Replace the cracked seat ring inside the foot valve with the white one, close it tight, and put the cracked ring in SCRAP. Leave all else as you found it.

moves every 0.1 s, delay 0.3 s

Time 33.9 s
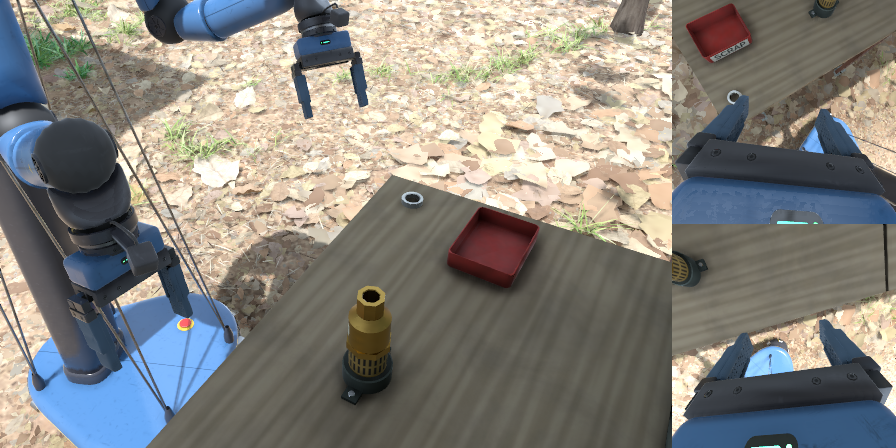C539 R446632361517597482441496419094e389603430 L501623484523583449406505467094e417601540

hold
B502501500
B506502500
B513503500
B519505500
B525507500
B529509500
B532509500
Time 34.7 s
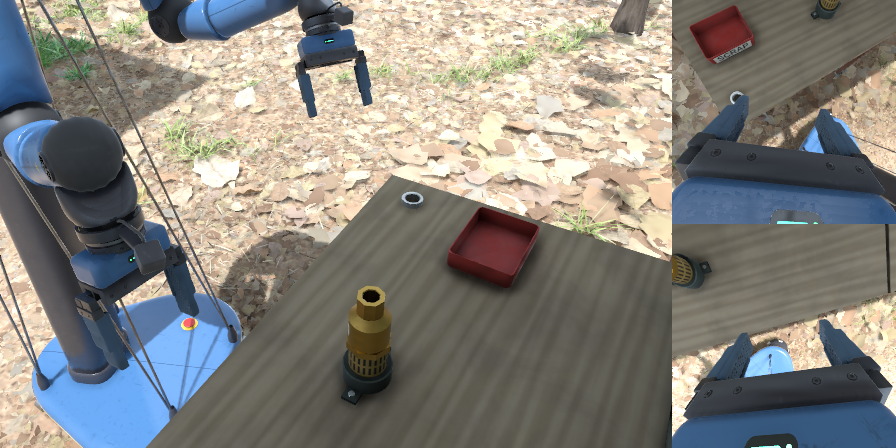C539 R449632362517597482441496419094e392603430 L504622485523583449406505466094e419601541

B534510499
B534510499
B533510500
B532509500
B530508500
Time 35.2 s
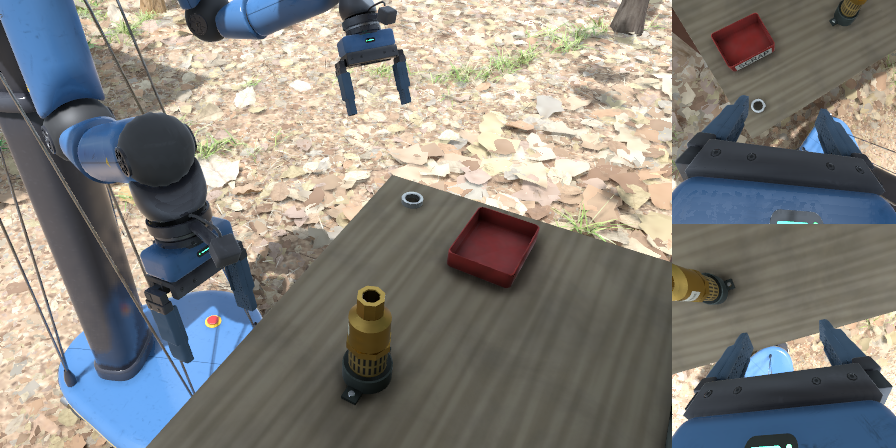C539 R467632364517597482441496420094e408603433 L522623487522583449406505467094e436601543

B526507500
B520506500
B515504499
L497498500 B509502500
hold
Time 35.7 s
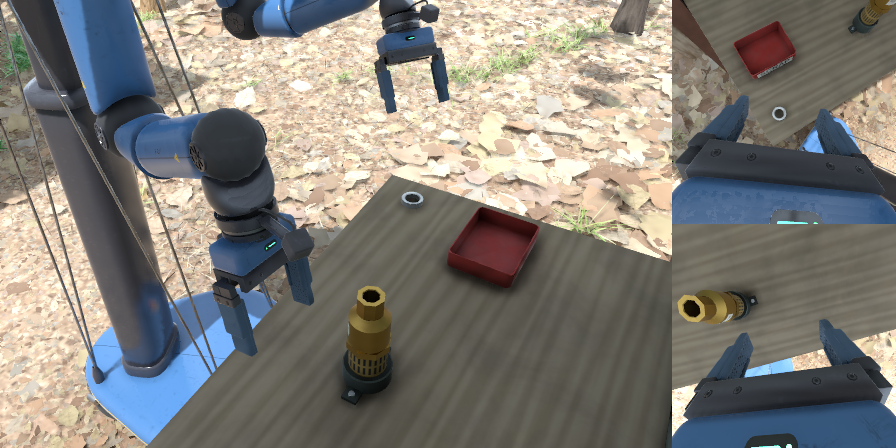C539 R483632367517597482441495420094e426603436 L538623490522583449406505467094e454601546

hold
hold
hold
hold
hold
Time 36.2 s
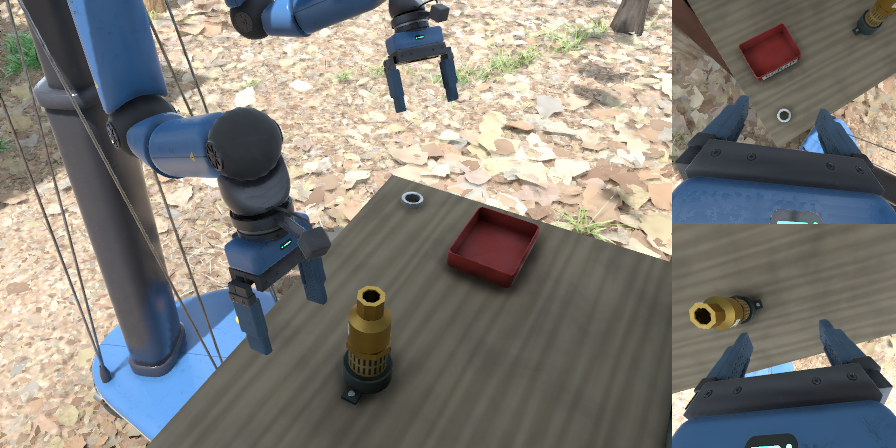C539 R487632367517597482441495420094e430603436 L542623490522583449406505467094e458601546

R511499507501497501500 L499501513503497500500
R521497513501493502500 L495500526506495499500
R530497519502489504500 L493500537509493498500
R535498523503487505500 L492501544511491498500
R537499524503487504500 L492501548512490498500
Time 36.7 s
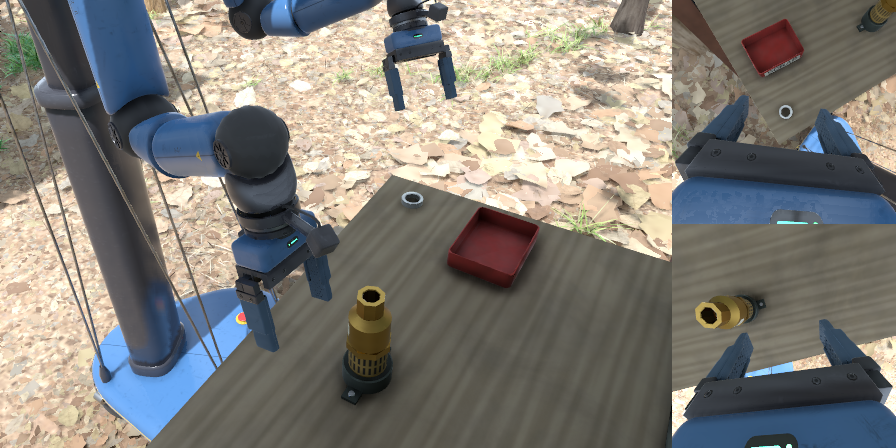C539 R490632369516597484444496418094e431603436 L542623494524584452407506464094e457601547

R535501522503487504500 L492501549512489498500
R527503517502489504500 L492501548512489498500
R518502511502492502500 L492501545512491498500
R508501506501496501500 L492500538510492498500
R502500502 L494499529508494499500
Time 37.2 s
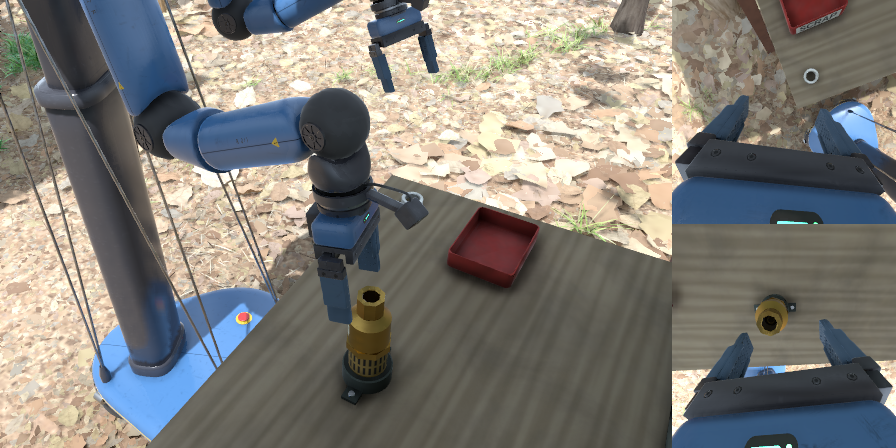C539 R507632380511599491463496407094e441600432 L538623516533590473414517452094e448603551

L497500516
hold
L500500500
hold
R499502500 L500499500500499500500
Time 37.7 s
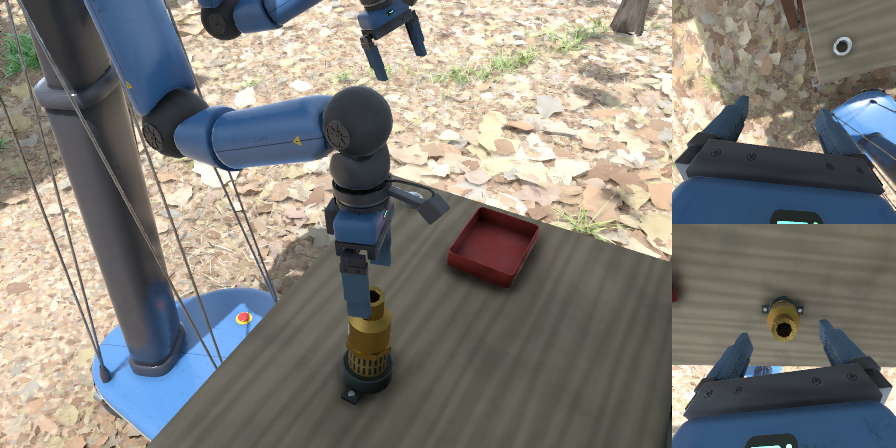C539 R512632383509599493470496405094e445599431 L535623534538592491421527445094e442604553

R499513500502501503500
R499526500505502506480
R500538499505503506500
R501544499504503505500
R500537500502503503500
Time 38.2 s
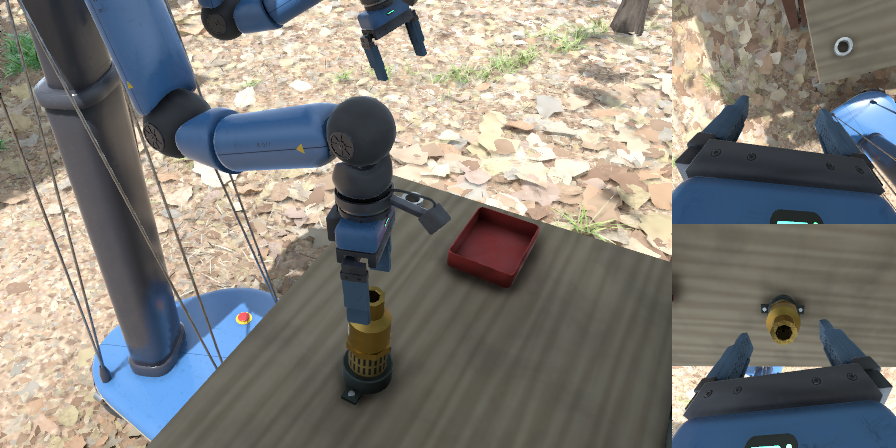C539 R512637383506600495469497405094e445599431 L535623534538592492421527444094e442604553

R500525500501503500500
R499512501
hold
R500499500
R501499500499500500466 L500500500
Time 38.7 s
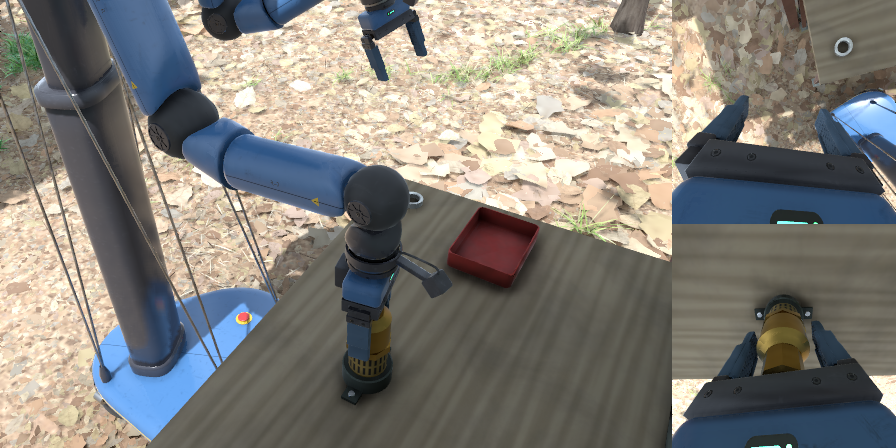C539 R512655383500600501464501407074e447598429 L535623534538592492421527445094e442604553

hold
R500500500
hold
hold
hold
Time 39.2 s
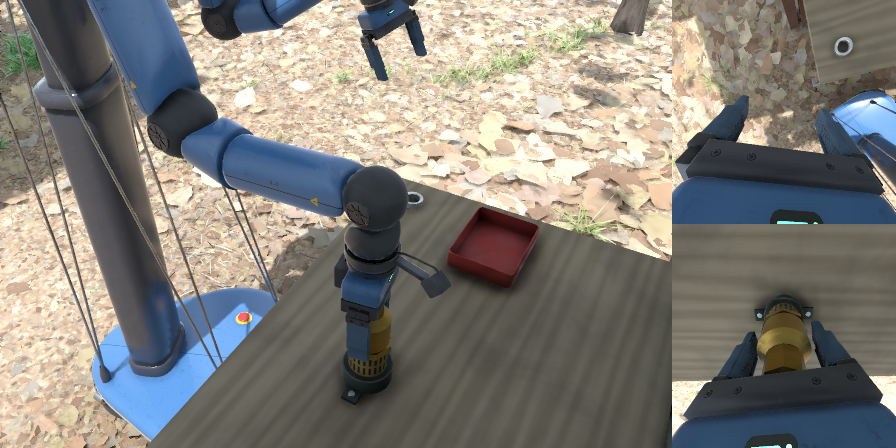C539 R512655383500600500464500407074e447598429 L535623534538592492421527444094e442604553

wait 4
R499499500
hold
hold
R499499500500476500500
R499499500500453500500
R499499500500446500500
R499499500500445500500
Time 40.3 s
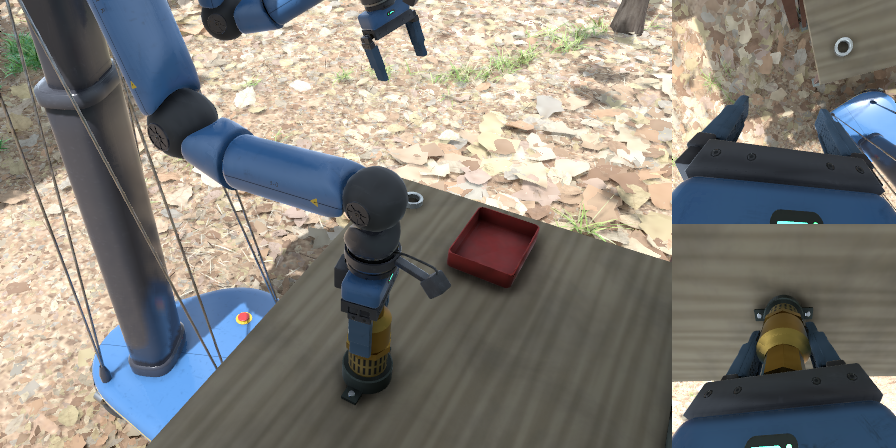C539 R512655383500600500468500405059e447598429 L535623534538592492421527444094e442604553

R499499500500445500500
R499499500500446500500
R499499500500445501500
R498499501499445500500
R498499501499445500500
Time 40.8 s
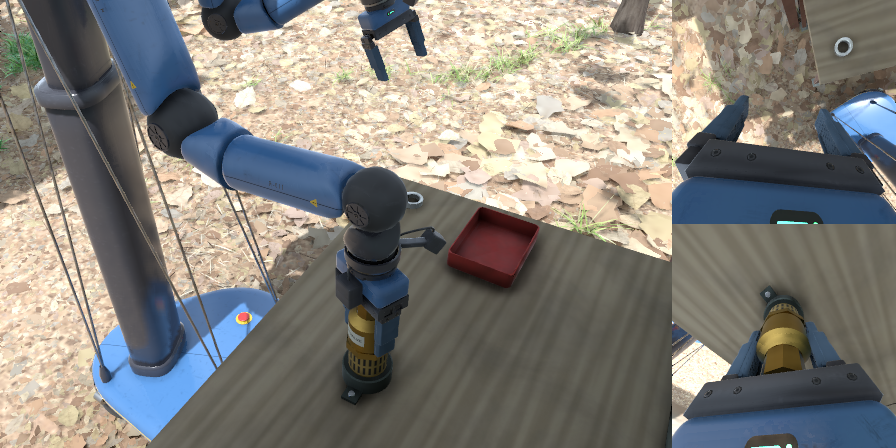C539 R512655383501600500564500423059e447598429 L535623534538592492421527444094e442604553

R498499501499446500500
R498499501499445500500
R498499500499445500500
R498499500499446500500
R498499500499445500500
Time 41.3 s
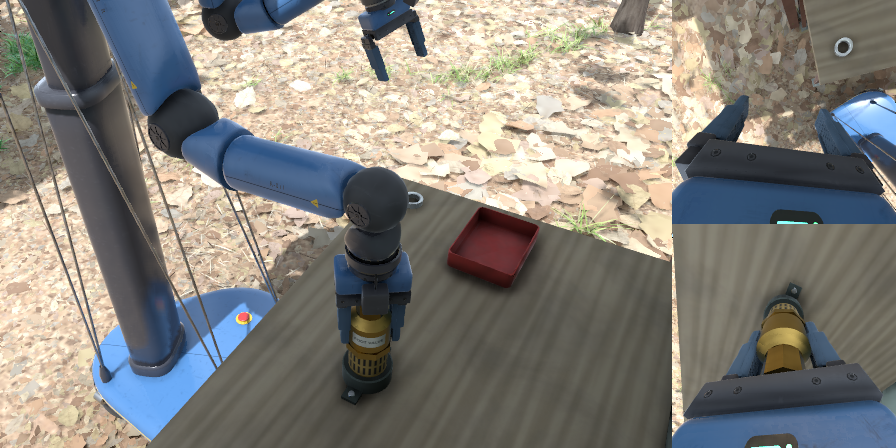C539 R513655383500600501599499517059e447598429 L535624534538592492421527444094e442604553

R498499500499445500500
R497499500499446500500
R497499500499446500500
R497499500499445500500
R497499500499445500500
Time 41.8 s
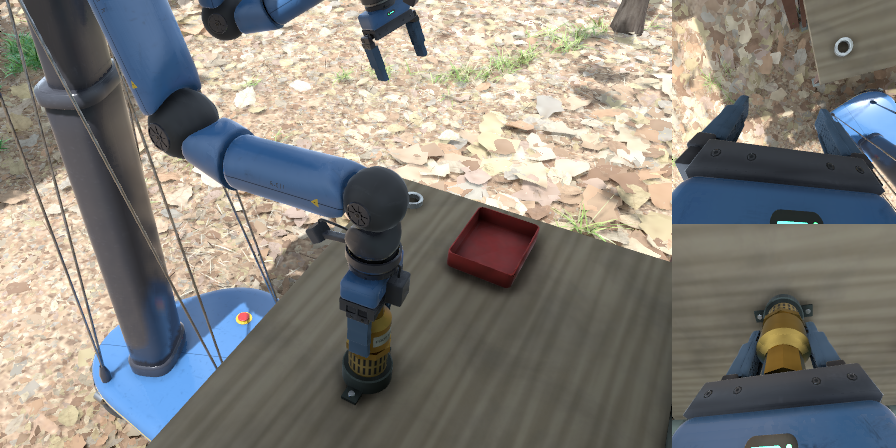C539 R513655383501600501535499594059e447598429 L535624534538592492421527444094e442604553

R497499500499445500500
R498499499499446500500
R498499499499446500500
R498499499499445499500
R498499499499445499500
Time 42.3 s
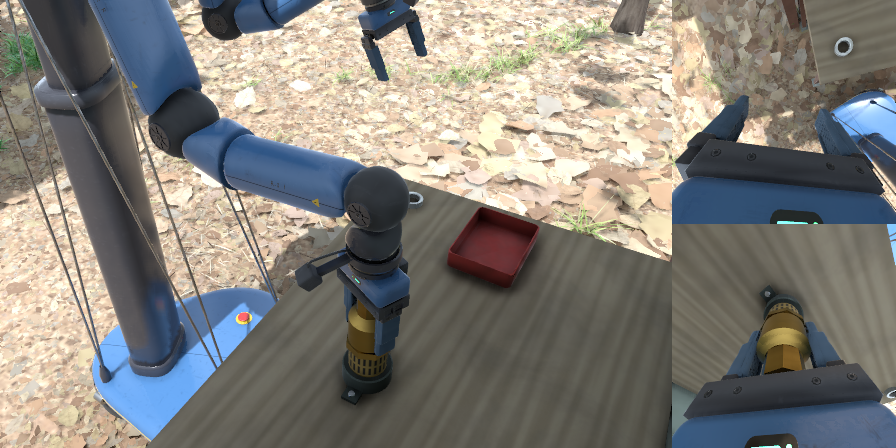C539 R513655383500600501437499577059e447598429 L535624534538592492421527444094e442604553

R498499499499446499500
R498499499500446499500
R498499499500445500500
R498499499500449500510
R498499499500468500508
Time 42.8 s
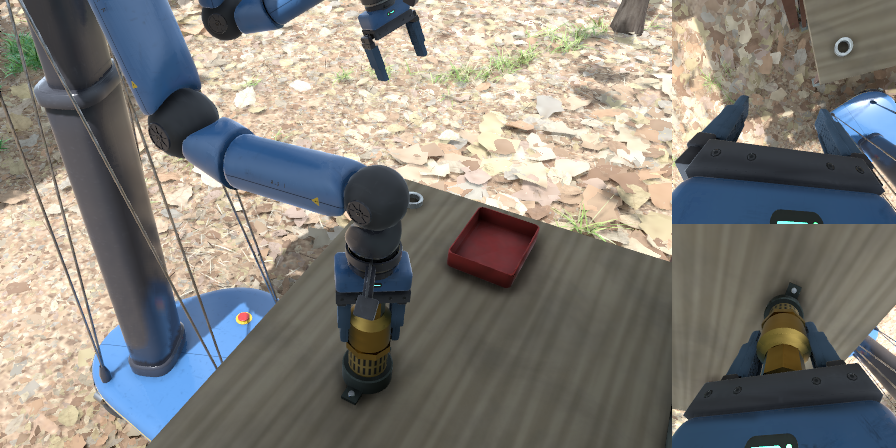C539 R512655383500600500401500485059e447598429 L535624534538592492421527444094e442604553

hold
hold
R499499500
hold
hold
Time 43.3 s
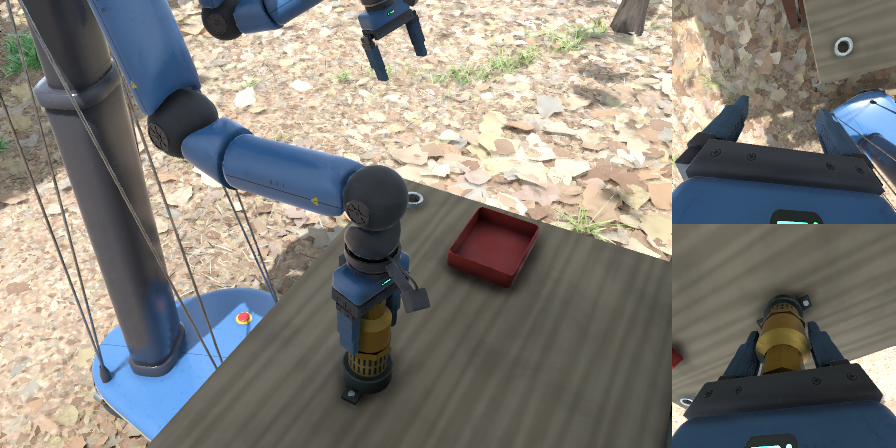C539 R512655383500600500427500432068e447598429 L535623534538592492421527445094e442604553

hold
hold
R500500500500523500500
R500500500500546500500
R500500500500554499500
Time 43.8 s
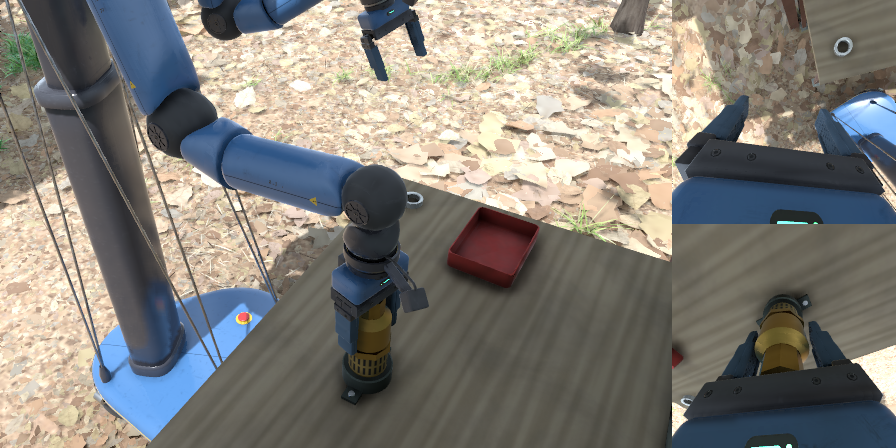C539 R512655383500600500426500432067e447598429 L535623534538592492421527445094e442604553

R500499500500554499500
R499499500500554500500 L500500500
R500500500501555500500
R500500500501555500500
R500500500500555500500
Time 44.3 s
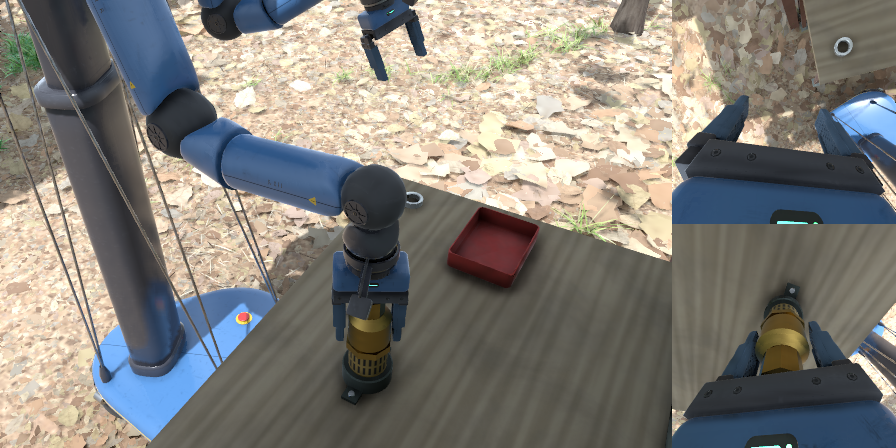C539 R512655383501600500401501511067e447598429 L535623534538592492421527444094e442604553

R500500500500555500500
R500500500500554500500
R500499500500554500500
R500499500500554500500
R500500500500555500500
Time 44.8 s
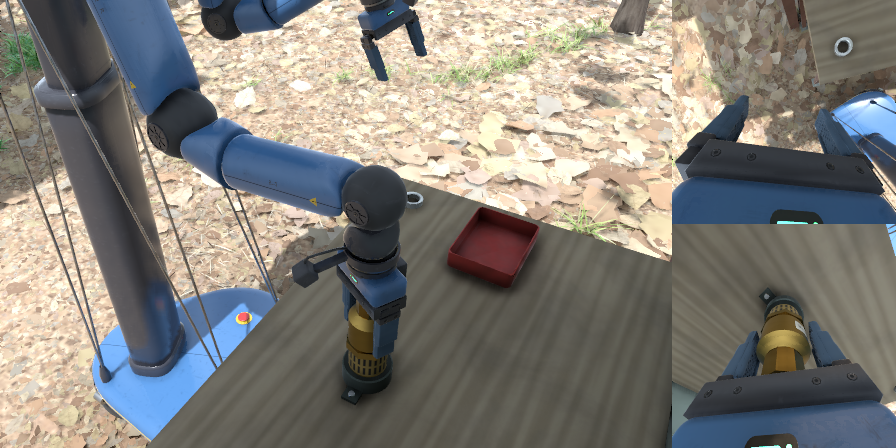C539 R512655383500600500460500592067e447598429 L535623534538592492421527444094e442604553

R500500500500555500500
R500499500500555499500
R499499500500555499500
R499500500501554500500
R500500500501554500500
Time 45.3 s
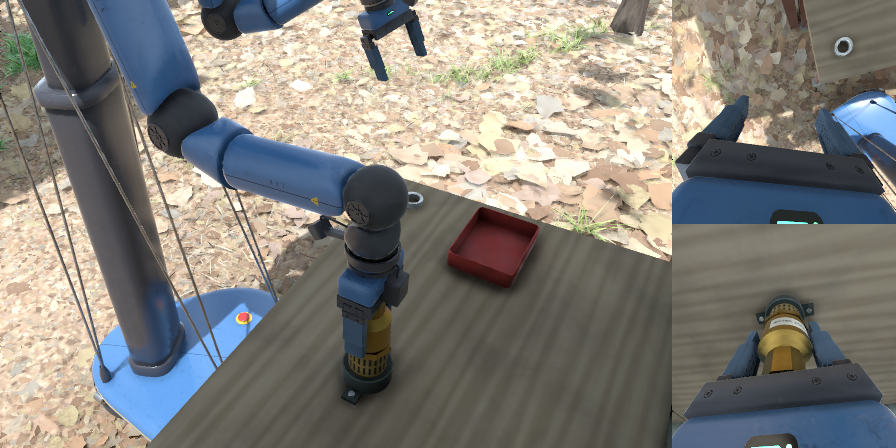C539 R512655383500600500559500581067e447598429 L535623534538592492421527444094e442604553

R500500500500555500500
R500500500500555500500
R500500501500554499500
R500499500500551499500
R500499500500532500500
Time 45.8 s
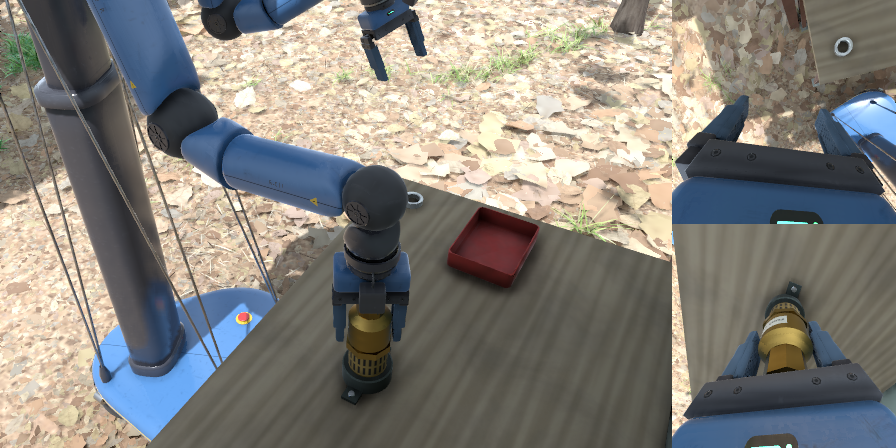C539 R512655383500600500600500490067e447598429 L535623534538592492421527444094e442604553

hold
R500500500500501500500
R500500500500500500477
hold
hold
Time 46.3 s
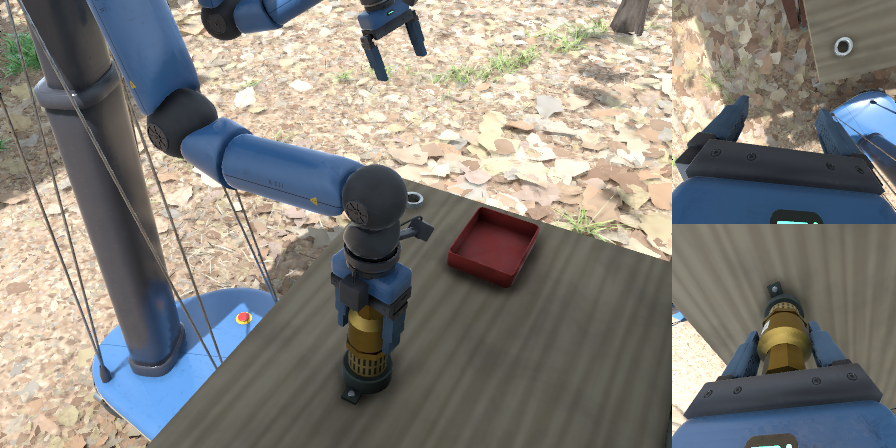C539 R512655383500600500577500436067e447598429 L535623534538592492421527444094e442604553

hold
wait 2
R498500500500496500500
R498500500500477500500
R498500500500457500500
R498500500500447500500
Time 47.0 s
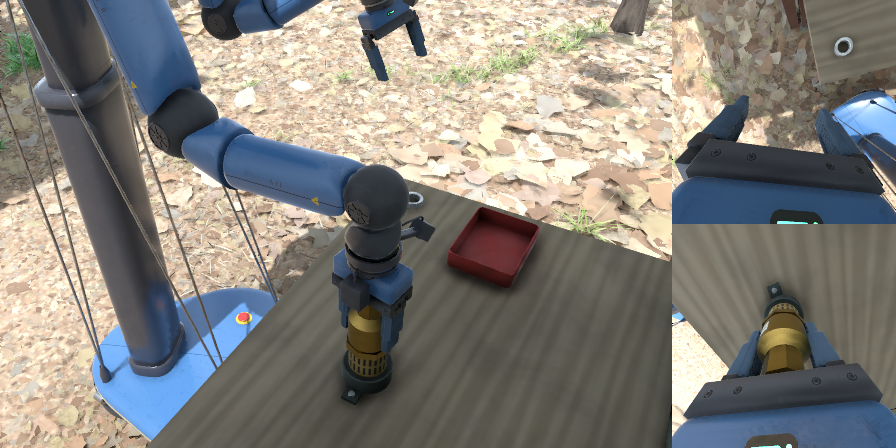C539 R512655383500600500577500436059e447598429 L535624534538592492421527444094e442604553

R498500500500445500500
R498500500500445500500
R498500500500444500500
R498500500500445500500
R498500500499445500500
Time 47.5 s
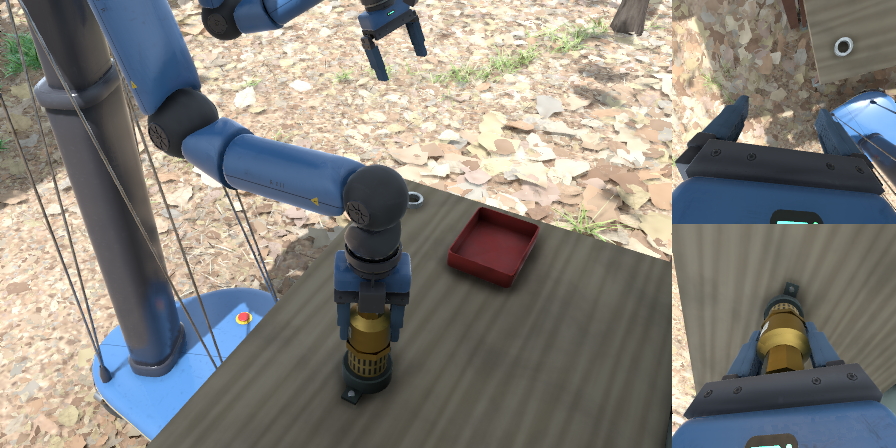C539 R512655383500600500600500506059e447598429 L535624534538592492421527444094e442604553

R498500500499445500500
R498500500500445500500
R498500500500445500500
R498500500499444500500
R498500500499445500500
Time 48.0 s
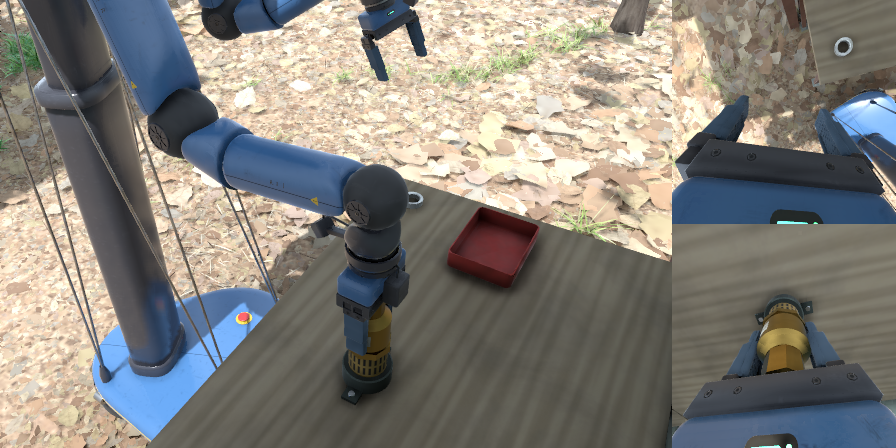C539 R513655383501600500545499589059e447598429 L535624534538592492421527444094e442604553

R498500500499445500500
R498500500499444500500
R498500500499445500500
R498500500499445500500
R498500500499445500500
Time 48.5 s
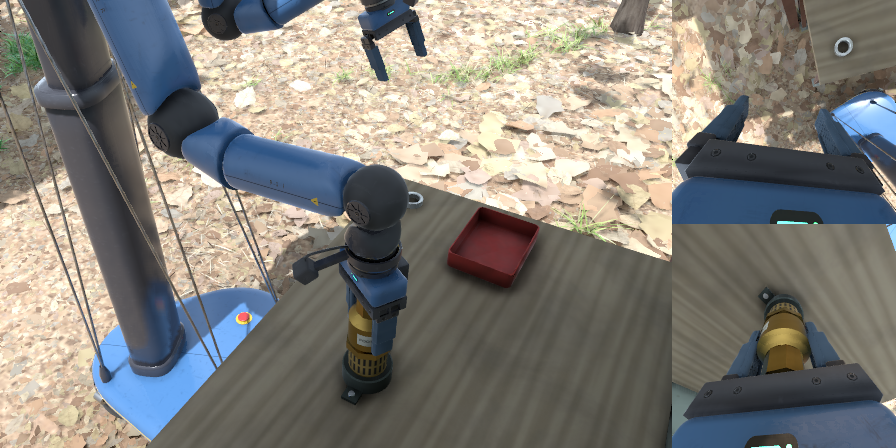C539 R513654383500600501446499584059e447598429 L535624534538592492421527444094e442604553

R498500500499445500500
R498500500499445500500
R498500500499445499500
R498500500499449499510
R498500500499468499509
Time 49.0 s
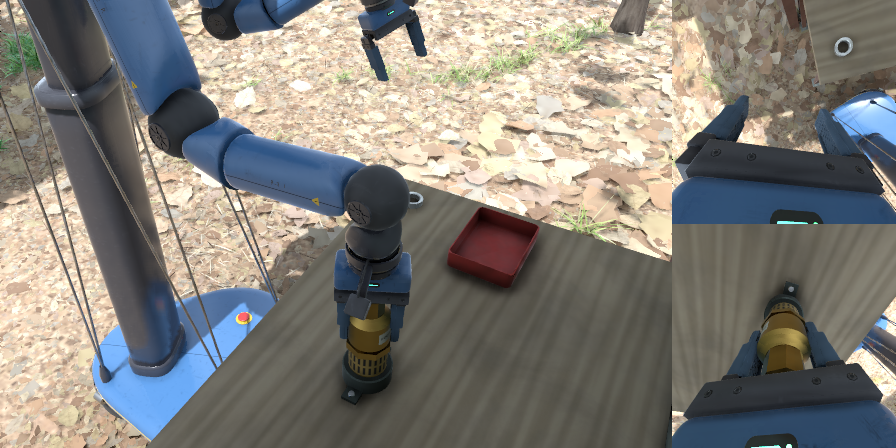C539 R512654383500600501400500496059e447598429 L535624534538592492421527444094e442604553

R498500500499488499500
hold
hold
hold
hold
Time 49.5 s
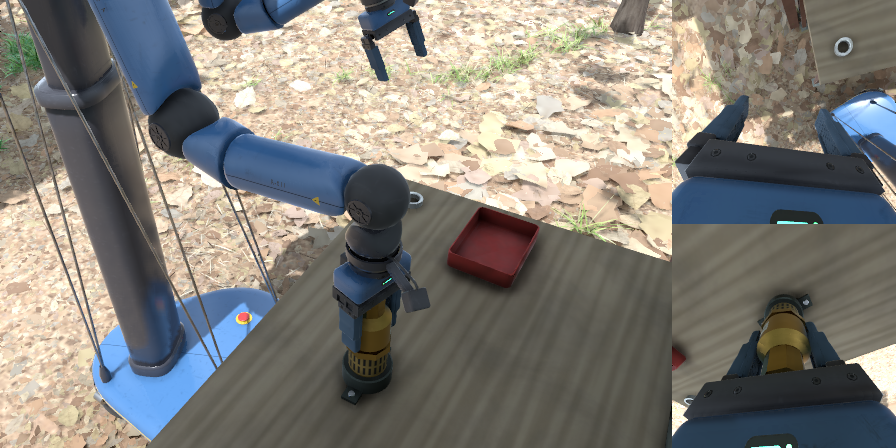C539 R512654383500600501426500433059e447598429 L535624534538592492421527444094e442604553

hold
R501500500500500500500
hold
hold
hold
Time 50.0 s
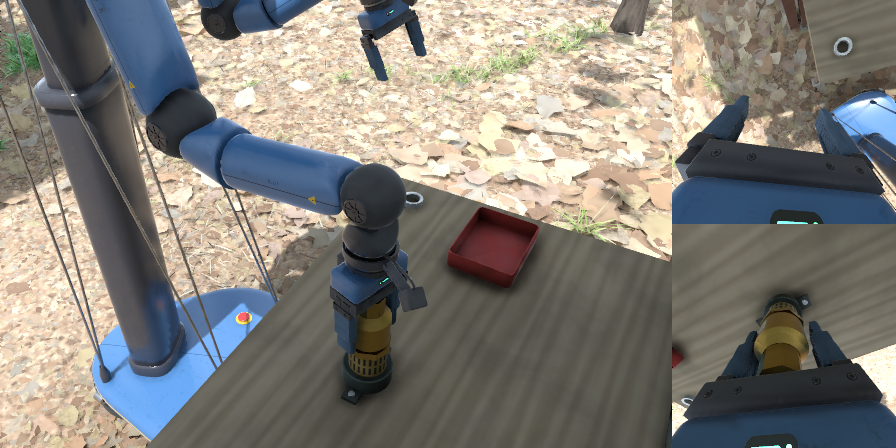C539 R512654383500600500426500433068e447598429 L535623534538592492421527445094e442604553

hold
R499499500500523500500
R499500500500546500500
R500500500500554500500
R500500500500554500500
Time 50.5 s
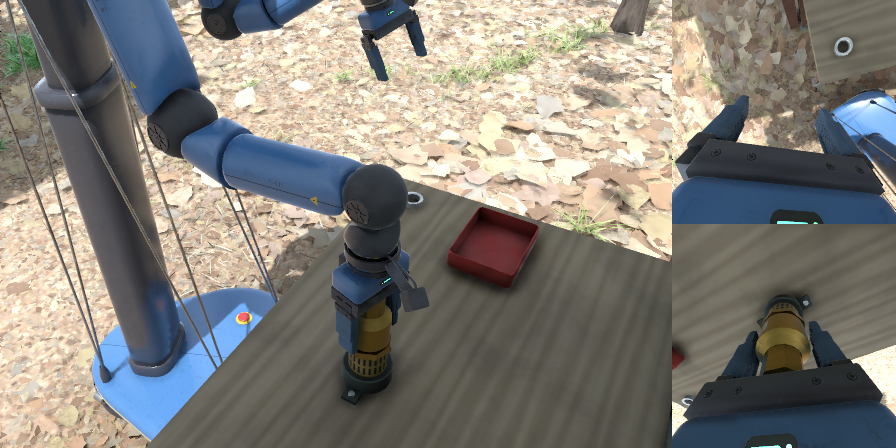C539 R512654383500600500426500433068e447598429 L535623534538592492421527444094e442604553

R500500500500554500500
R500500500500555499500
R500499500500555499500
R499499500501555500500
R500500500501554500500
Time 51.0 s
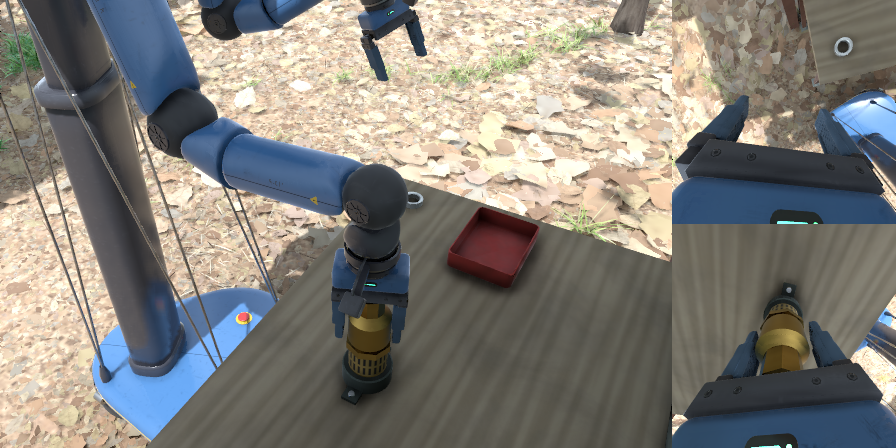C539 R512655383500600500402500522068e447598429 L535623534538592492421527444094e442604553

R500500500500554500500
R500500500500555500500
R500500500500555500500
R500499500500554500500
R500499500500554500500
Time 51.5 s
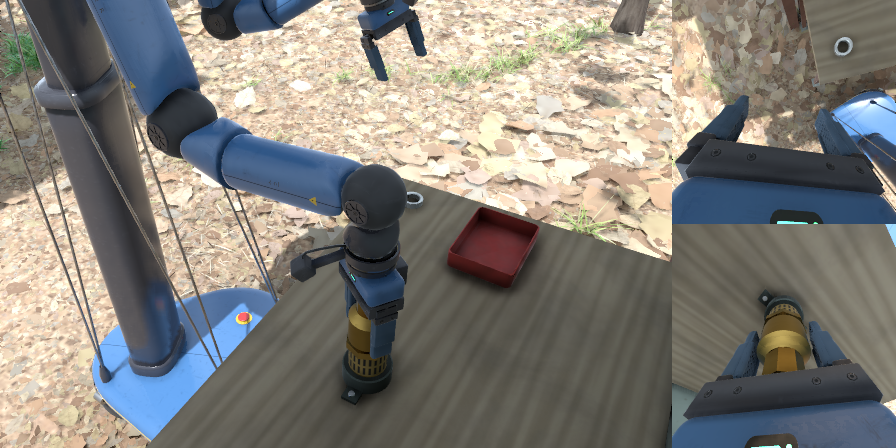C539 R512654383500600500470500595068e447598429 L535623534538592492421527444094e442604553

R500500500500555500500
R500500500500555499500
R500499500500555499500
R499500500501555500500
R500500500501554500500
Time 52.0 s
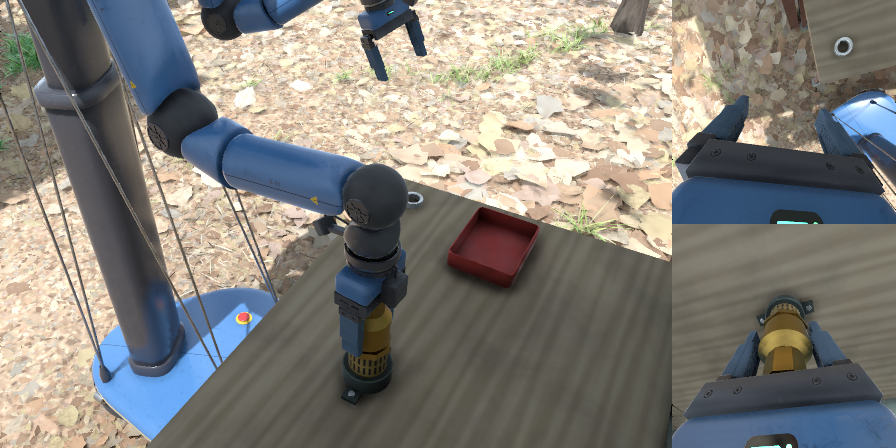C539 R512655383500600500567500574068e447598429 L535623534538592492421527444094e442604553

R500500500500554500500
R500499500500555500500
R500499501500551500500
R500500500500531499500
R500500500500511499500
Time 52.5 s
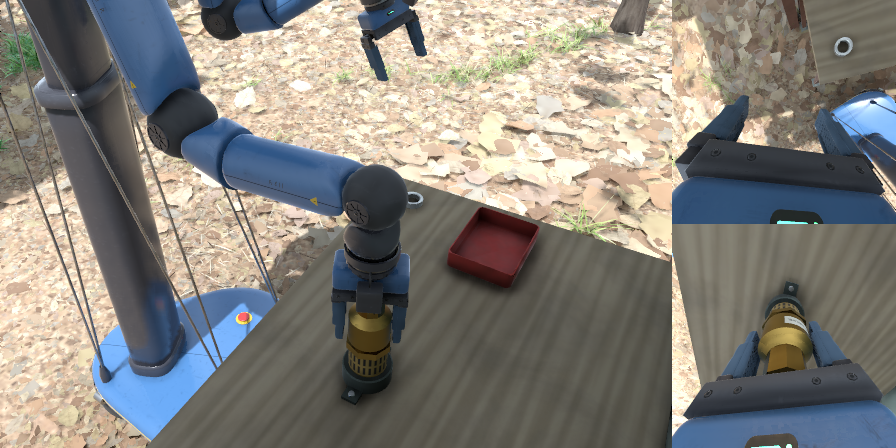C539 R512655383500600500598500480068e447598429 L535623534538592492421527444094e442604553

R499500500500502500500
R500500500500499500476
R500500500500499500500
hold
hold
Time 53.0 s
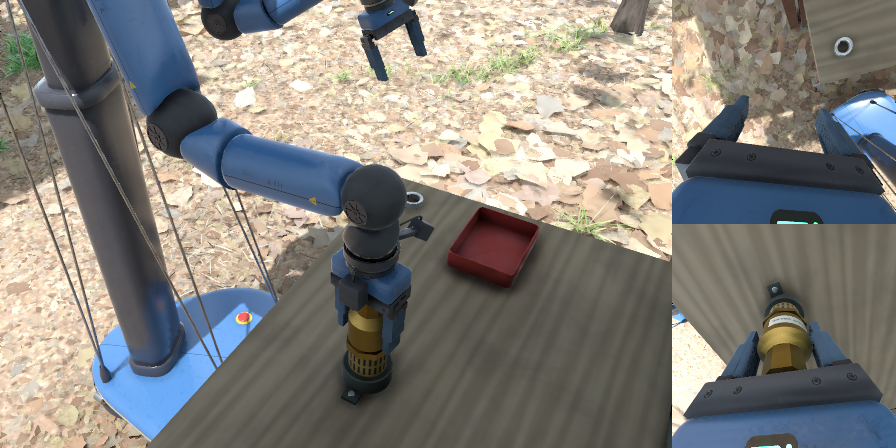C539 R512654383500600500577500436068e447598429 L535623534538592492421527444094e442604553

hold
hold
R499499501500496500500
R499499501500477500500
R499499501500457500500
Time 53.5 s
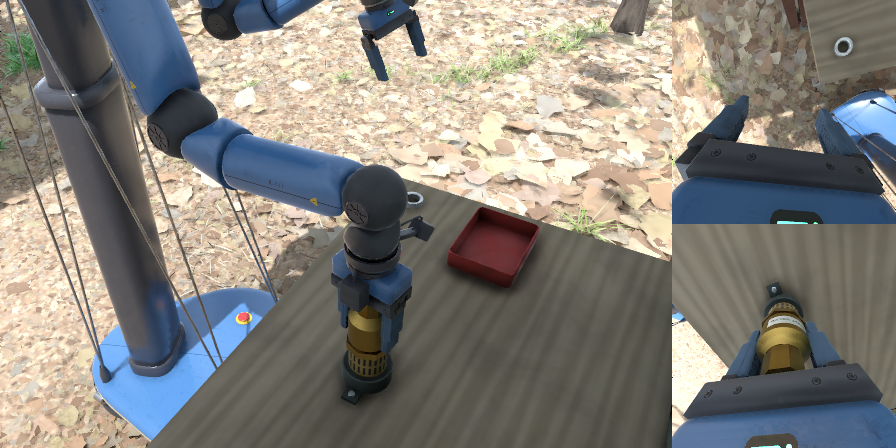C539 R512655382501600500577500436060e447598429 L535624534538592492421527444094e442604553

R499499501500447500500
R498499501499445500500
R498499501499445500500
R498499501500445500500
R498499501500445501500
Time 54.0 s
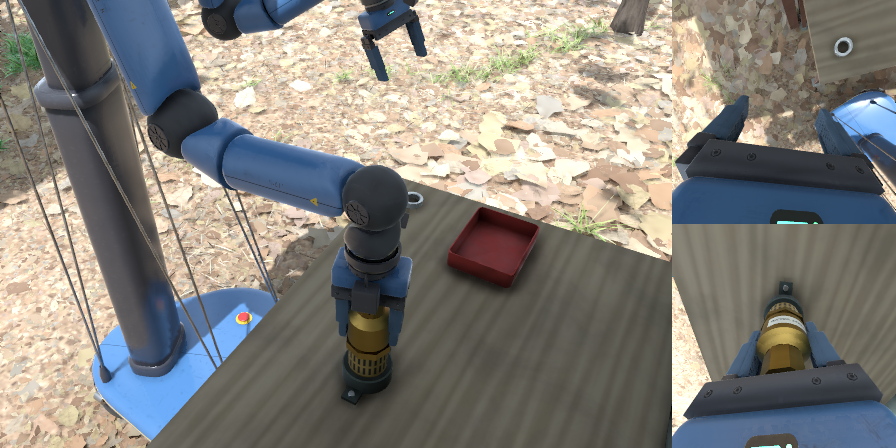C539 R512655382501600501599499485059e447598429 L535624534538592492421527444094e442604553

R498499501500444501500
R497499501500444500500
R497499501500445500500
R497499500499445500500
R497499500499445500500
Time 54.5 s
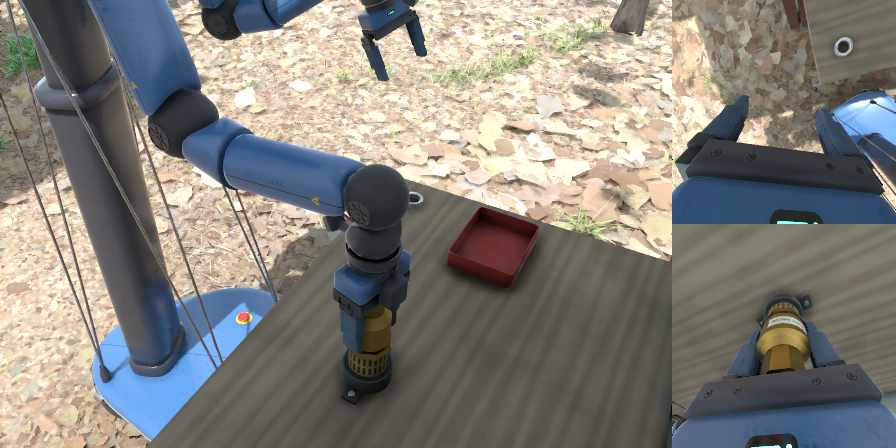C539 R513654383500600500563499578059e447598429 L535624534538592492421527444094e442604553

R497499500499445500500
R497499500499445500500
R497499500499445500500
R498499499499445500500
R498499499499445500500
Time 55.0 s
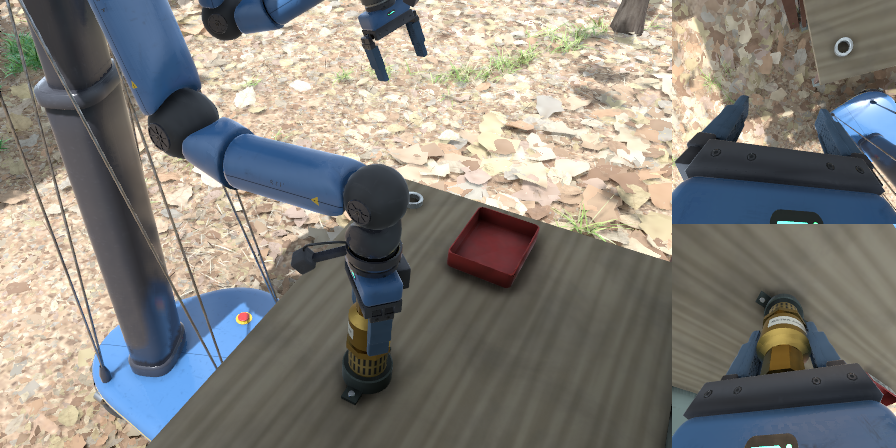C539 R513654383500600501464499593059e447598429 L535624534538592492421527444094e442604553

R498499499499445500500
R498499499499445500500
R498500499499445500500
R498500499499445500500
R498500499499448500510
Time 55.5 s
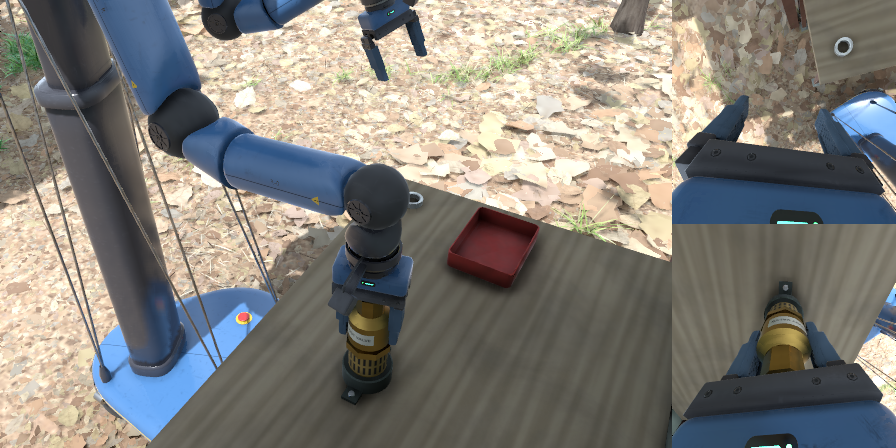C539 R512654383500600501401500517059e447598429 L535624534538592492421527444094e442604553

R498500499500468500508
R498500499500488500500
hold
R500499500
hold
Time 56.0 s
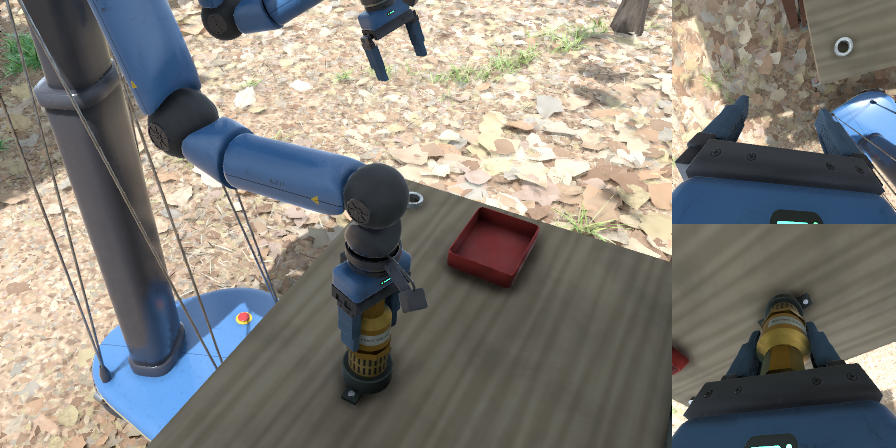C539 R512654383500600501425500434060e447598429 L535624534538592492421527444094e442604553

hold
hold
hold
hold
R500500500500522500500
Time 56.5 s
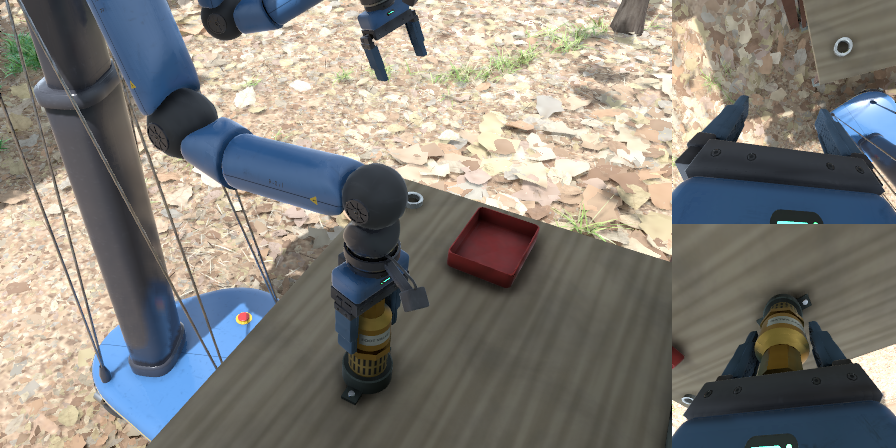C539 R512654383500600501426500432067e447598429 L535623534538592492421527445094e442604553

R500500500500543500500
R500500500500550499500
R500499500500551500500
R499499500500551500500
R500500500500551500500
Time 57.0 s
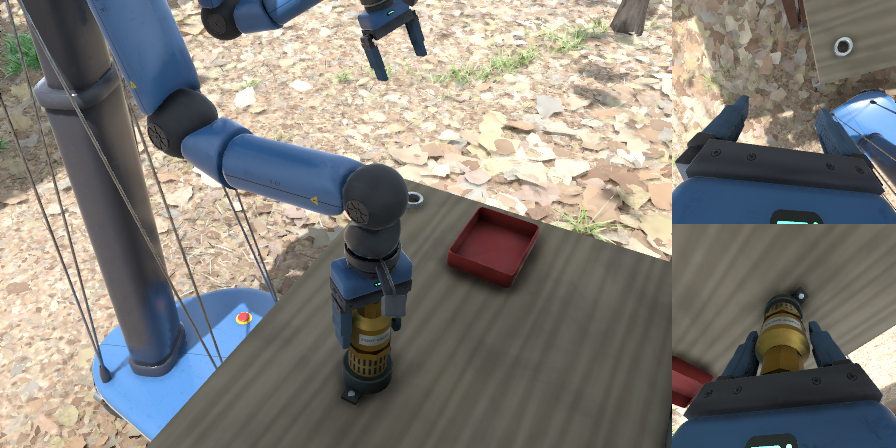C539 R512654383500600501409500459067e447598429 L535623534538592492421527444094e442604553

R500500500500551500500
R500500500500551500500
R500500500500551500500
R499500500500551500500
R500499500500551500500
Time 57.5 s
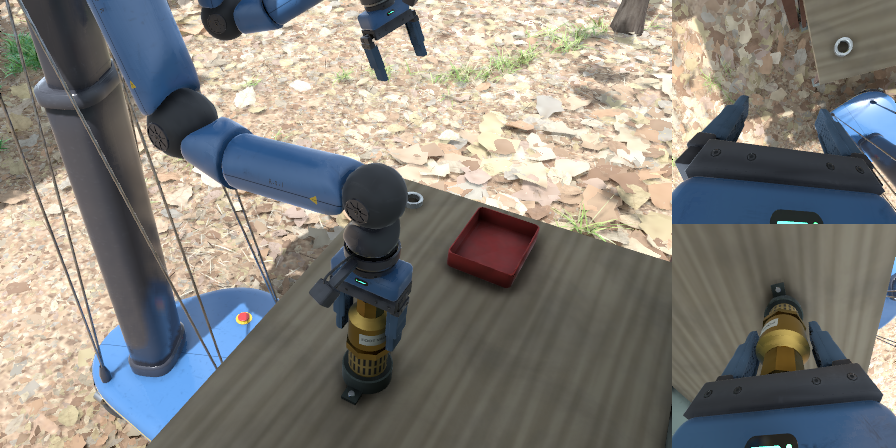C539 R512654383500600500420500560067e447598429 L535623534538592492421527444094e442604553

R500499500500550500500
R500500500500551499500
R500500500500551499500
R499500500501551500500
R500499500501551500500
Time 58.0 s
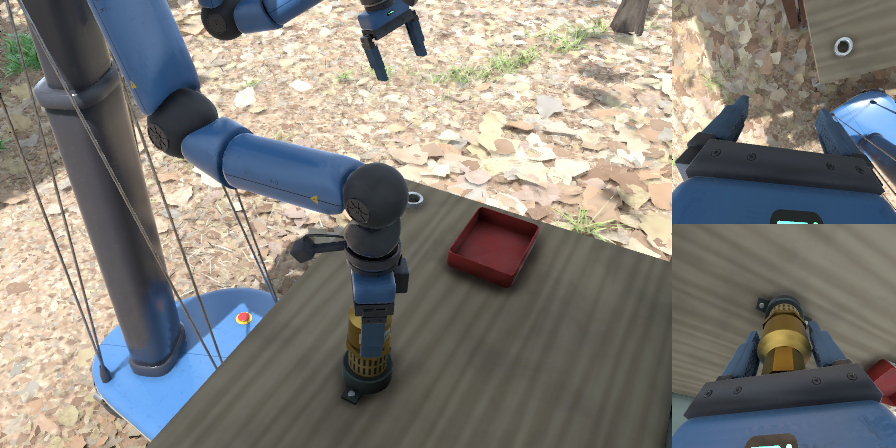C539 R512654383500600500504500600067e447598429 L535623534538592492421527444094e442604553

R500500500500550500500
R500500500500550500500
R500500501500551500500
R500499500500551499500
R500499500500551499500
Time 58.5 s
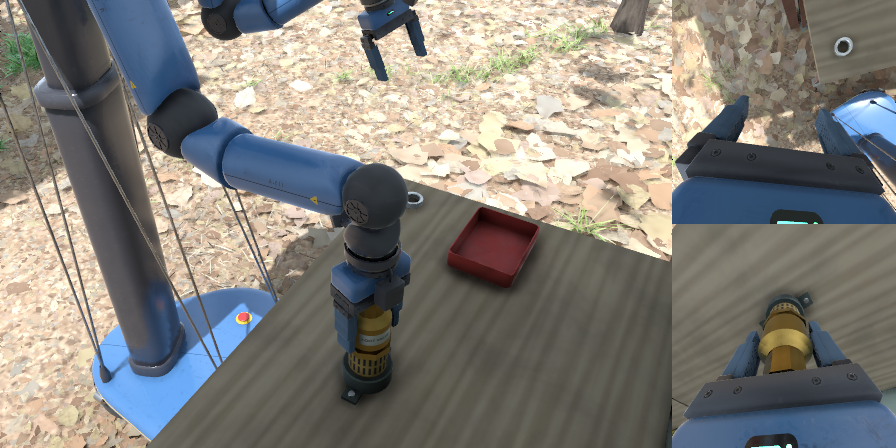C539 R512654383500600500585500553067e447598429 L535623534538592492421527444094e442604553

R499500500500551500500
R499500500501551500500
R500500500500547500500
R500500500500529500500
R500499500500510500500
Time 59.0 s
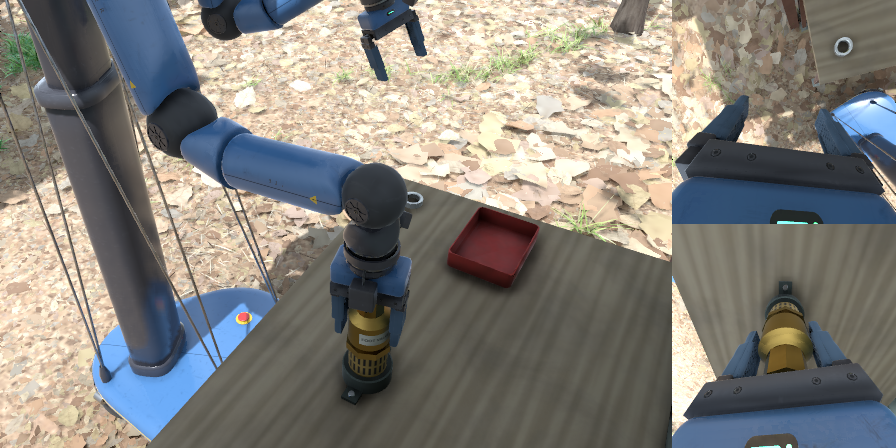C539 R512654383500600500592500460067e447598429 L535623534538592492421527444094e442604553

R500499500
R500500500500500500477
R500500500
hold
hold
hold
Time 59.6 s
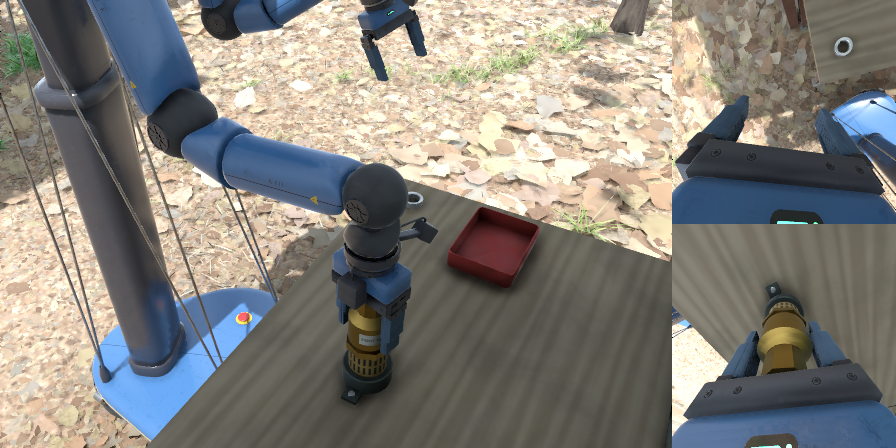C539 R512654383500600500572500430067e447598429 L535623534538592492421527444094e442604553

hold
R499500501500496500500
R499499501500478500500
R499498501500459500500
R499498501500450500500
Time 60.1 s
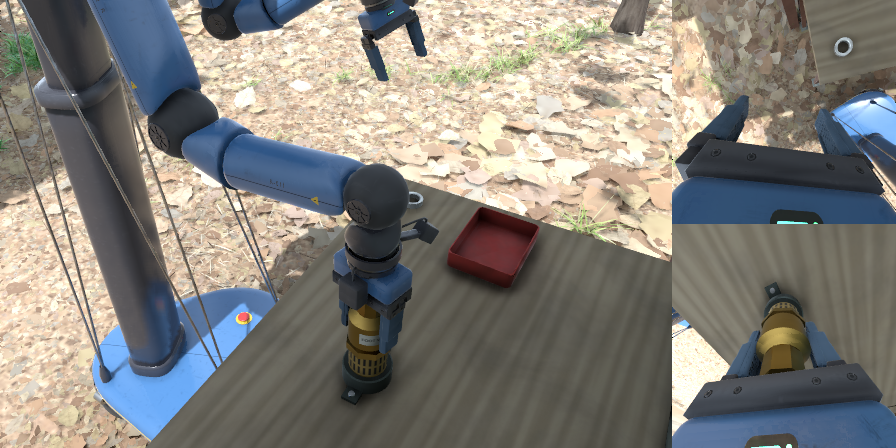C539 R512654382500600500572500430060e447598429 L535624534538592492421527444094e442604553

R498497501500448500500
R498497501500447500500
R498497501500448500500
R498497500500448500500
R498497500500448500500
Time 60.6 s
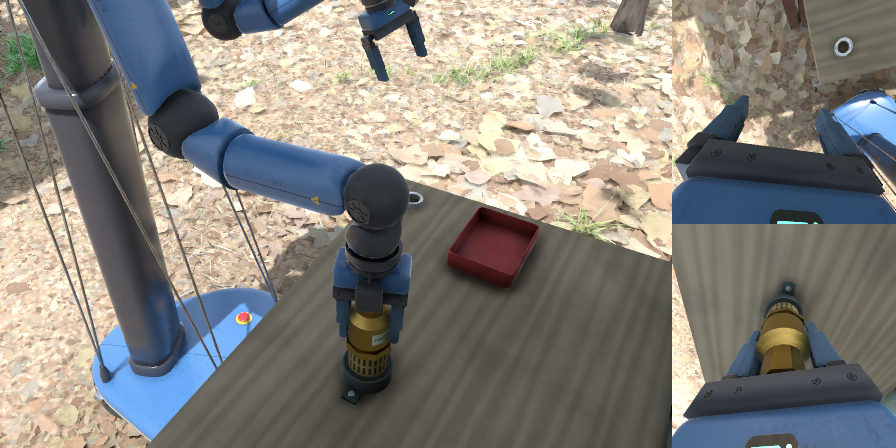C539 R513654382500600500600500494059e447598429 L535624534538592492421527444094e442604553

R498497500499448500500
R498497500499448500500
R498497500499448500500
R498497500499448500500
R498497500499448500500
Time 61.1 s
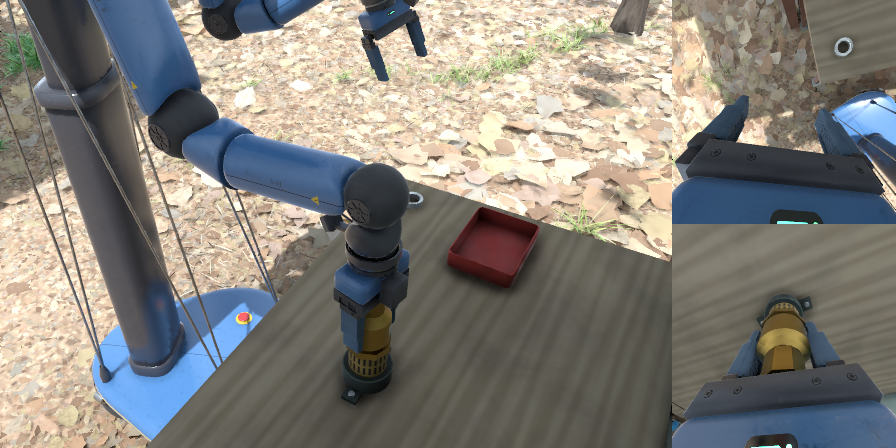C539 R513654383500600501568499574059e447598429 L535624534538592492421527444094e442604554

R498497500499448500500
R498497500499448500500
R498497500499447500500
R498497500499447500500
R498497500499448500500
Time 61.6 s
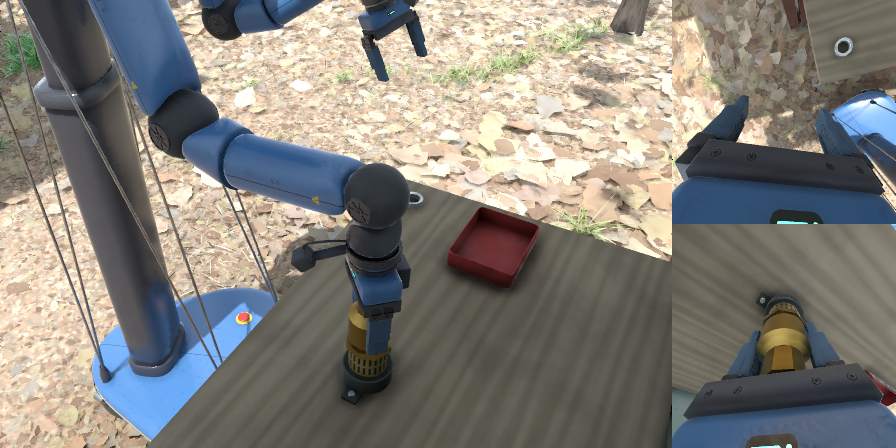C539 R512654383500600501467499594059e447598429 L535624534538592492421527444094e442604553

R498496500499448499500
R498496500500448499500
R498495500500448499500
R498494500500452499500
R499495500499470500500
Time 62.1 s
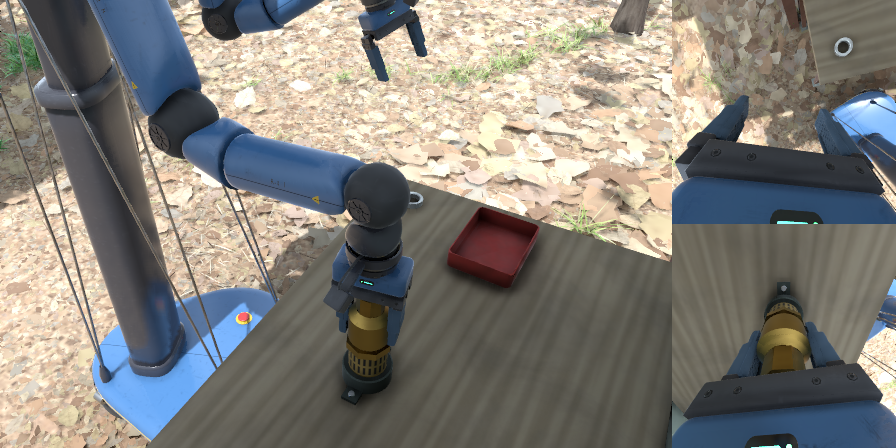C539 R512654383500600501403500524059e447598429 L535624534538592492421527445094e442604553

hold
R500498500500498500500
hold
hold
R500494500500497500500
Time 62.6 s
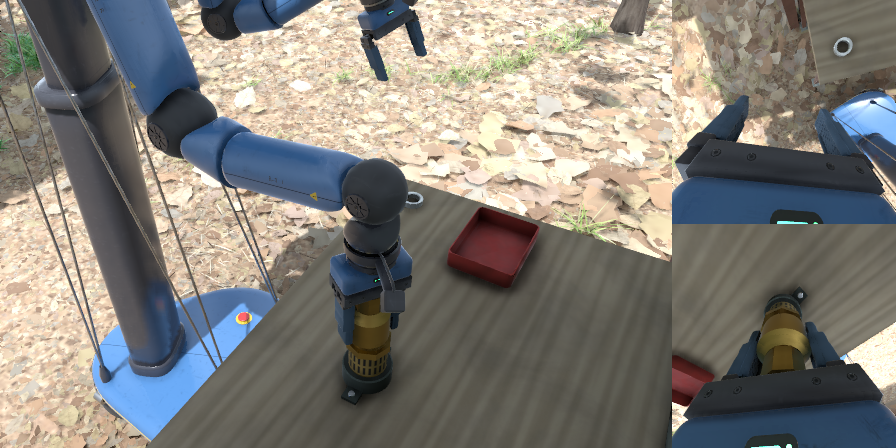C539 R512653383500600500409500459059e447598429 L535623534538592492421527445094e442604553

R499489500500492500500
R499481500500488500500
R500474500500486500500
R500471500500488500500
R500473501500492500500
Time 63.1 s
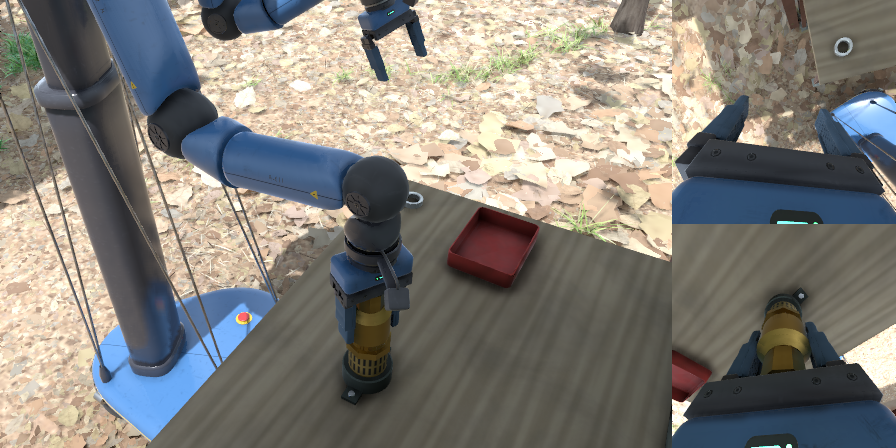C539 R512651383500600500411500453059e447598429 L535623534538592492421527445094e442604553

R499483501500496500500
hold
hold
hold
R495497493498503498500
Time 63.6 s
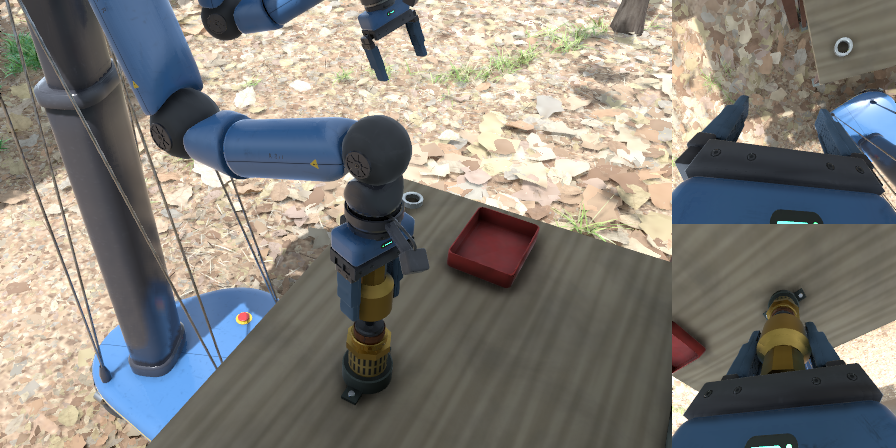C539 R512639383500600500421500438059e448597428 L535623534538592492421527444094e442604553

R489496486497507495500
R483496480496511494500
R479496475495514494500
R477498473496516495500
R476500472498517496500
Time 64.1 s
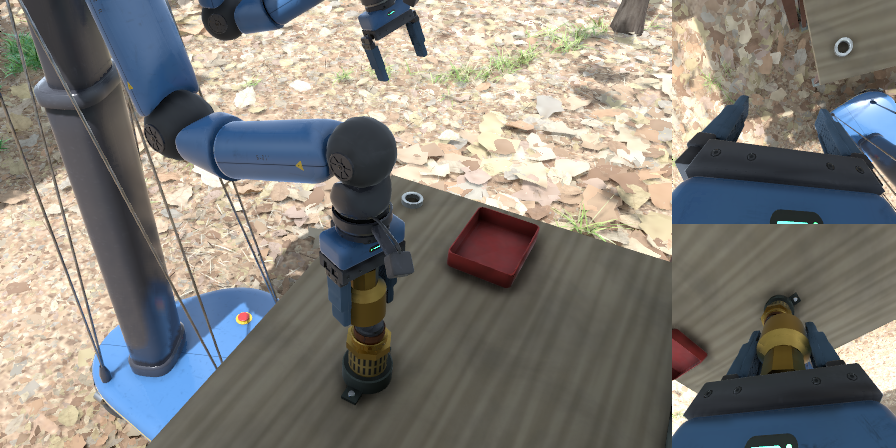C539 R509638378505600497417502444059e446598428 L535624534538592492421527444094e442604553

R476504473498517497500
R478507475498517498500
R480514479500517499500
R483522483501516501500
R488534489504512503500
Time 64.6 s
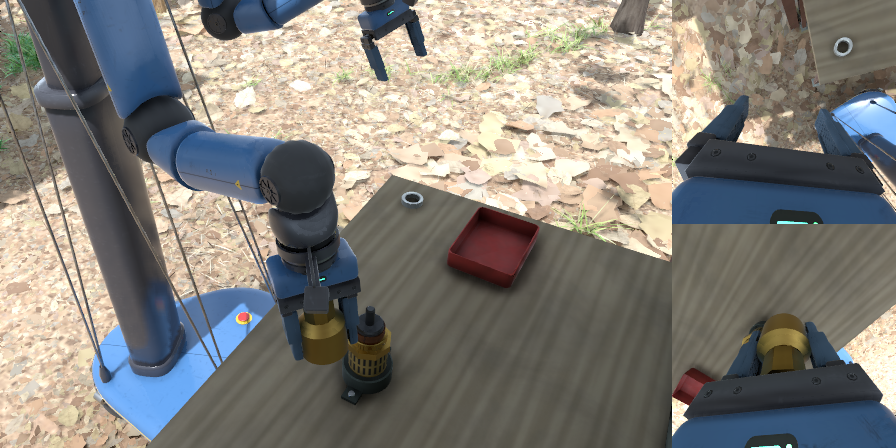C539 R496640364510599489404507472059e439600428 L535623534538592492421527445094e442604553

R492544495506509504500
R496547499506508504500
R498544501506507504500
R499535502504504503500
R500526502502502502500
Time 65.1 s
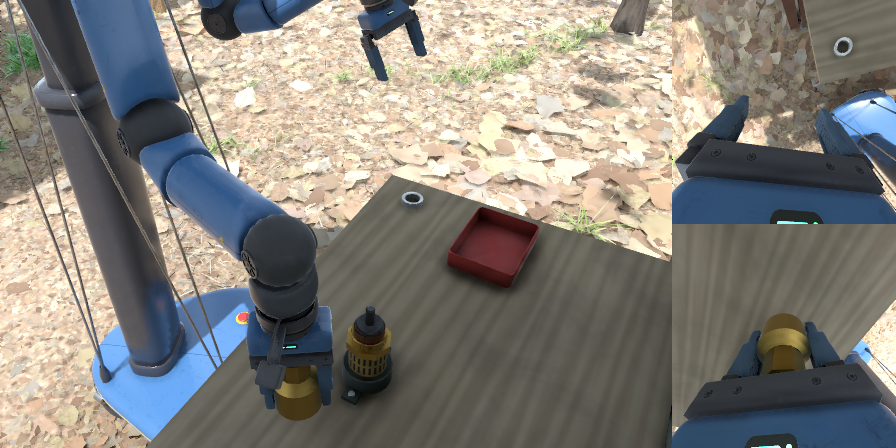C539 R489658357504600494400504496059e438599425 L535623534538592492421527444094e442604553

R500519502
R500514501500500500517
R500507500
R499503501
hold
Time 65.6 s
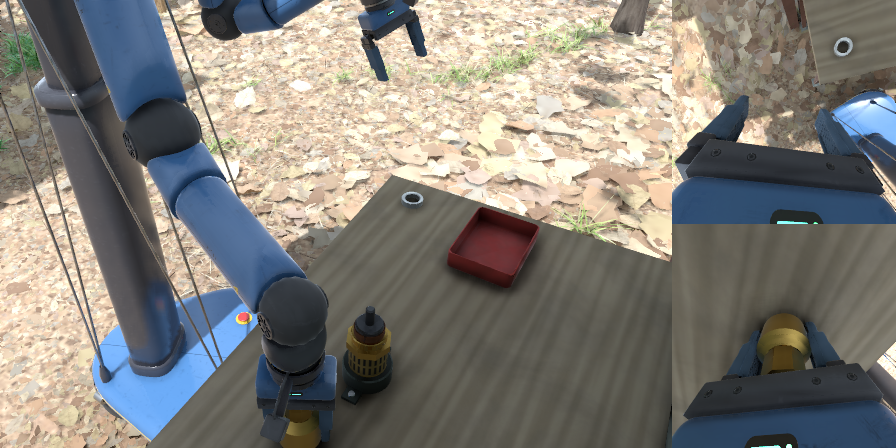C539 R489676357499600500400499503059e442597419 L535623534538592492421527445094e442604553

hold
hold
hold
hold
R500487500
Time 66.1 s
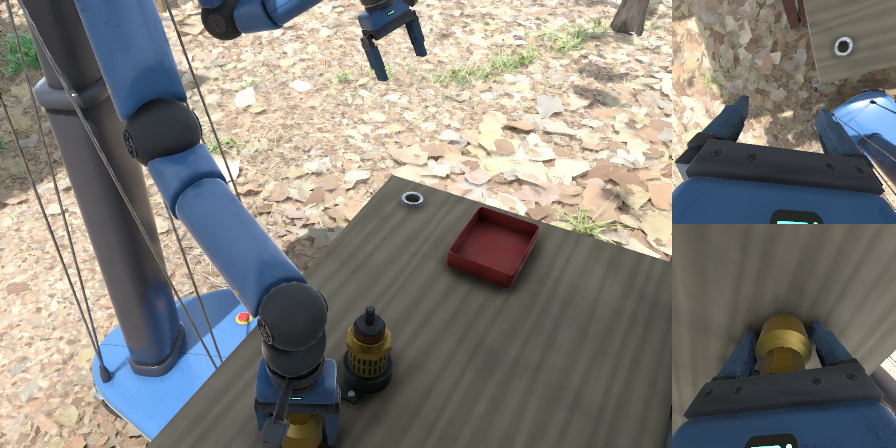C539 R489677357500600500400500502076e443596419 L535624534538592492421527445094e442604554

R500473500
R500461501
R501454502500500500472
R505452506
R509455511500499500500
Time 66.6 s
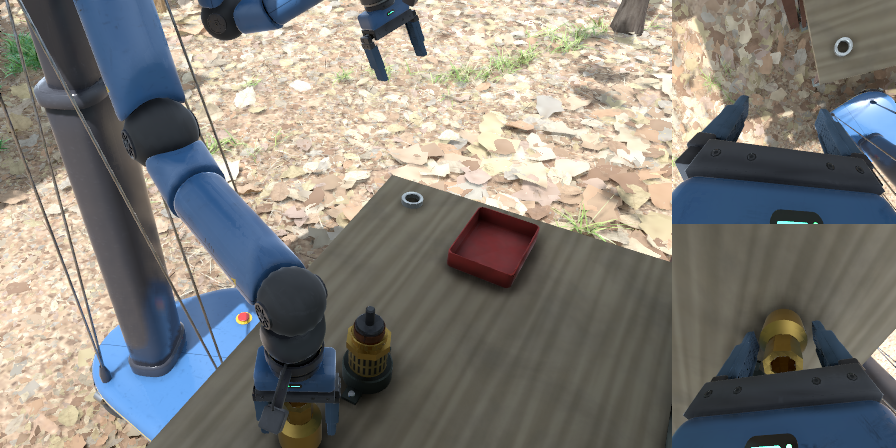C539 R489671357500600500400500502076e442597420 L535623534538592492421527444094e442604553

R510466512497494499500
R511478511493489498500
R512485512491487497500
R514487514491486497500
R515488516491486497500
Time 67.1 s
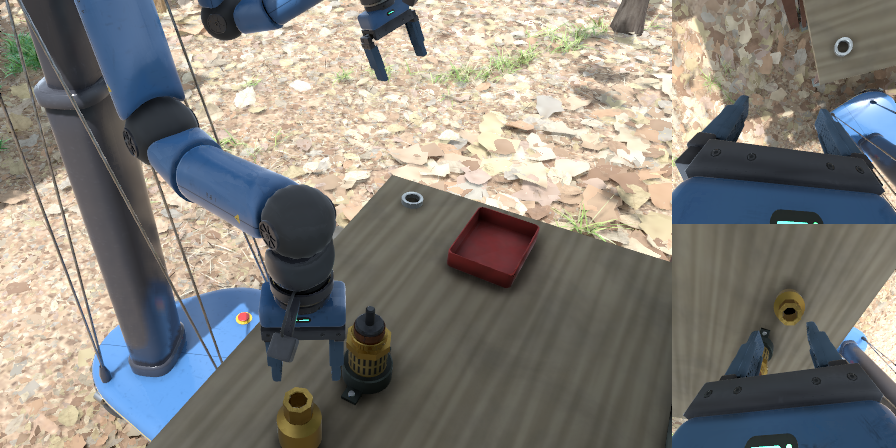C539 R493647361501600495400501496054e441598424 L535623534538592492421527444094e442604553

R516489517490486497500
R517490518490486496500
R518490519491486497500
R518490519491485497500
R518491518491485497500
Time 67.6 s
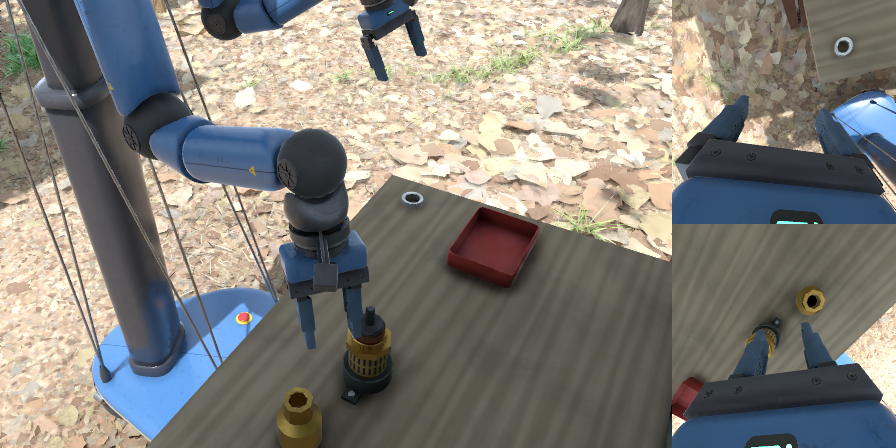C539 R501640370510597478405503469048e437601433 L535623534538592492421527444094e442604553

R516493517491486497500
R515497514492488497500
R510506511495492498500
R506512506
R502510503500499499500
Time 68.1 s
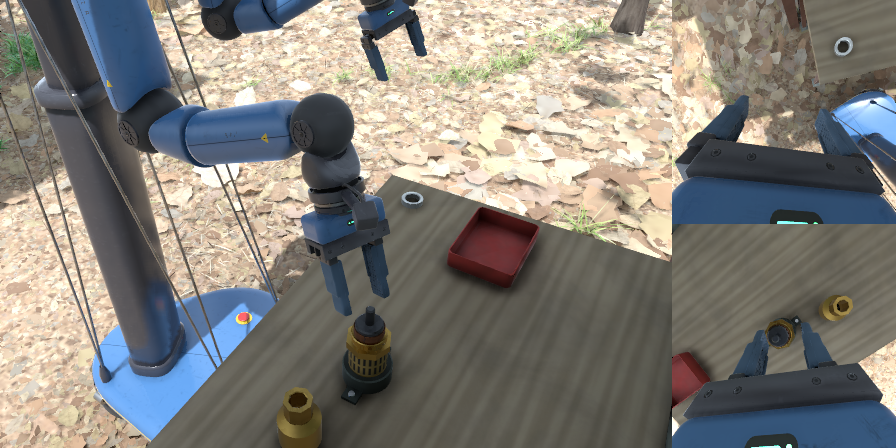C539 R510635380523591466417501445048e432603440 L535623534538592492421527444094e442604553

R500504501500500499500
hold
hold
R500508500500500500478
R501517499
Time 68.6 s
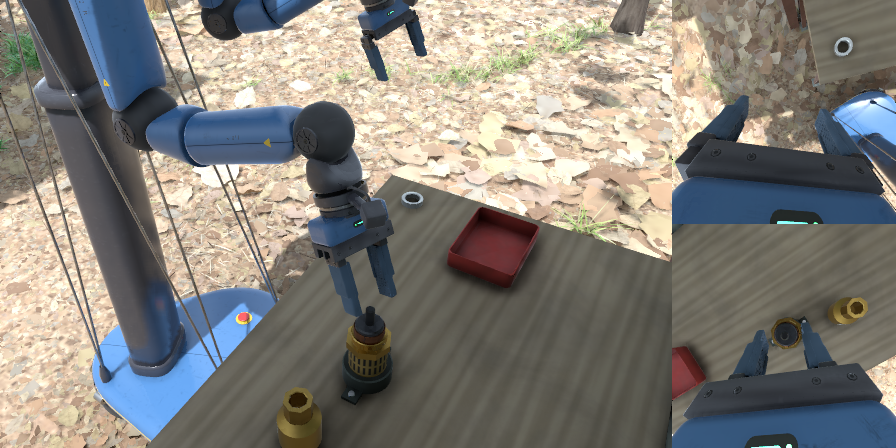C539 R513639382527590465420500440048e430604443 L535623534538592492421527444094e442604553

R501519499
R500515500
R500508500
hold
hold
hold
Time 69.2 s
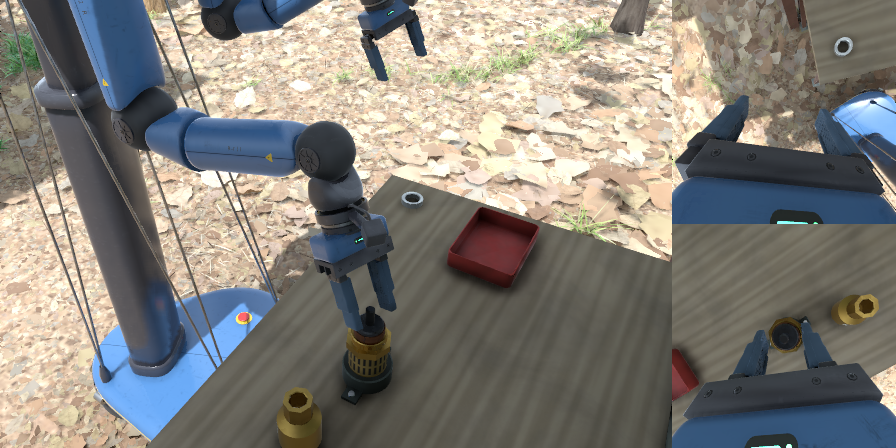C539 R513647382526590465420500440048e429604443 L535623534538592492421527444094e442604553

R500500500500500501466
R500500500
R500500500500500500500
hold
hold
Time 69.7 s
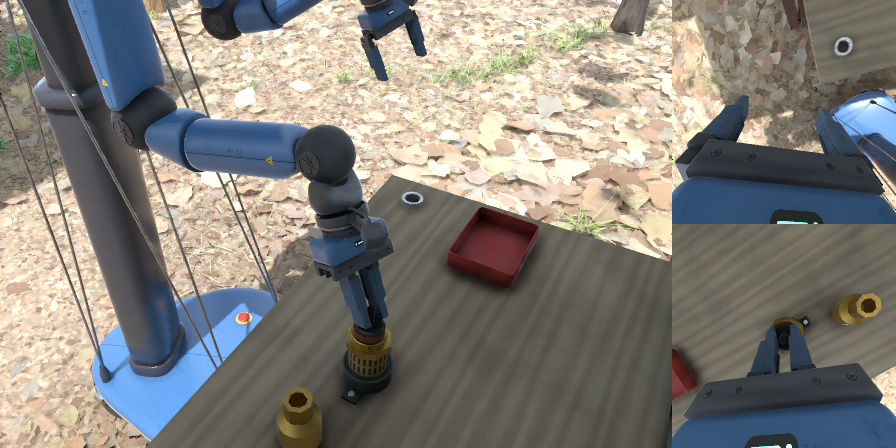C539 R513647382526590465420500440013e429604443 L535623534538592492421527444094e442604553

R499488500
R501477502
R510478511500497500500
R520486521500493500500
R527499529500490500500
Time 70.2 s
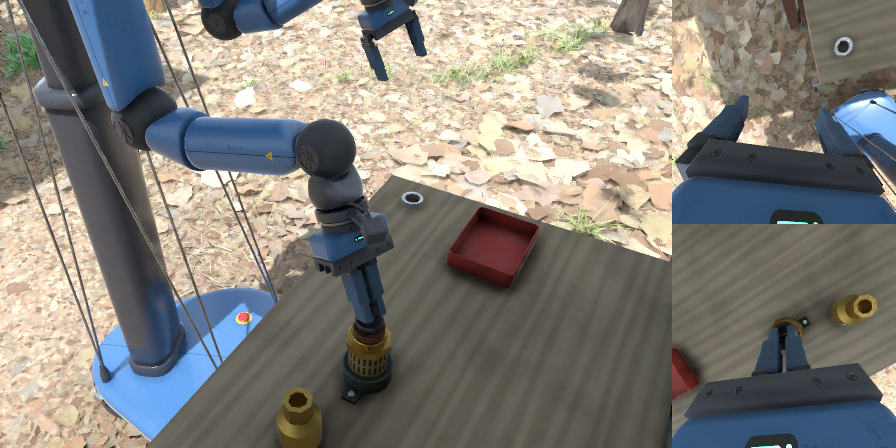C539 R513644382526590465420500440012e429604443 L535623534538592492421527444094e442604553

R530512533500489500500
R530521532500488499500
R526526529500488499500
R518531521501492500500
R512535513
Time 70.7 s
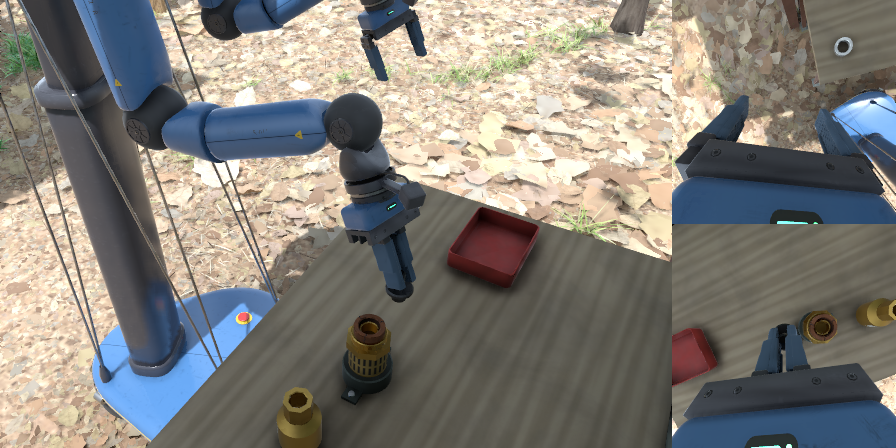C539 R526643396531590469430499429012e434603443 L535623534538592492421527444094e442604553

R506537507500499499500
R502537503
R500531501
R500521500
R499511500
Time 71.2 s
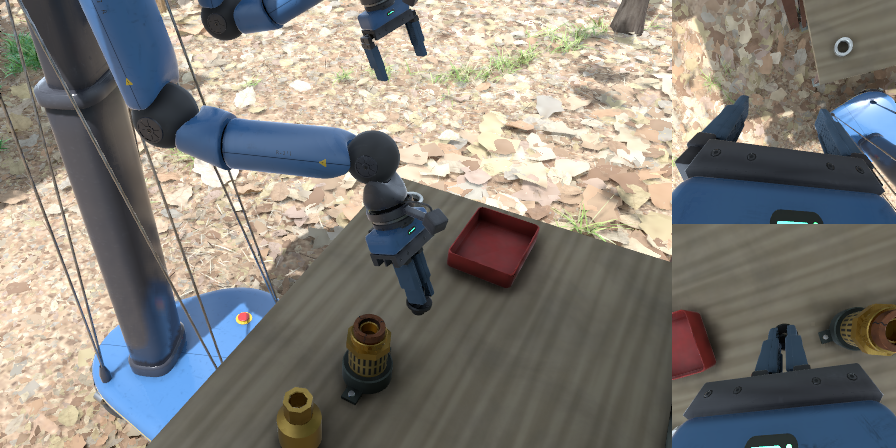C539 R533661404534590472437500422012e437603443 L535623534538592492421527444094e442604553

R499503500500500500515
hold
hold
hold
hold
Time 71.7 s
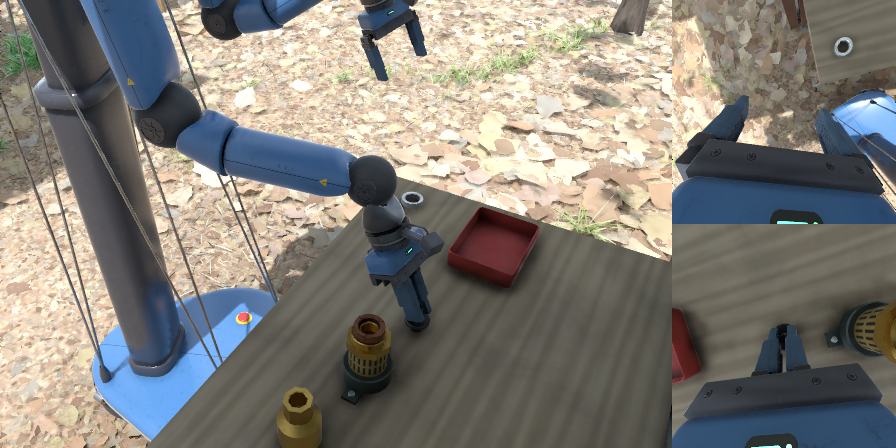C539 R534669404535590472437500422012e438602443 L535623534538592492421527444094e442604553

hold
R500488500
R500475499
R498464498
R495459494500501500537
R488460485500504500500
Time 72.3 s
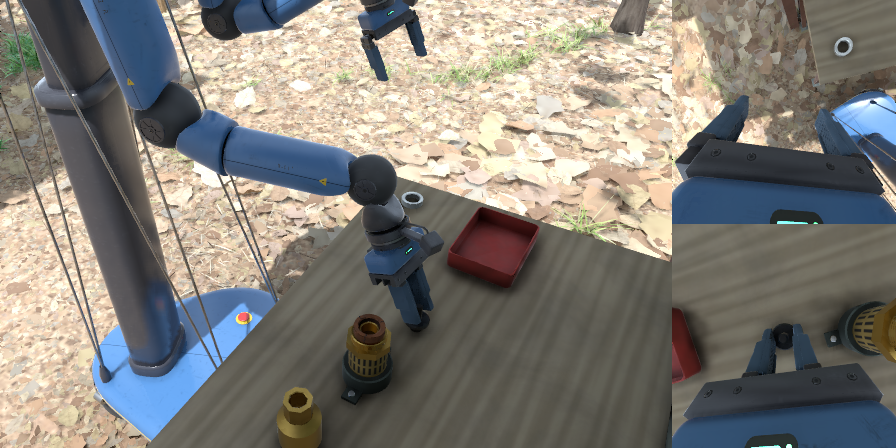C539 R533669404534590472437500422027e437602443 L535623534538592492421527444094e442604553

R480466476500508500500
R474475470499510500500
R472484466499511500500
R471489465499511500500
R473493468499511499500
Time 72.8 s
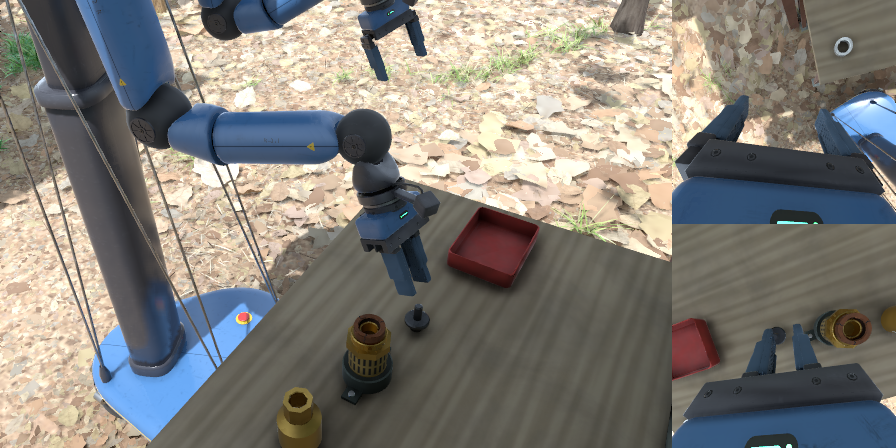C539 R528647398533590470433500426032e434603443 L535623534538592492421527444094e442604553

R482503479499507500500
R492512490
R497510497500501500500
hold
hold
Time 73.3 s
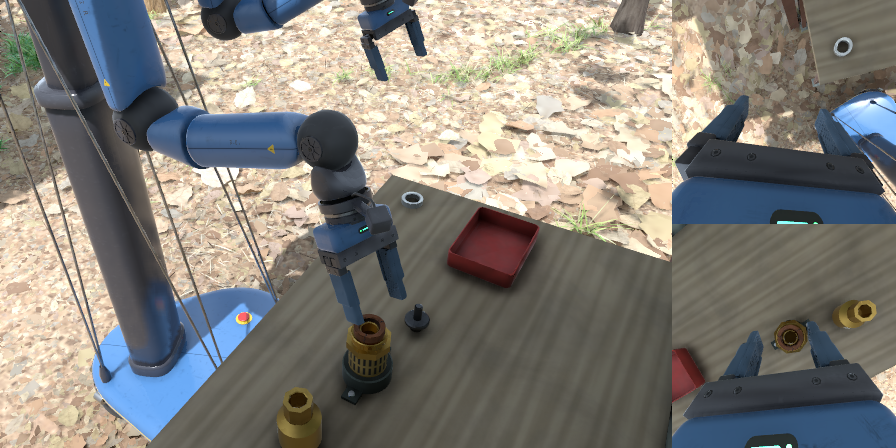C539 R514643382528589464420500440064e430604443 L535623534538592492421527444094e442604553

hold
R500508500500500500492
R500515500
R500515500499500500500
R500512500
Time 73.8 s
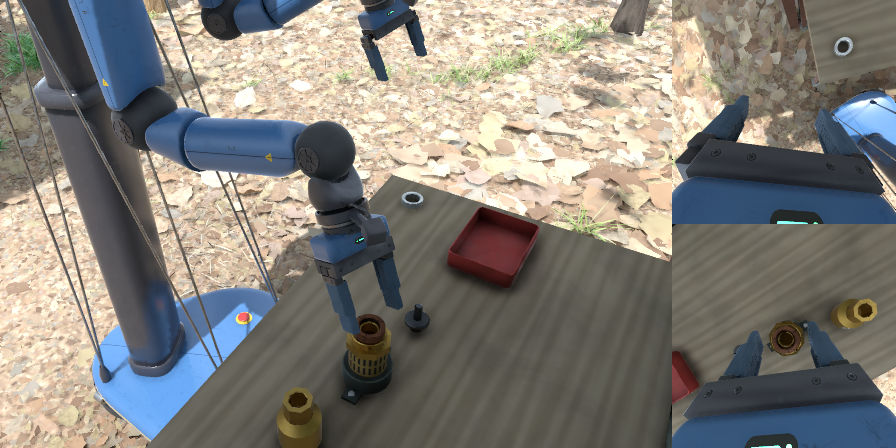C539 R514645381528589463420500440064e429604443 L535623534538592492421527444094e442604553

R500507500
R499502500
hold
R500499500500500500472
R500500500
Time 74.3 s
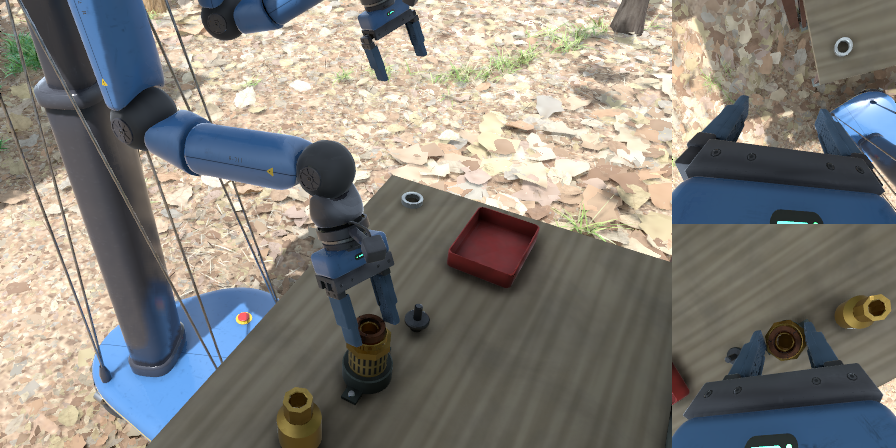C539 R514652381527589463420500440056e429604443 L535623534538592492421527444094e442604553

hold
hold
hold
hold
hold
hold
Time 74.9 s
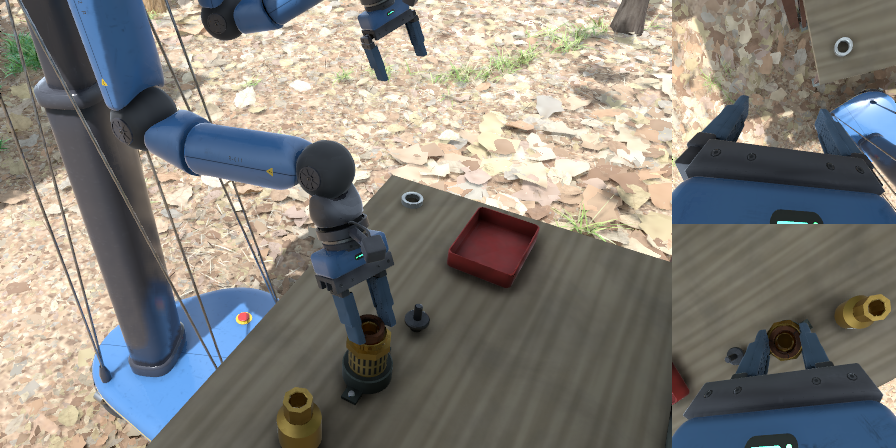C539 R514652381527589463420500440043e429604443 L535623534538592492421527444094e442604553

R501488501
R504477505500499500500
R515482517500495500500
R526493530500492500500
R533500537500490500500
R535503538501490500500
R534505538501490500500
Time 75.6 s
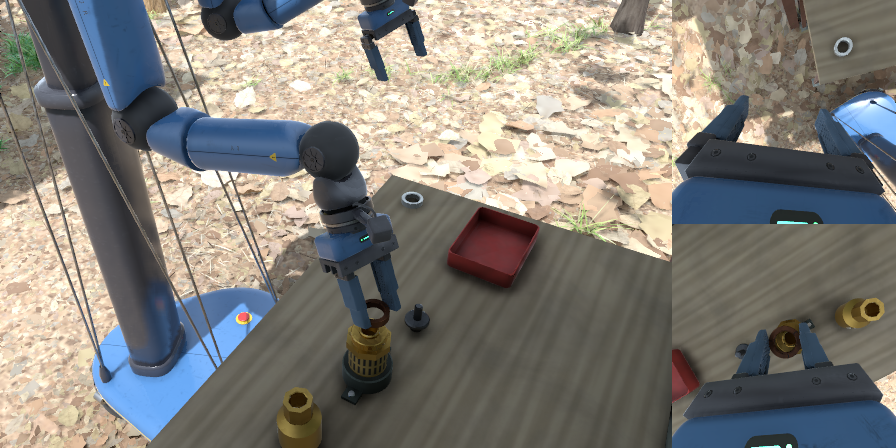C539 R517646384529589463422500438043e430604443 L535623534538592492421527445094e442604553

R533505538500489500500
R533505538500489500500
R534505539501490500500
R534505539501490499500
R533505538501489499500
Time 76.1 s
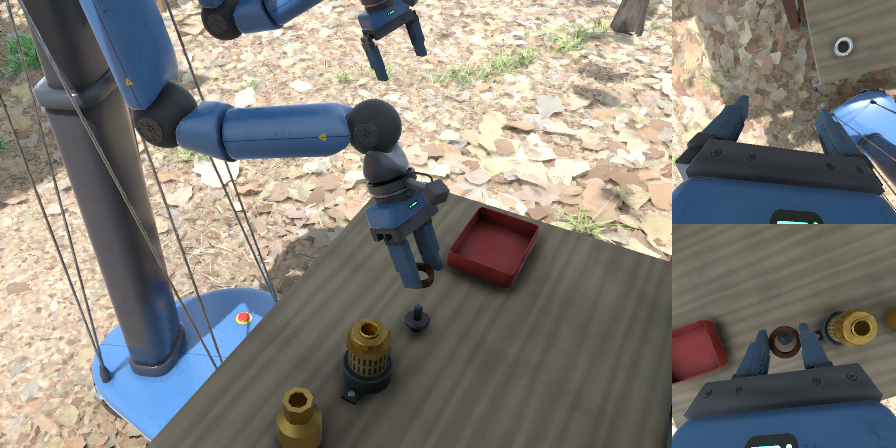C539 R533647403534589469433499426043e438602443 L535623534538592492421527444094e442604553

R533505538501489500500
R533504538500490500500
R533504538500490500500
R532506538500490500500
R530511535501490500500
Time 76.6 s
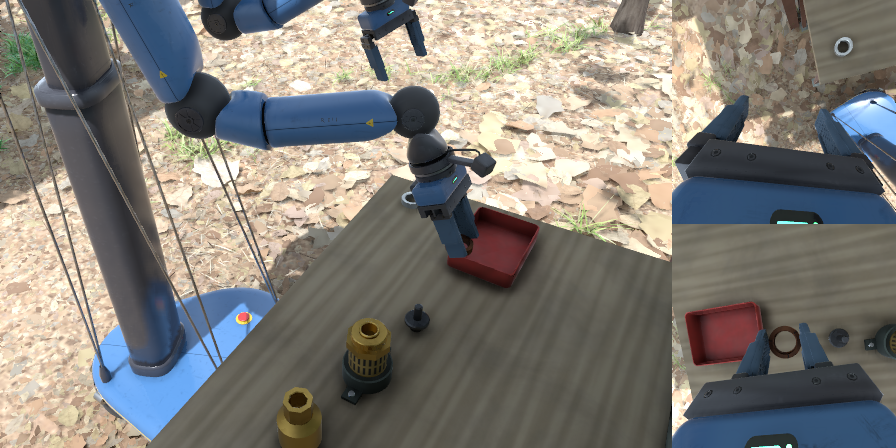C539 R554650426540589478451500413043e451599446 L535623534538592492421527444094e442604553

R526516531501491499500
R516519519
R506520507500498500500
R500513501
hold
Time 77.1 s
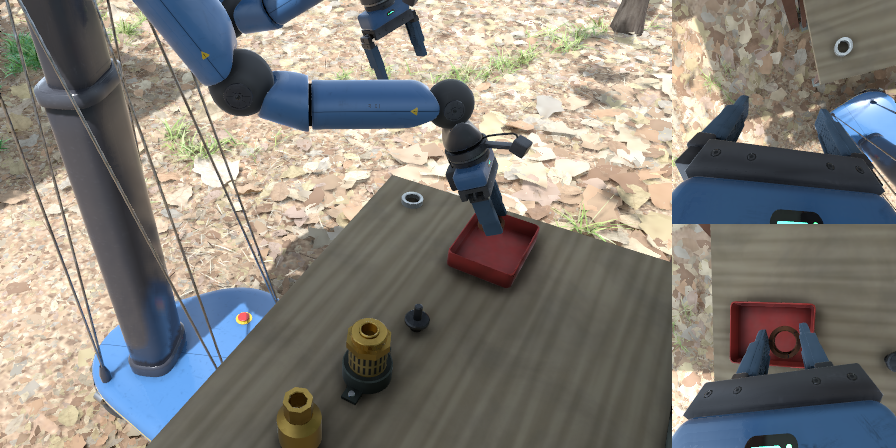C539 R571656445543589485468500405043e466592450 L535623534538592492421527444094e442604553

hold
hold
R501508500
R502517500
R502523499
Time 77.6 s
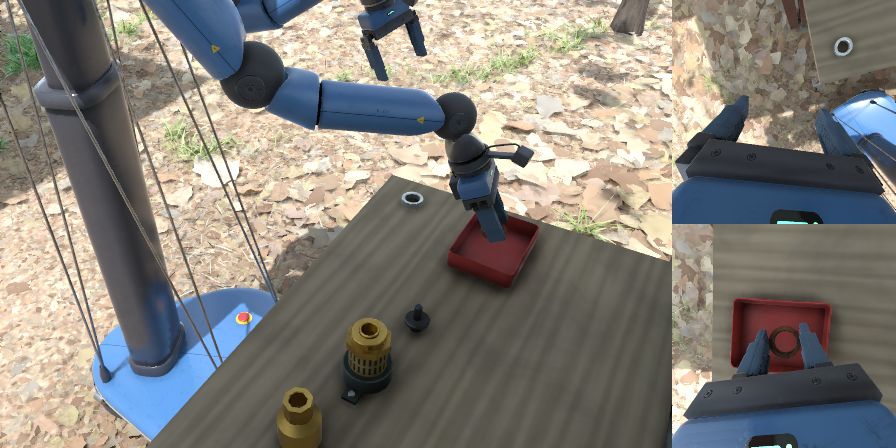C539 R572661447544589486470500405043e469590451 L535623534538592492421527444094e442604553

R503524499
R502520499
R501513500500500500515
R500506500
hold
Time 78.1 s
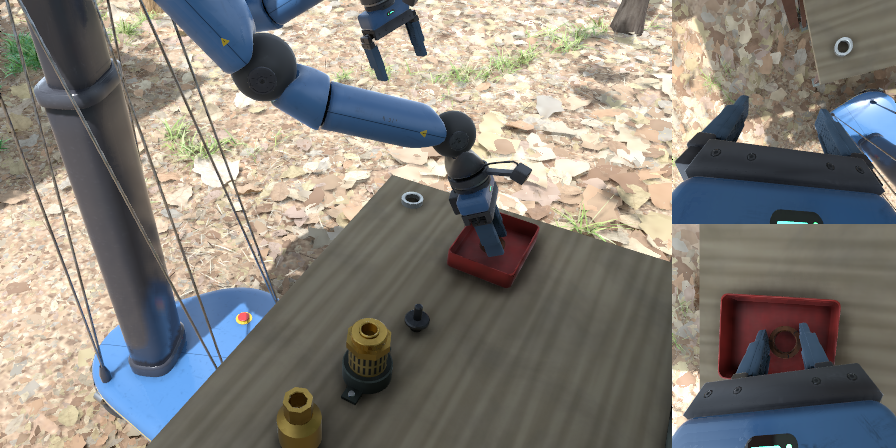C539 R573669447543589486469500405043e475586451 L535623534538592492421527444094e442604553

hold
hold
hold
R500487500
R498473502500500500509
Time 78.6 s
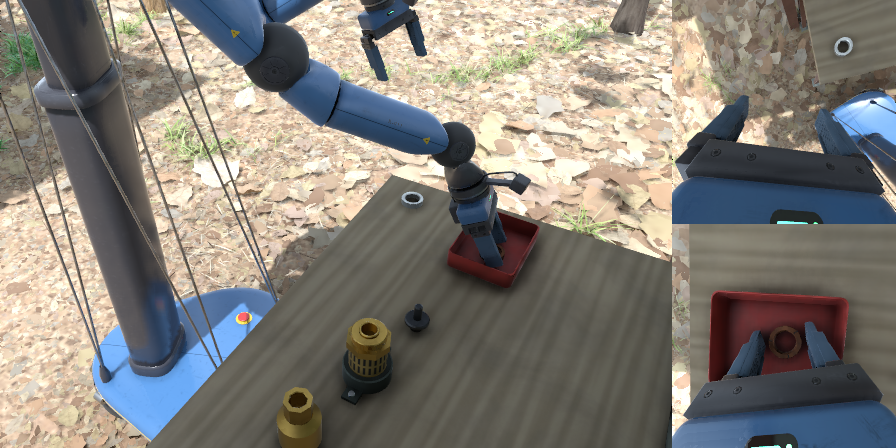C539 R574674447544589486469500405058e478583451 L535623534538592492421527444094e442604553

R491466510500498500500
R484467520500496500500
R476480531500493500500
R471495539500491500500
R468503542500491501500
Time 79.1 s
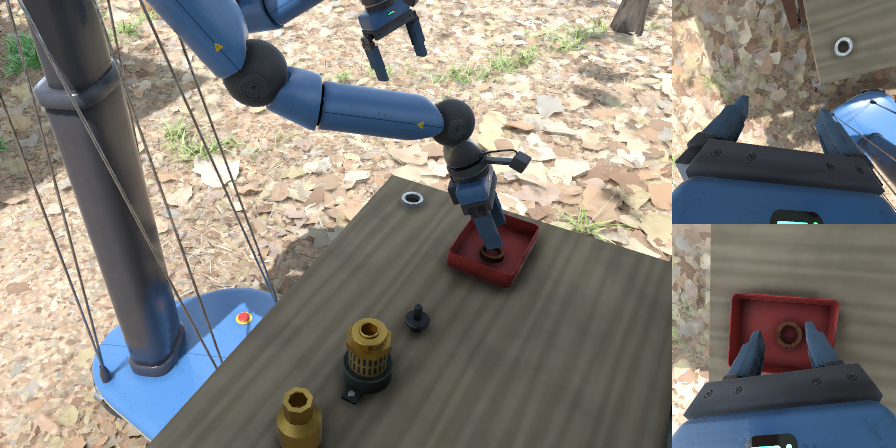C539 R571663450544589487471500404058e470589451 L535624534538592492421527444094e442604553

R469504542500491501500
R469505541501491500500
R468505541501490500500
R469506540500490501500
R472508537500491501500
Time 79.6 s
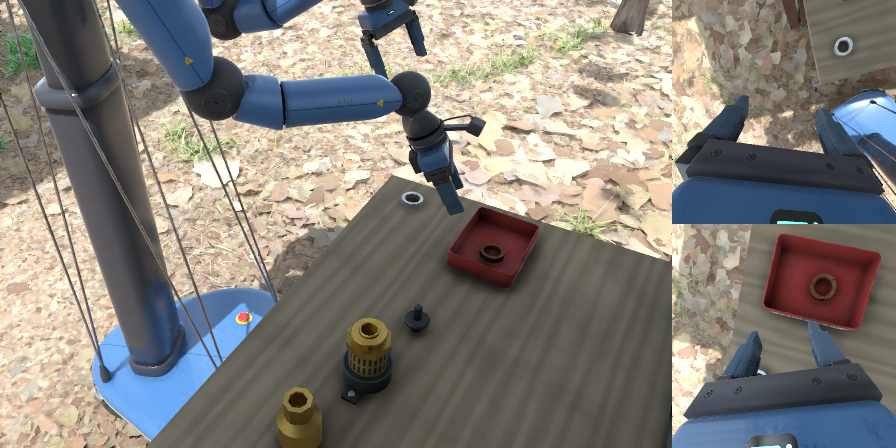C539 R556661471545589494487500401067e454598456 L535623534538592492421527444094e442604553

R481513525
R491517512501498500500
R498512504
hold
hold
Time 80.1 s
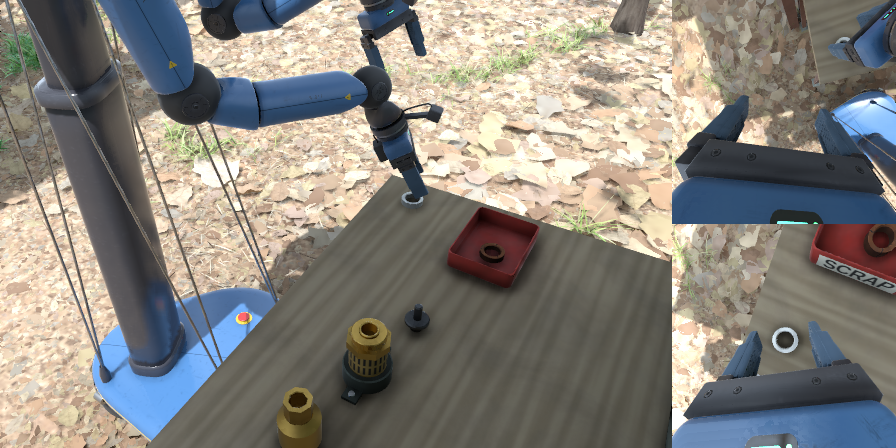C539 R542666489545590500501500400067e443601458 L535623534538592492421527444094e442604553

hold
hold
R500508499499500500490
R500515499
R500516499
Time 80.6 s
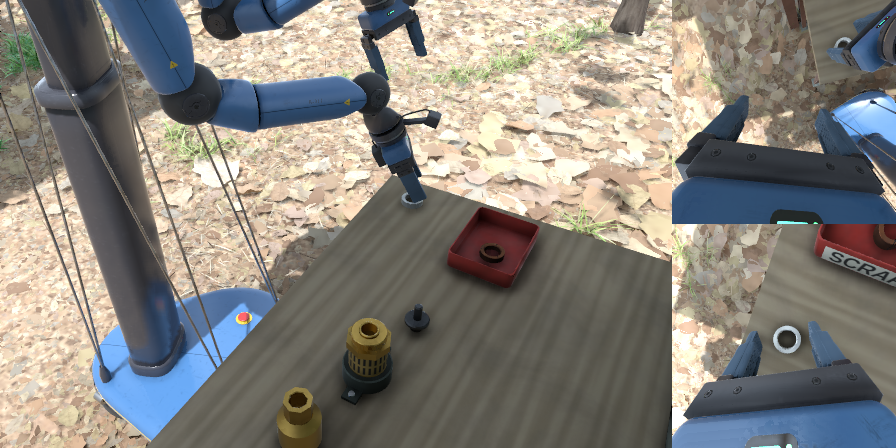C539 R542668489545589501502501400067e443601458 L535623534538592492421527444094e442604553

R500513499
R500507499
hold
hold
R500499500500500500472
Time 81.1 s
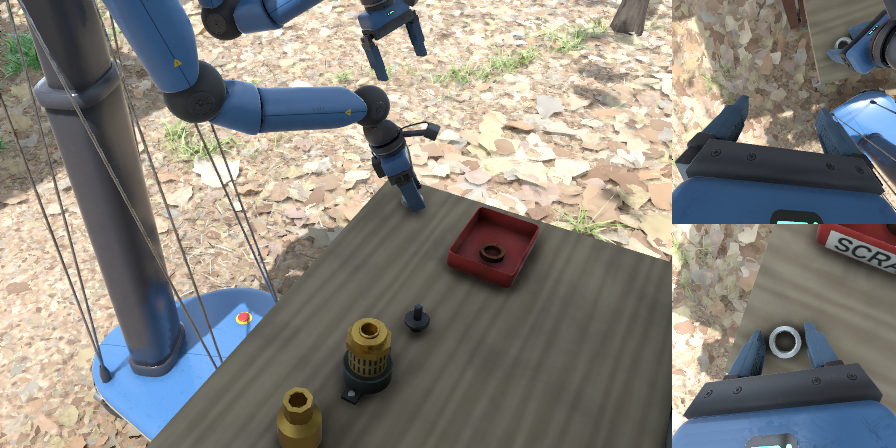C539 R542675489545590500502500400057e445600459 L535624534538592492421527444094e442604553

R500500500
hold
hold
hold
hold
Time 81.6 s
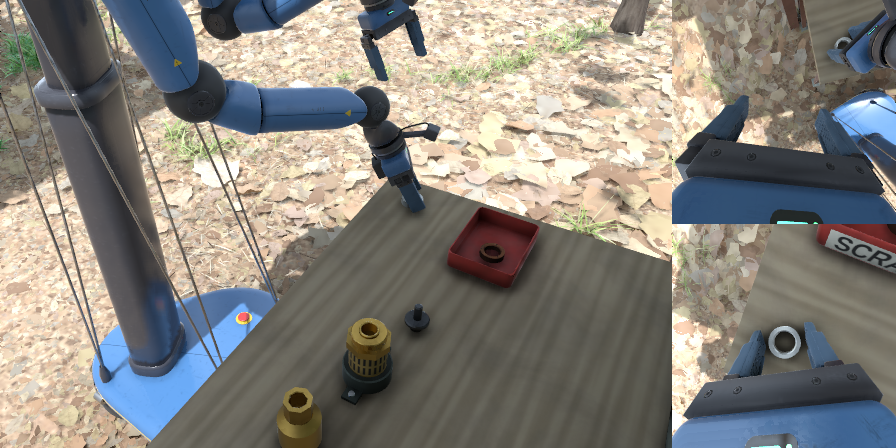C539 R542675489545590500502500400055e445600459 L535623534538592492421527444094e442604553

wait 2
R500486499
R499472496
R496465485500503500500
R493464472500507500500
R490473460500511500500
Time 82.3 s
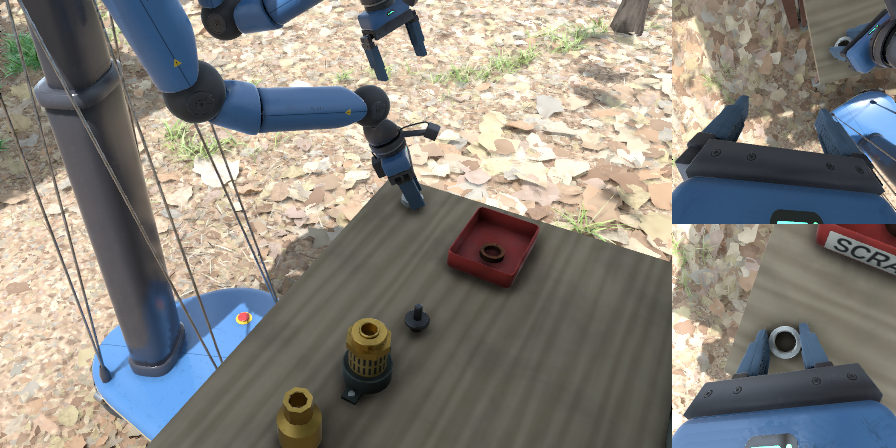C539 R542673489545589500502500400043e444600458 L535623534538592492421527444094e442604553

R488483451500513501500
R487489448500514501500
R487491447499514500500
R487492447499513500500
R487492448499513500500
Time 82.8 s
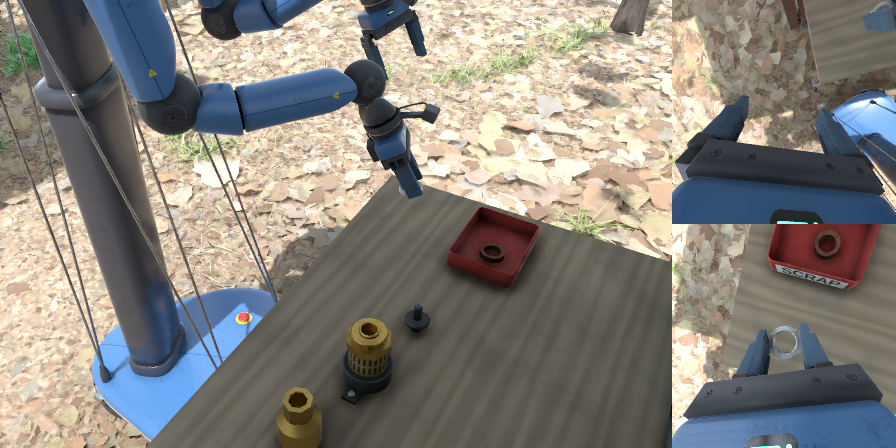C539 R538657472544590495487500401043e435603452 L535623534538592492421527444094e442604553

R487491448499513500500
R487491447500513500500
R487491447500514500500
R487491448499514500500
R487491448499513500500
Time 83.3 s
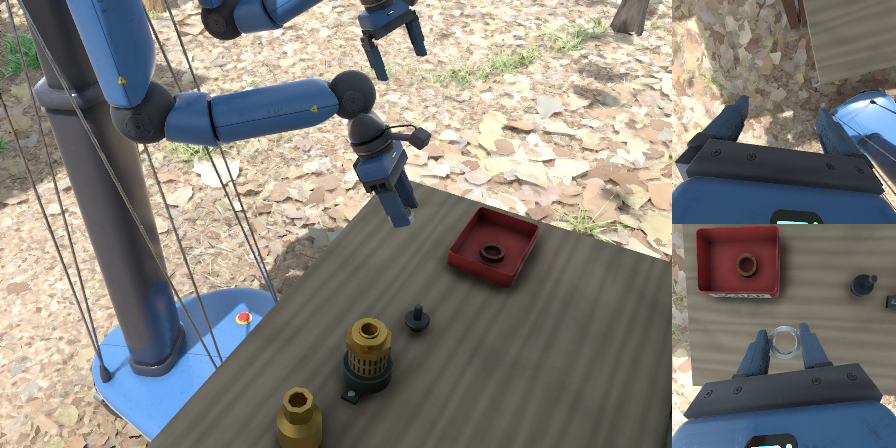C539 R530652444541590484463500407043e426604448 L535623534538592492421527444094e442604553

R487492448500513500500
R486492448500513500500
R486491447499513501500
R487491447499514501500
R487491449499513500500
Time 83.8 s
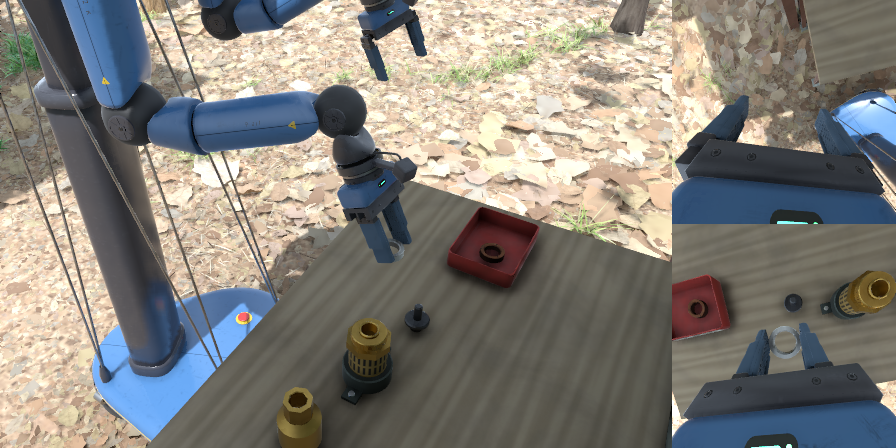C539 R523648415536590475441501419043e424604447 L535623534538592492421527444094e442604553

R488495453499512500500
R490499461499511500500
R494508476
R498514491500502500500
R499511499
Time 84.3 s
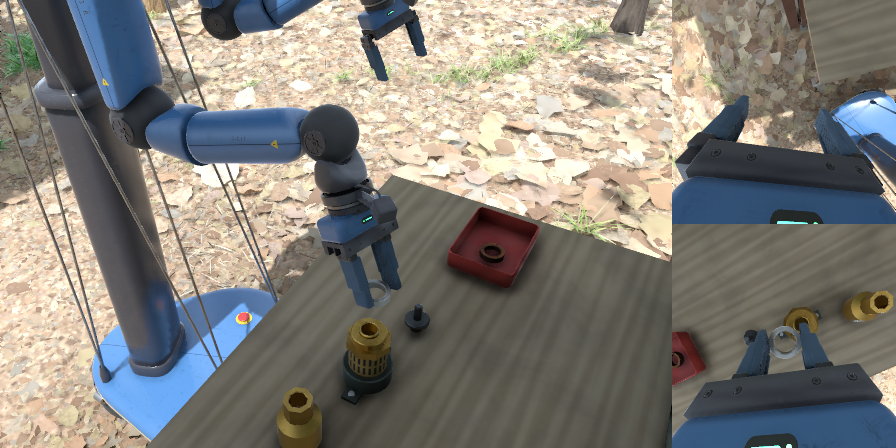C539 R515643387529590466424500436043e429604444 L535623534538592492421527444094e442604553

hold
R500500501
hold
hold
hold
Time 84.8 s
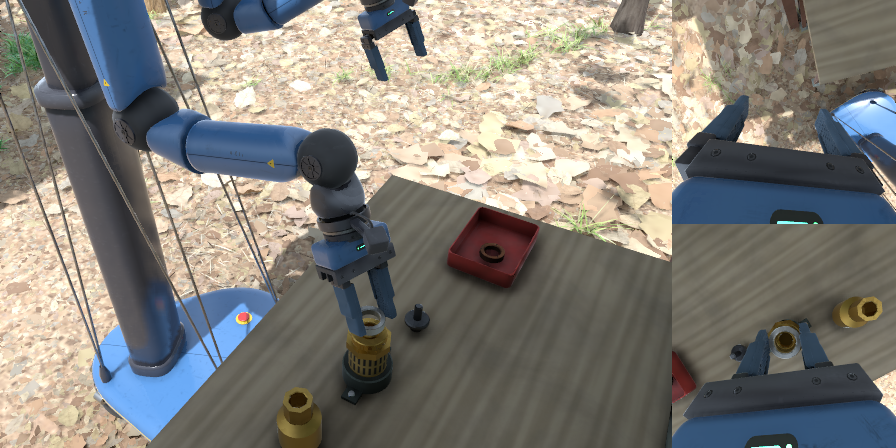C539 R514648381526590465420500440043e430604443 L535623534538592492421527444094e442604553

R500504499
R500508499
R500509499
R500509500
hold
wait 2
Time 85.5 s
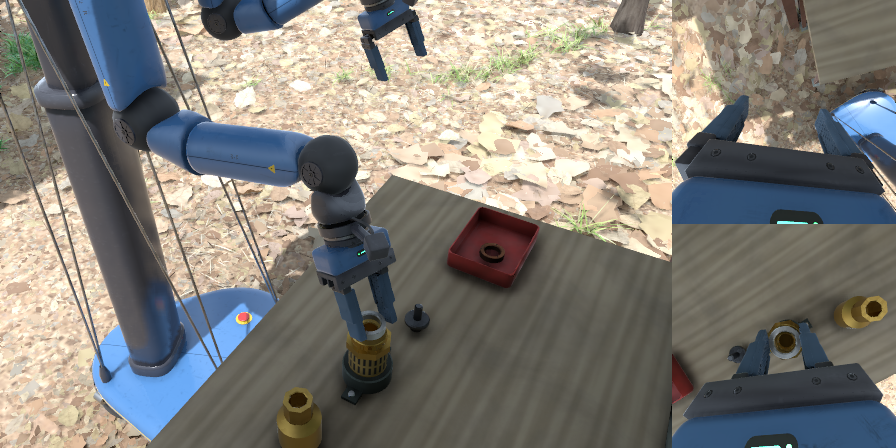C539 R514651381526590465420500440043e430603442 L535623534538592492421527444094e442604553

R500500500500500500514
hold
hold
hold
hold
hold
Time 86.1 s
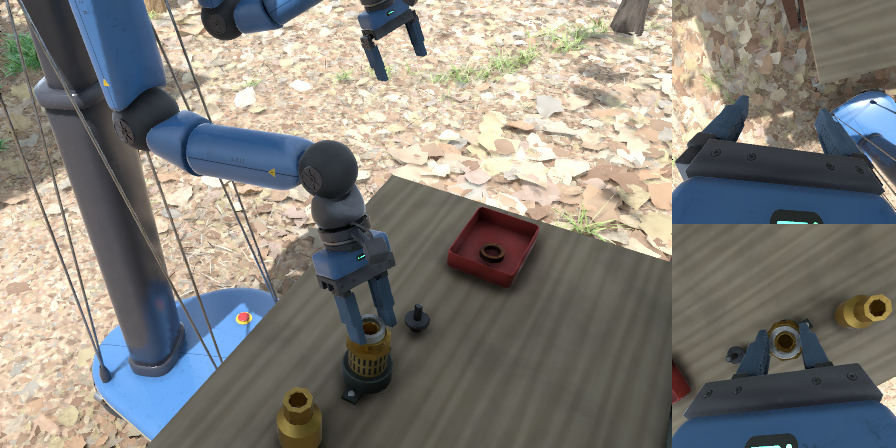C539 R514652381527590465420500440050e430604443 L535623534538592492421527444094e442604553

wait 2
R501487501
R504476505500499500492
R515483519500494500500
R527497533500489501500
R533507540500487501500
R533513540501488500500
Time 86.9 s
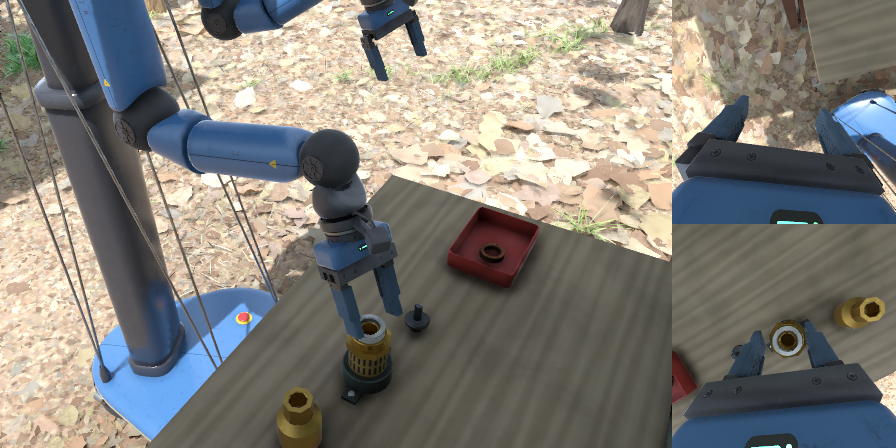C539 R514648381527590465420500440057e430603442 L535623534538592492421527444094e442604553

R527521533501490499500
R518528523500492499500
R510528513
R504524505
R500514502
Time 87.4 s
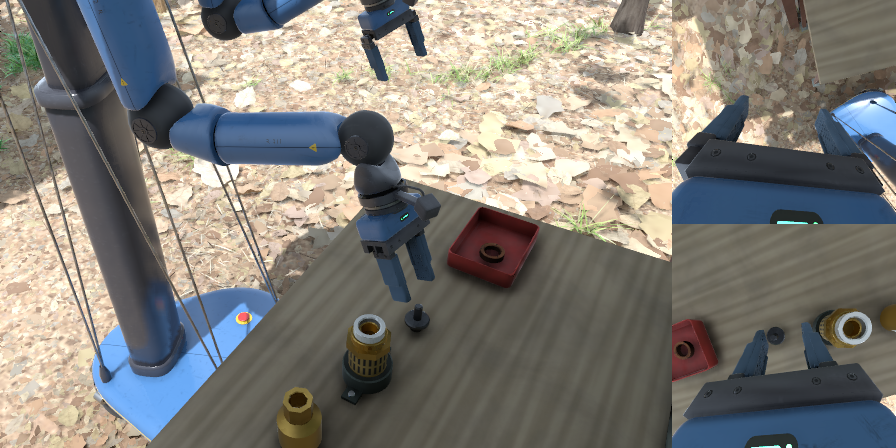C539 R529650399532590470433499426049e436603443 L535623534538592492421527444094e442604553

hold
hold
R500500500
hold
hold
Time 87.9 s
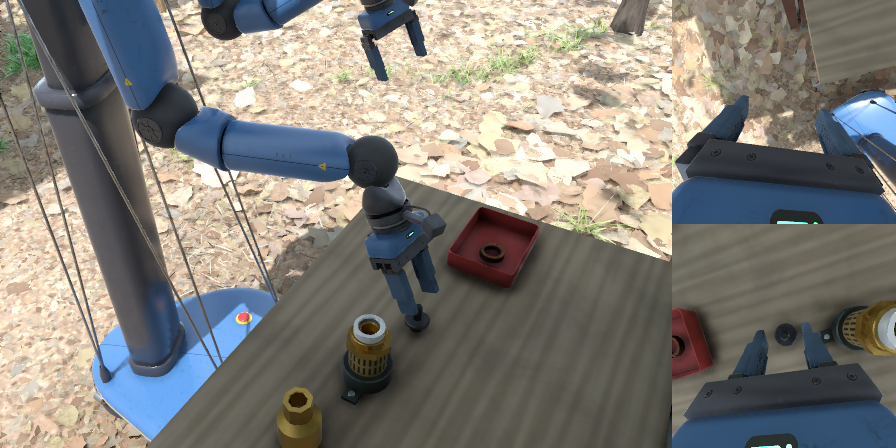C539 R533661404534590472437500422049e437603443 L535623534538592492421527444094e442604553

R500509499501500500478
R500517499
R500518500
R500514500
R500508500
hold
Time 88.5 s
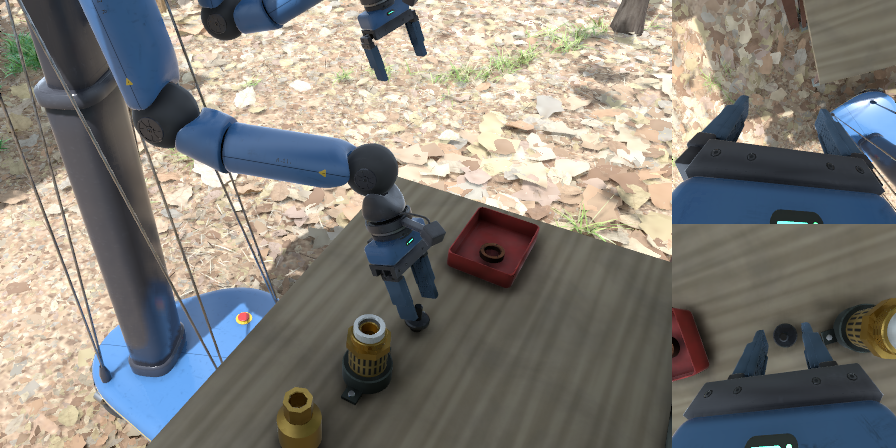C539 R533665404534590473437500422049e437602443 L535623534538592492421527444094e442604553

hold
R500499500500499500474
hold
hold
hold
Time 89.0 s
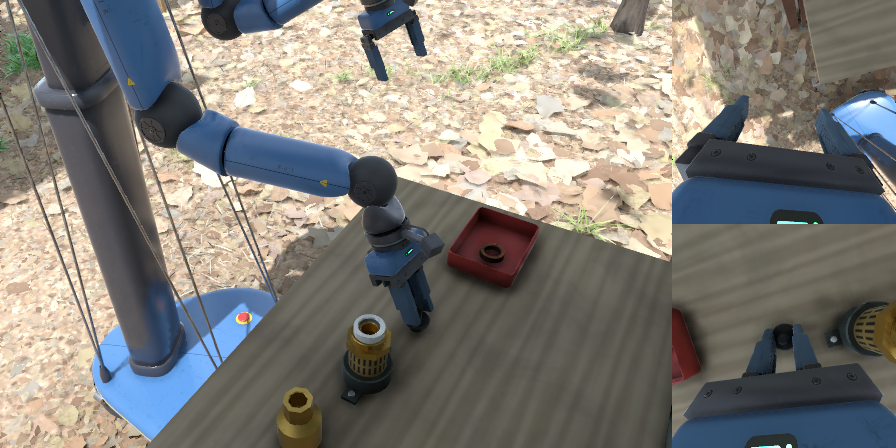C539 R534669404534590473437500422027e438602443 L535623534538592492421527444094e442604553

hold
hold
R500487501
R499472500
R497460497
R493455493500501501500
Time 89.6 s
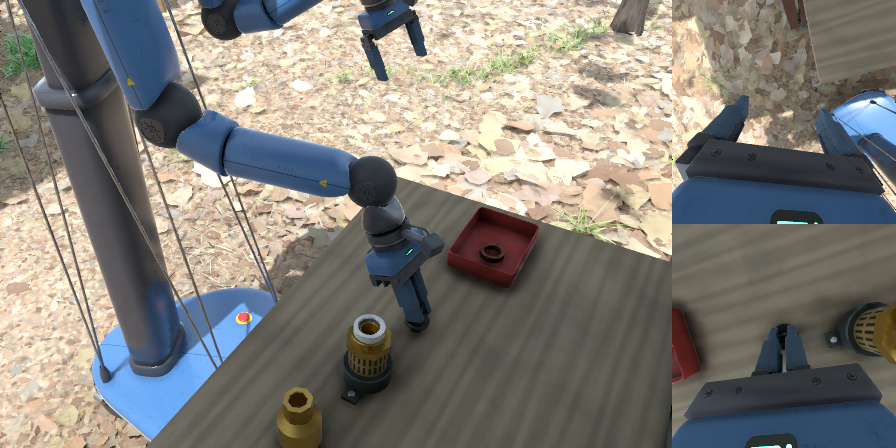C539 R533669404534590473438500422012e438602443 L535623534538592492421527444094e442604553

R486456485500505501500
R479461477500509500500
R473469470500511500500
R469477466499512500500
R470485467499512501500
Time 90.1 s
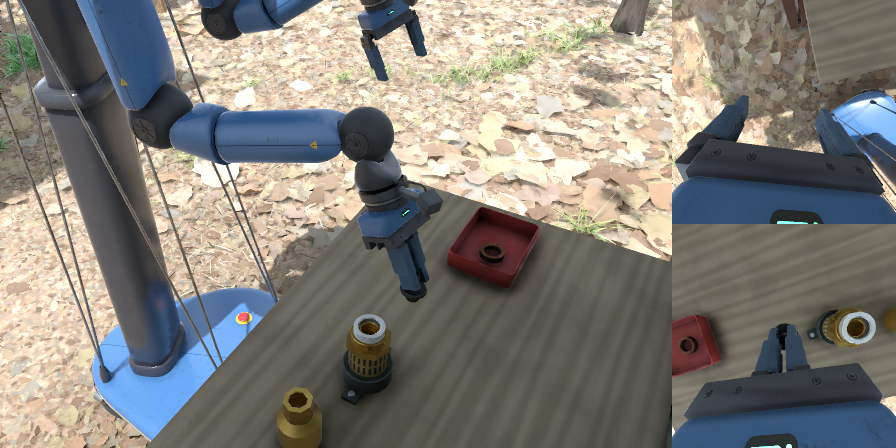C539 R529647400533590472434500425012e435603443 L535623534538592492421527444094e442604553

R473493471500511501500
R483504482500507500500
R492512492
R497510497
hold
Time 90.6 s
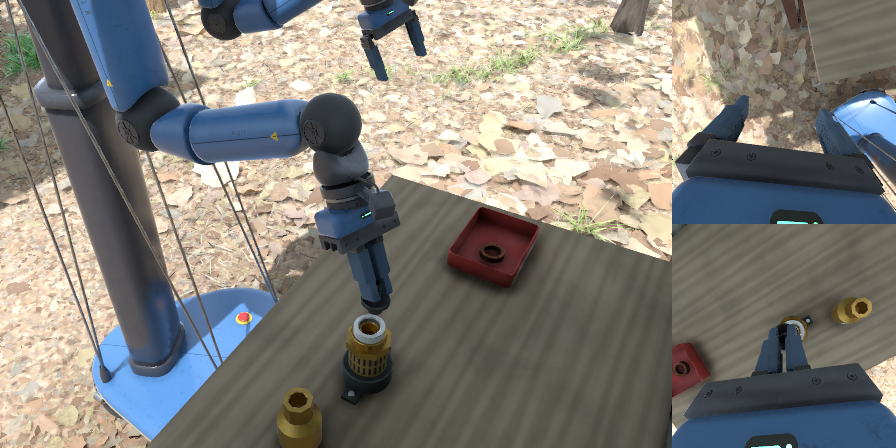C539 R514638383526590466420500440012e431603442 L535623534538592492421527444094e442604553

hold
hold
R501503500
R501508500
R501510500
R500510500
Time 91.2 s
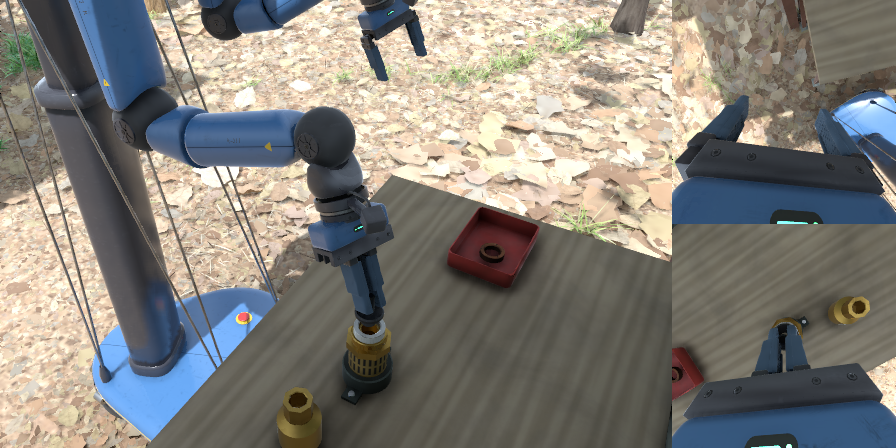C539 R513641382526590465420500441012e430604443 L535623534538592492421527444094e442604553

R500508500
R500507500
R500505500
hold
hold
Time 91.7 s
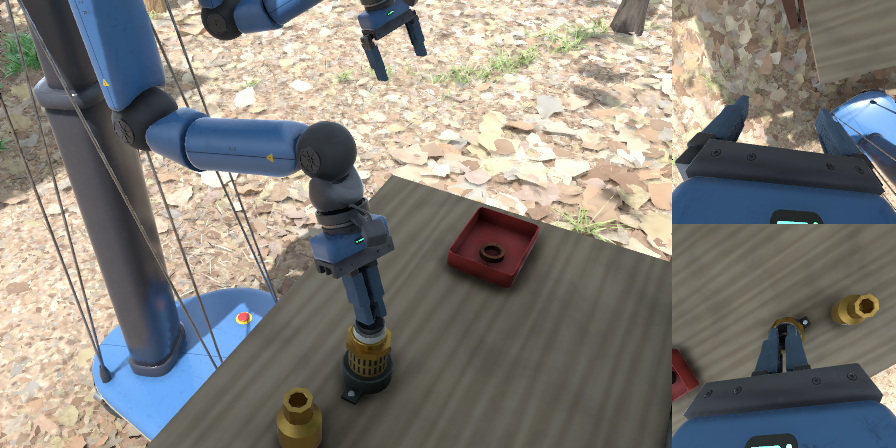C539 R513646382526590465420500441012e429604443 L535623534538592492421527444094e442604553

R499500500500500500515
hold
hold
R500500500
hold
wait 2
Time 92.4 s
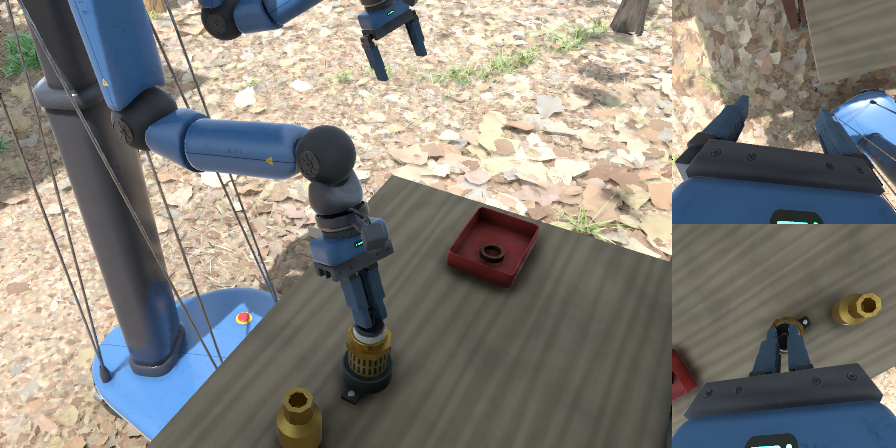C539 R513647382526590465420500441023e429604443 L535623534538592492421527444094e442604553

R500499500
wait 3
R500486500
R499474499500500501540
R492474492503502503540
R484481483508505504540
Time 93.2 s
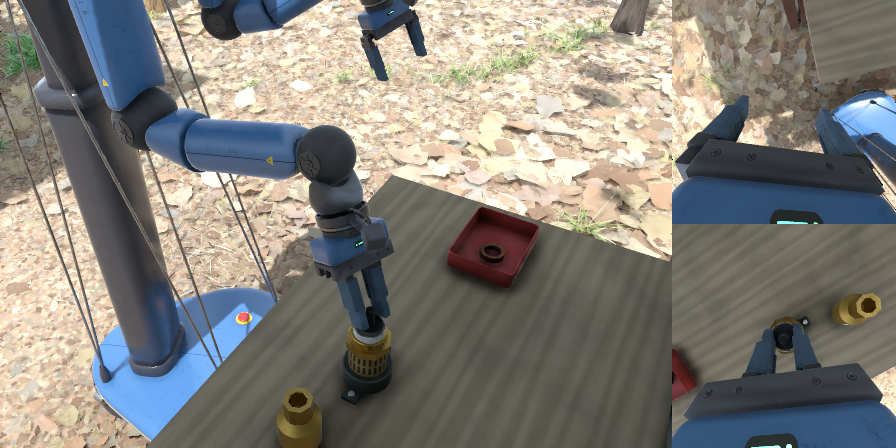C539 R513647382526590465420500441027e429604443 L535623534538592492421527444094e442604553

R477493476511508506540
R472503471513509508540
R471507470514509508529
R472507471514509508500
R475510475513509508500
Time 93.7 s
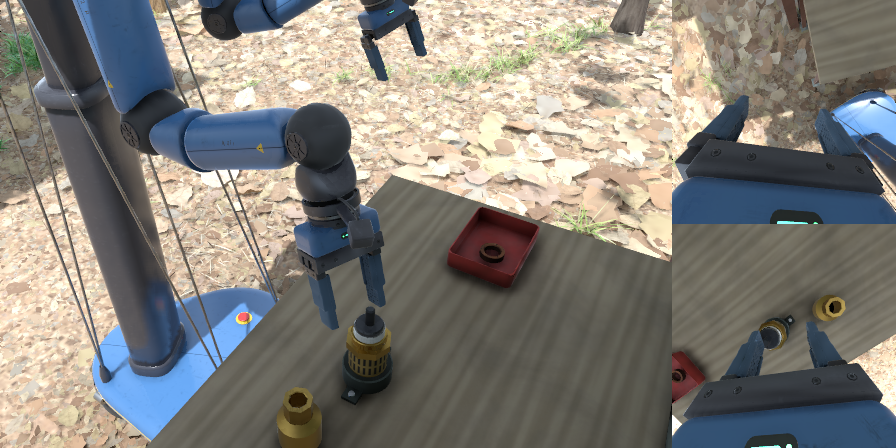C539 R507637375519594472416501446061e434603438 L535623534538592492421527444094e442604553

R479514479512508507500
R483521484508506505500
R488527487503503502500
R493528493
R497524497500500500500
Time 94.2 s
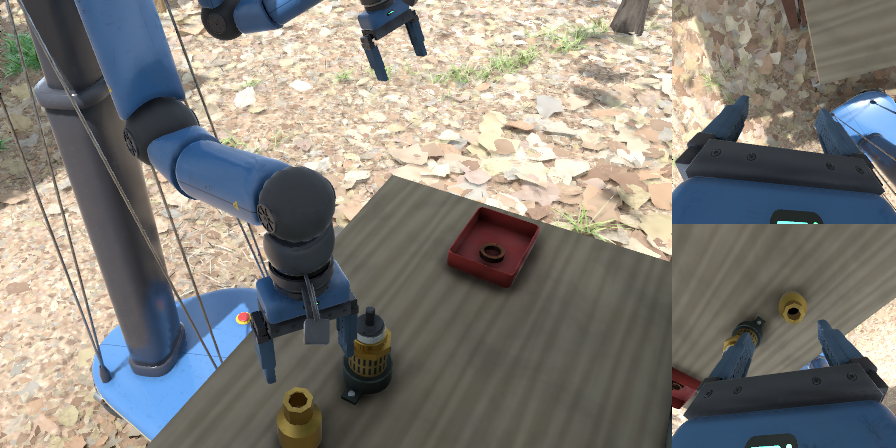C539 R492644360501600498407500462090e441598423 L535623534538592492421527444094e442604553

R499514500
hold
hold
hold
R500512499500500500484
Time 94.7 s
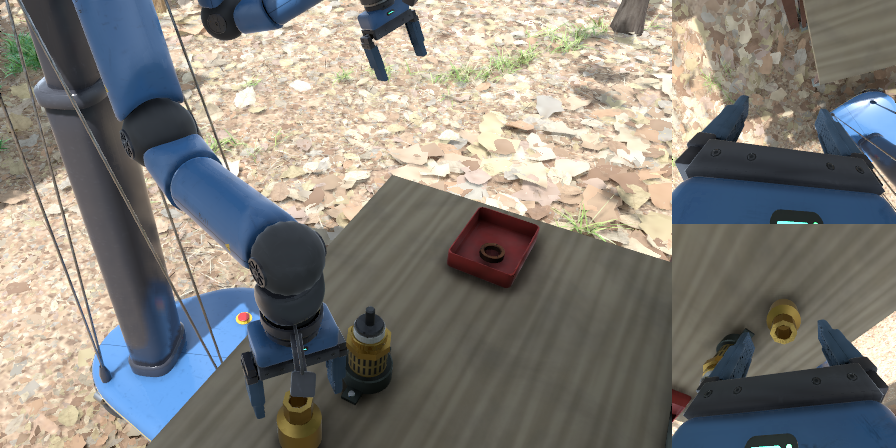C539 R489655357500600500407500464090e441598421 L535623534538592492421527444094e442604553

R500525499
R500535499
R501538498
R500533498
R500522499499500500500
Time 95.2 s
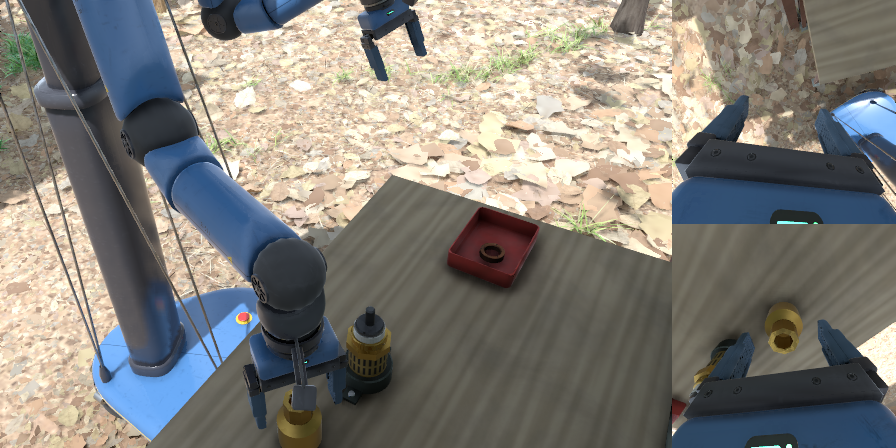C539 R489663357500600500407500464090e441598421 L535623534538592492421527444094e442604553

R500511500
hold
hold
R500499500500500500466
R500500500
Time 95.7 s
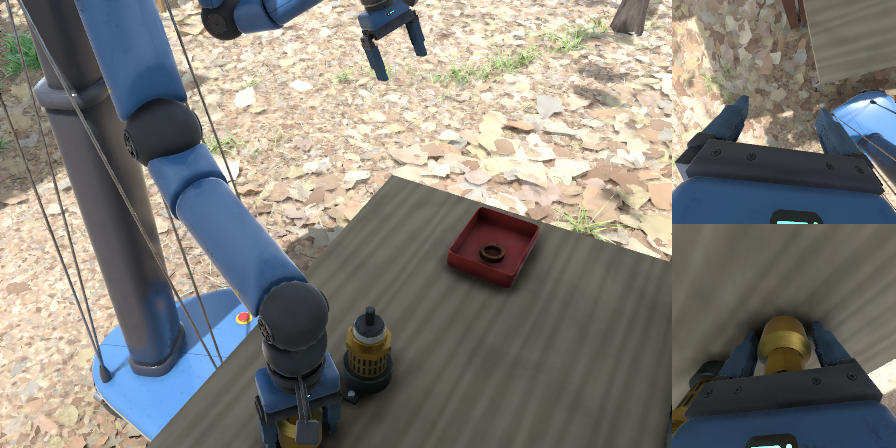C539 R489676356500600500407499464074e443596418 L535623534538592492421527444094e442604553

hold
hold
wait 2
R500486499499500499500
R500472499497500498500
R501459499496501497500
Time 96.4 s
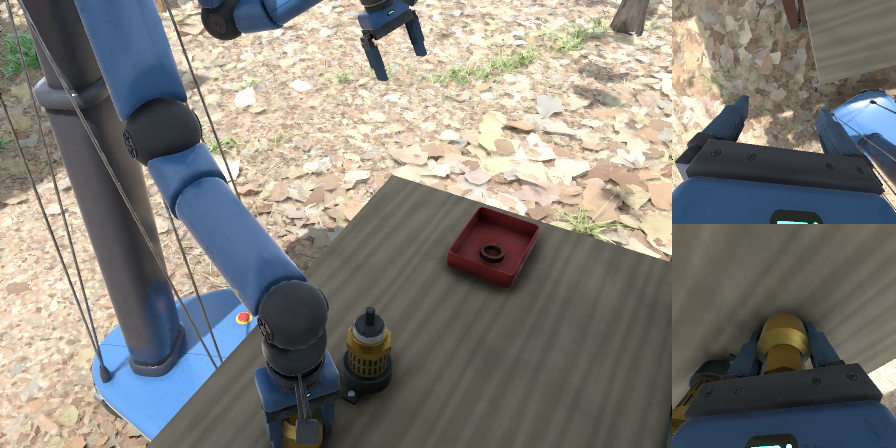C539 R489676356500600500407500464059e443596418 L535623534538592492421527444094e442604553

R501450500495501496500
R502446501495501495500
R505448505495500495500
R513455514496498497500
R521465524498495498500
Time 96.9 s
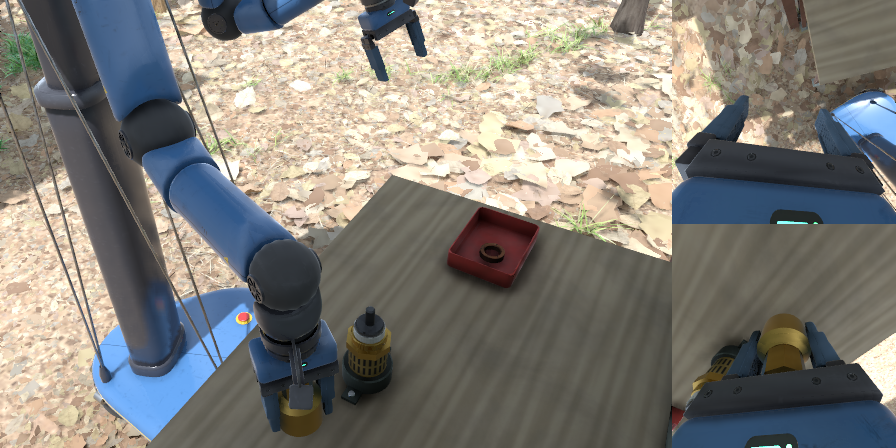C539 R490660356504600493407502464059e439599424 L535623534538592492421527445094e442604553

R528477532500493499500
R531488538501491500500
R532494540502491501500
R530498538503492501500
R523508528504496504500
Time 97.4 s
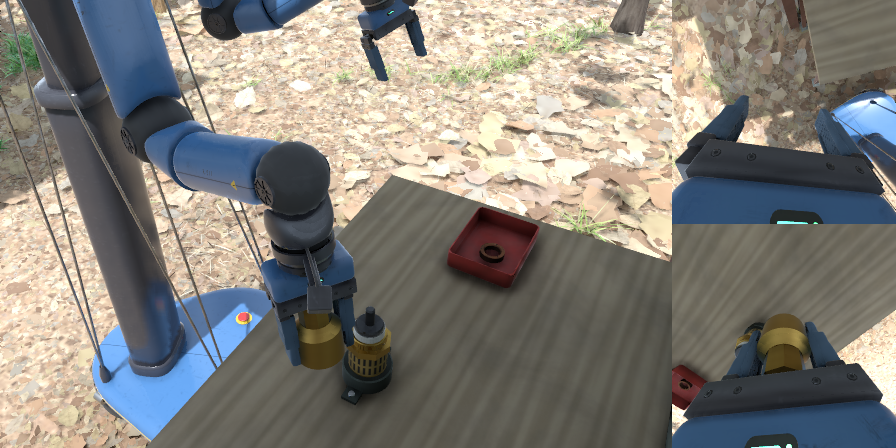C539 R498638365511599488409505459059e439600429 L535623534538592492421527445094e442604553

R514517517506501507500
R506518507506503507500
R502514501505503505500
R500507500503502503500
hold
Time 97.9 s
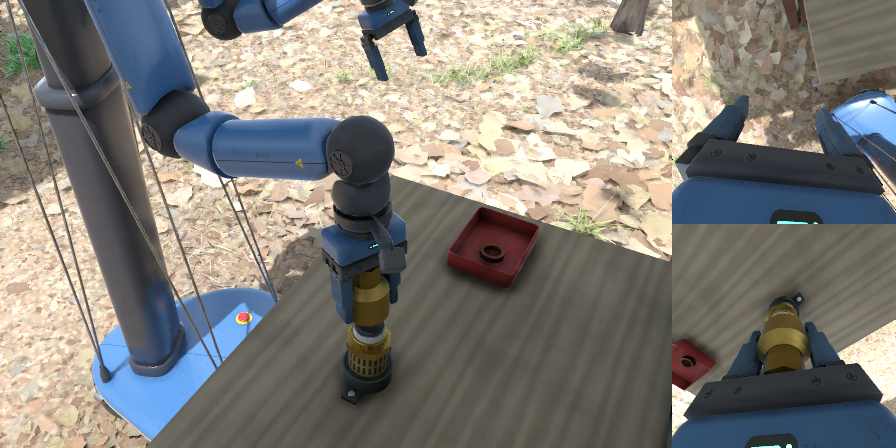C539 R512642382505600495413502451059e445599430 L535623534538592492421527444094e442604553

R499498501
hold
hold
hold
R500506500
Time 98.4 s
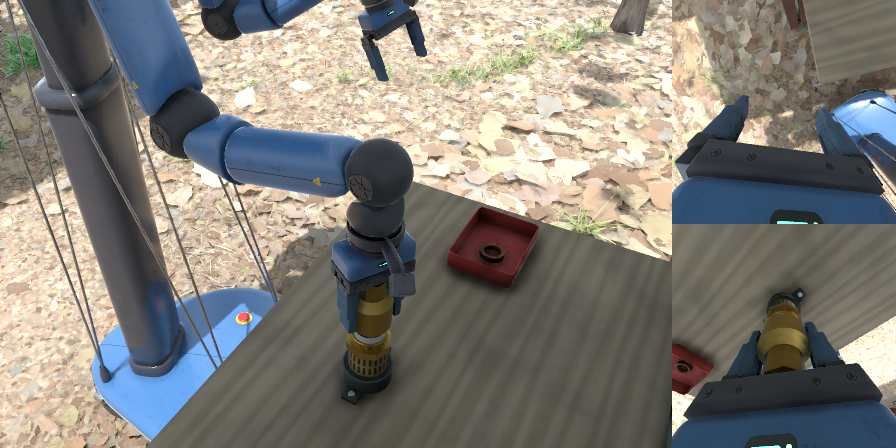C539 R512646382499600500412500453059e448598428 L535623534538592492421527445094e442604553

R500513500
R499513500
R500509500
R500508500
R500506501
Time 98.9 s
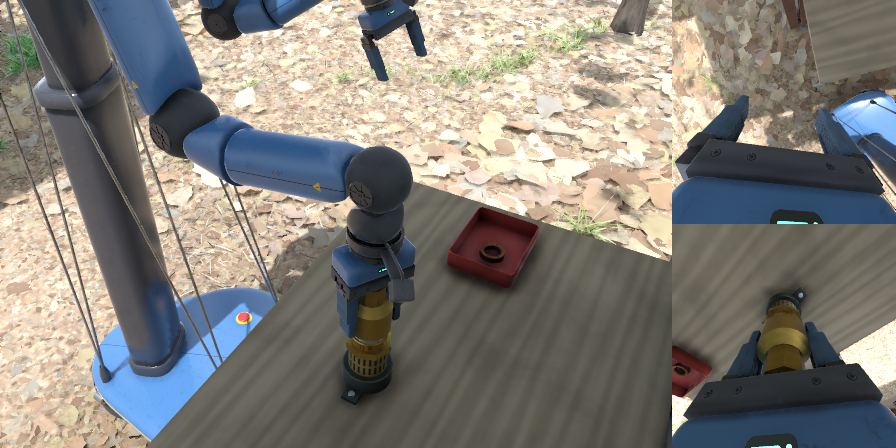C539 R512648382499600500412499453059e448598429 L535623534538592492421527444094e442604553

R499503500
R500501499
hold
hold
R500499499
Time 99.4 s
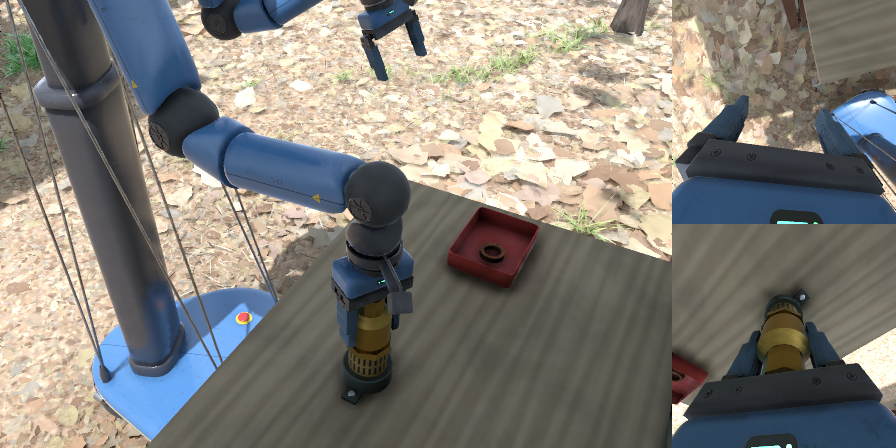C539 R512654383499600500412499453059e448598429 L535623534538592492421527444094e442604553

hold
hold
hold
R500498500
hold
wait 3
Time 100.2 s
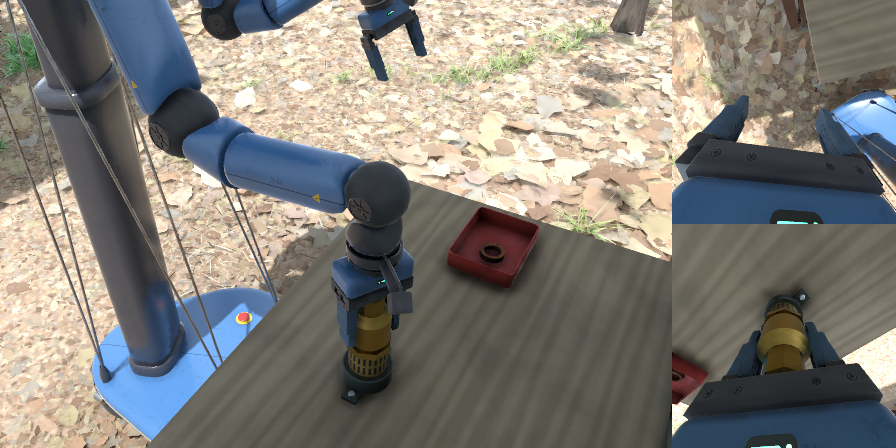C539 R512654383499600500412499453059e448598429 L535623534538592492421527444094e442604553

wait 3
R499500500500522499500
R499501499500545499500
R499501499500552499500
R499501499500552499500
R499501499500553499500
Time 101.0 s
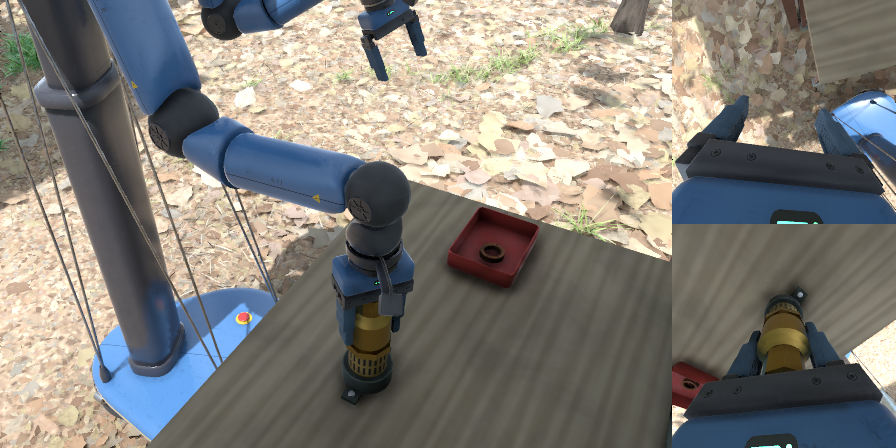C539 R512654383499600500403499475059e447598429 L535623534538592492421527444094e442604553

R499501499499553499500
R499501499499553499500
R499501499499553499500
R499501499499552499500
R499501499499552499500
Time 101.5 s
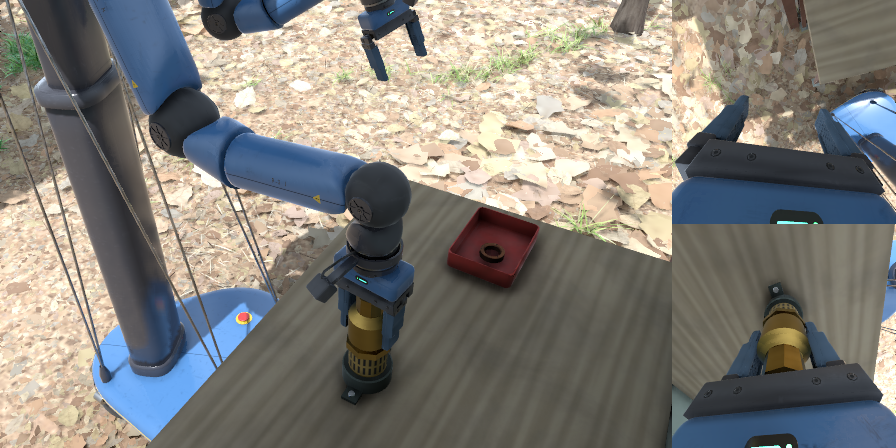C539 R512654383499600500426499568059e448598429 L535624534538592492421527444094e442604554

R499501499499553499500
R499501499499553499500
R499501499499552500500
R499501499499553500500
R499501499499553500500
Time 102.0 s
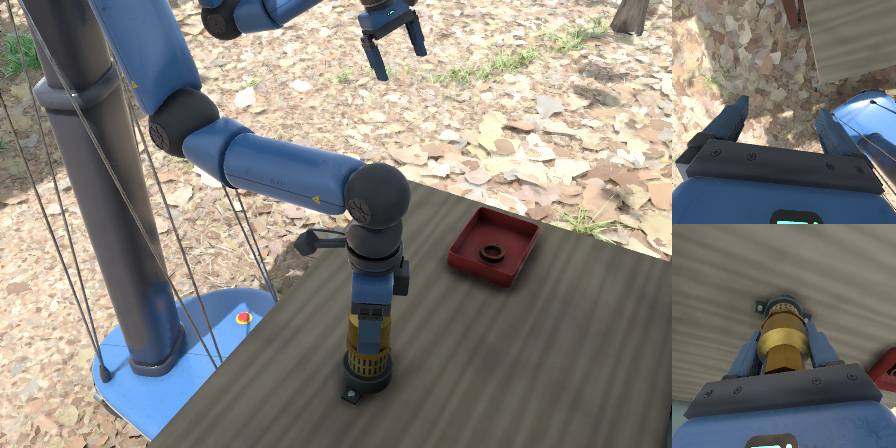C539 R512654383500600501508499600059e448598429 L535624534538592492421527444094e442604553

R499501499499553500500
R499501499499553500500
R499501499499552501500
R499501499499552501500
R499501499499552501500
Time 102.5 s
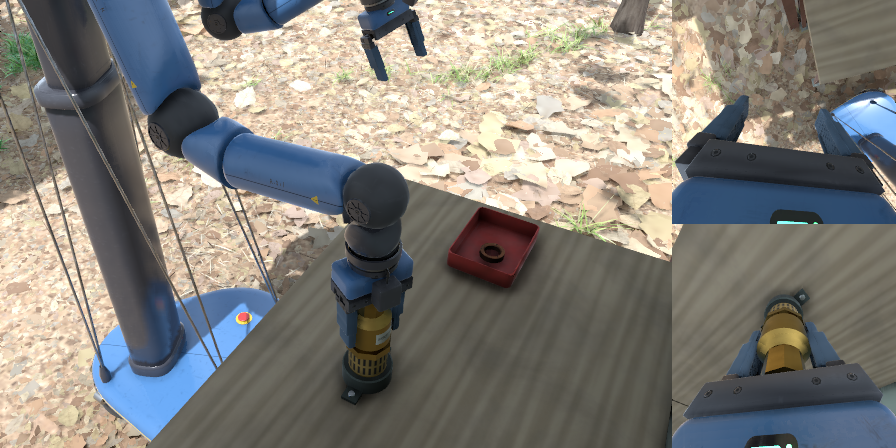C539 R512654383500600501593499538059e447598429 L535623534538592492421527444094e442604553

R499501499500553501500
R499501499500553500500
R499501499500552500500
R499501499500552500500
R499501499500553500500
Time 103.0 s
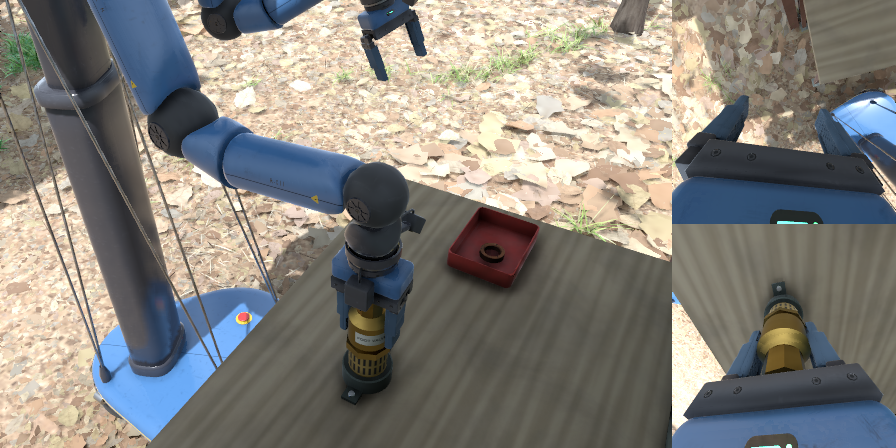C539 R512654383500600500582500443059e447598429 L535623534538592492421527444094e442604553

R499501499500553500500
R499501499500553500500
R499502499500549500510
R499502499500530500509
R499502499500511500500
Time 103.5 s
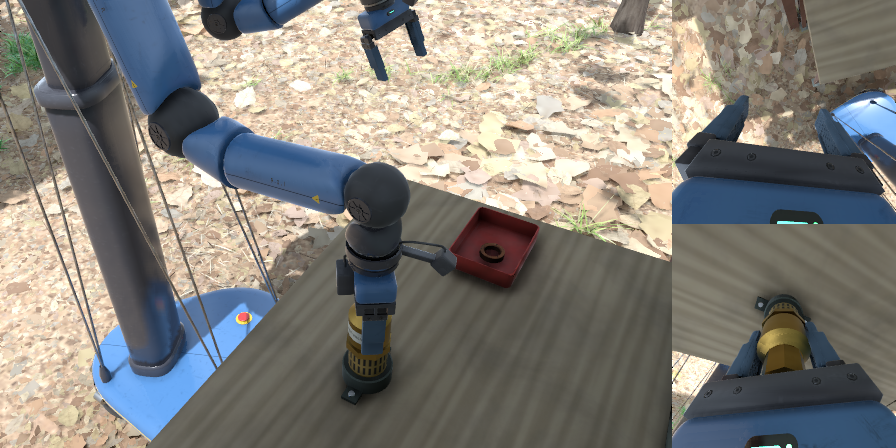C539 R512654383500600500496500400059e447598429 L535623534538592492421527444094e442604553

hold
hold
hold
hold
hold
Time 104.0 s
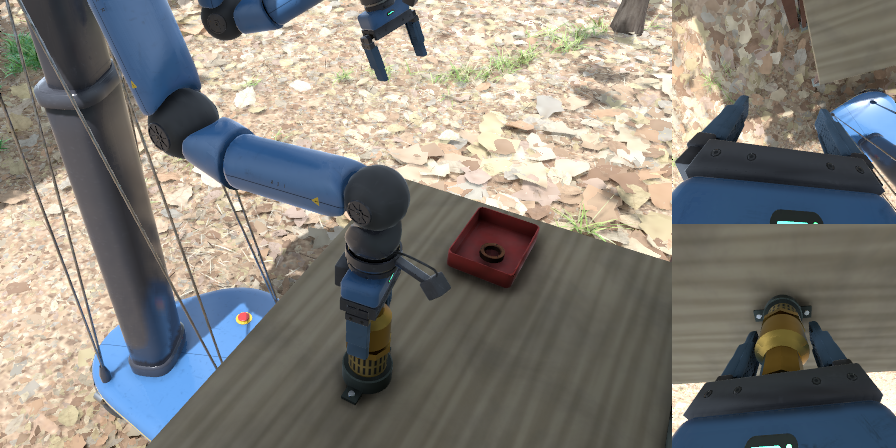C539 R512655382499600500459500409068e447598429 L535623534538592492421527445094e442604553

hold
hold
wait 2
R500500500500477500500
R500499500500453500500
R500499500500446500500
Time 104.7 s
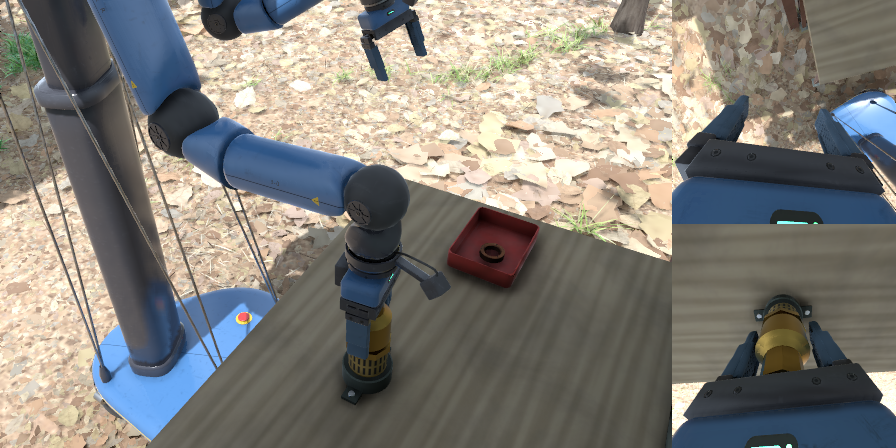C539 R512655382499600500460500409068e447598429 L535623534538592492421527444094e442604553

R500500500500446500500
R500500500500445500500
R500500500500445500500
R500500500500445500500
R499499500500445501500
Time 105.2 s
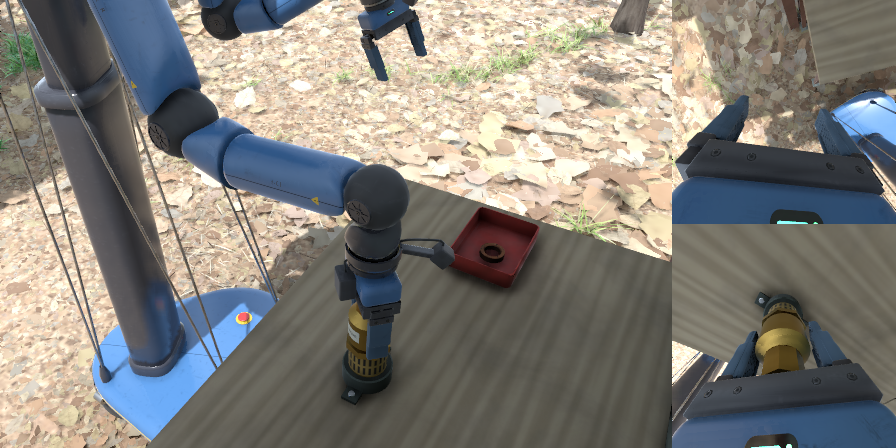C539 R512655382500600500534500406068e447598429 L535623534538592492421527444094e442604553

R499499500500446501500
R500500500500446500500
R500500500500446500500
R500500500500445501500
R500499500500445501500
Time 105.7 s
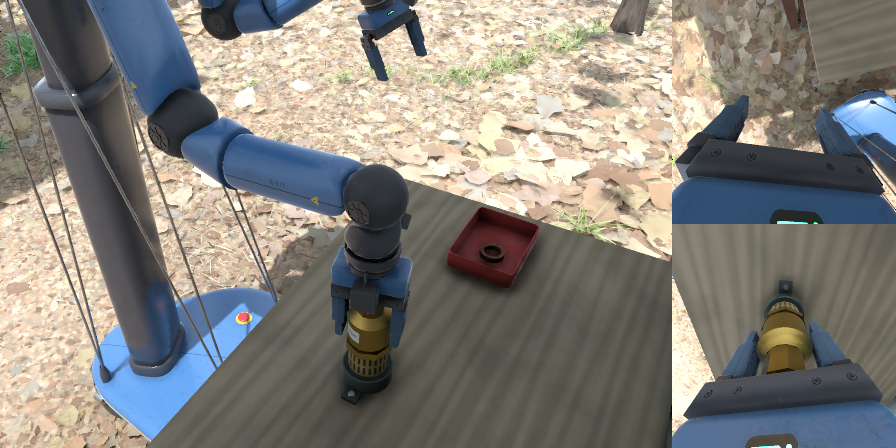C539 R512655382500600500598500482068e447598429 L535623534538592492421527444094e442604553

R500499500500445500500
R500500500500446500500
R500500500500446501500
R500500500500445501500
R500500500500445500500
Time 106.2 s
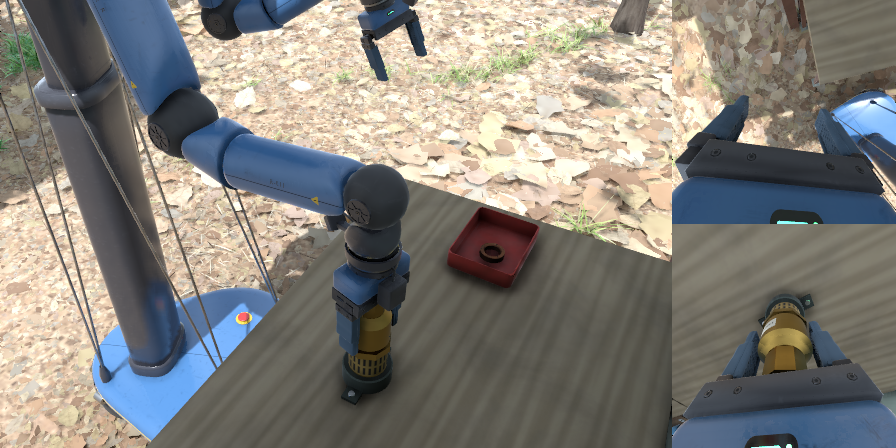C539 R512654382500600500565500576068e447598429 L535623534538592492421527444094e442604553

R500500500500446500500
R500499500500446501500
R500499500500445501500
R499500500500449500500
R499500501500469500500
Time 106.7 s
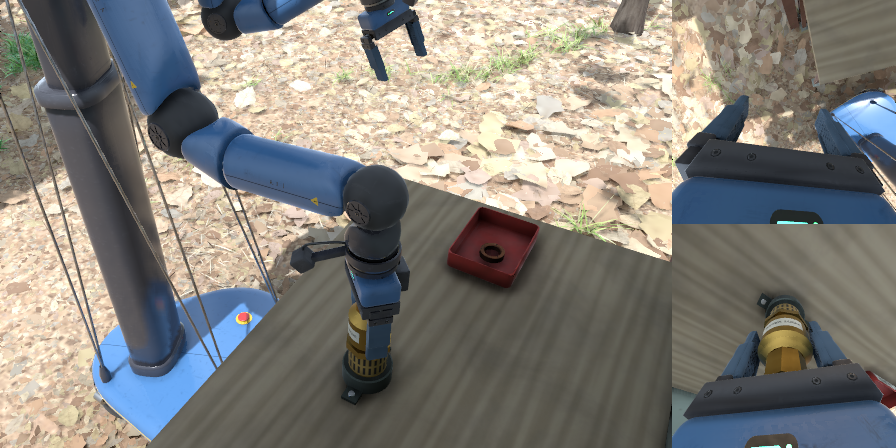C539 R512655382500600500468500595068e447598429 L535623534538592492421527444094e442604553

R500500501500489500500
hold
R500499500500500500477
hold
hold
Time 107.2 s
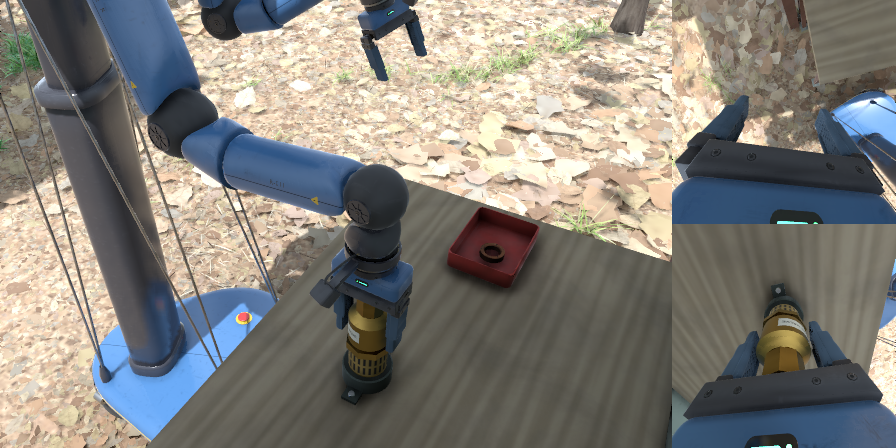C539 R512655383500600500415500552068e447598429 L535623534538592492421527444094e442604553

hold
hold
hold
R499500499500504500500
R499500499500523500500
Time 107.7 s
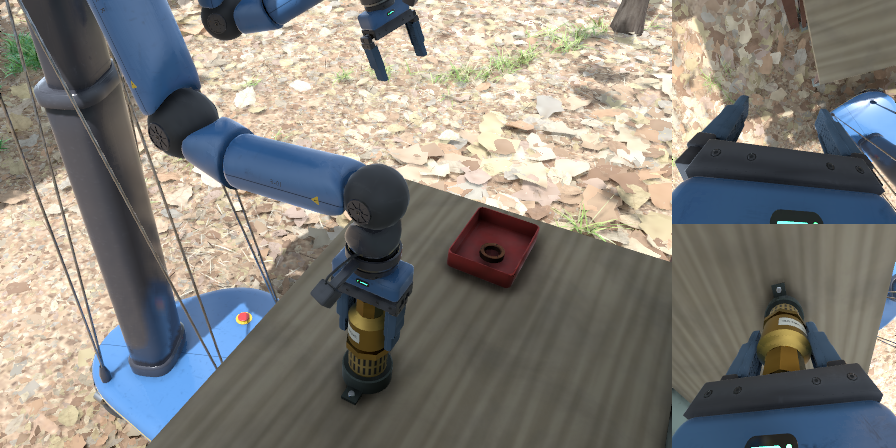C539 R512655383500600500414500552059e447598429 L535623534538592492421527444094e442604553

R499500499500544500500
R499500500500553500500
R499500499500555499500
R500500499500555499500
R500500499500555499500
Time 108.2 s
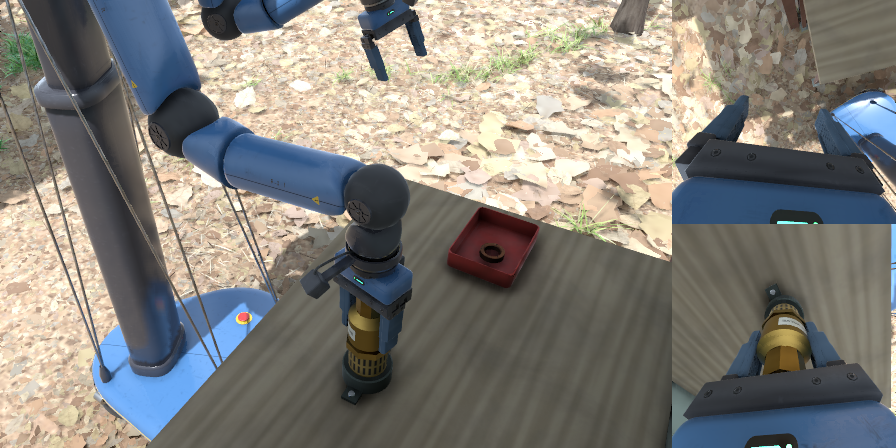C539 R512655383500600500437500578059e447598429 L535623534538592492421527444094e442604553

R500500499500555499500
R500500499499555499500
R499500499499554499500
R499500499499554499500
R499500499499555500500
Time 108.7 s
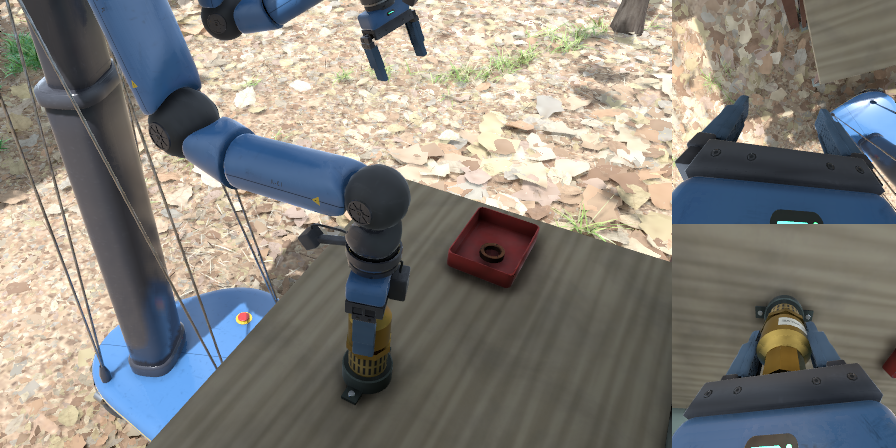C539 R512655383499600500535500594059e448598429 L535623534538592492421527444094e442604553

R499500499499555500500
R499500498499555500500
R499500498499554500500
R499500498499554500500
R499500498499555500500
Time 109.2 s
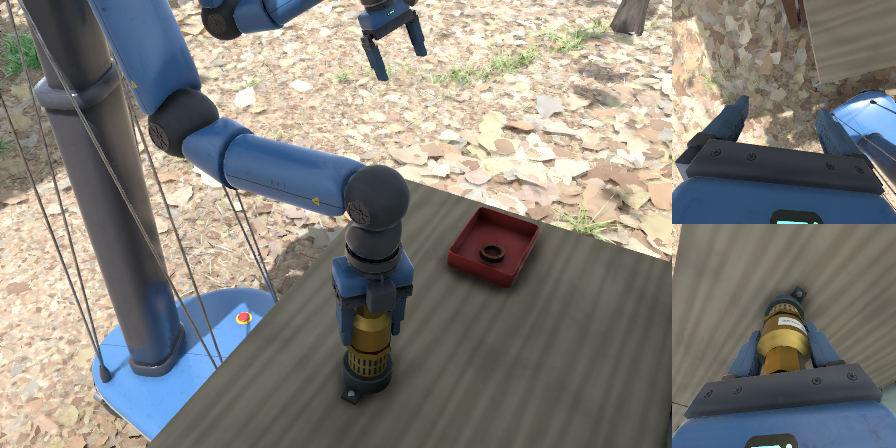C539 R512655383500600501599500517059e447598429 L535624534538592492421527444094e442604553

R499500499499555500500
R499500499499555500500
R499500499500554500500
R499500499499554500500
R499500499499555500500
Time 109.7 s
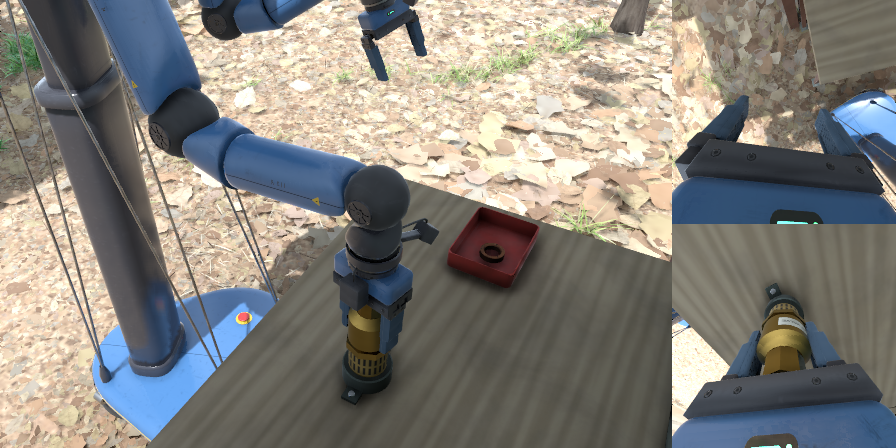C539 R512655383500600500565500424059e447598429 L535624534538592492421527444094e442604553

R499500499499551500510
R499500499499531500508
R499500499499511500500
hold
hold
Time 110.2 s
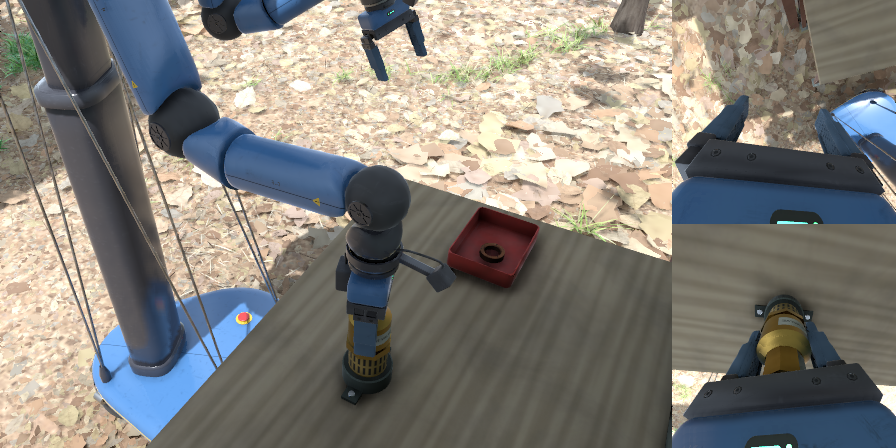C539 R513655383500600501469500405059e448598429 L535623534538592492421527444094e442604553

hold
hold
hold
hold
hold
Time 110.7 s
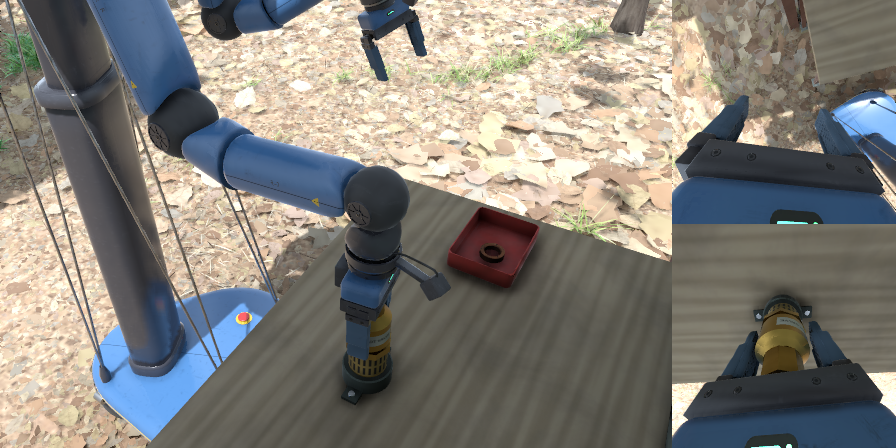C539 R512655382499600500460500408067e447598429 L535623534538592492421527445094e442604553

hold
hold
R500500500500477500500
R501500500500454500500
R500500500500446500500
R500499500501446500500
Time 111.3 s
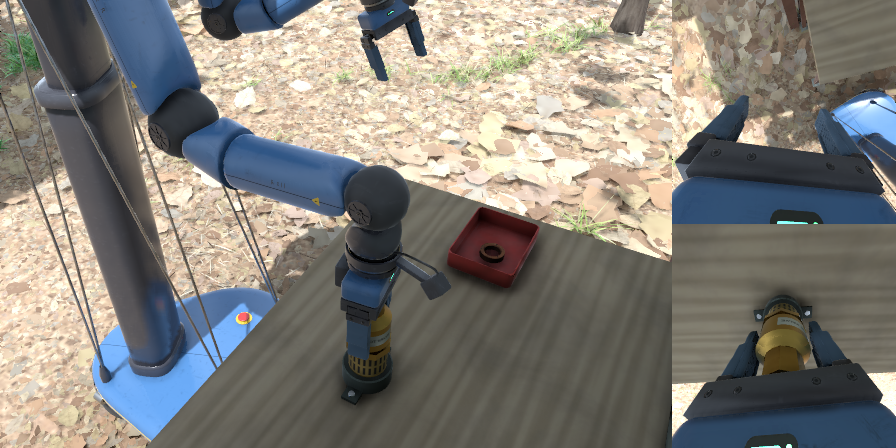C539 R512655382499600500465500406067e447598429 L535623534538592492421527444094e442604553

R500499500501446500500
R500499500500445500500
R500500500500445500500
R500500500500446501500
R500500500500446500500
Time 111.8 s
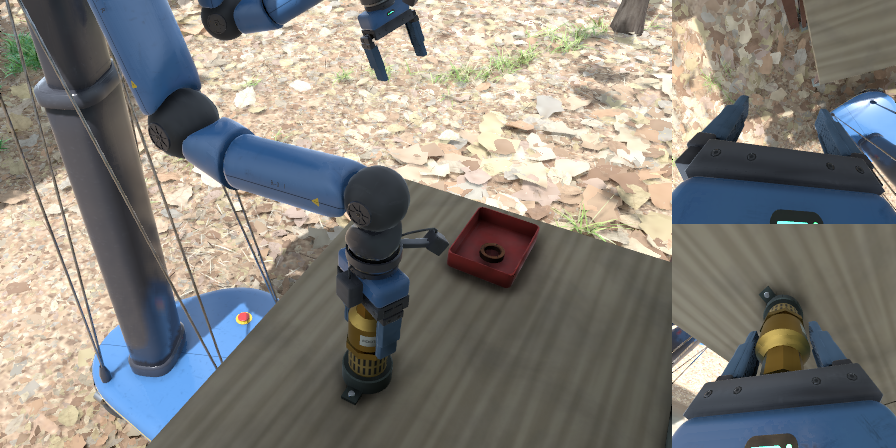C539 R513655382500600500561500421067e448598429 L535623534538592492421527444094e442604553

R500500501500445500500
R499500500500445500500
R500499500500446500500
R500499500500446500500
R500500500500445501500
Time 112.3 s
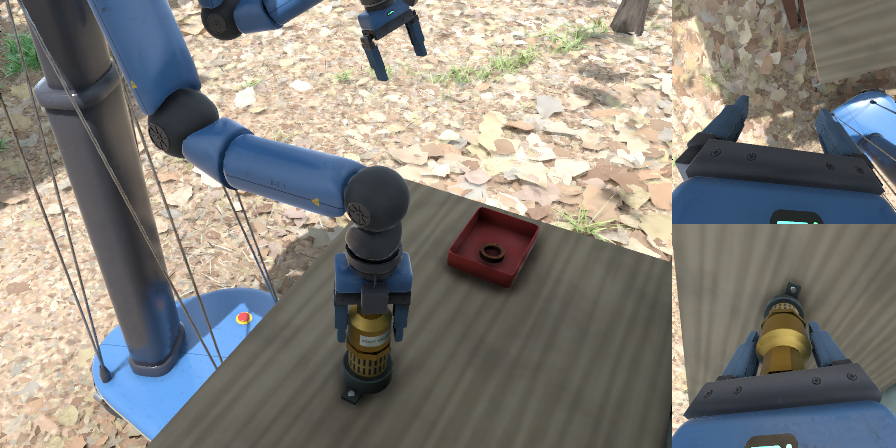C539 R513655383500600500599500513067e447598429 L535623534538592492421527444094e442604553

R500500500500445501500
R500500500500445500500
R500500500500446500500
R499500500500446500500
R500499500500445500500
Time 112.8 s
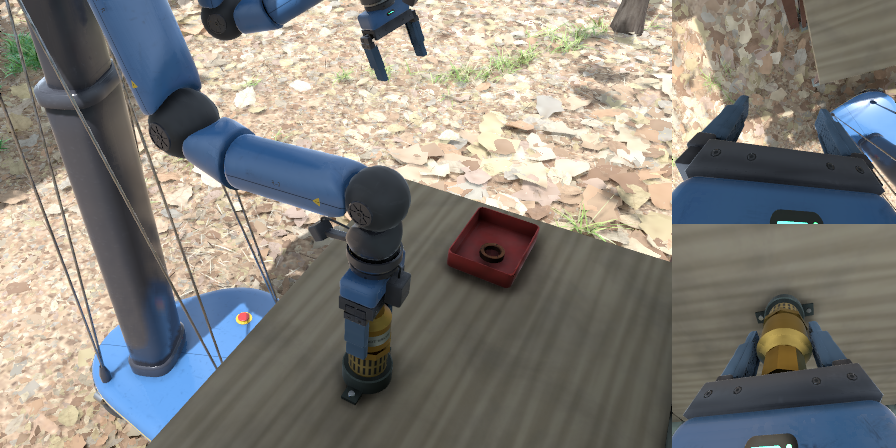C539 R513655382500600500539500592067e448598429 L535623534538592492421527444094e442604553

R500499500500446500500
R500500500500446500500
R500500500500449500500
R500500500500468500500
hold
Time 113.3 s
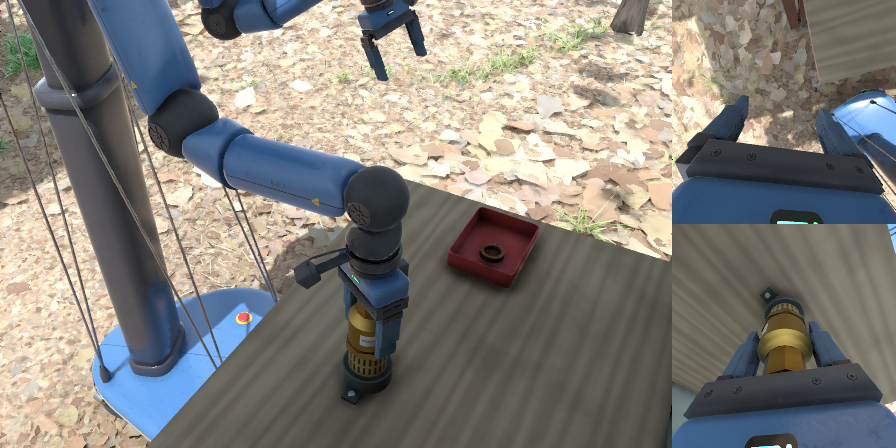C539 R513655382500600500441500581067e448598429 L535623534538592492421527444094e442604553

hold
R499499500499500500477
hold
hold
hold
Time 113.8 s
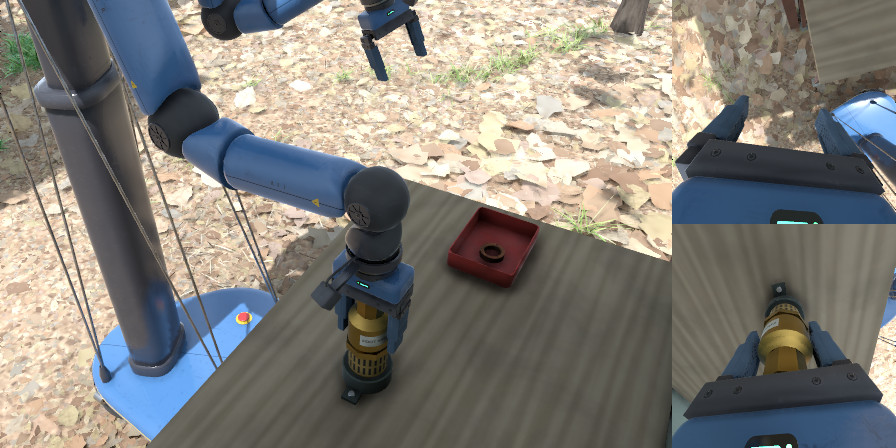C539 R513655382500600500415500552067e448598429 L535623534538592492421527444094e442604553

R501500500500504500500
R500500500500523500500
R500500500500544500500
R500500499500553500500
R500500499500554499500
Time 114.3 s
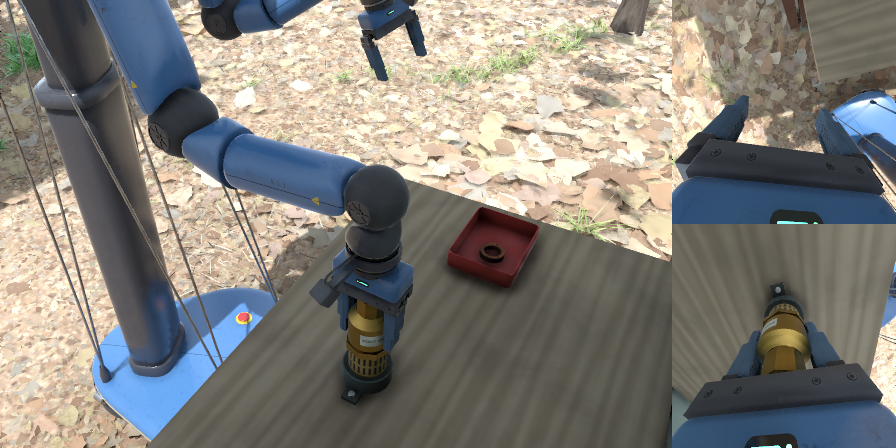C539 R512655383500600500419500558059e447598429 L535623534538592492421527444094e442604553

R500500499500554499500
R500500499500555499500
R500500499500555499500
R500500499499555499500
R500500499499555499500
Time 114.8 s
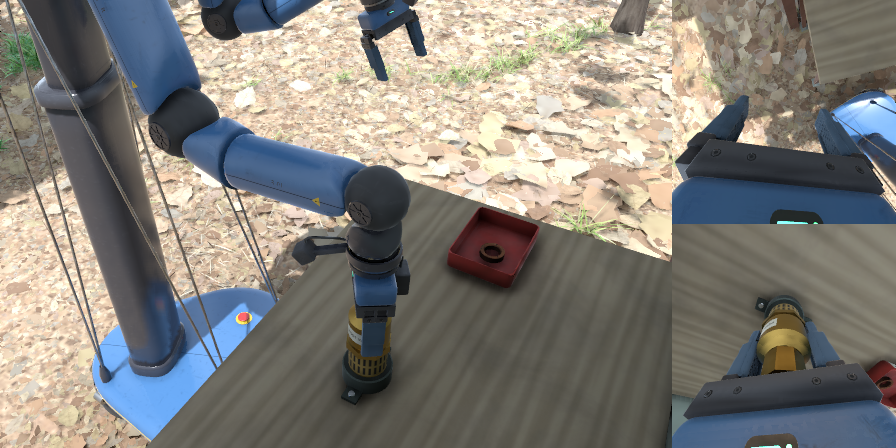C539 R512655383499600500504500600059e448598429 L535623534538592492421527444094e442604553

R500500499499555500500
R500500499499555500500
R500500499499554500500
R500500499499554500500
R500500499499555500500
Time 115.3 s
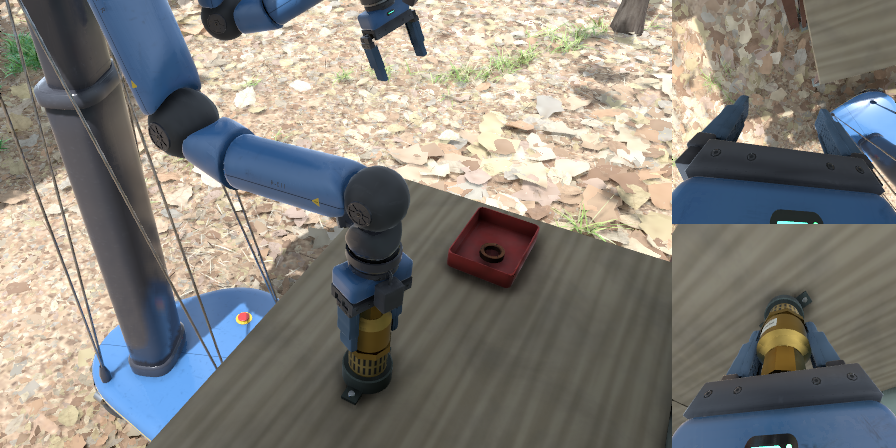C539 R512655383500600500589500546059e448598429 L535623534538592492421527444094e442604553

R500500499499555500500
R500500499499554500500
R500500499499554500500
R500500499499555500500
R500500499499555500500
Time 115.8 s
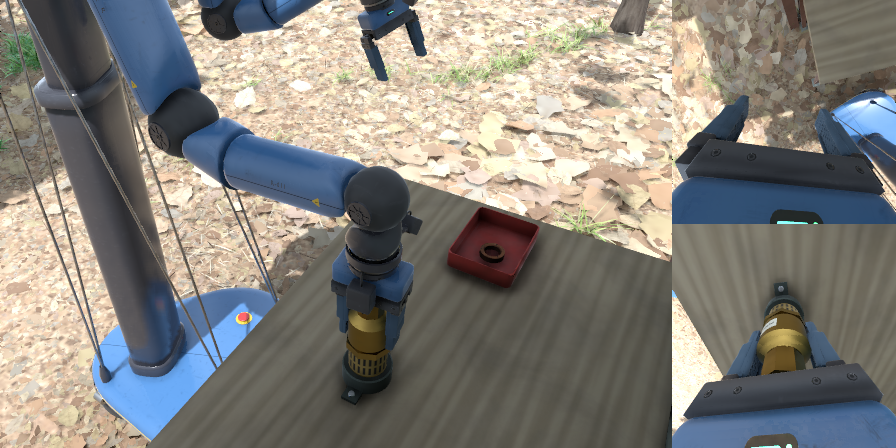C539 R512655383500600500585500447059e448598429 L535623534538592492421527444094e442604553

R500500499499555500500
R500500499499555500500
R500500499499551500510
R500500499499531500508
R500500499499511500500
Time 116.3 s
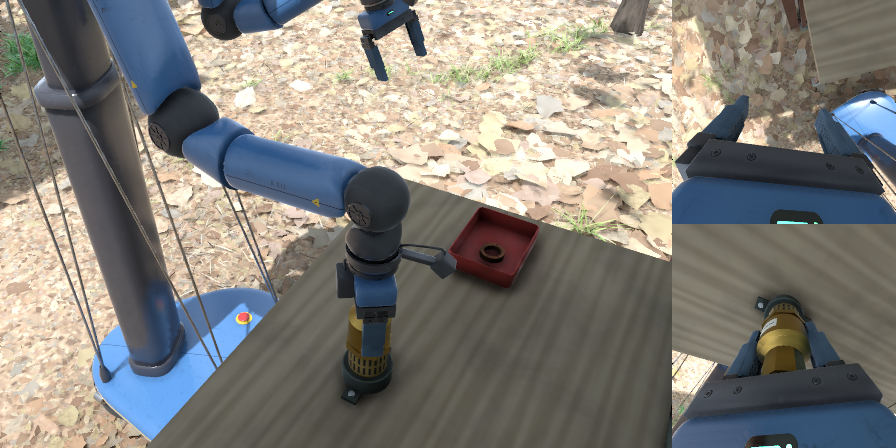C539 R512655383500600501508501400059e448598429 L535623534538592492421527444094e442604553

hold
hold
hold
hold
hold
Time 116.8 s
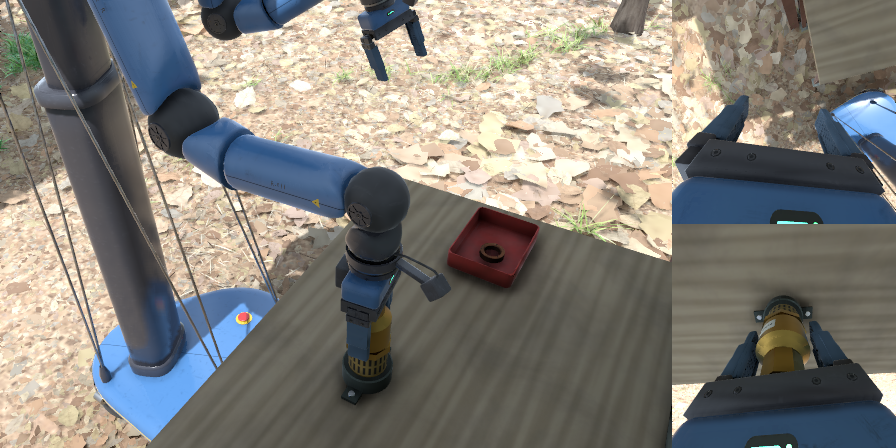C539 R512655382500600500460500409067e448598429 L535623534538592492421527445094e442604553

hold
R500499500500477500500
R500499500500455500500
R500500500500448500500
R500500500500447500500
R500500500500447501500
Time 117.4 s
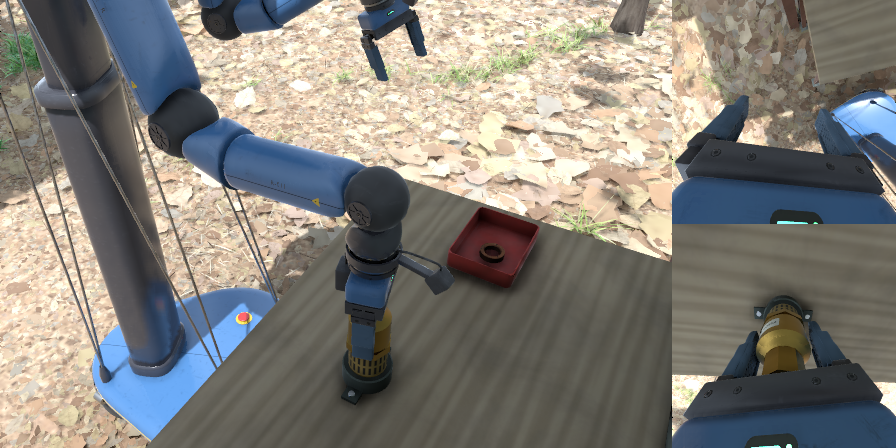C539 R513655382500600500483500402067e447598429 L535623534538592492421527444094e442604553

R500500500500447501500
R500499500500447500500
R499499500500447500500
R499500500500447500500
R500500500500447501500
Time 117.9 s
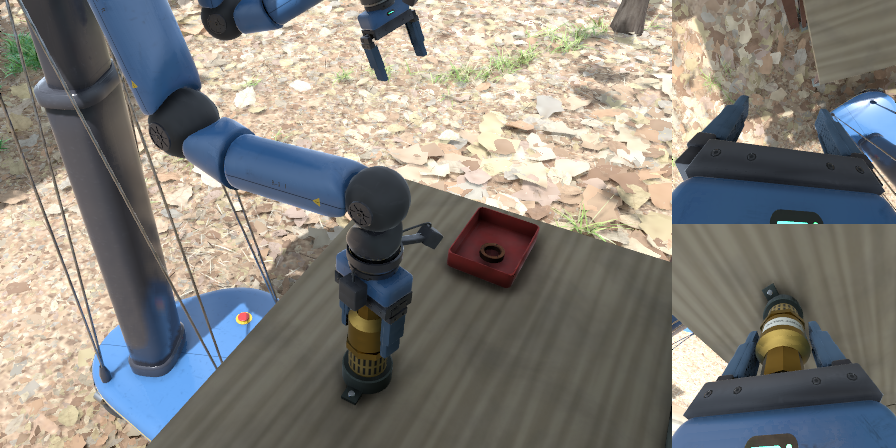C539 R513655382500600500567500425067e448598429 L535623534538592492421527444094e442604553

R500500500500447501500
R500499500500447500500
R500500500501447500500
R500500500500447501500
R500499500500447501500
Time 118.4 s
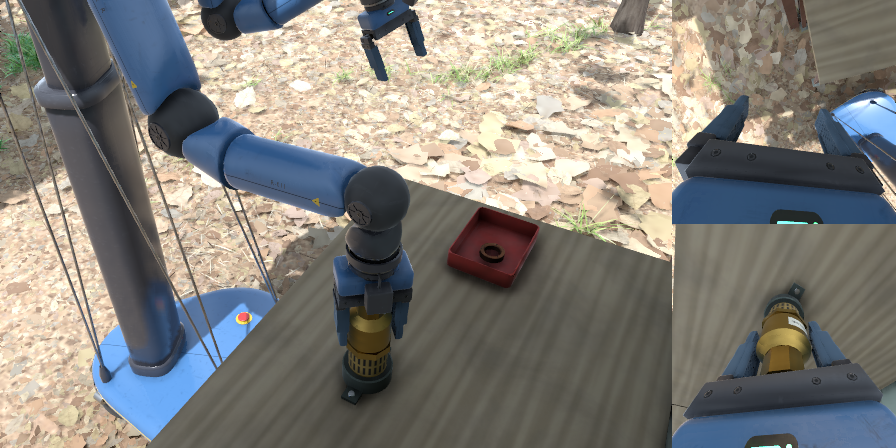C539 R512655382500600500596500527067e447598429 L535623534538592492421527444094e442604553

R500500500500447500500
R500500500500447500500
R499500501500447500500
R500499500500447500500
R500500500500448501500
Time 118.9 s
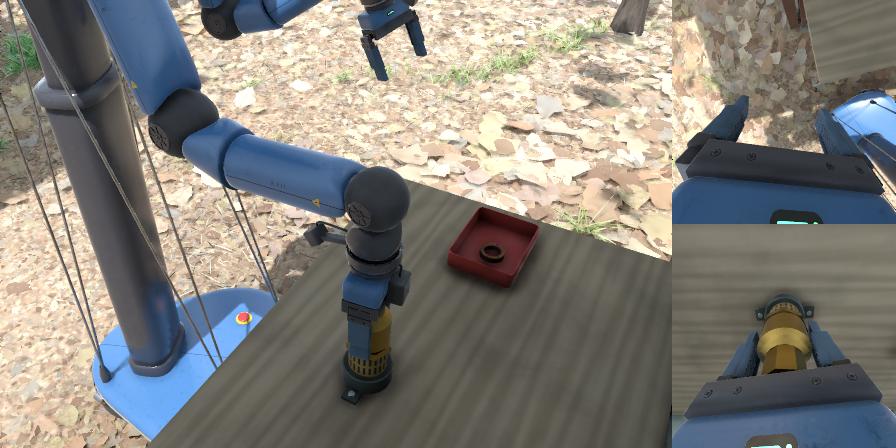C539 R513655382500600500529500596067e448598429 L535623534538592492421527444094e442604553

R500500500500447501500
R500500500500450500500
R500499500500469500500
hold
hold
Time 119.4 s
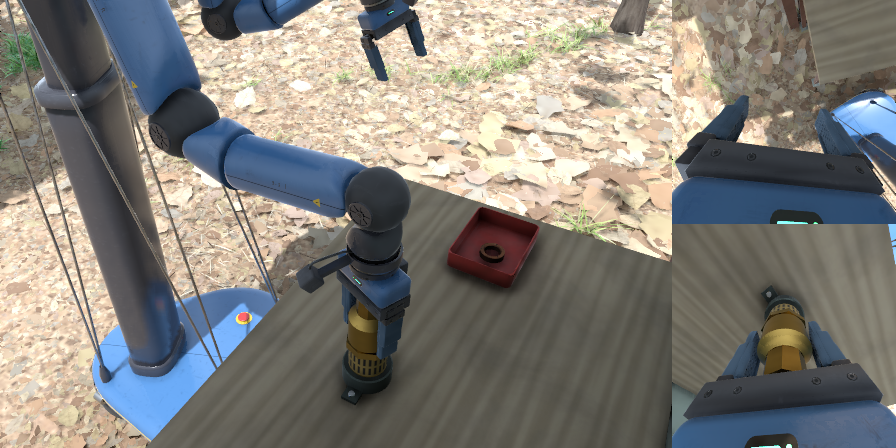C539 R513655382500600500435500576067e448598429 L535623534538592492421527444094e442604553

R499500500500500500477
hold
R500500500
hold
hold
hold
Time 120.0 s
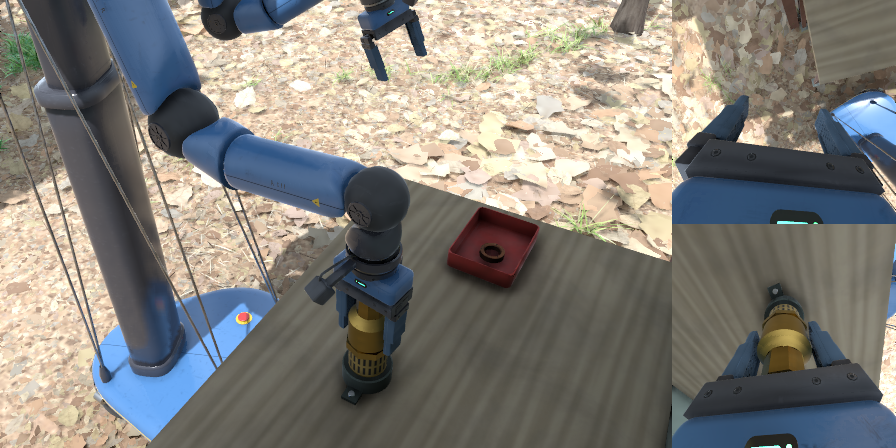C539 R512655382500600500422500563064e447598429 L535623534538592492421527444094e442604553

R500499500500504500500
R500500500500523500500
R500500500500544499500
R501500500500553499500
R501500499499554500500
R501500499499554500500
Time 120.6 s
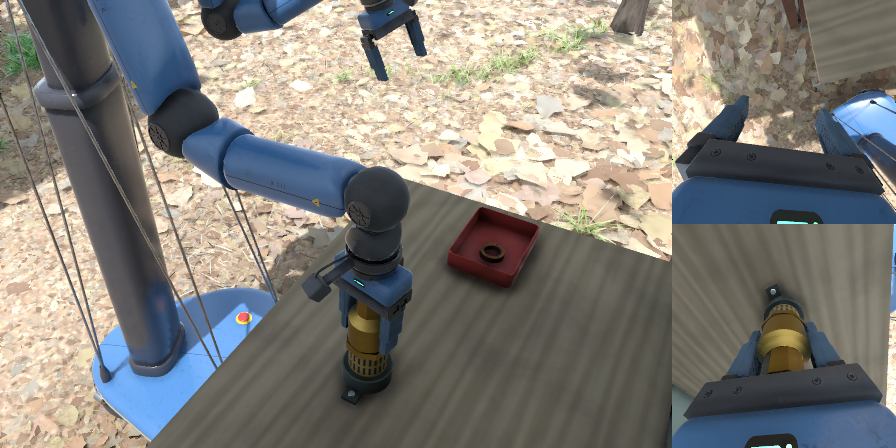C539 R512655383499600500432499574059e447598429 L535623534538592492421527444094e442604553

R501500499499555500500
R501499499499555500500
R501499499499555500500
R500499499499554500500
R500499499499554500500
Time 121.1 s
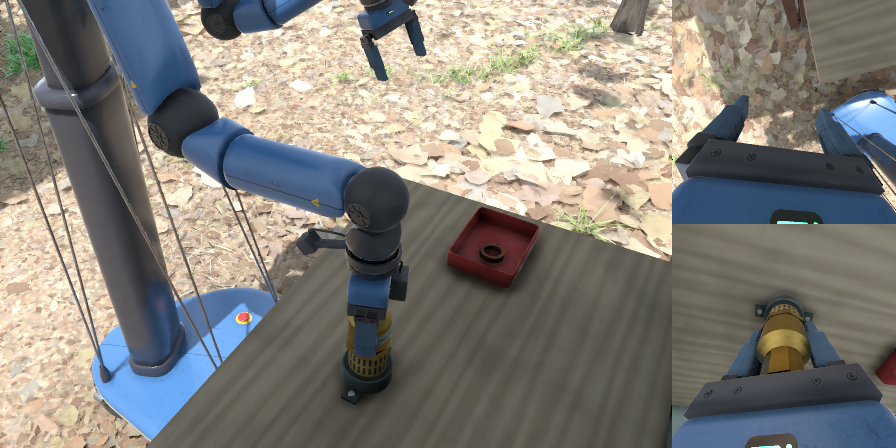C539 R512655383500600500528500596059e448598429 L535623534538592492421527444094e442604553

R500499499499555500500
R500499499499555500500
R500499499499555500500
R500499499499554500500
R500499499500554500500
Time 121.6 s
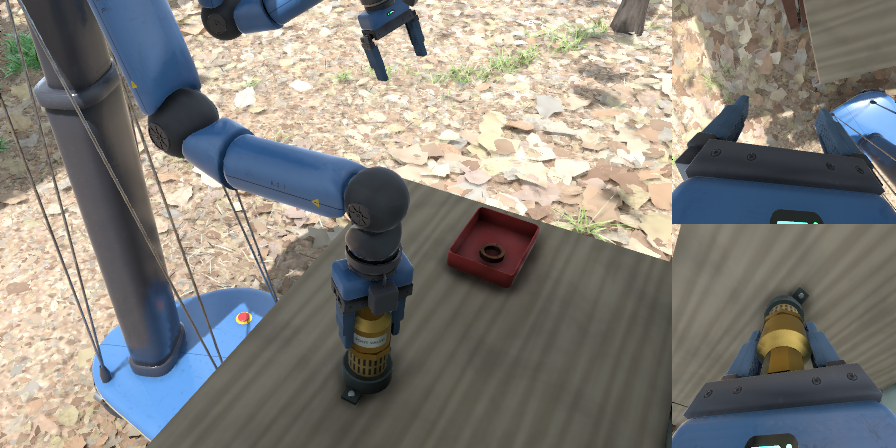C539 R512655383500600500597500525059e447598429 L535623534538592492421527444094e442604553

R500499499500555499500
R500499499499555499500
R500499499499553500500
R500499499499546500500
R500499499499537500500
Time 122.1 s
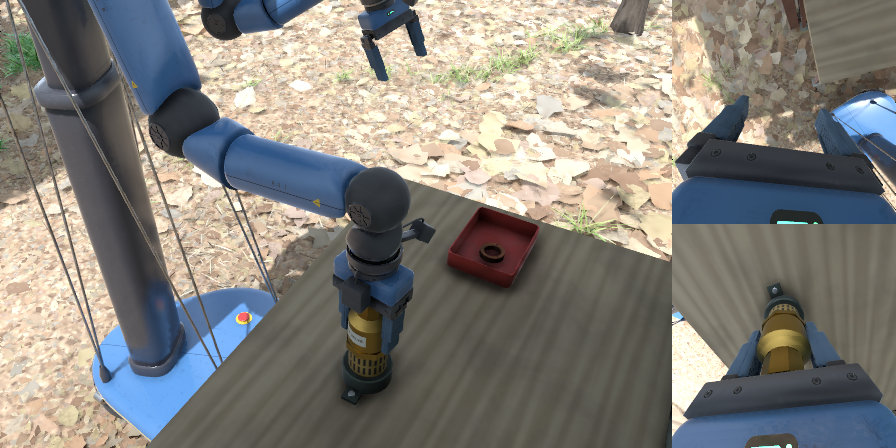C539 R513656383500600500570501429059e448598429 L535623534538592492421527444094e442604553

R499499499499528500500
R499499499499521500500
R499499499499515500500
R500499499499510500500
hold
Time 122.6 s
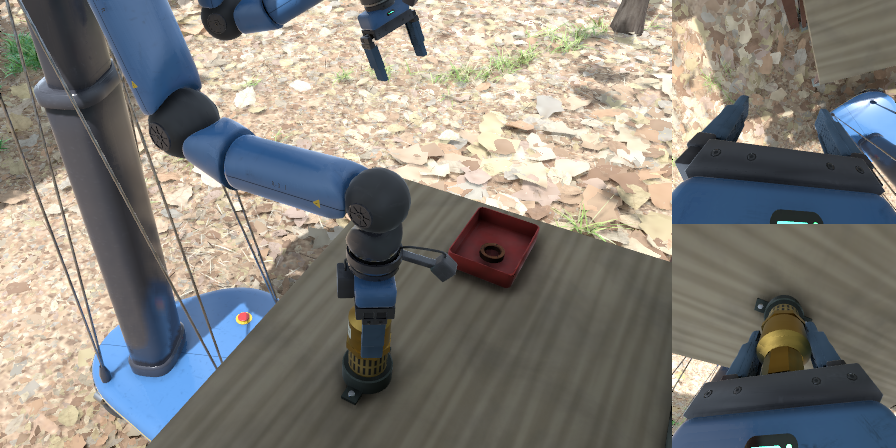C539 R513656383500600501500501400059e448598429 L535623534538592492421527444094e442604553

hold
hold
R499499499499504500500
R499499499499506500500
hold
hold
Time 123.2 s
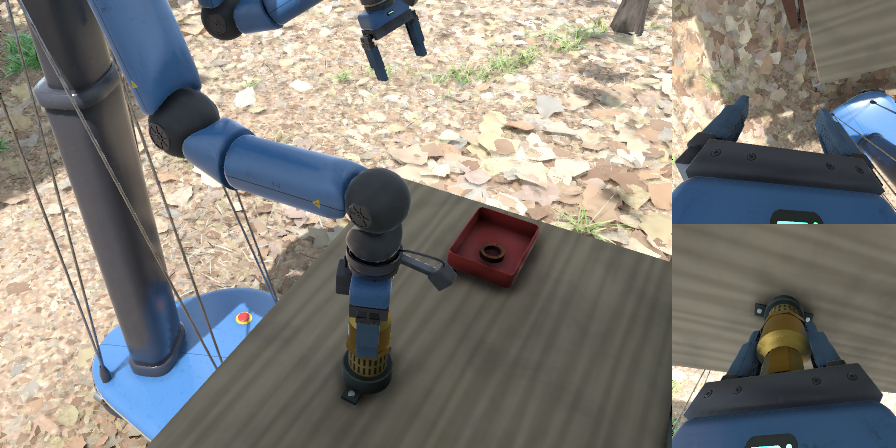C539 R513656383500600501485501401059e448598429 L535623534538592492421527444094e442604553

R499499500499504500517
hold
hold
hold
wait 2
R500498500500501500514
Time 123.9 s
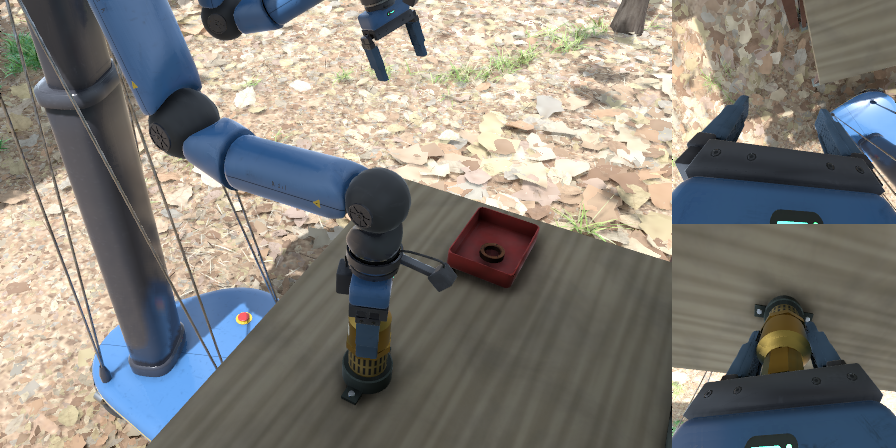C539 R513656383500600500483500401059e448598429 L535623534538592492421527444094e442604553

R500488500
R500475500
R498463501
R497457502499500498500
R495464503495500494500
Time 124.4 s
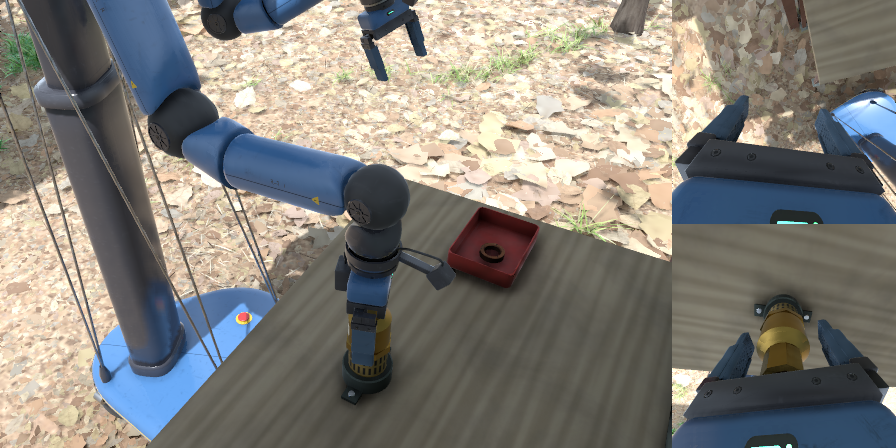C539 R512653382500600500480500402091e447598429 L535623534538592492421527445094e442604553

R494475504492500490500
R492481506490499487500
R489484508490498487500
R483487512490495489500
R480489515490492492500
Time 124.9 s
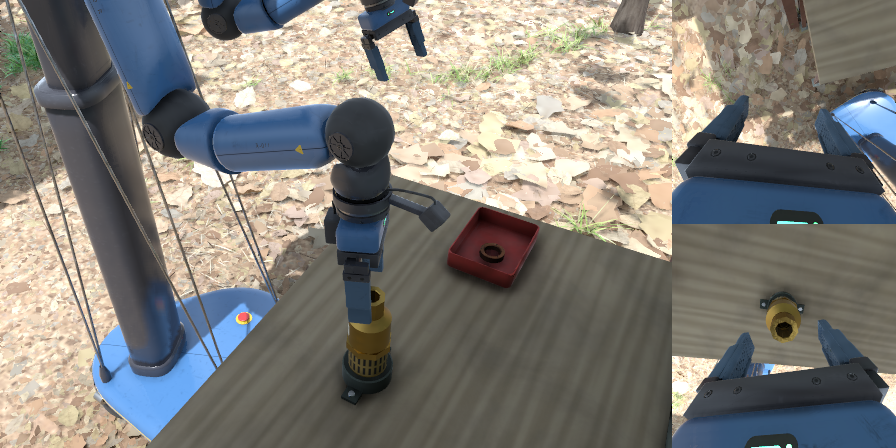C539 R511635384509599493480495402091e443600432 L535624534538592492421527444094e442604553

R482492514492492494500
R487496511495494496500
R493499506497496498500
R498500501
hold
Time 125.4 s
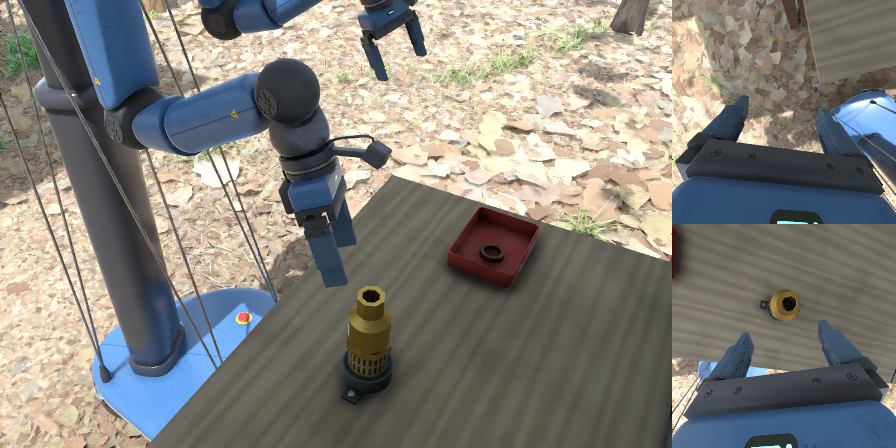C539 R502628390529593477487480403091e425604445 L535623534538592492421527444094e442604553

hold
hold
hold
hold
hold
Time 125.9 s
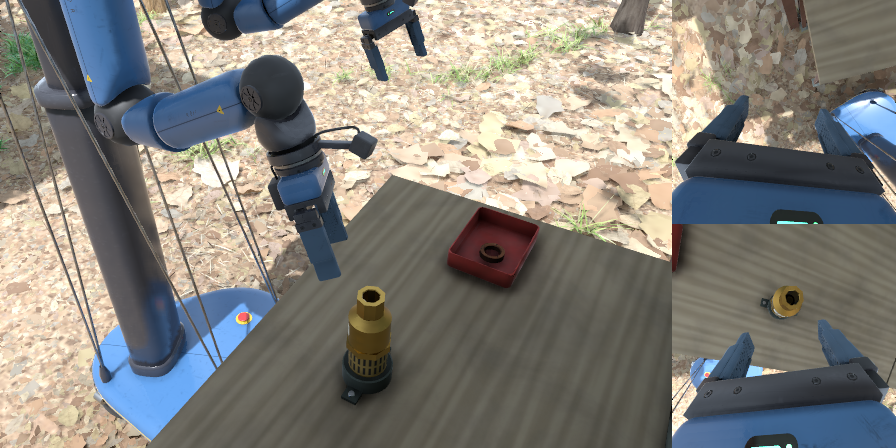C539 R500627391531592476490478403091e421604448 L535623534538592492421527444094e442604553

hold
hold
hold
hold
hold
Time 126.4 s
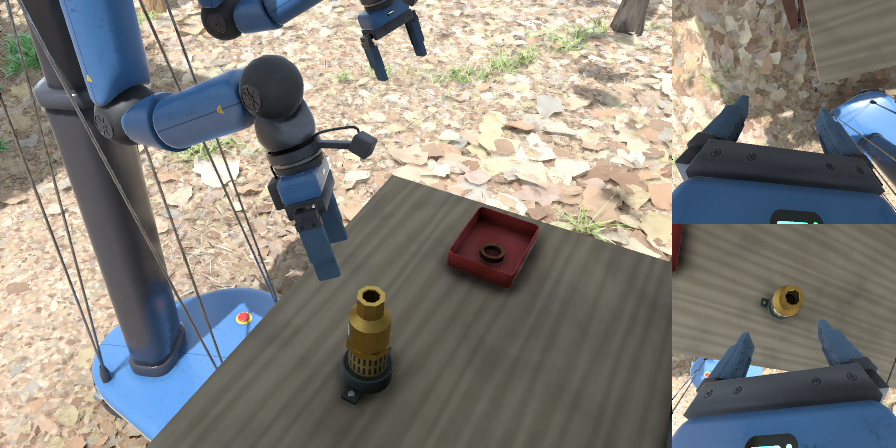C539 R500627391531592476490478403091e421604448 L535623534538592492421527444094e442604553

hold
hold
hold
hold
hold
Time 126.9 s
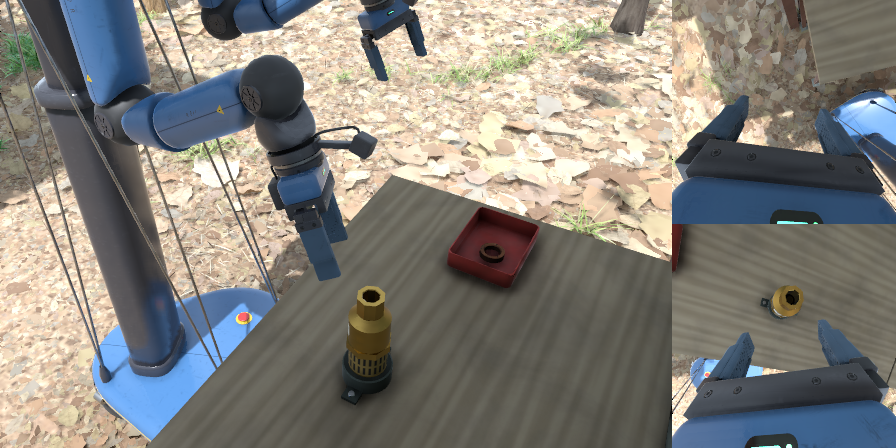C539 R500627391531592476490478403091e421604448 L535623534538592492421527444094e442604553

done
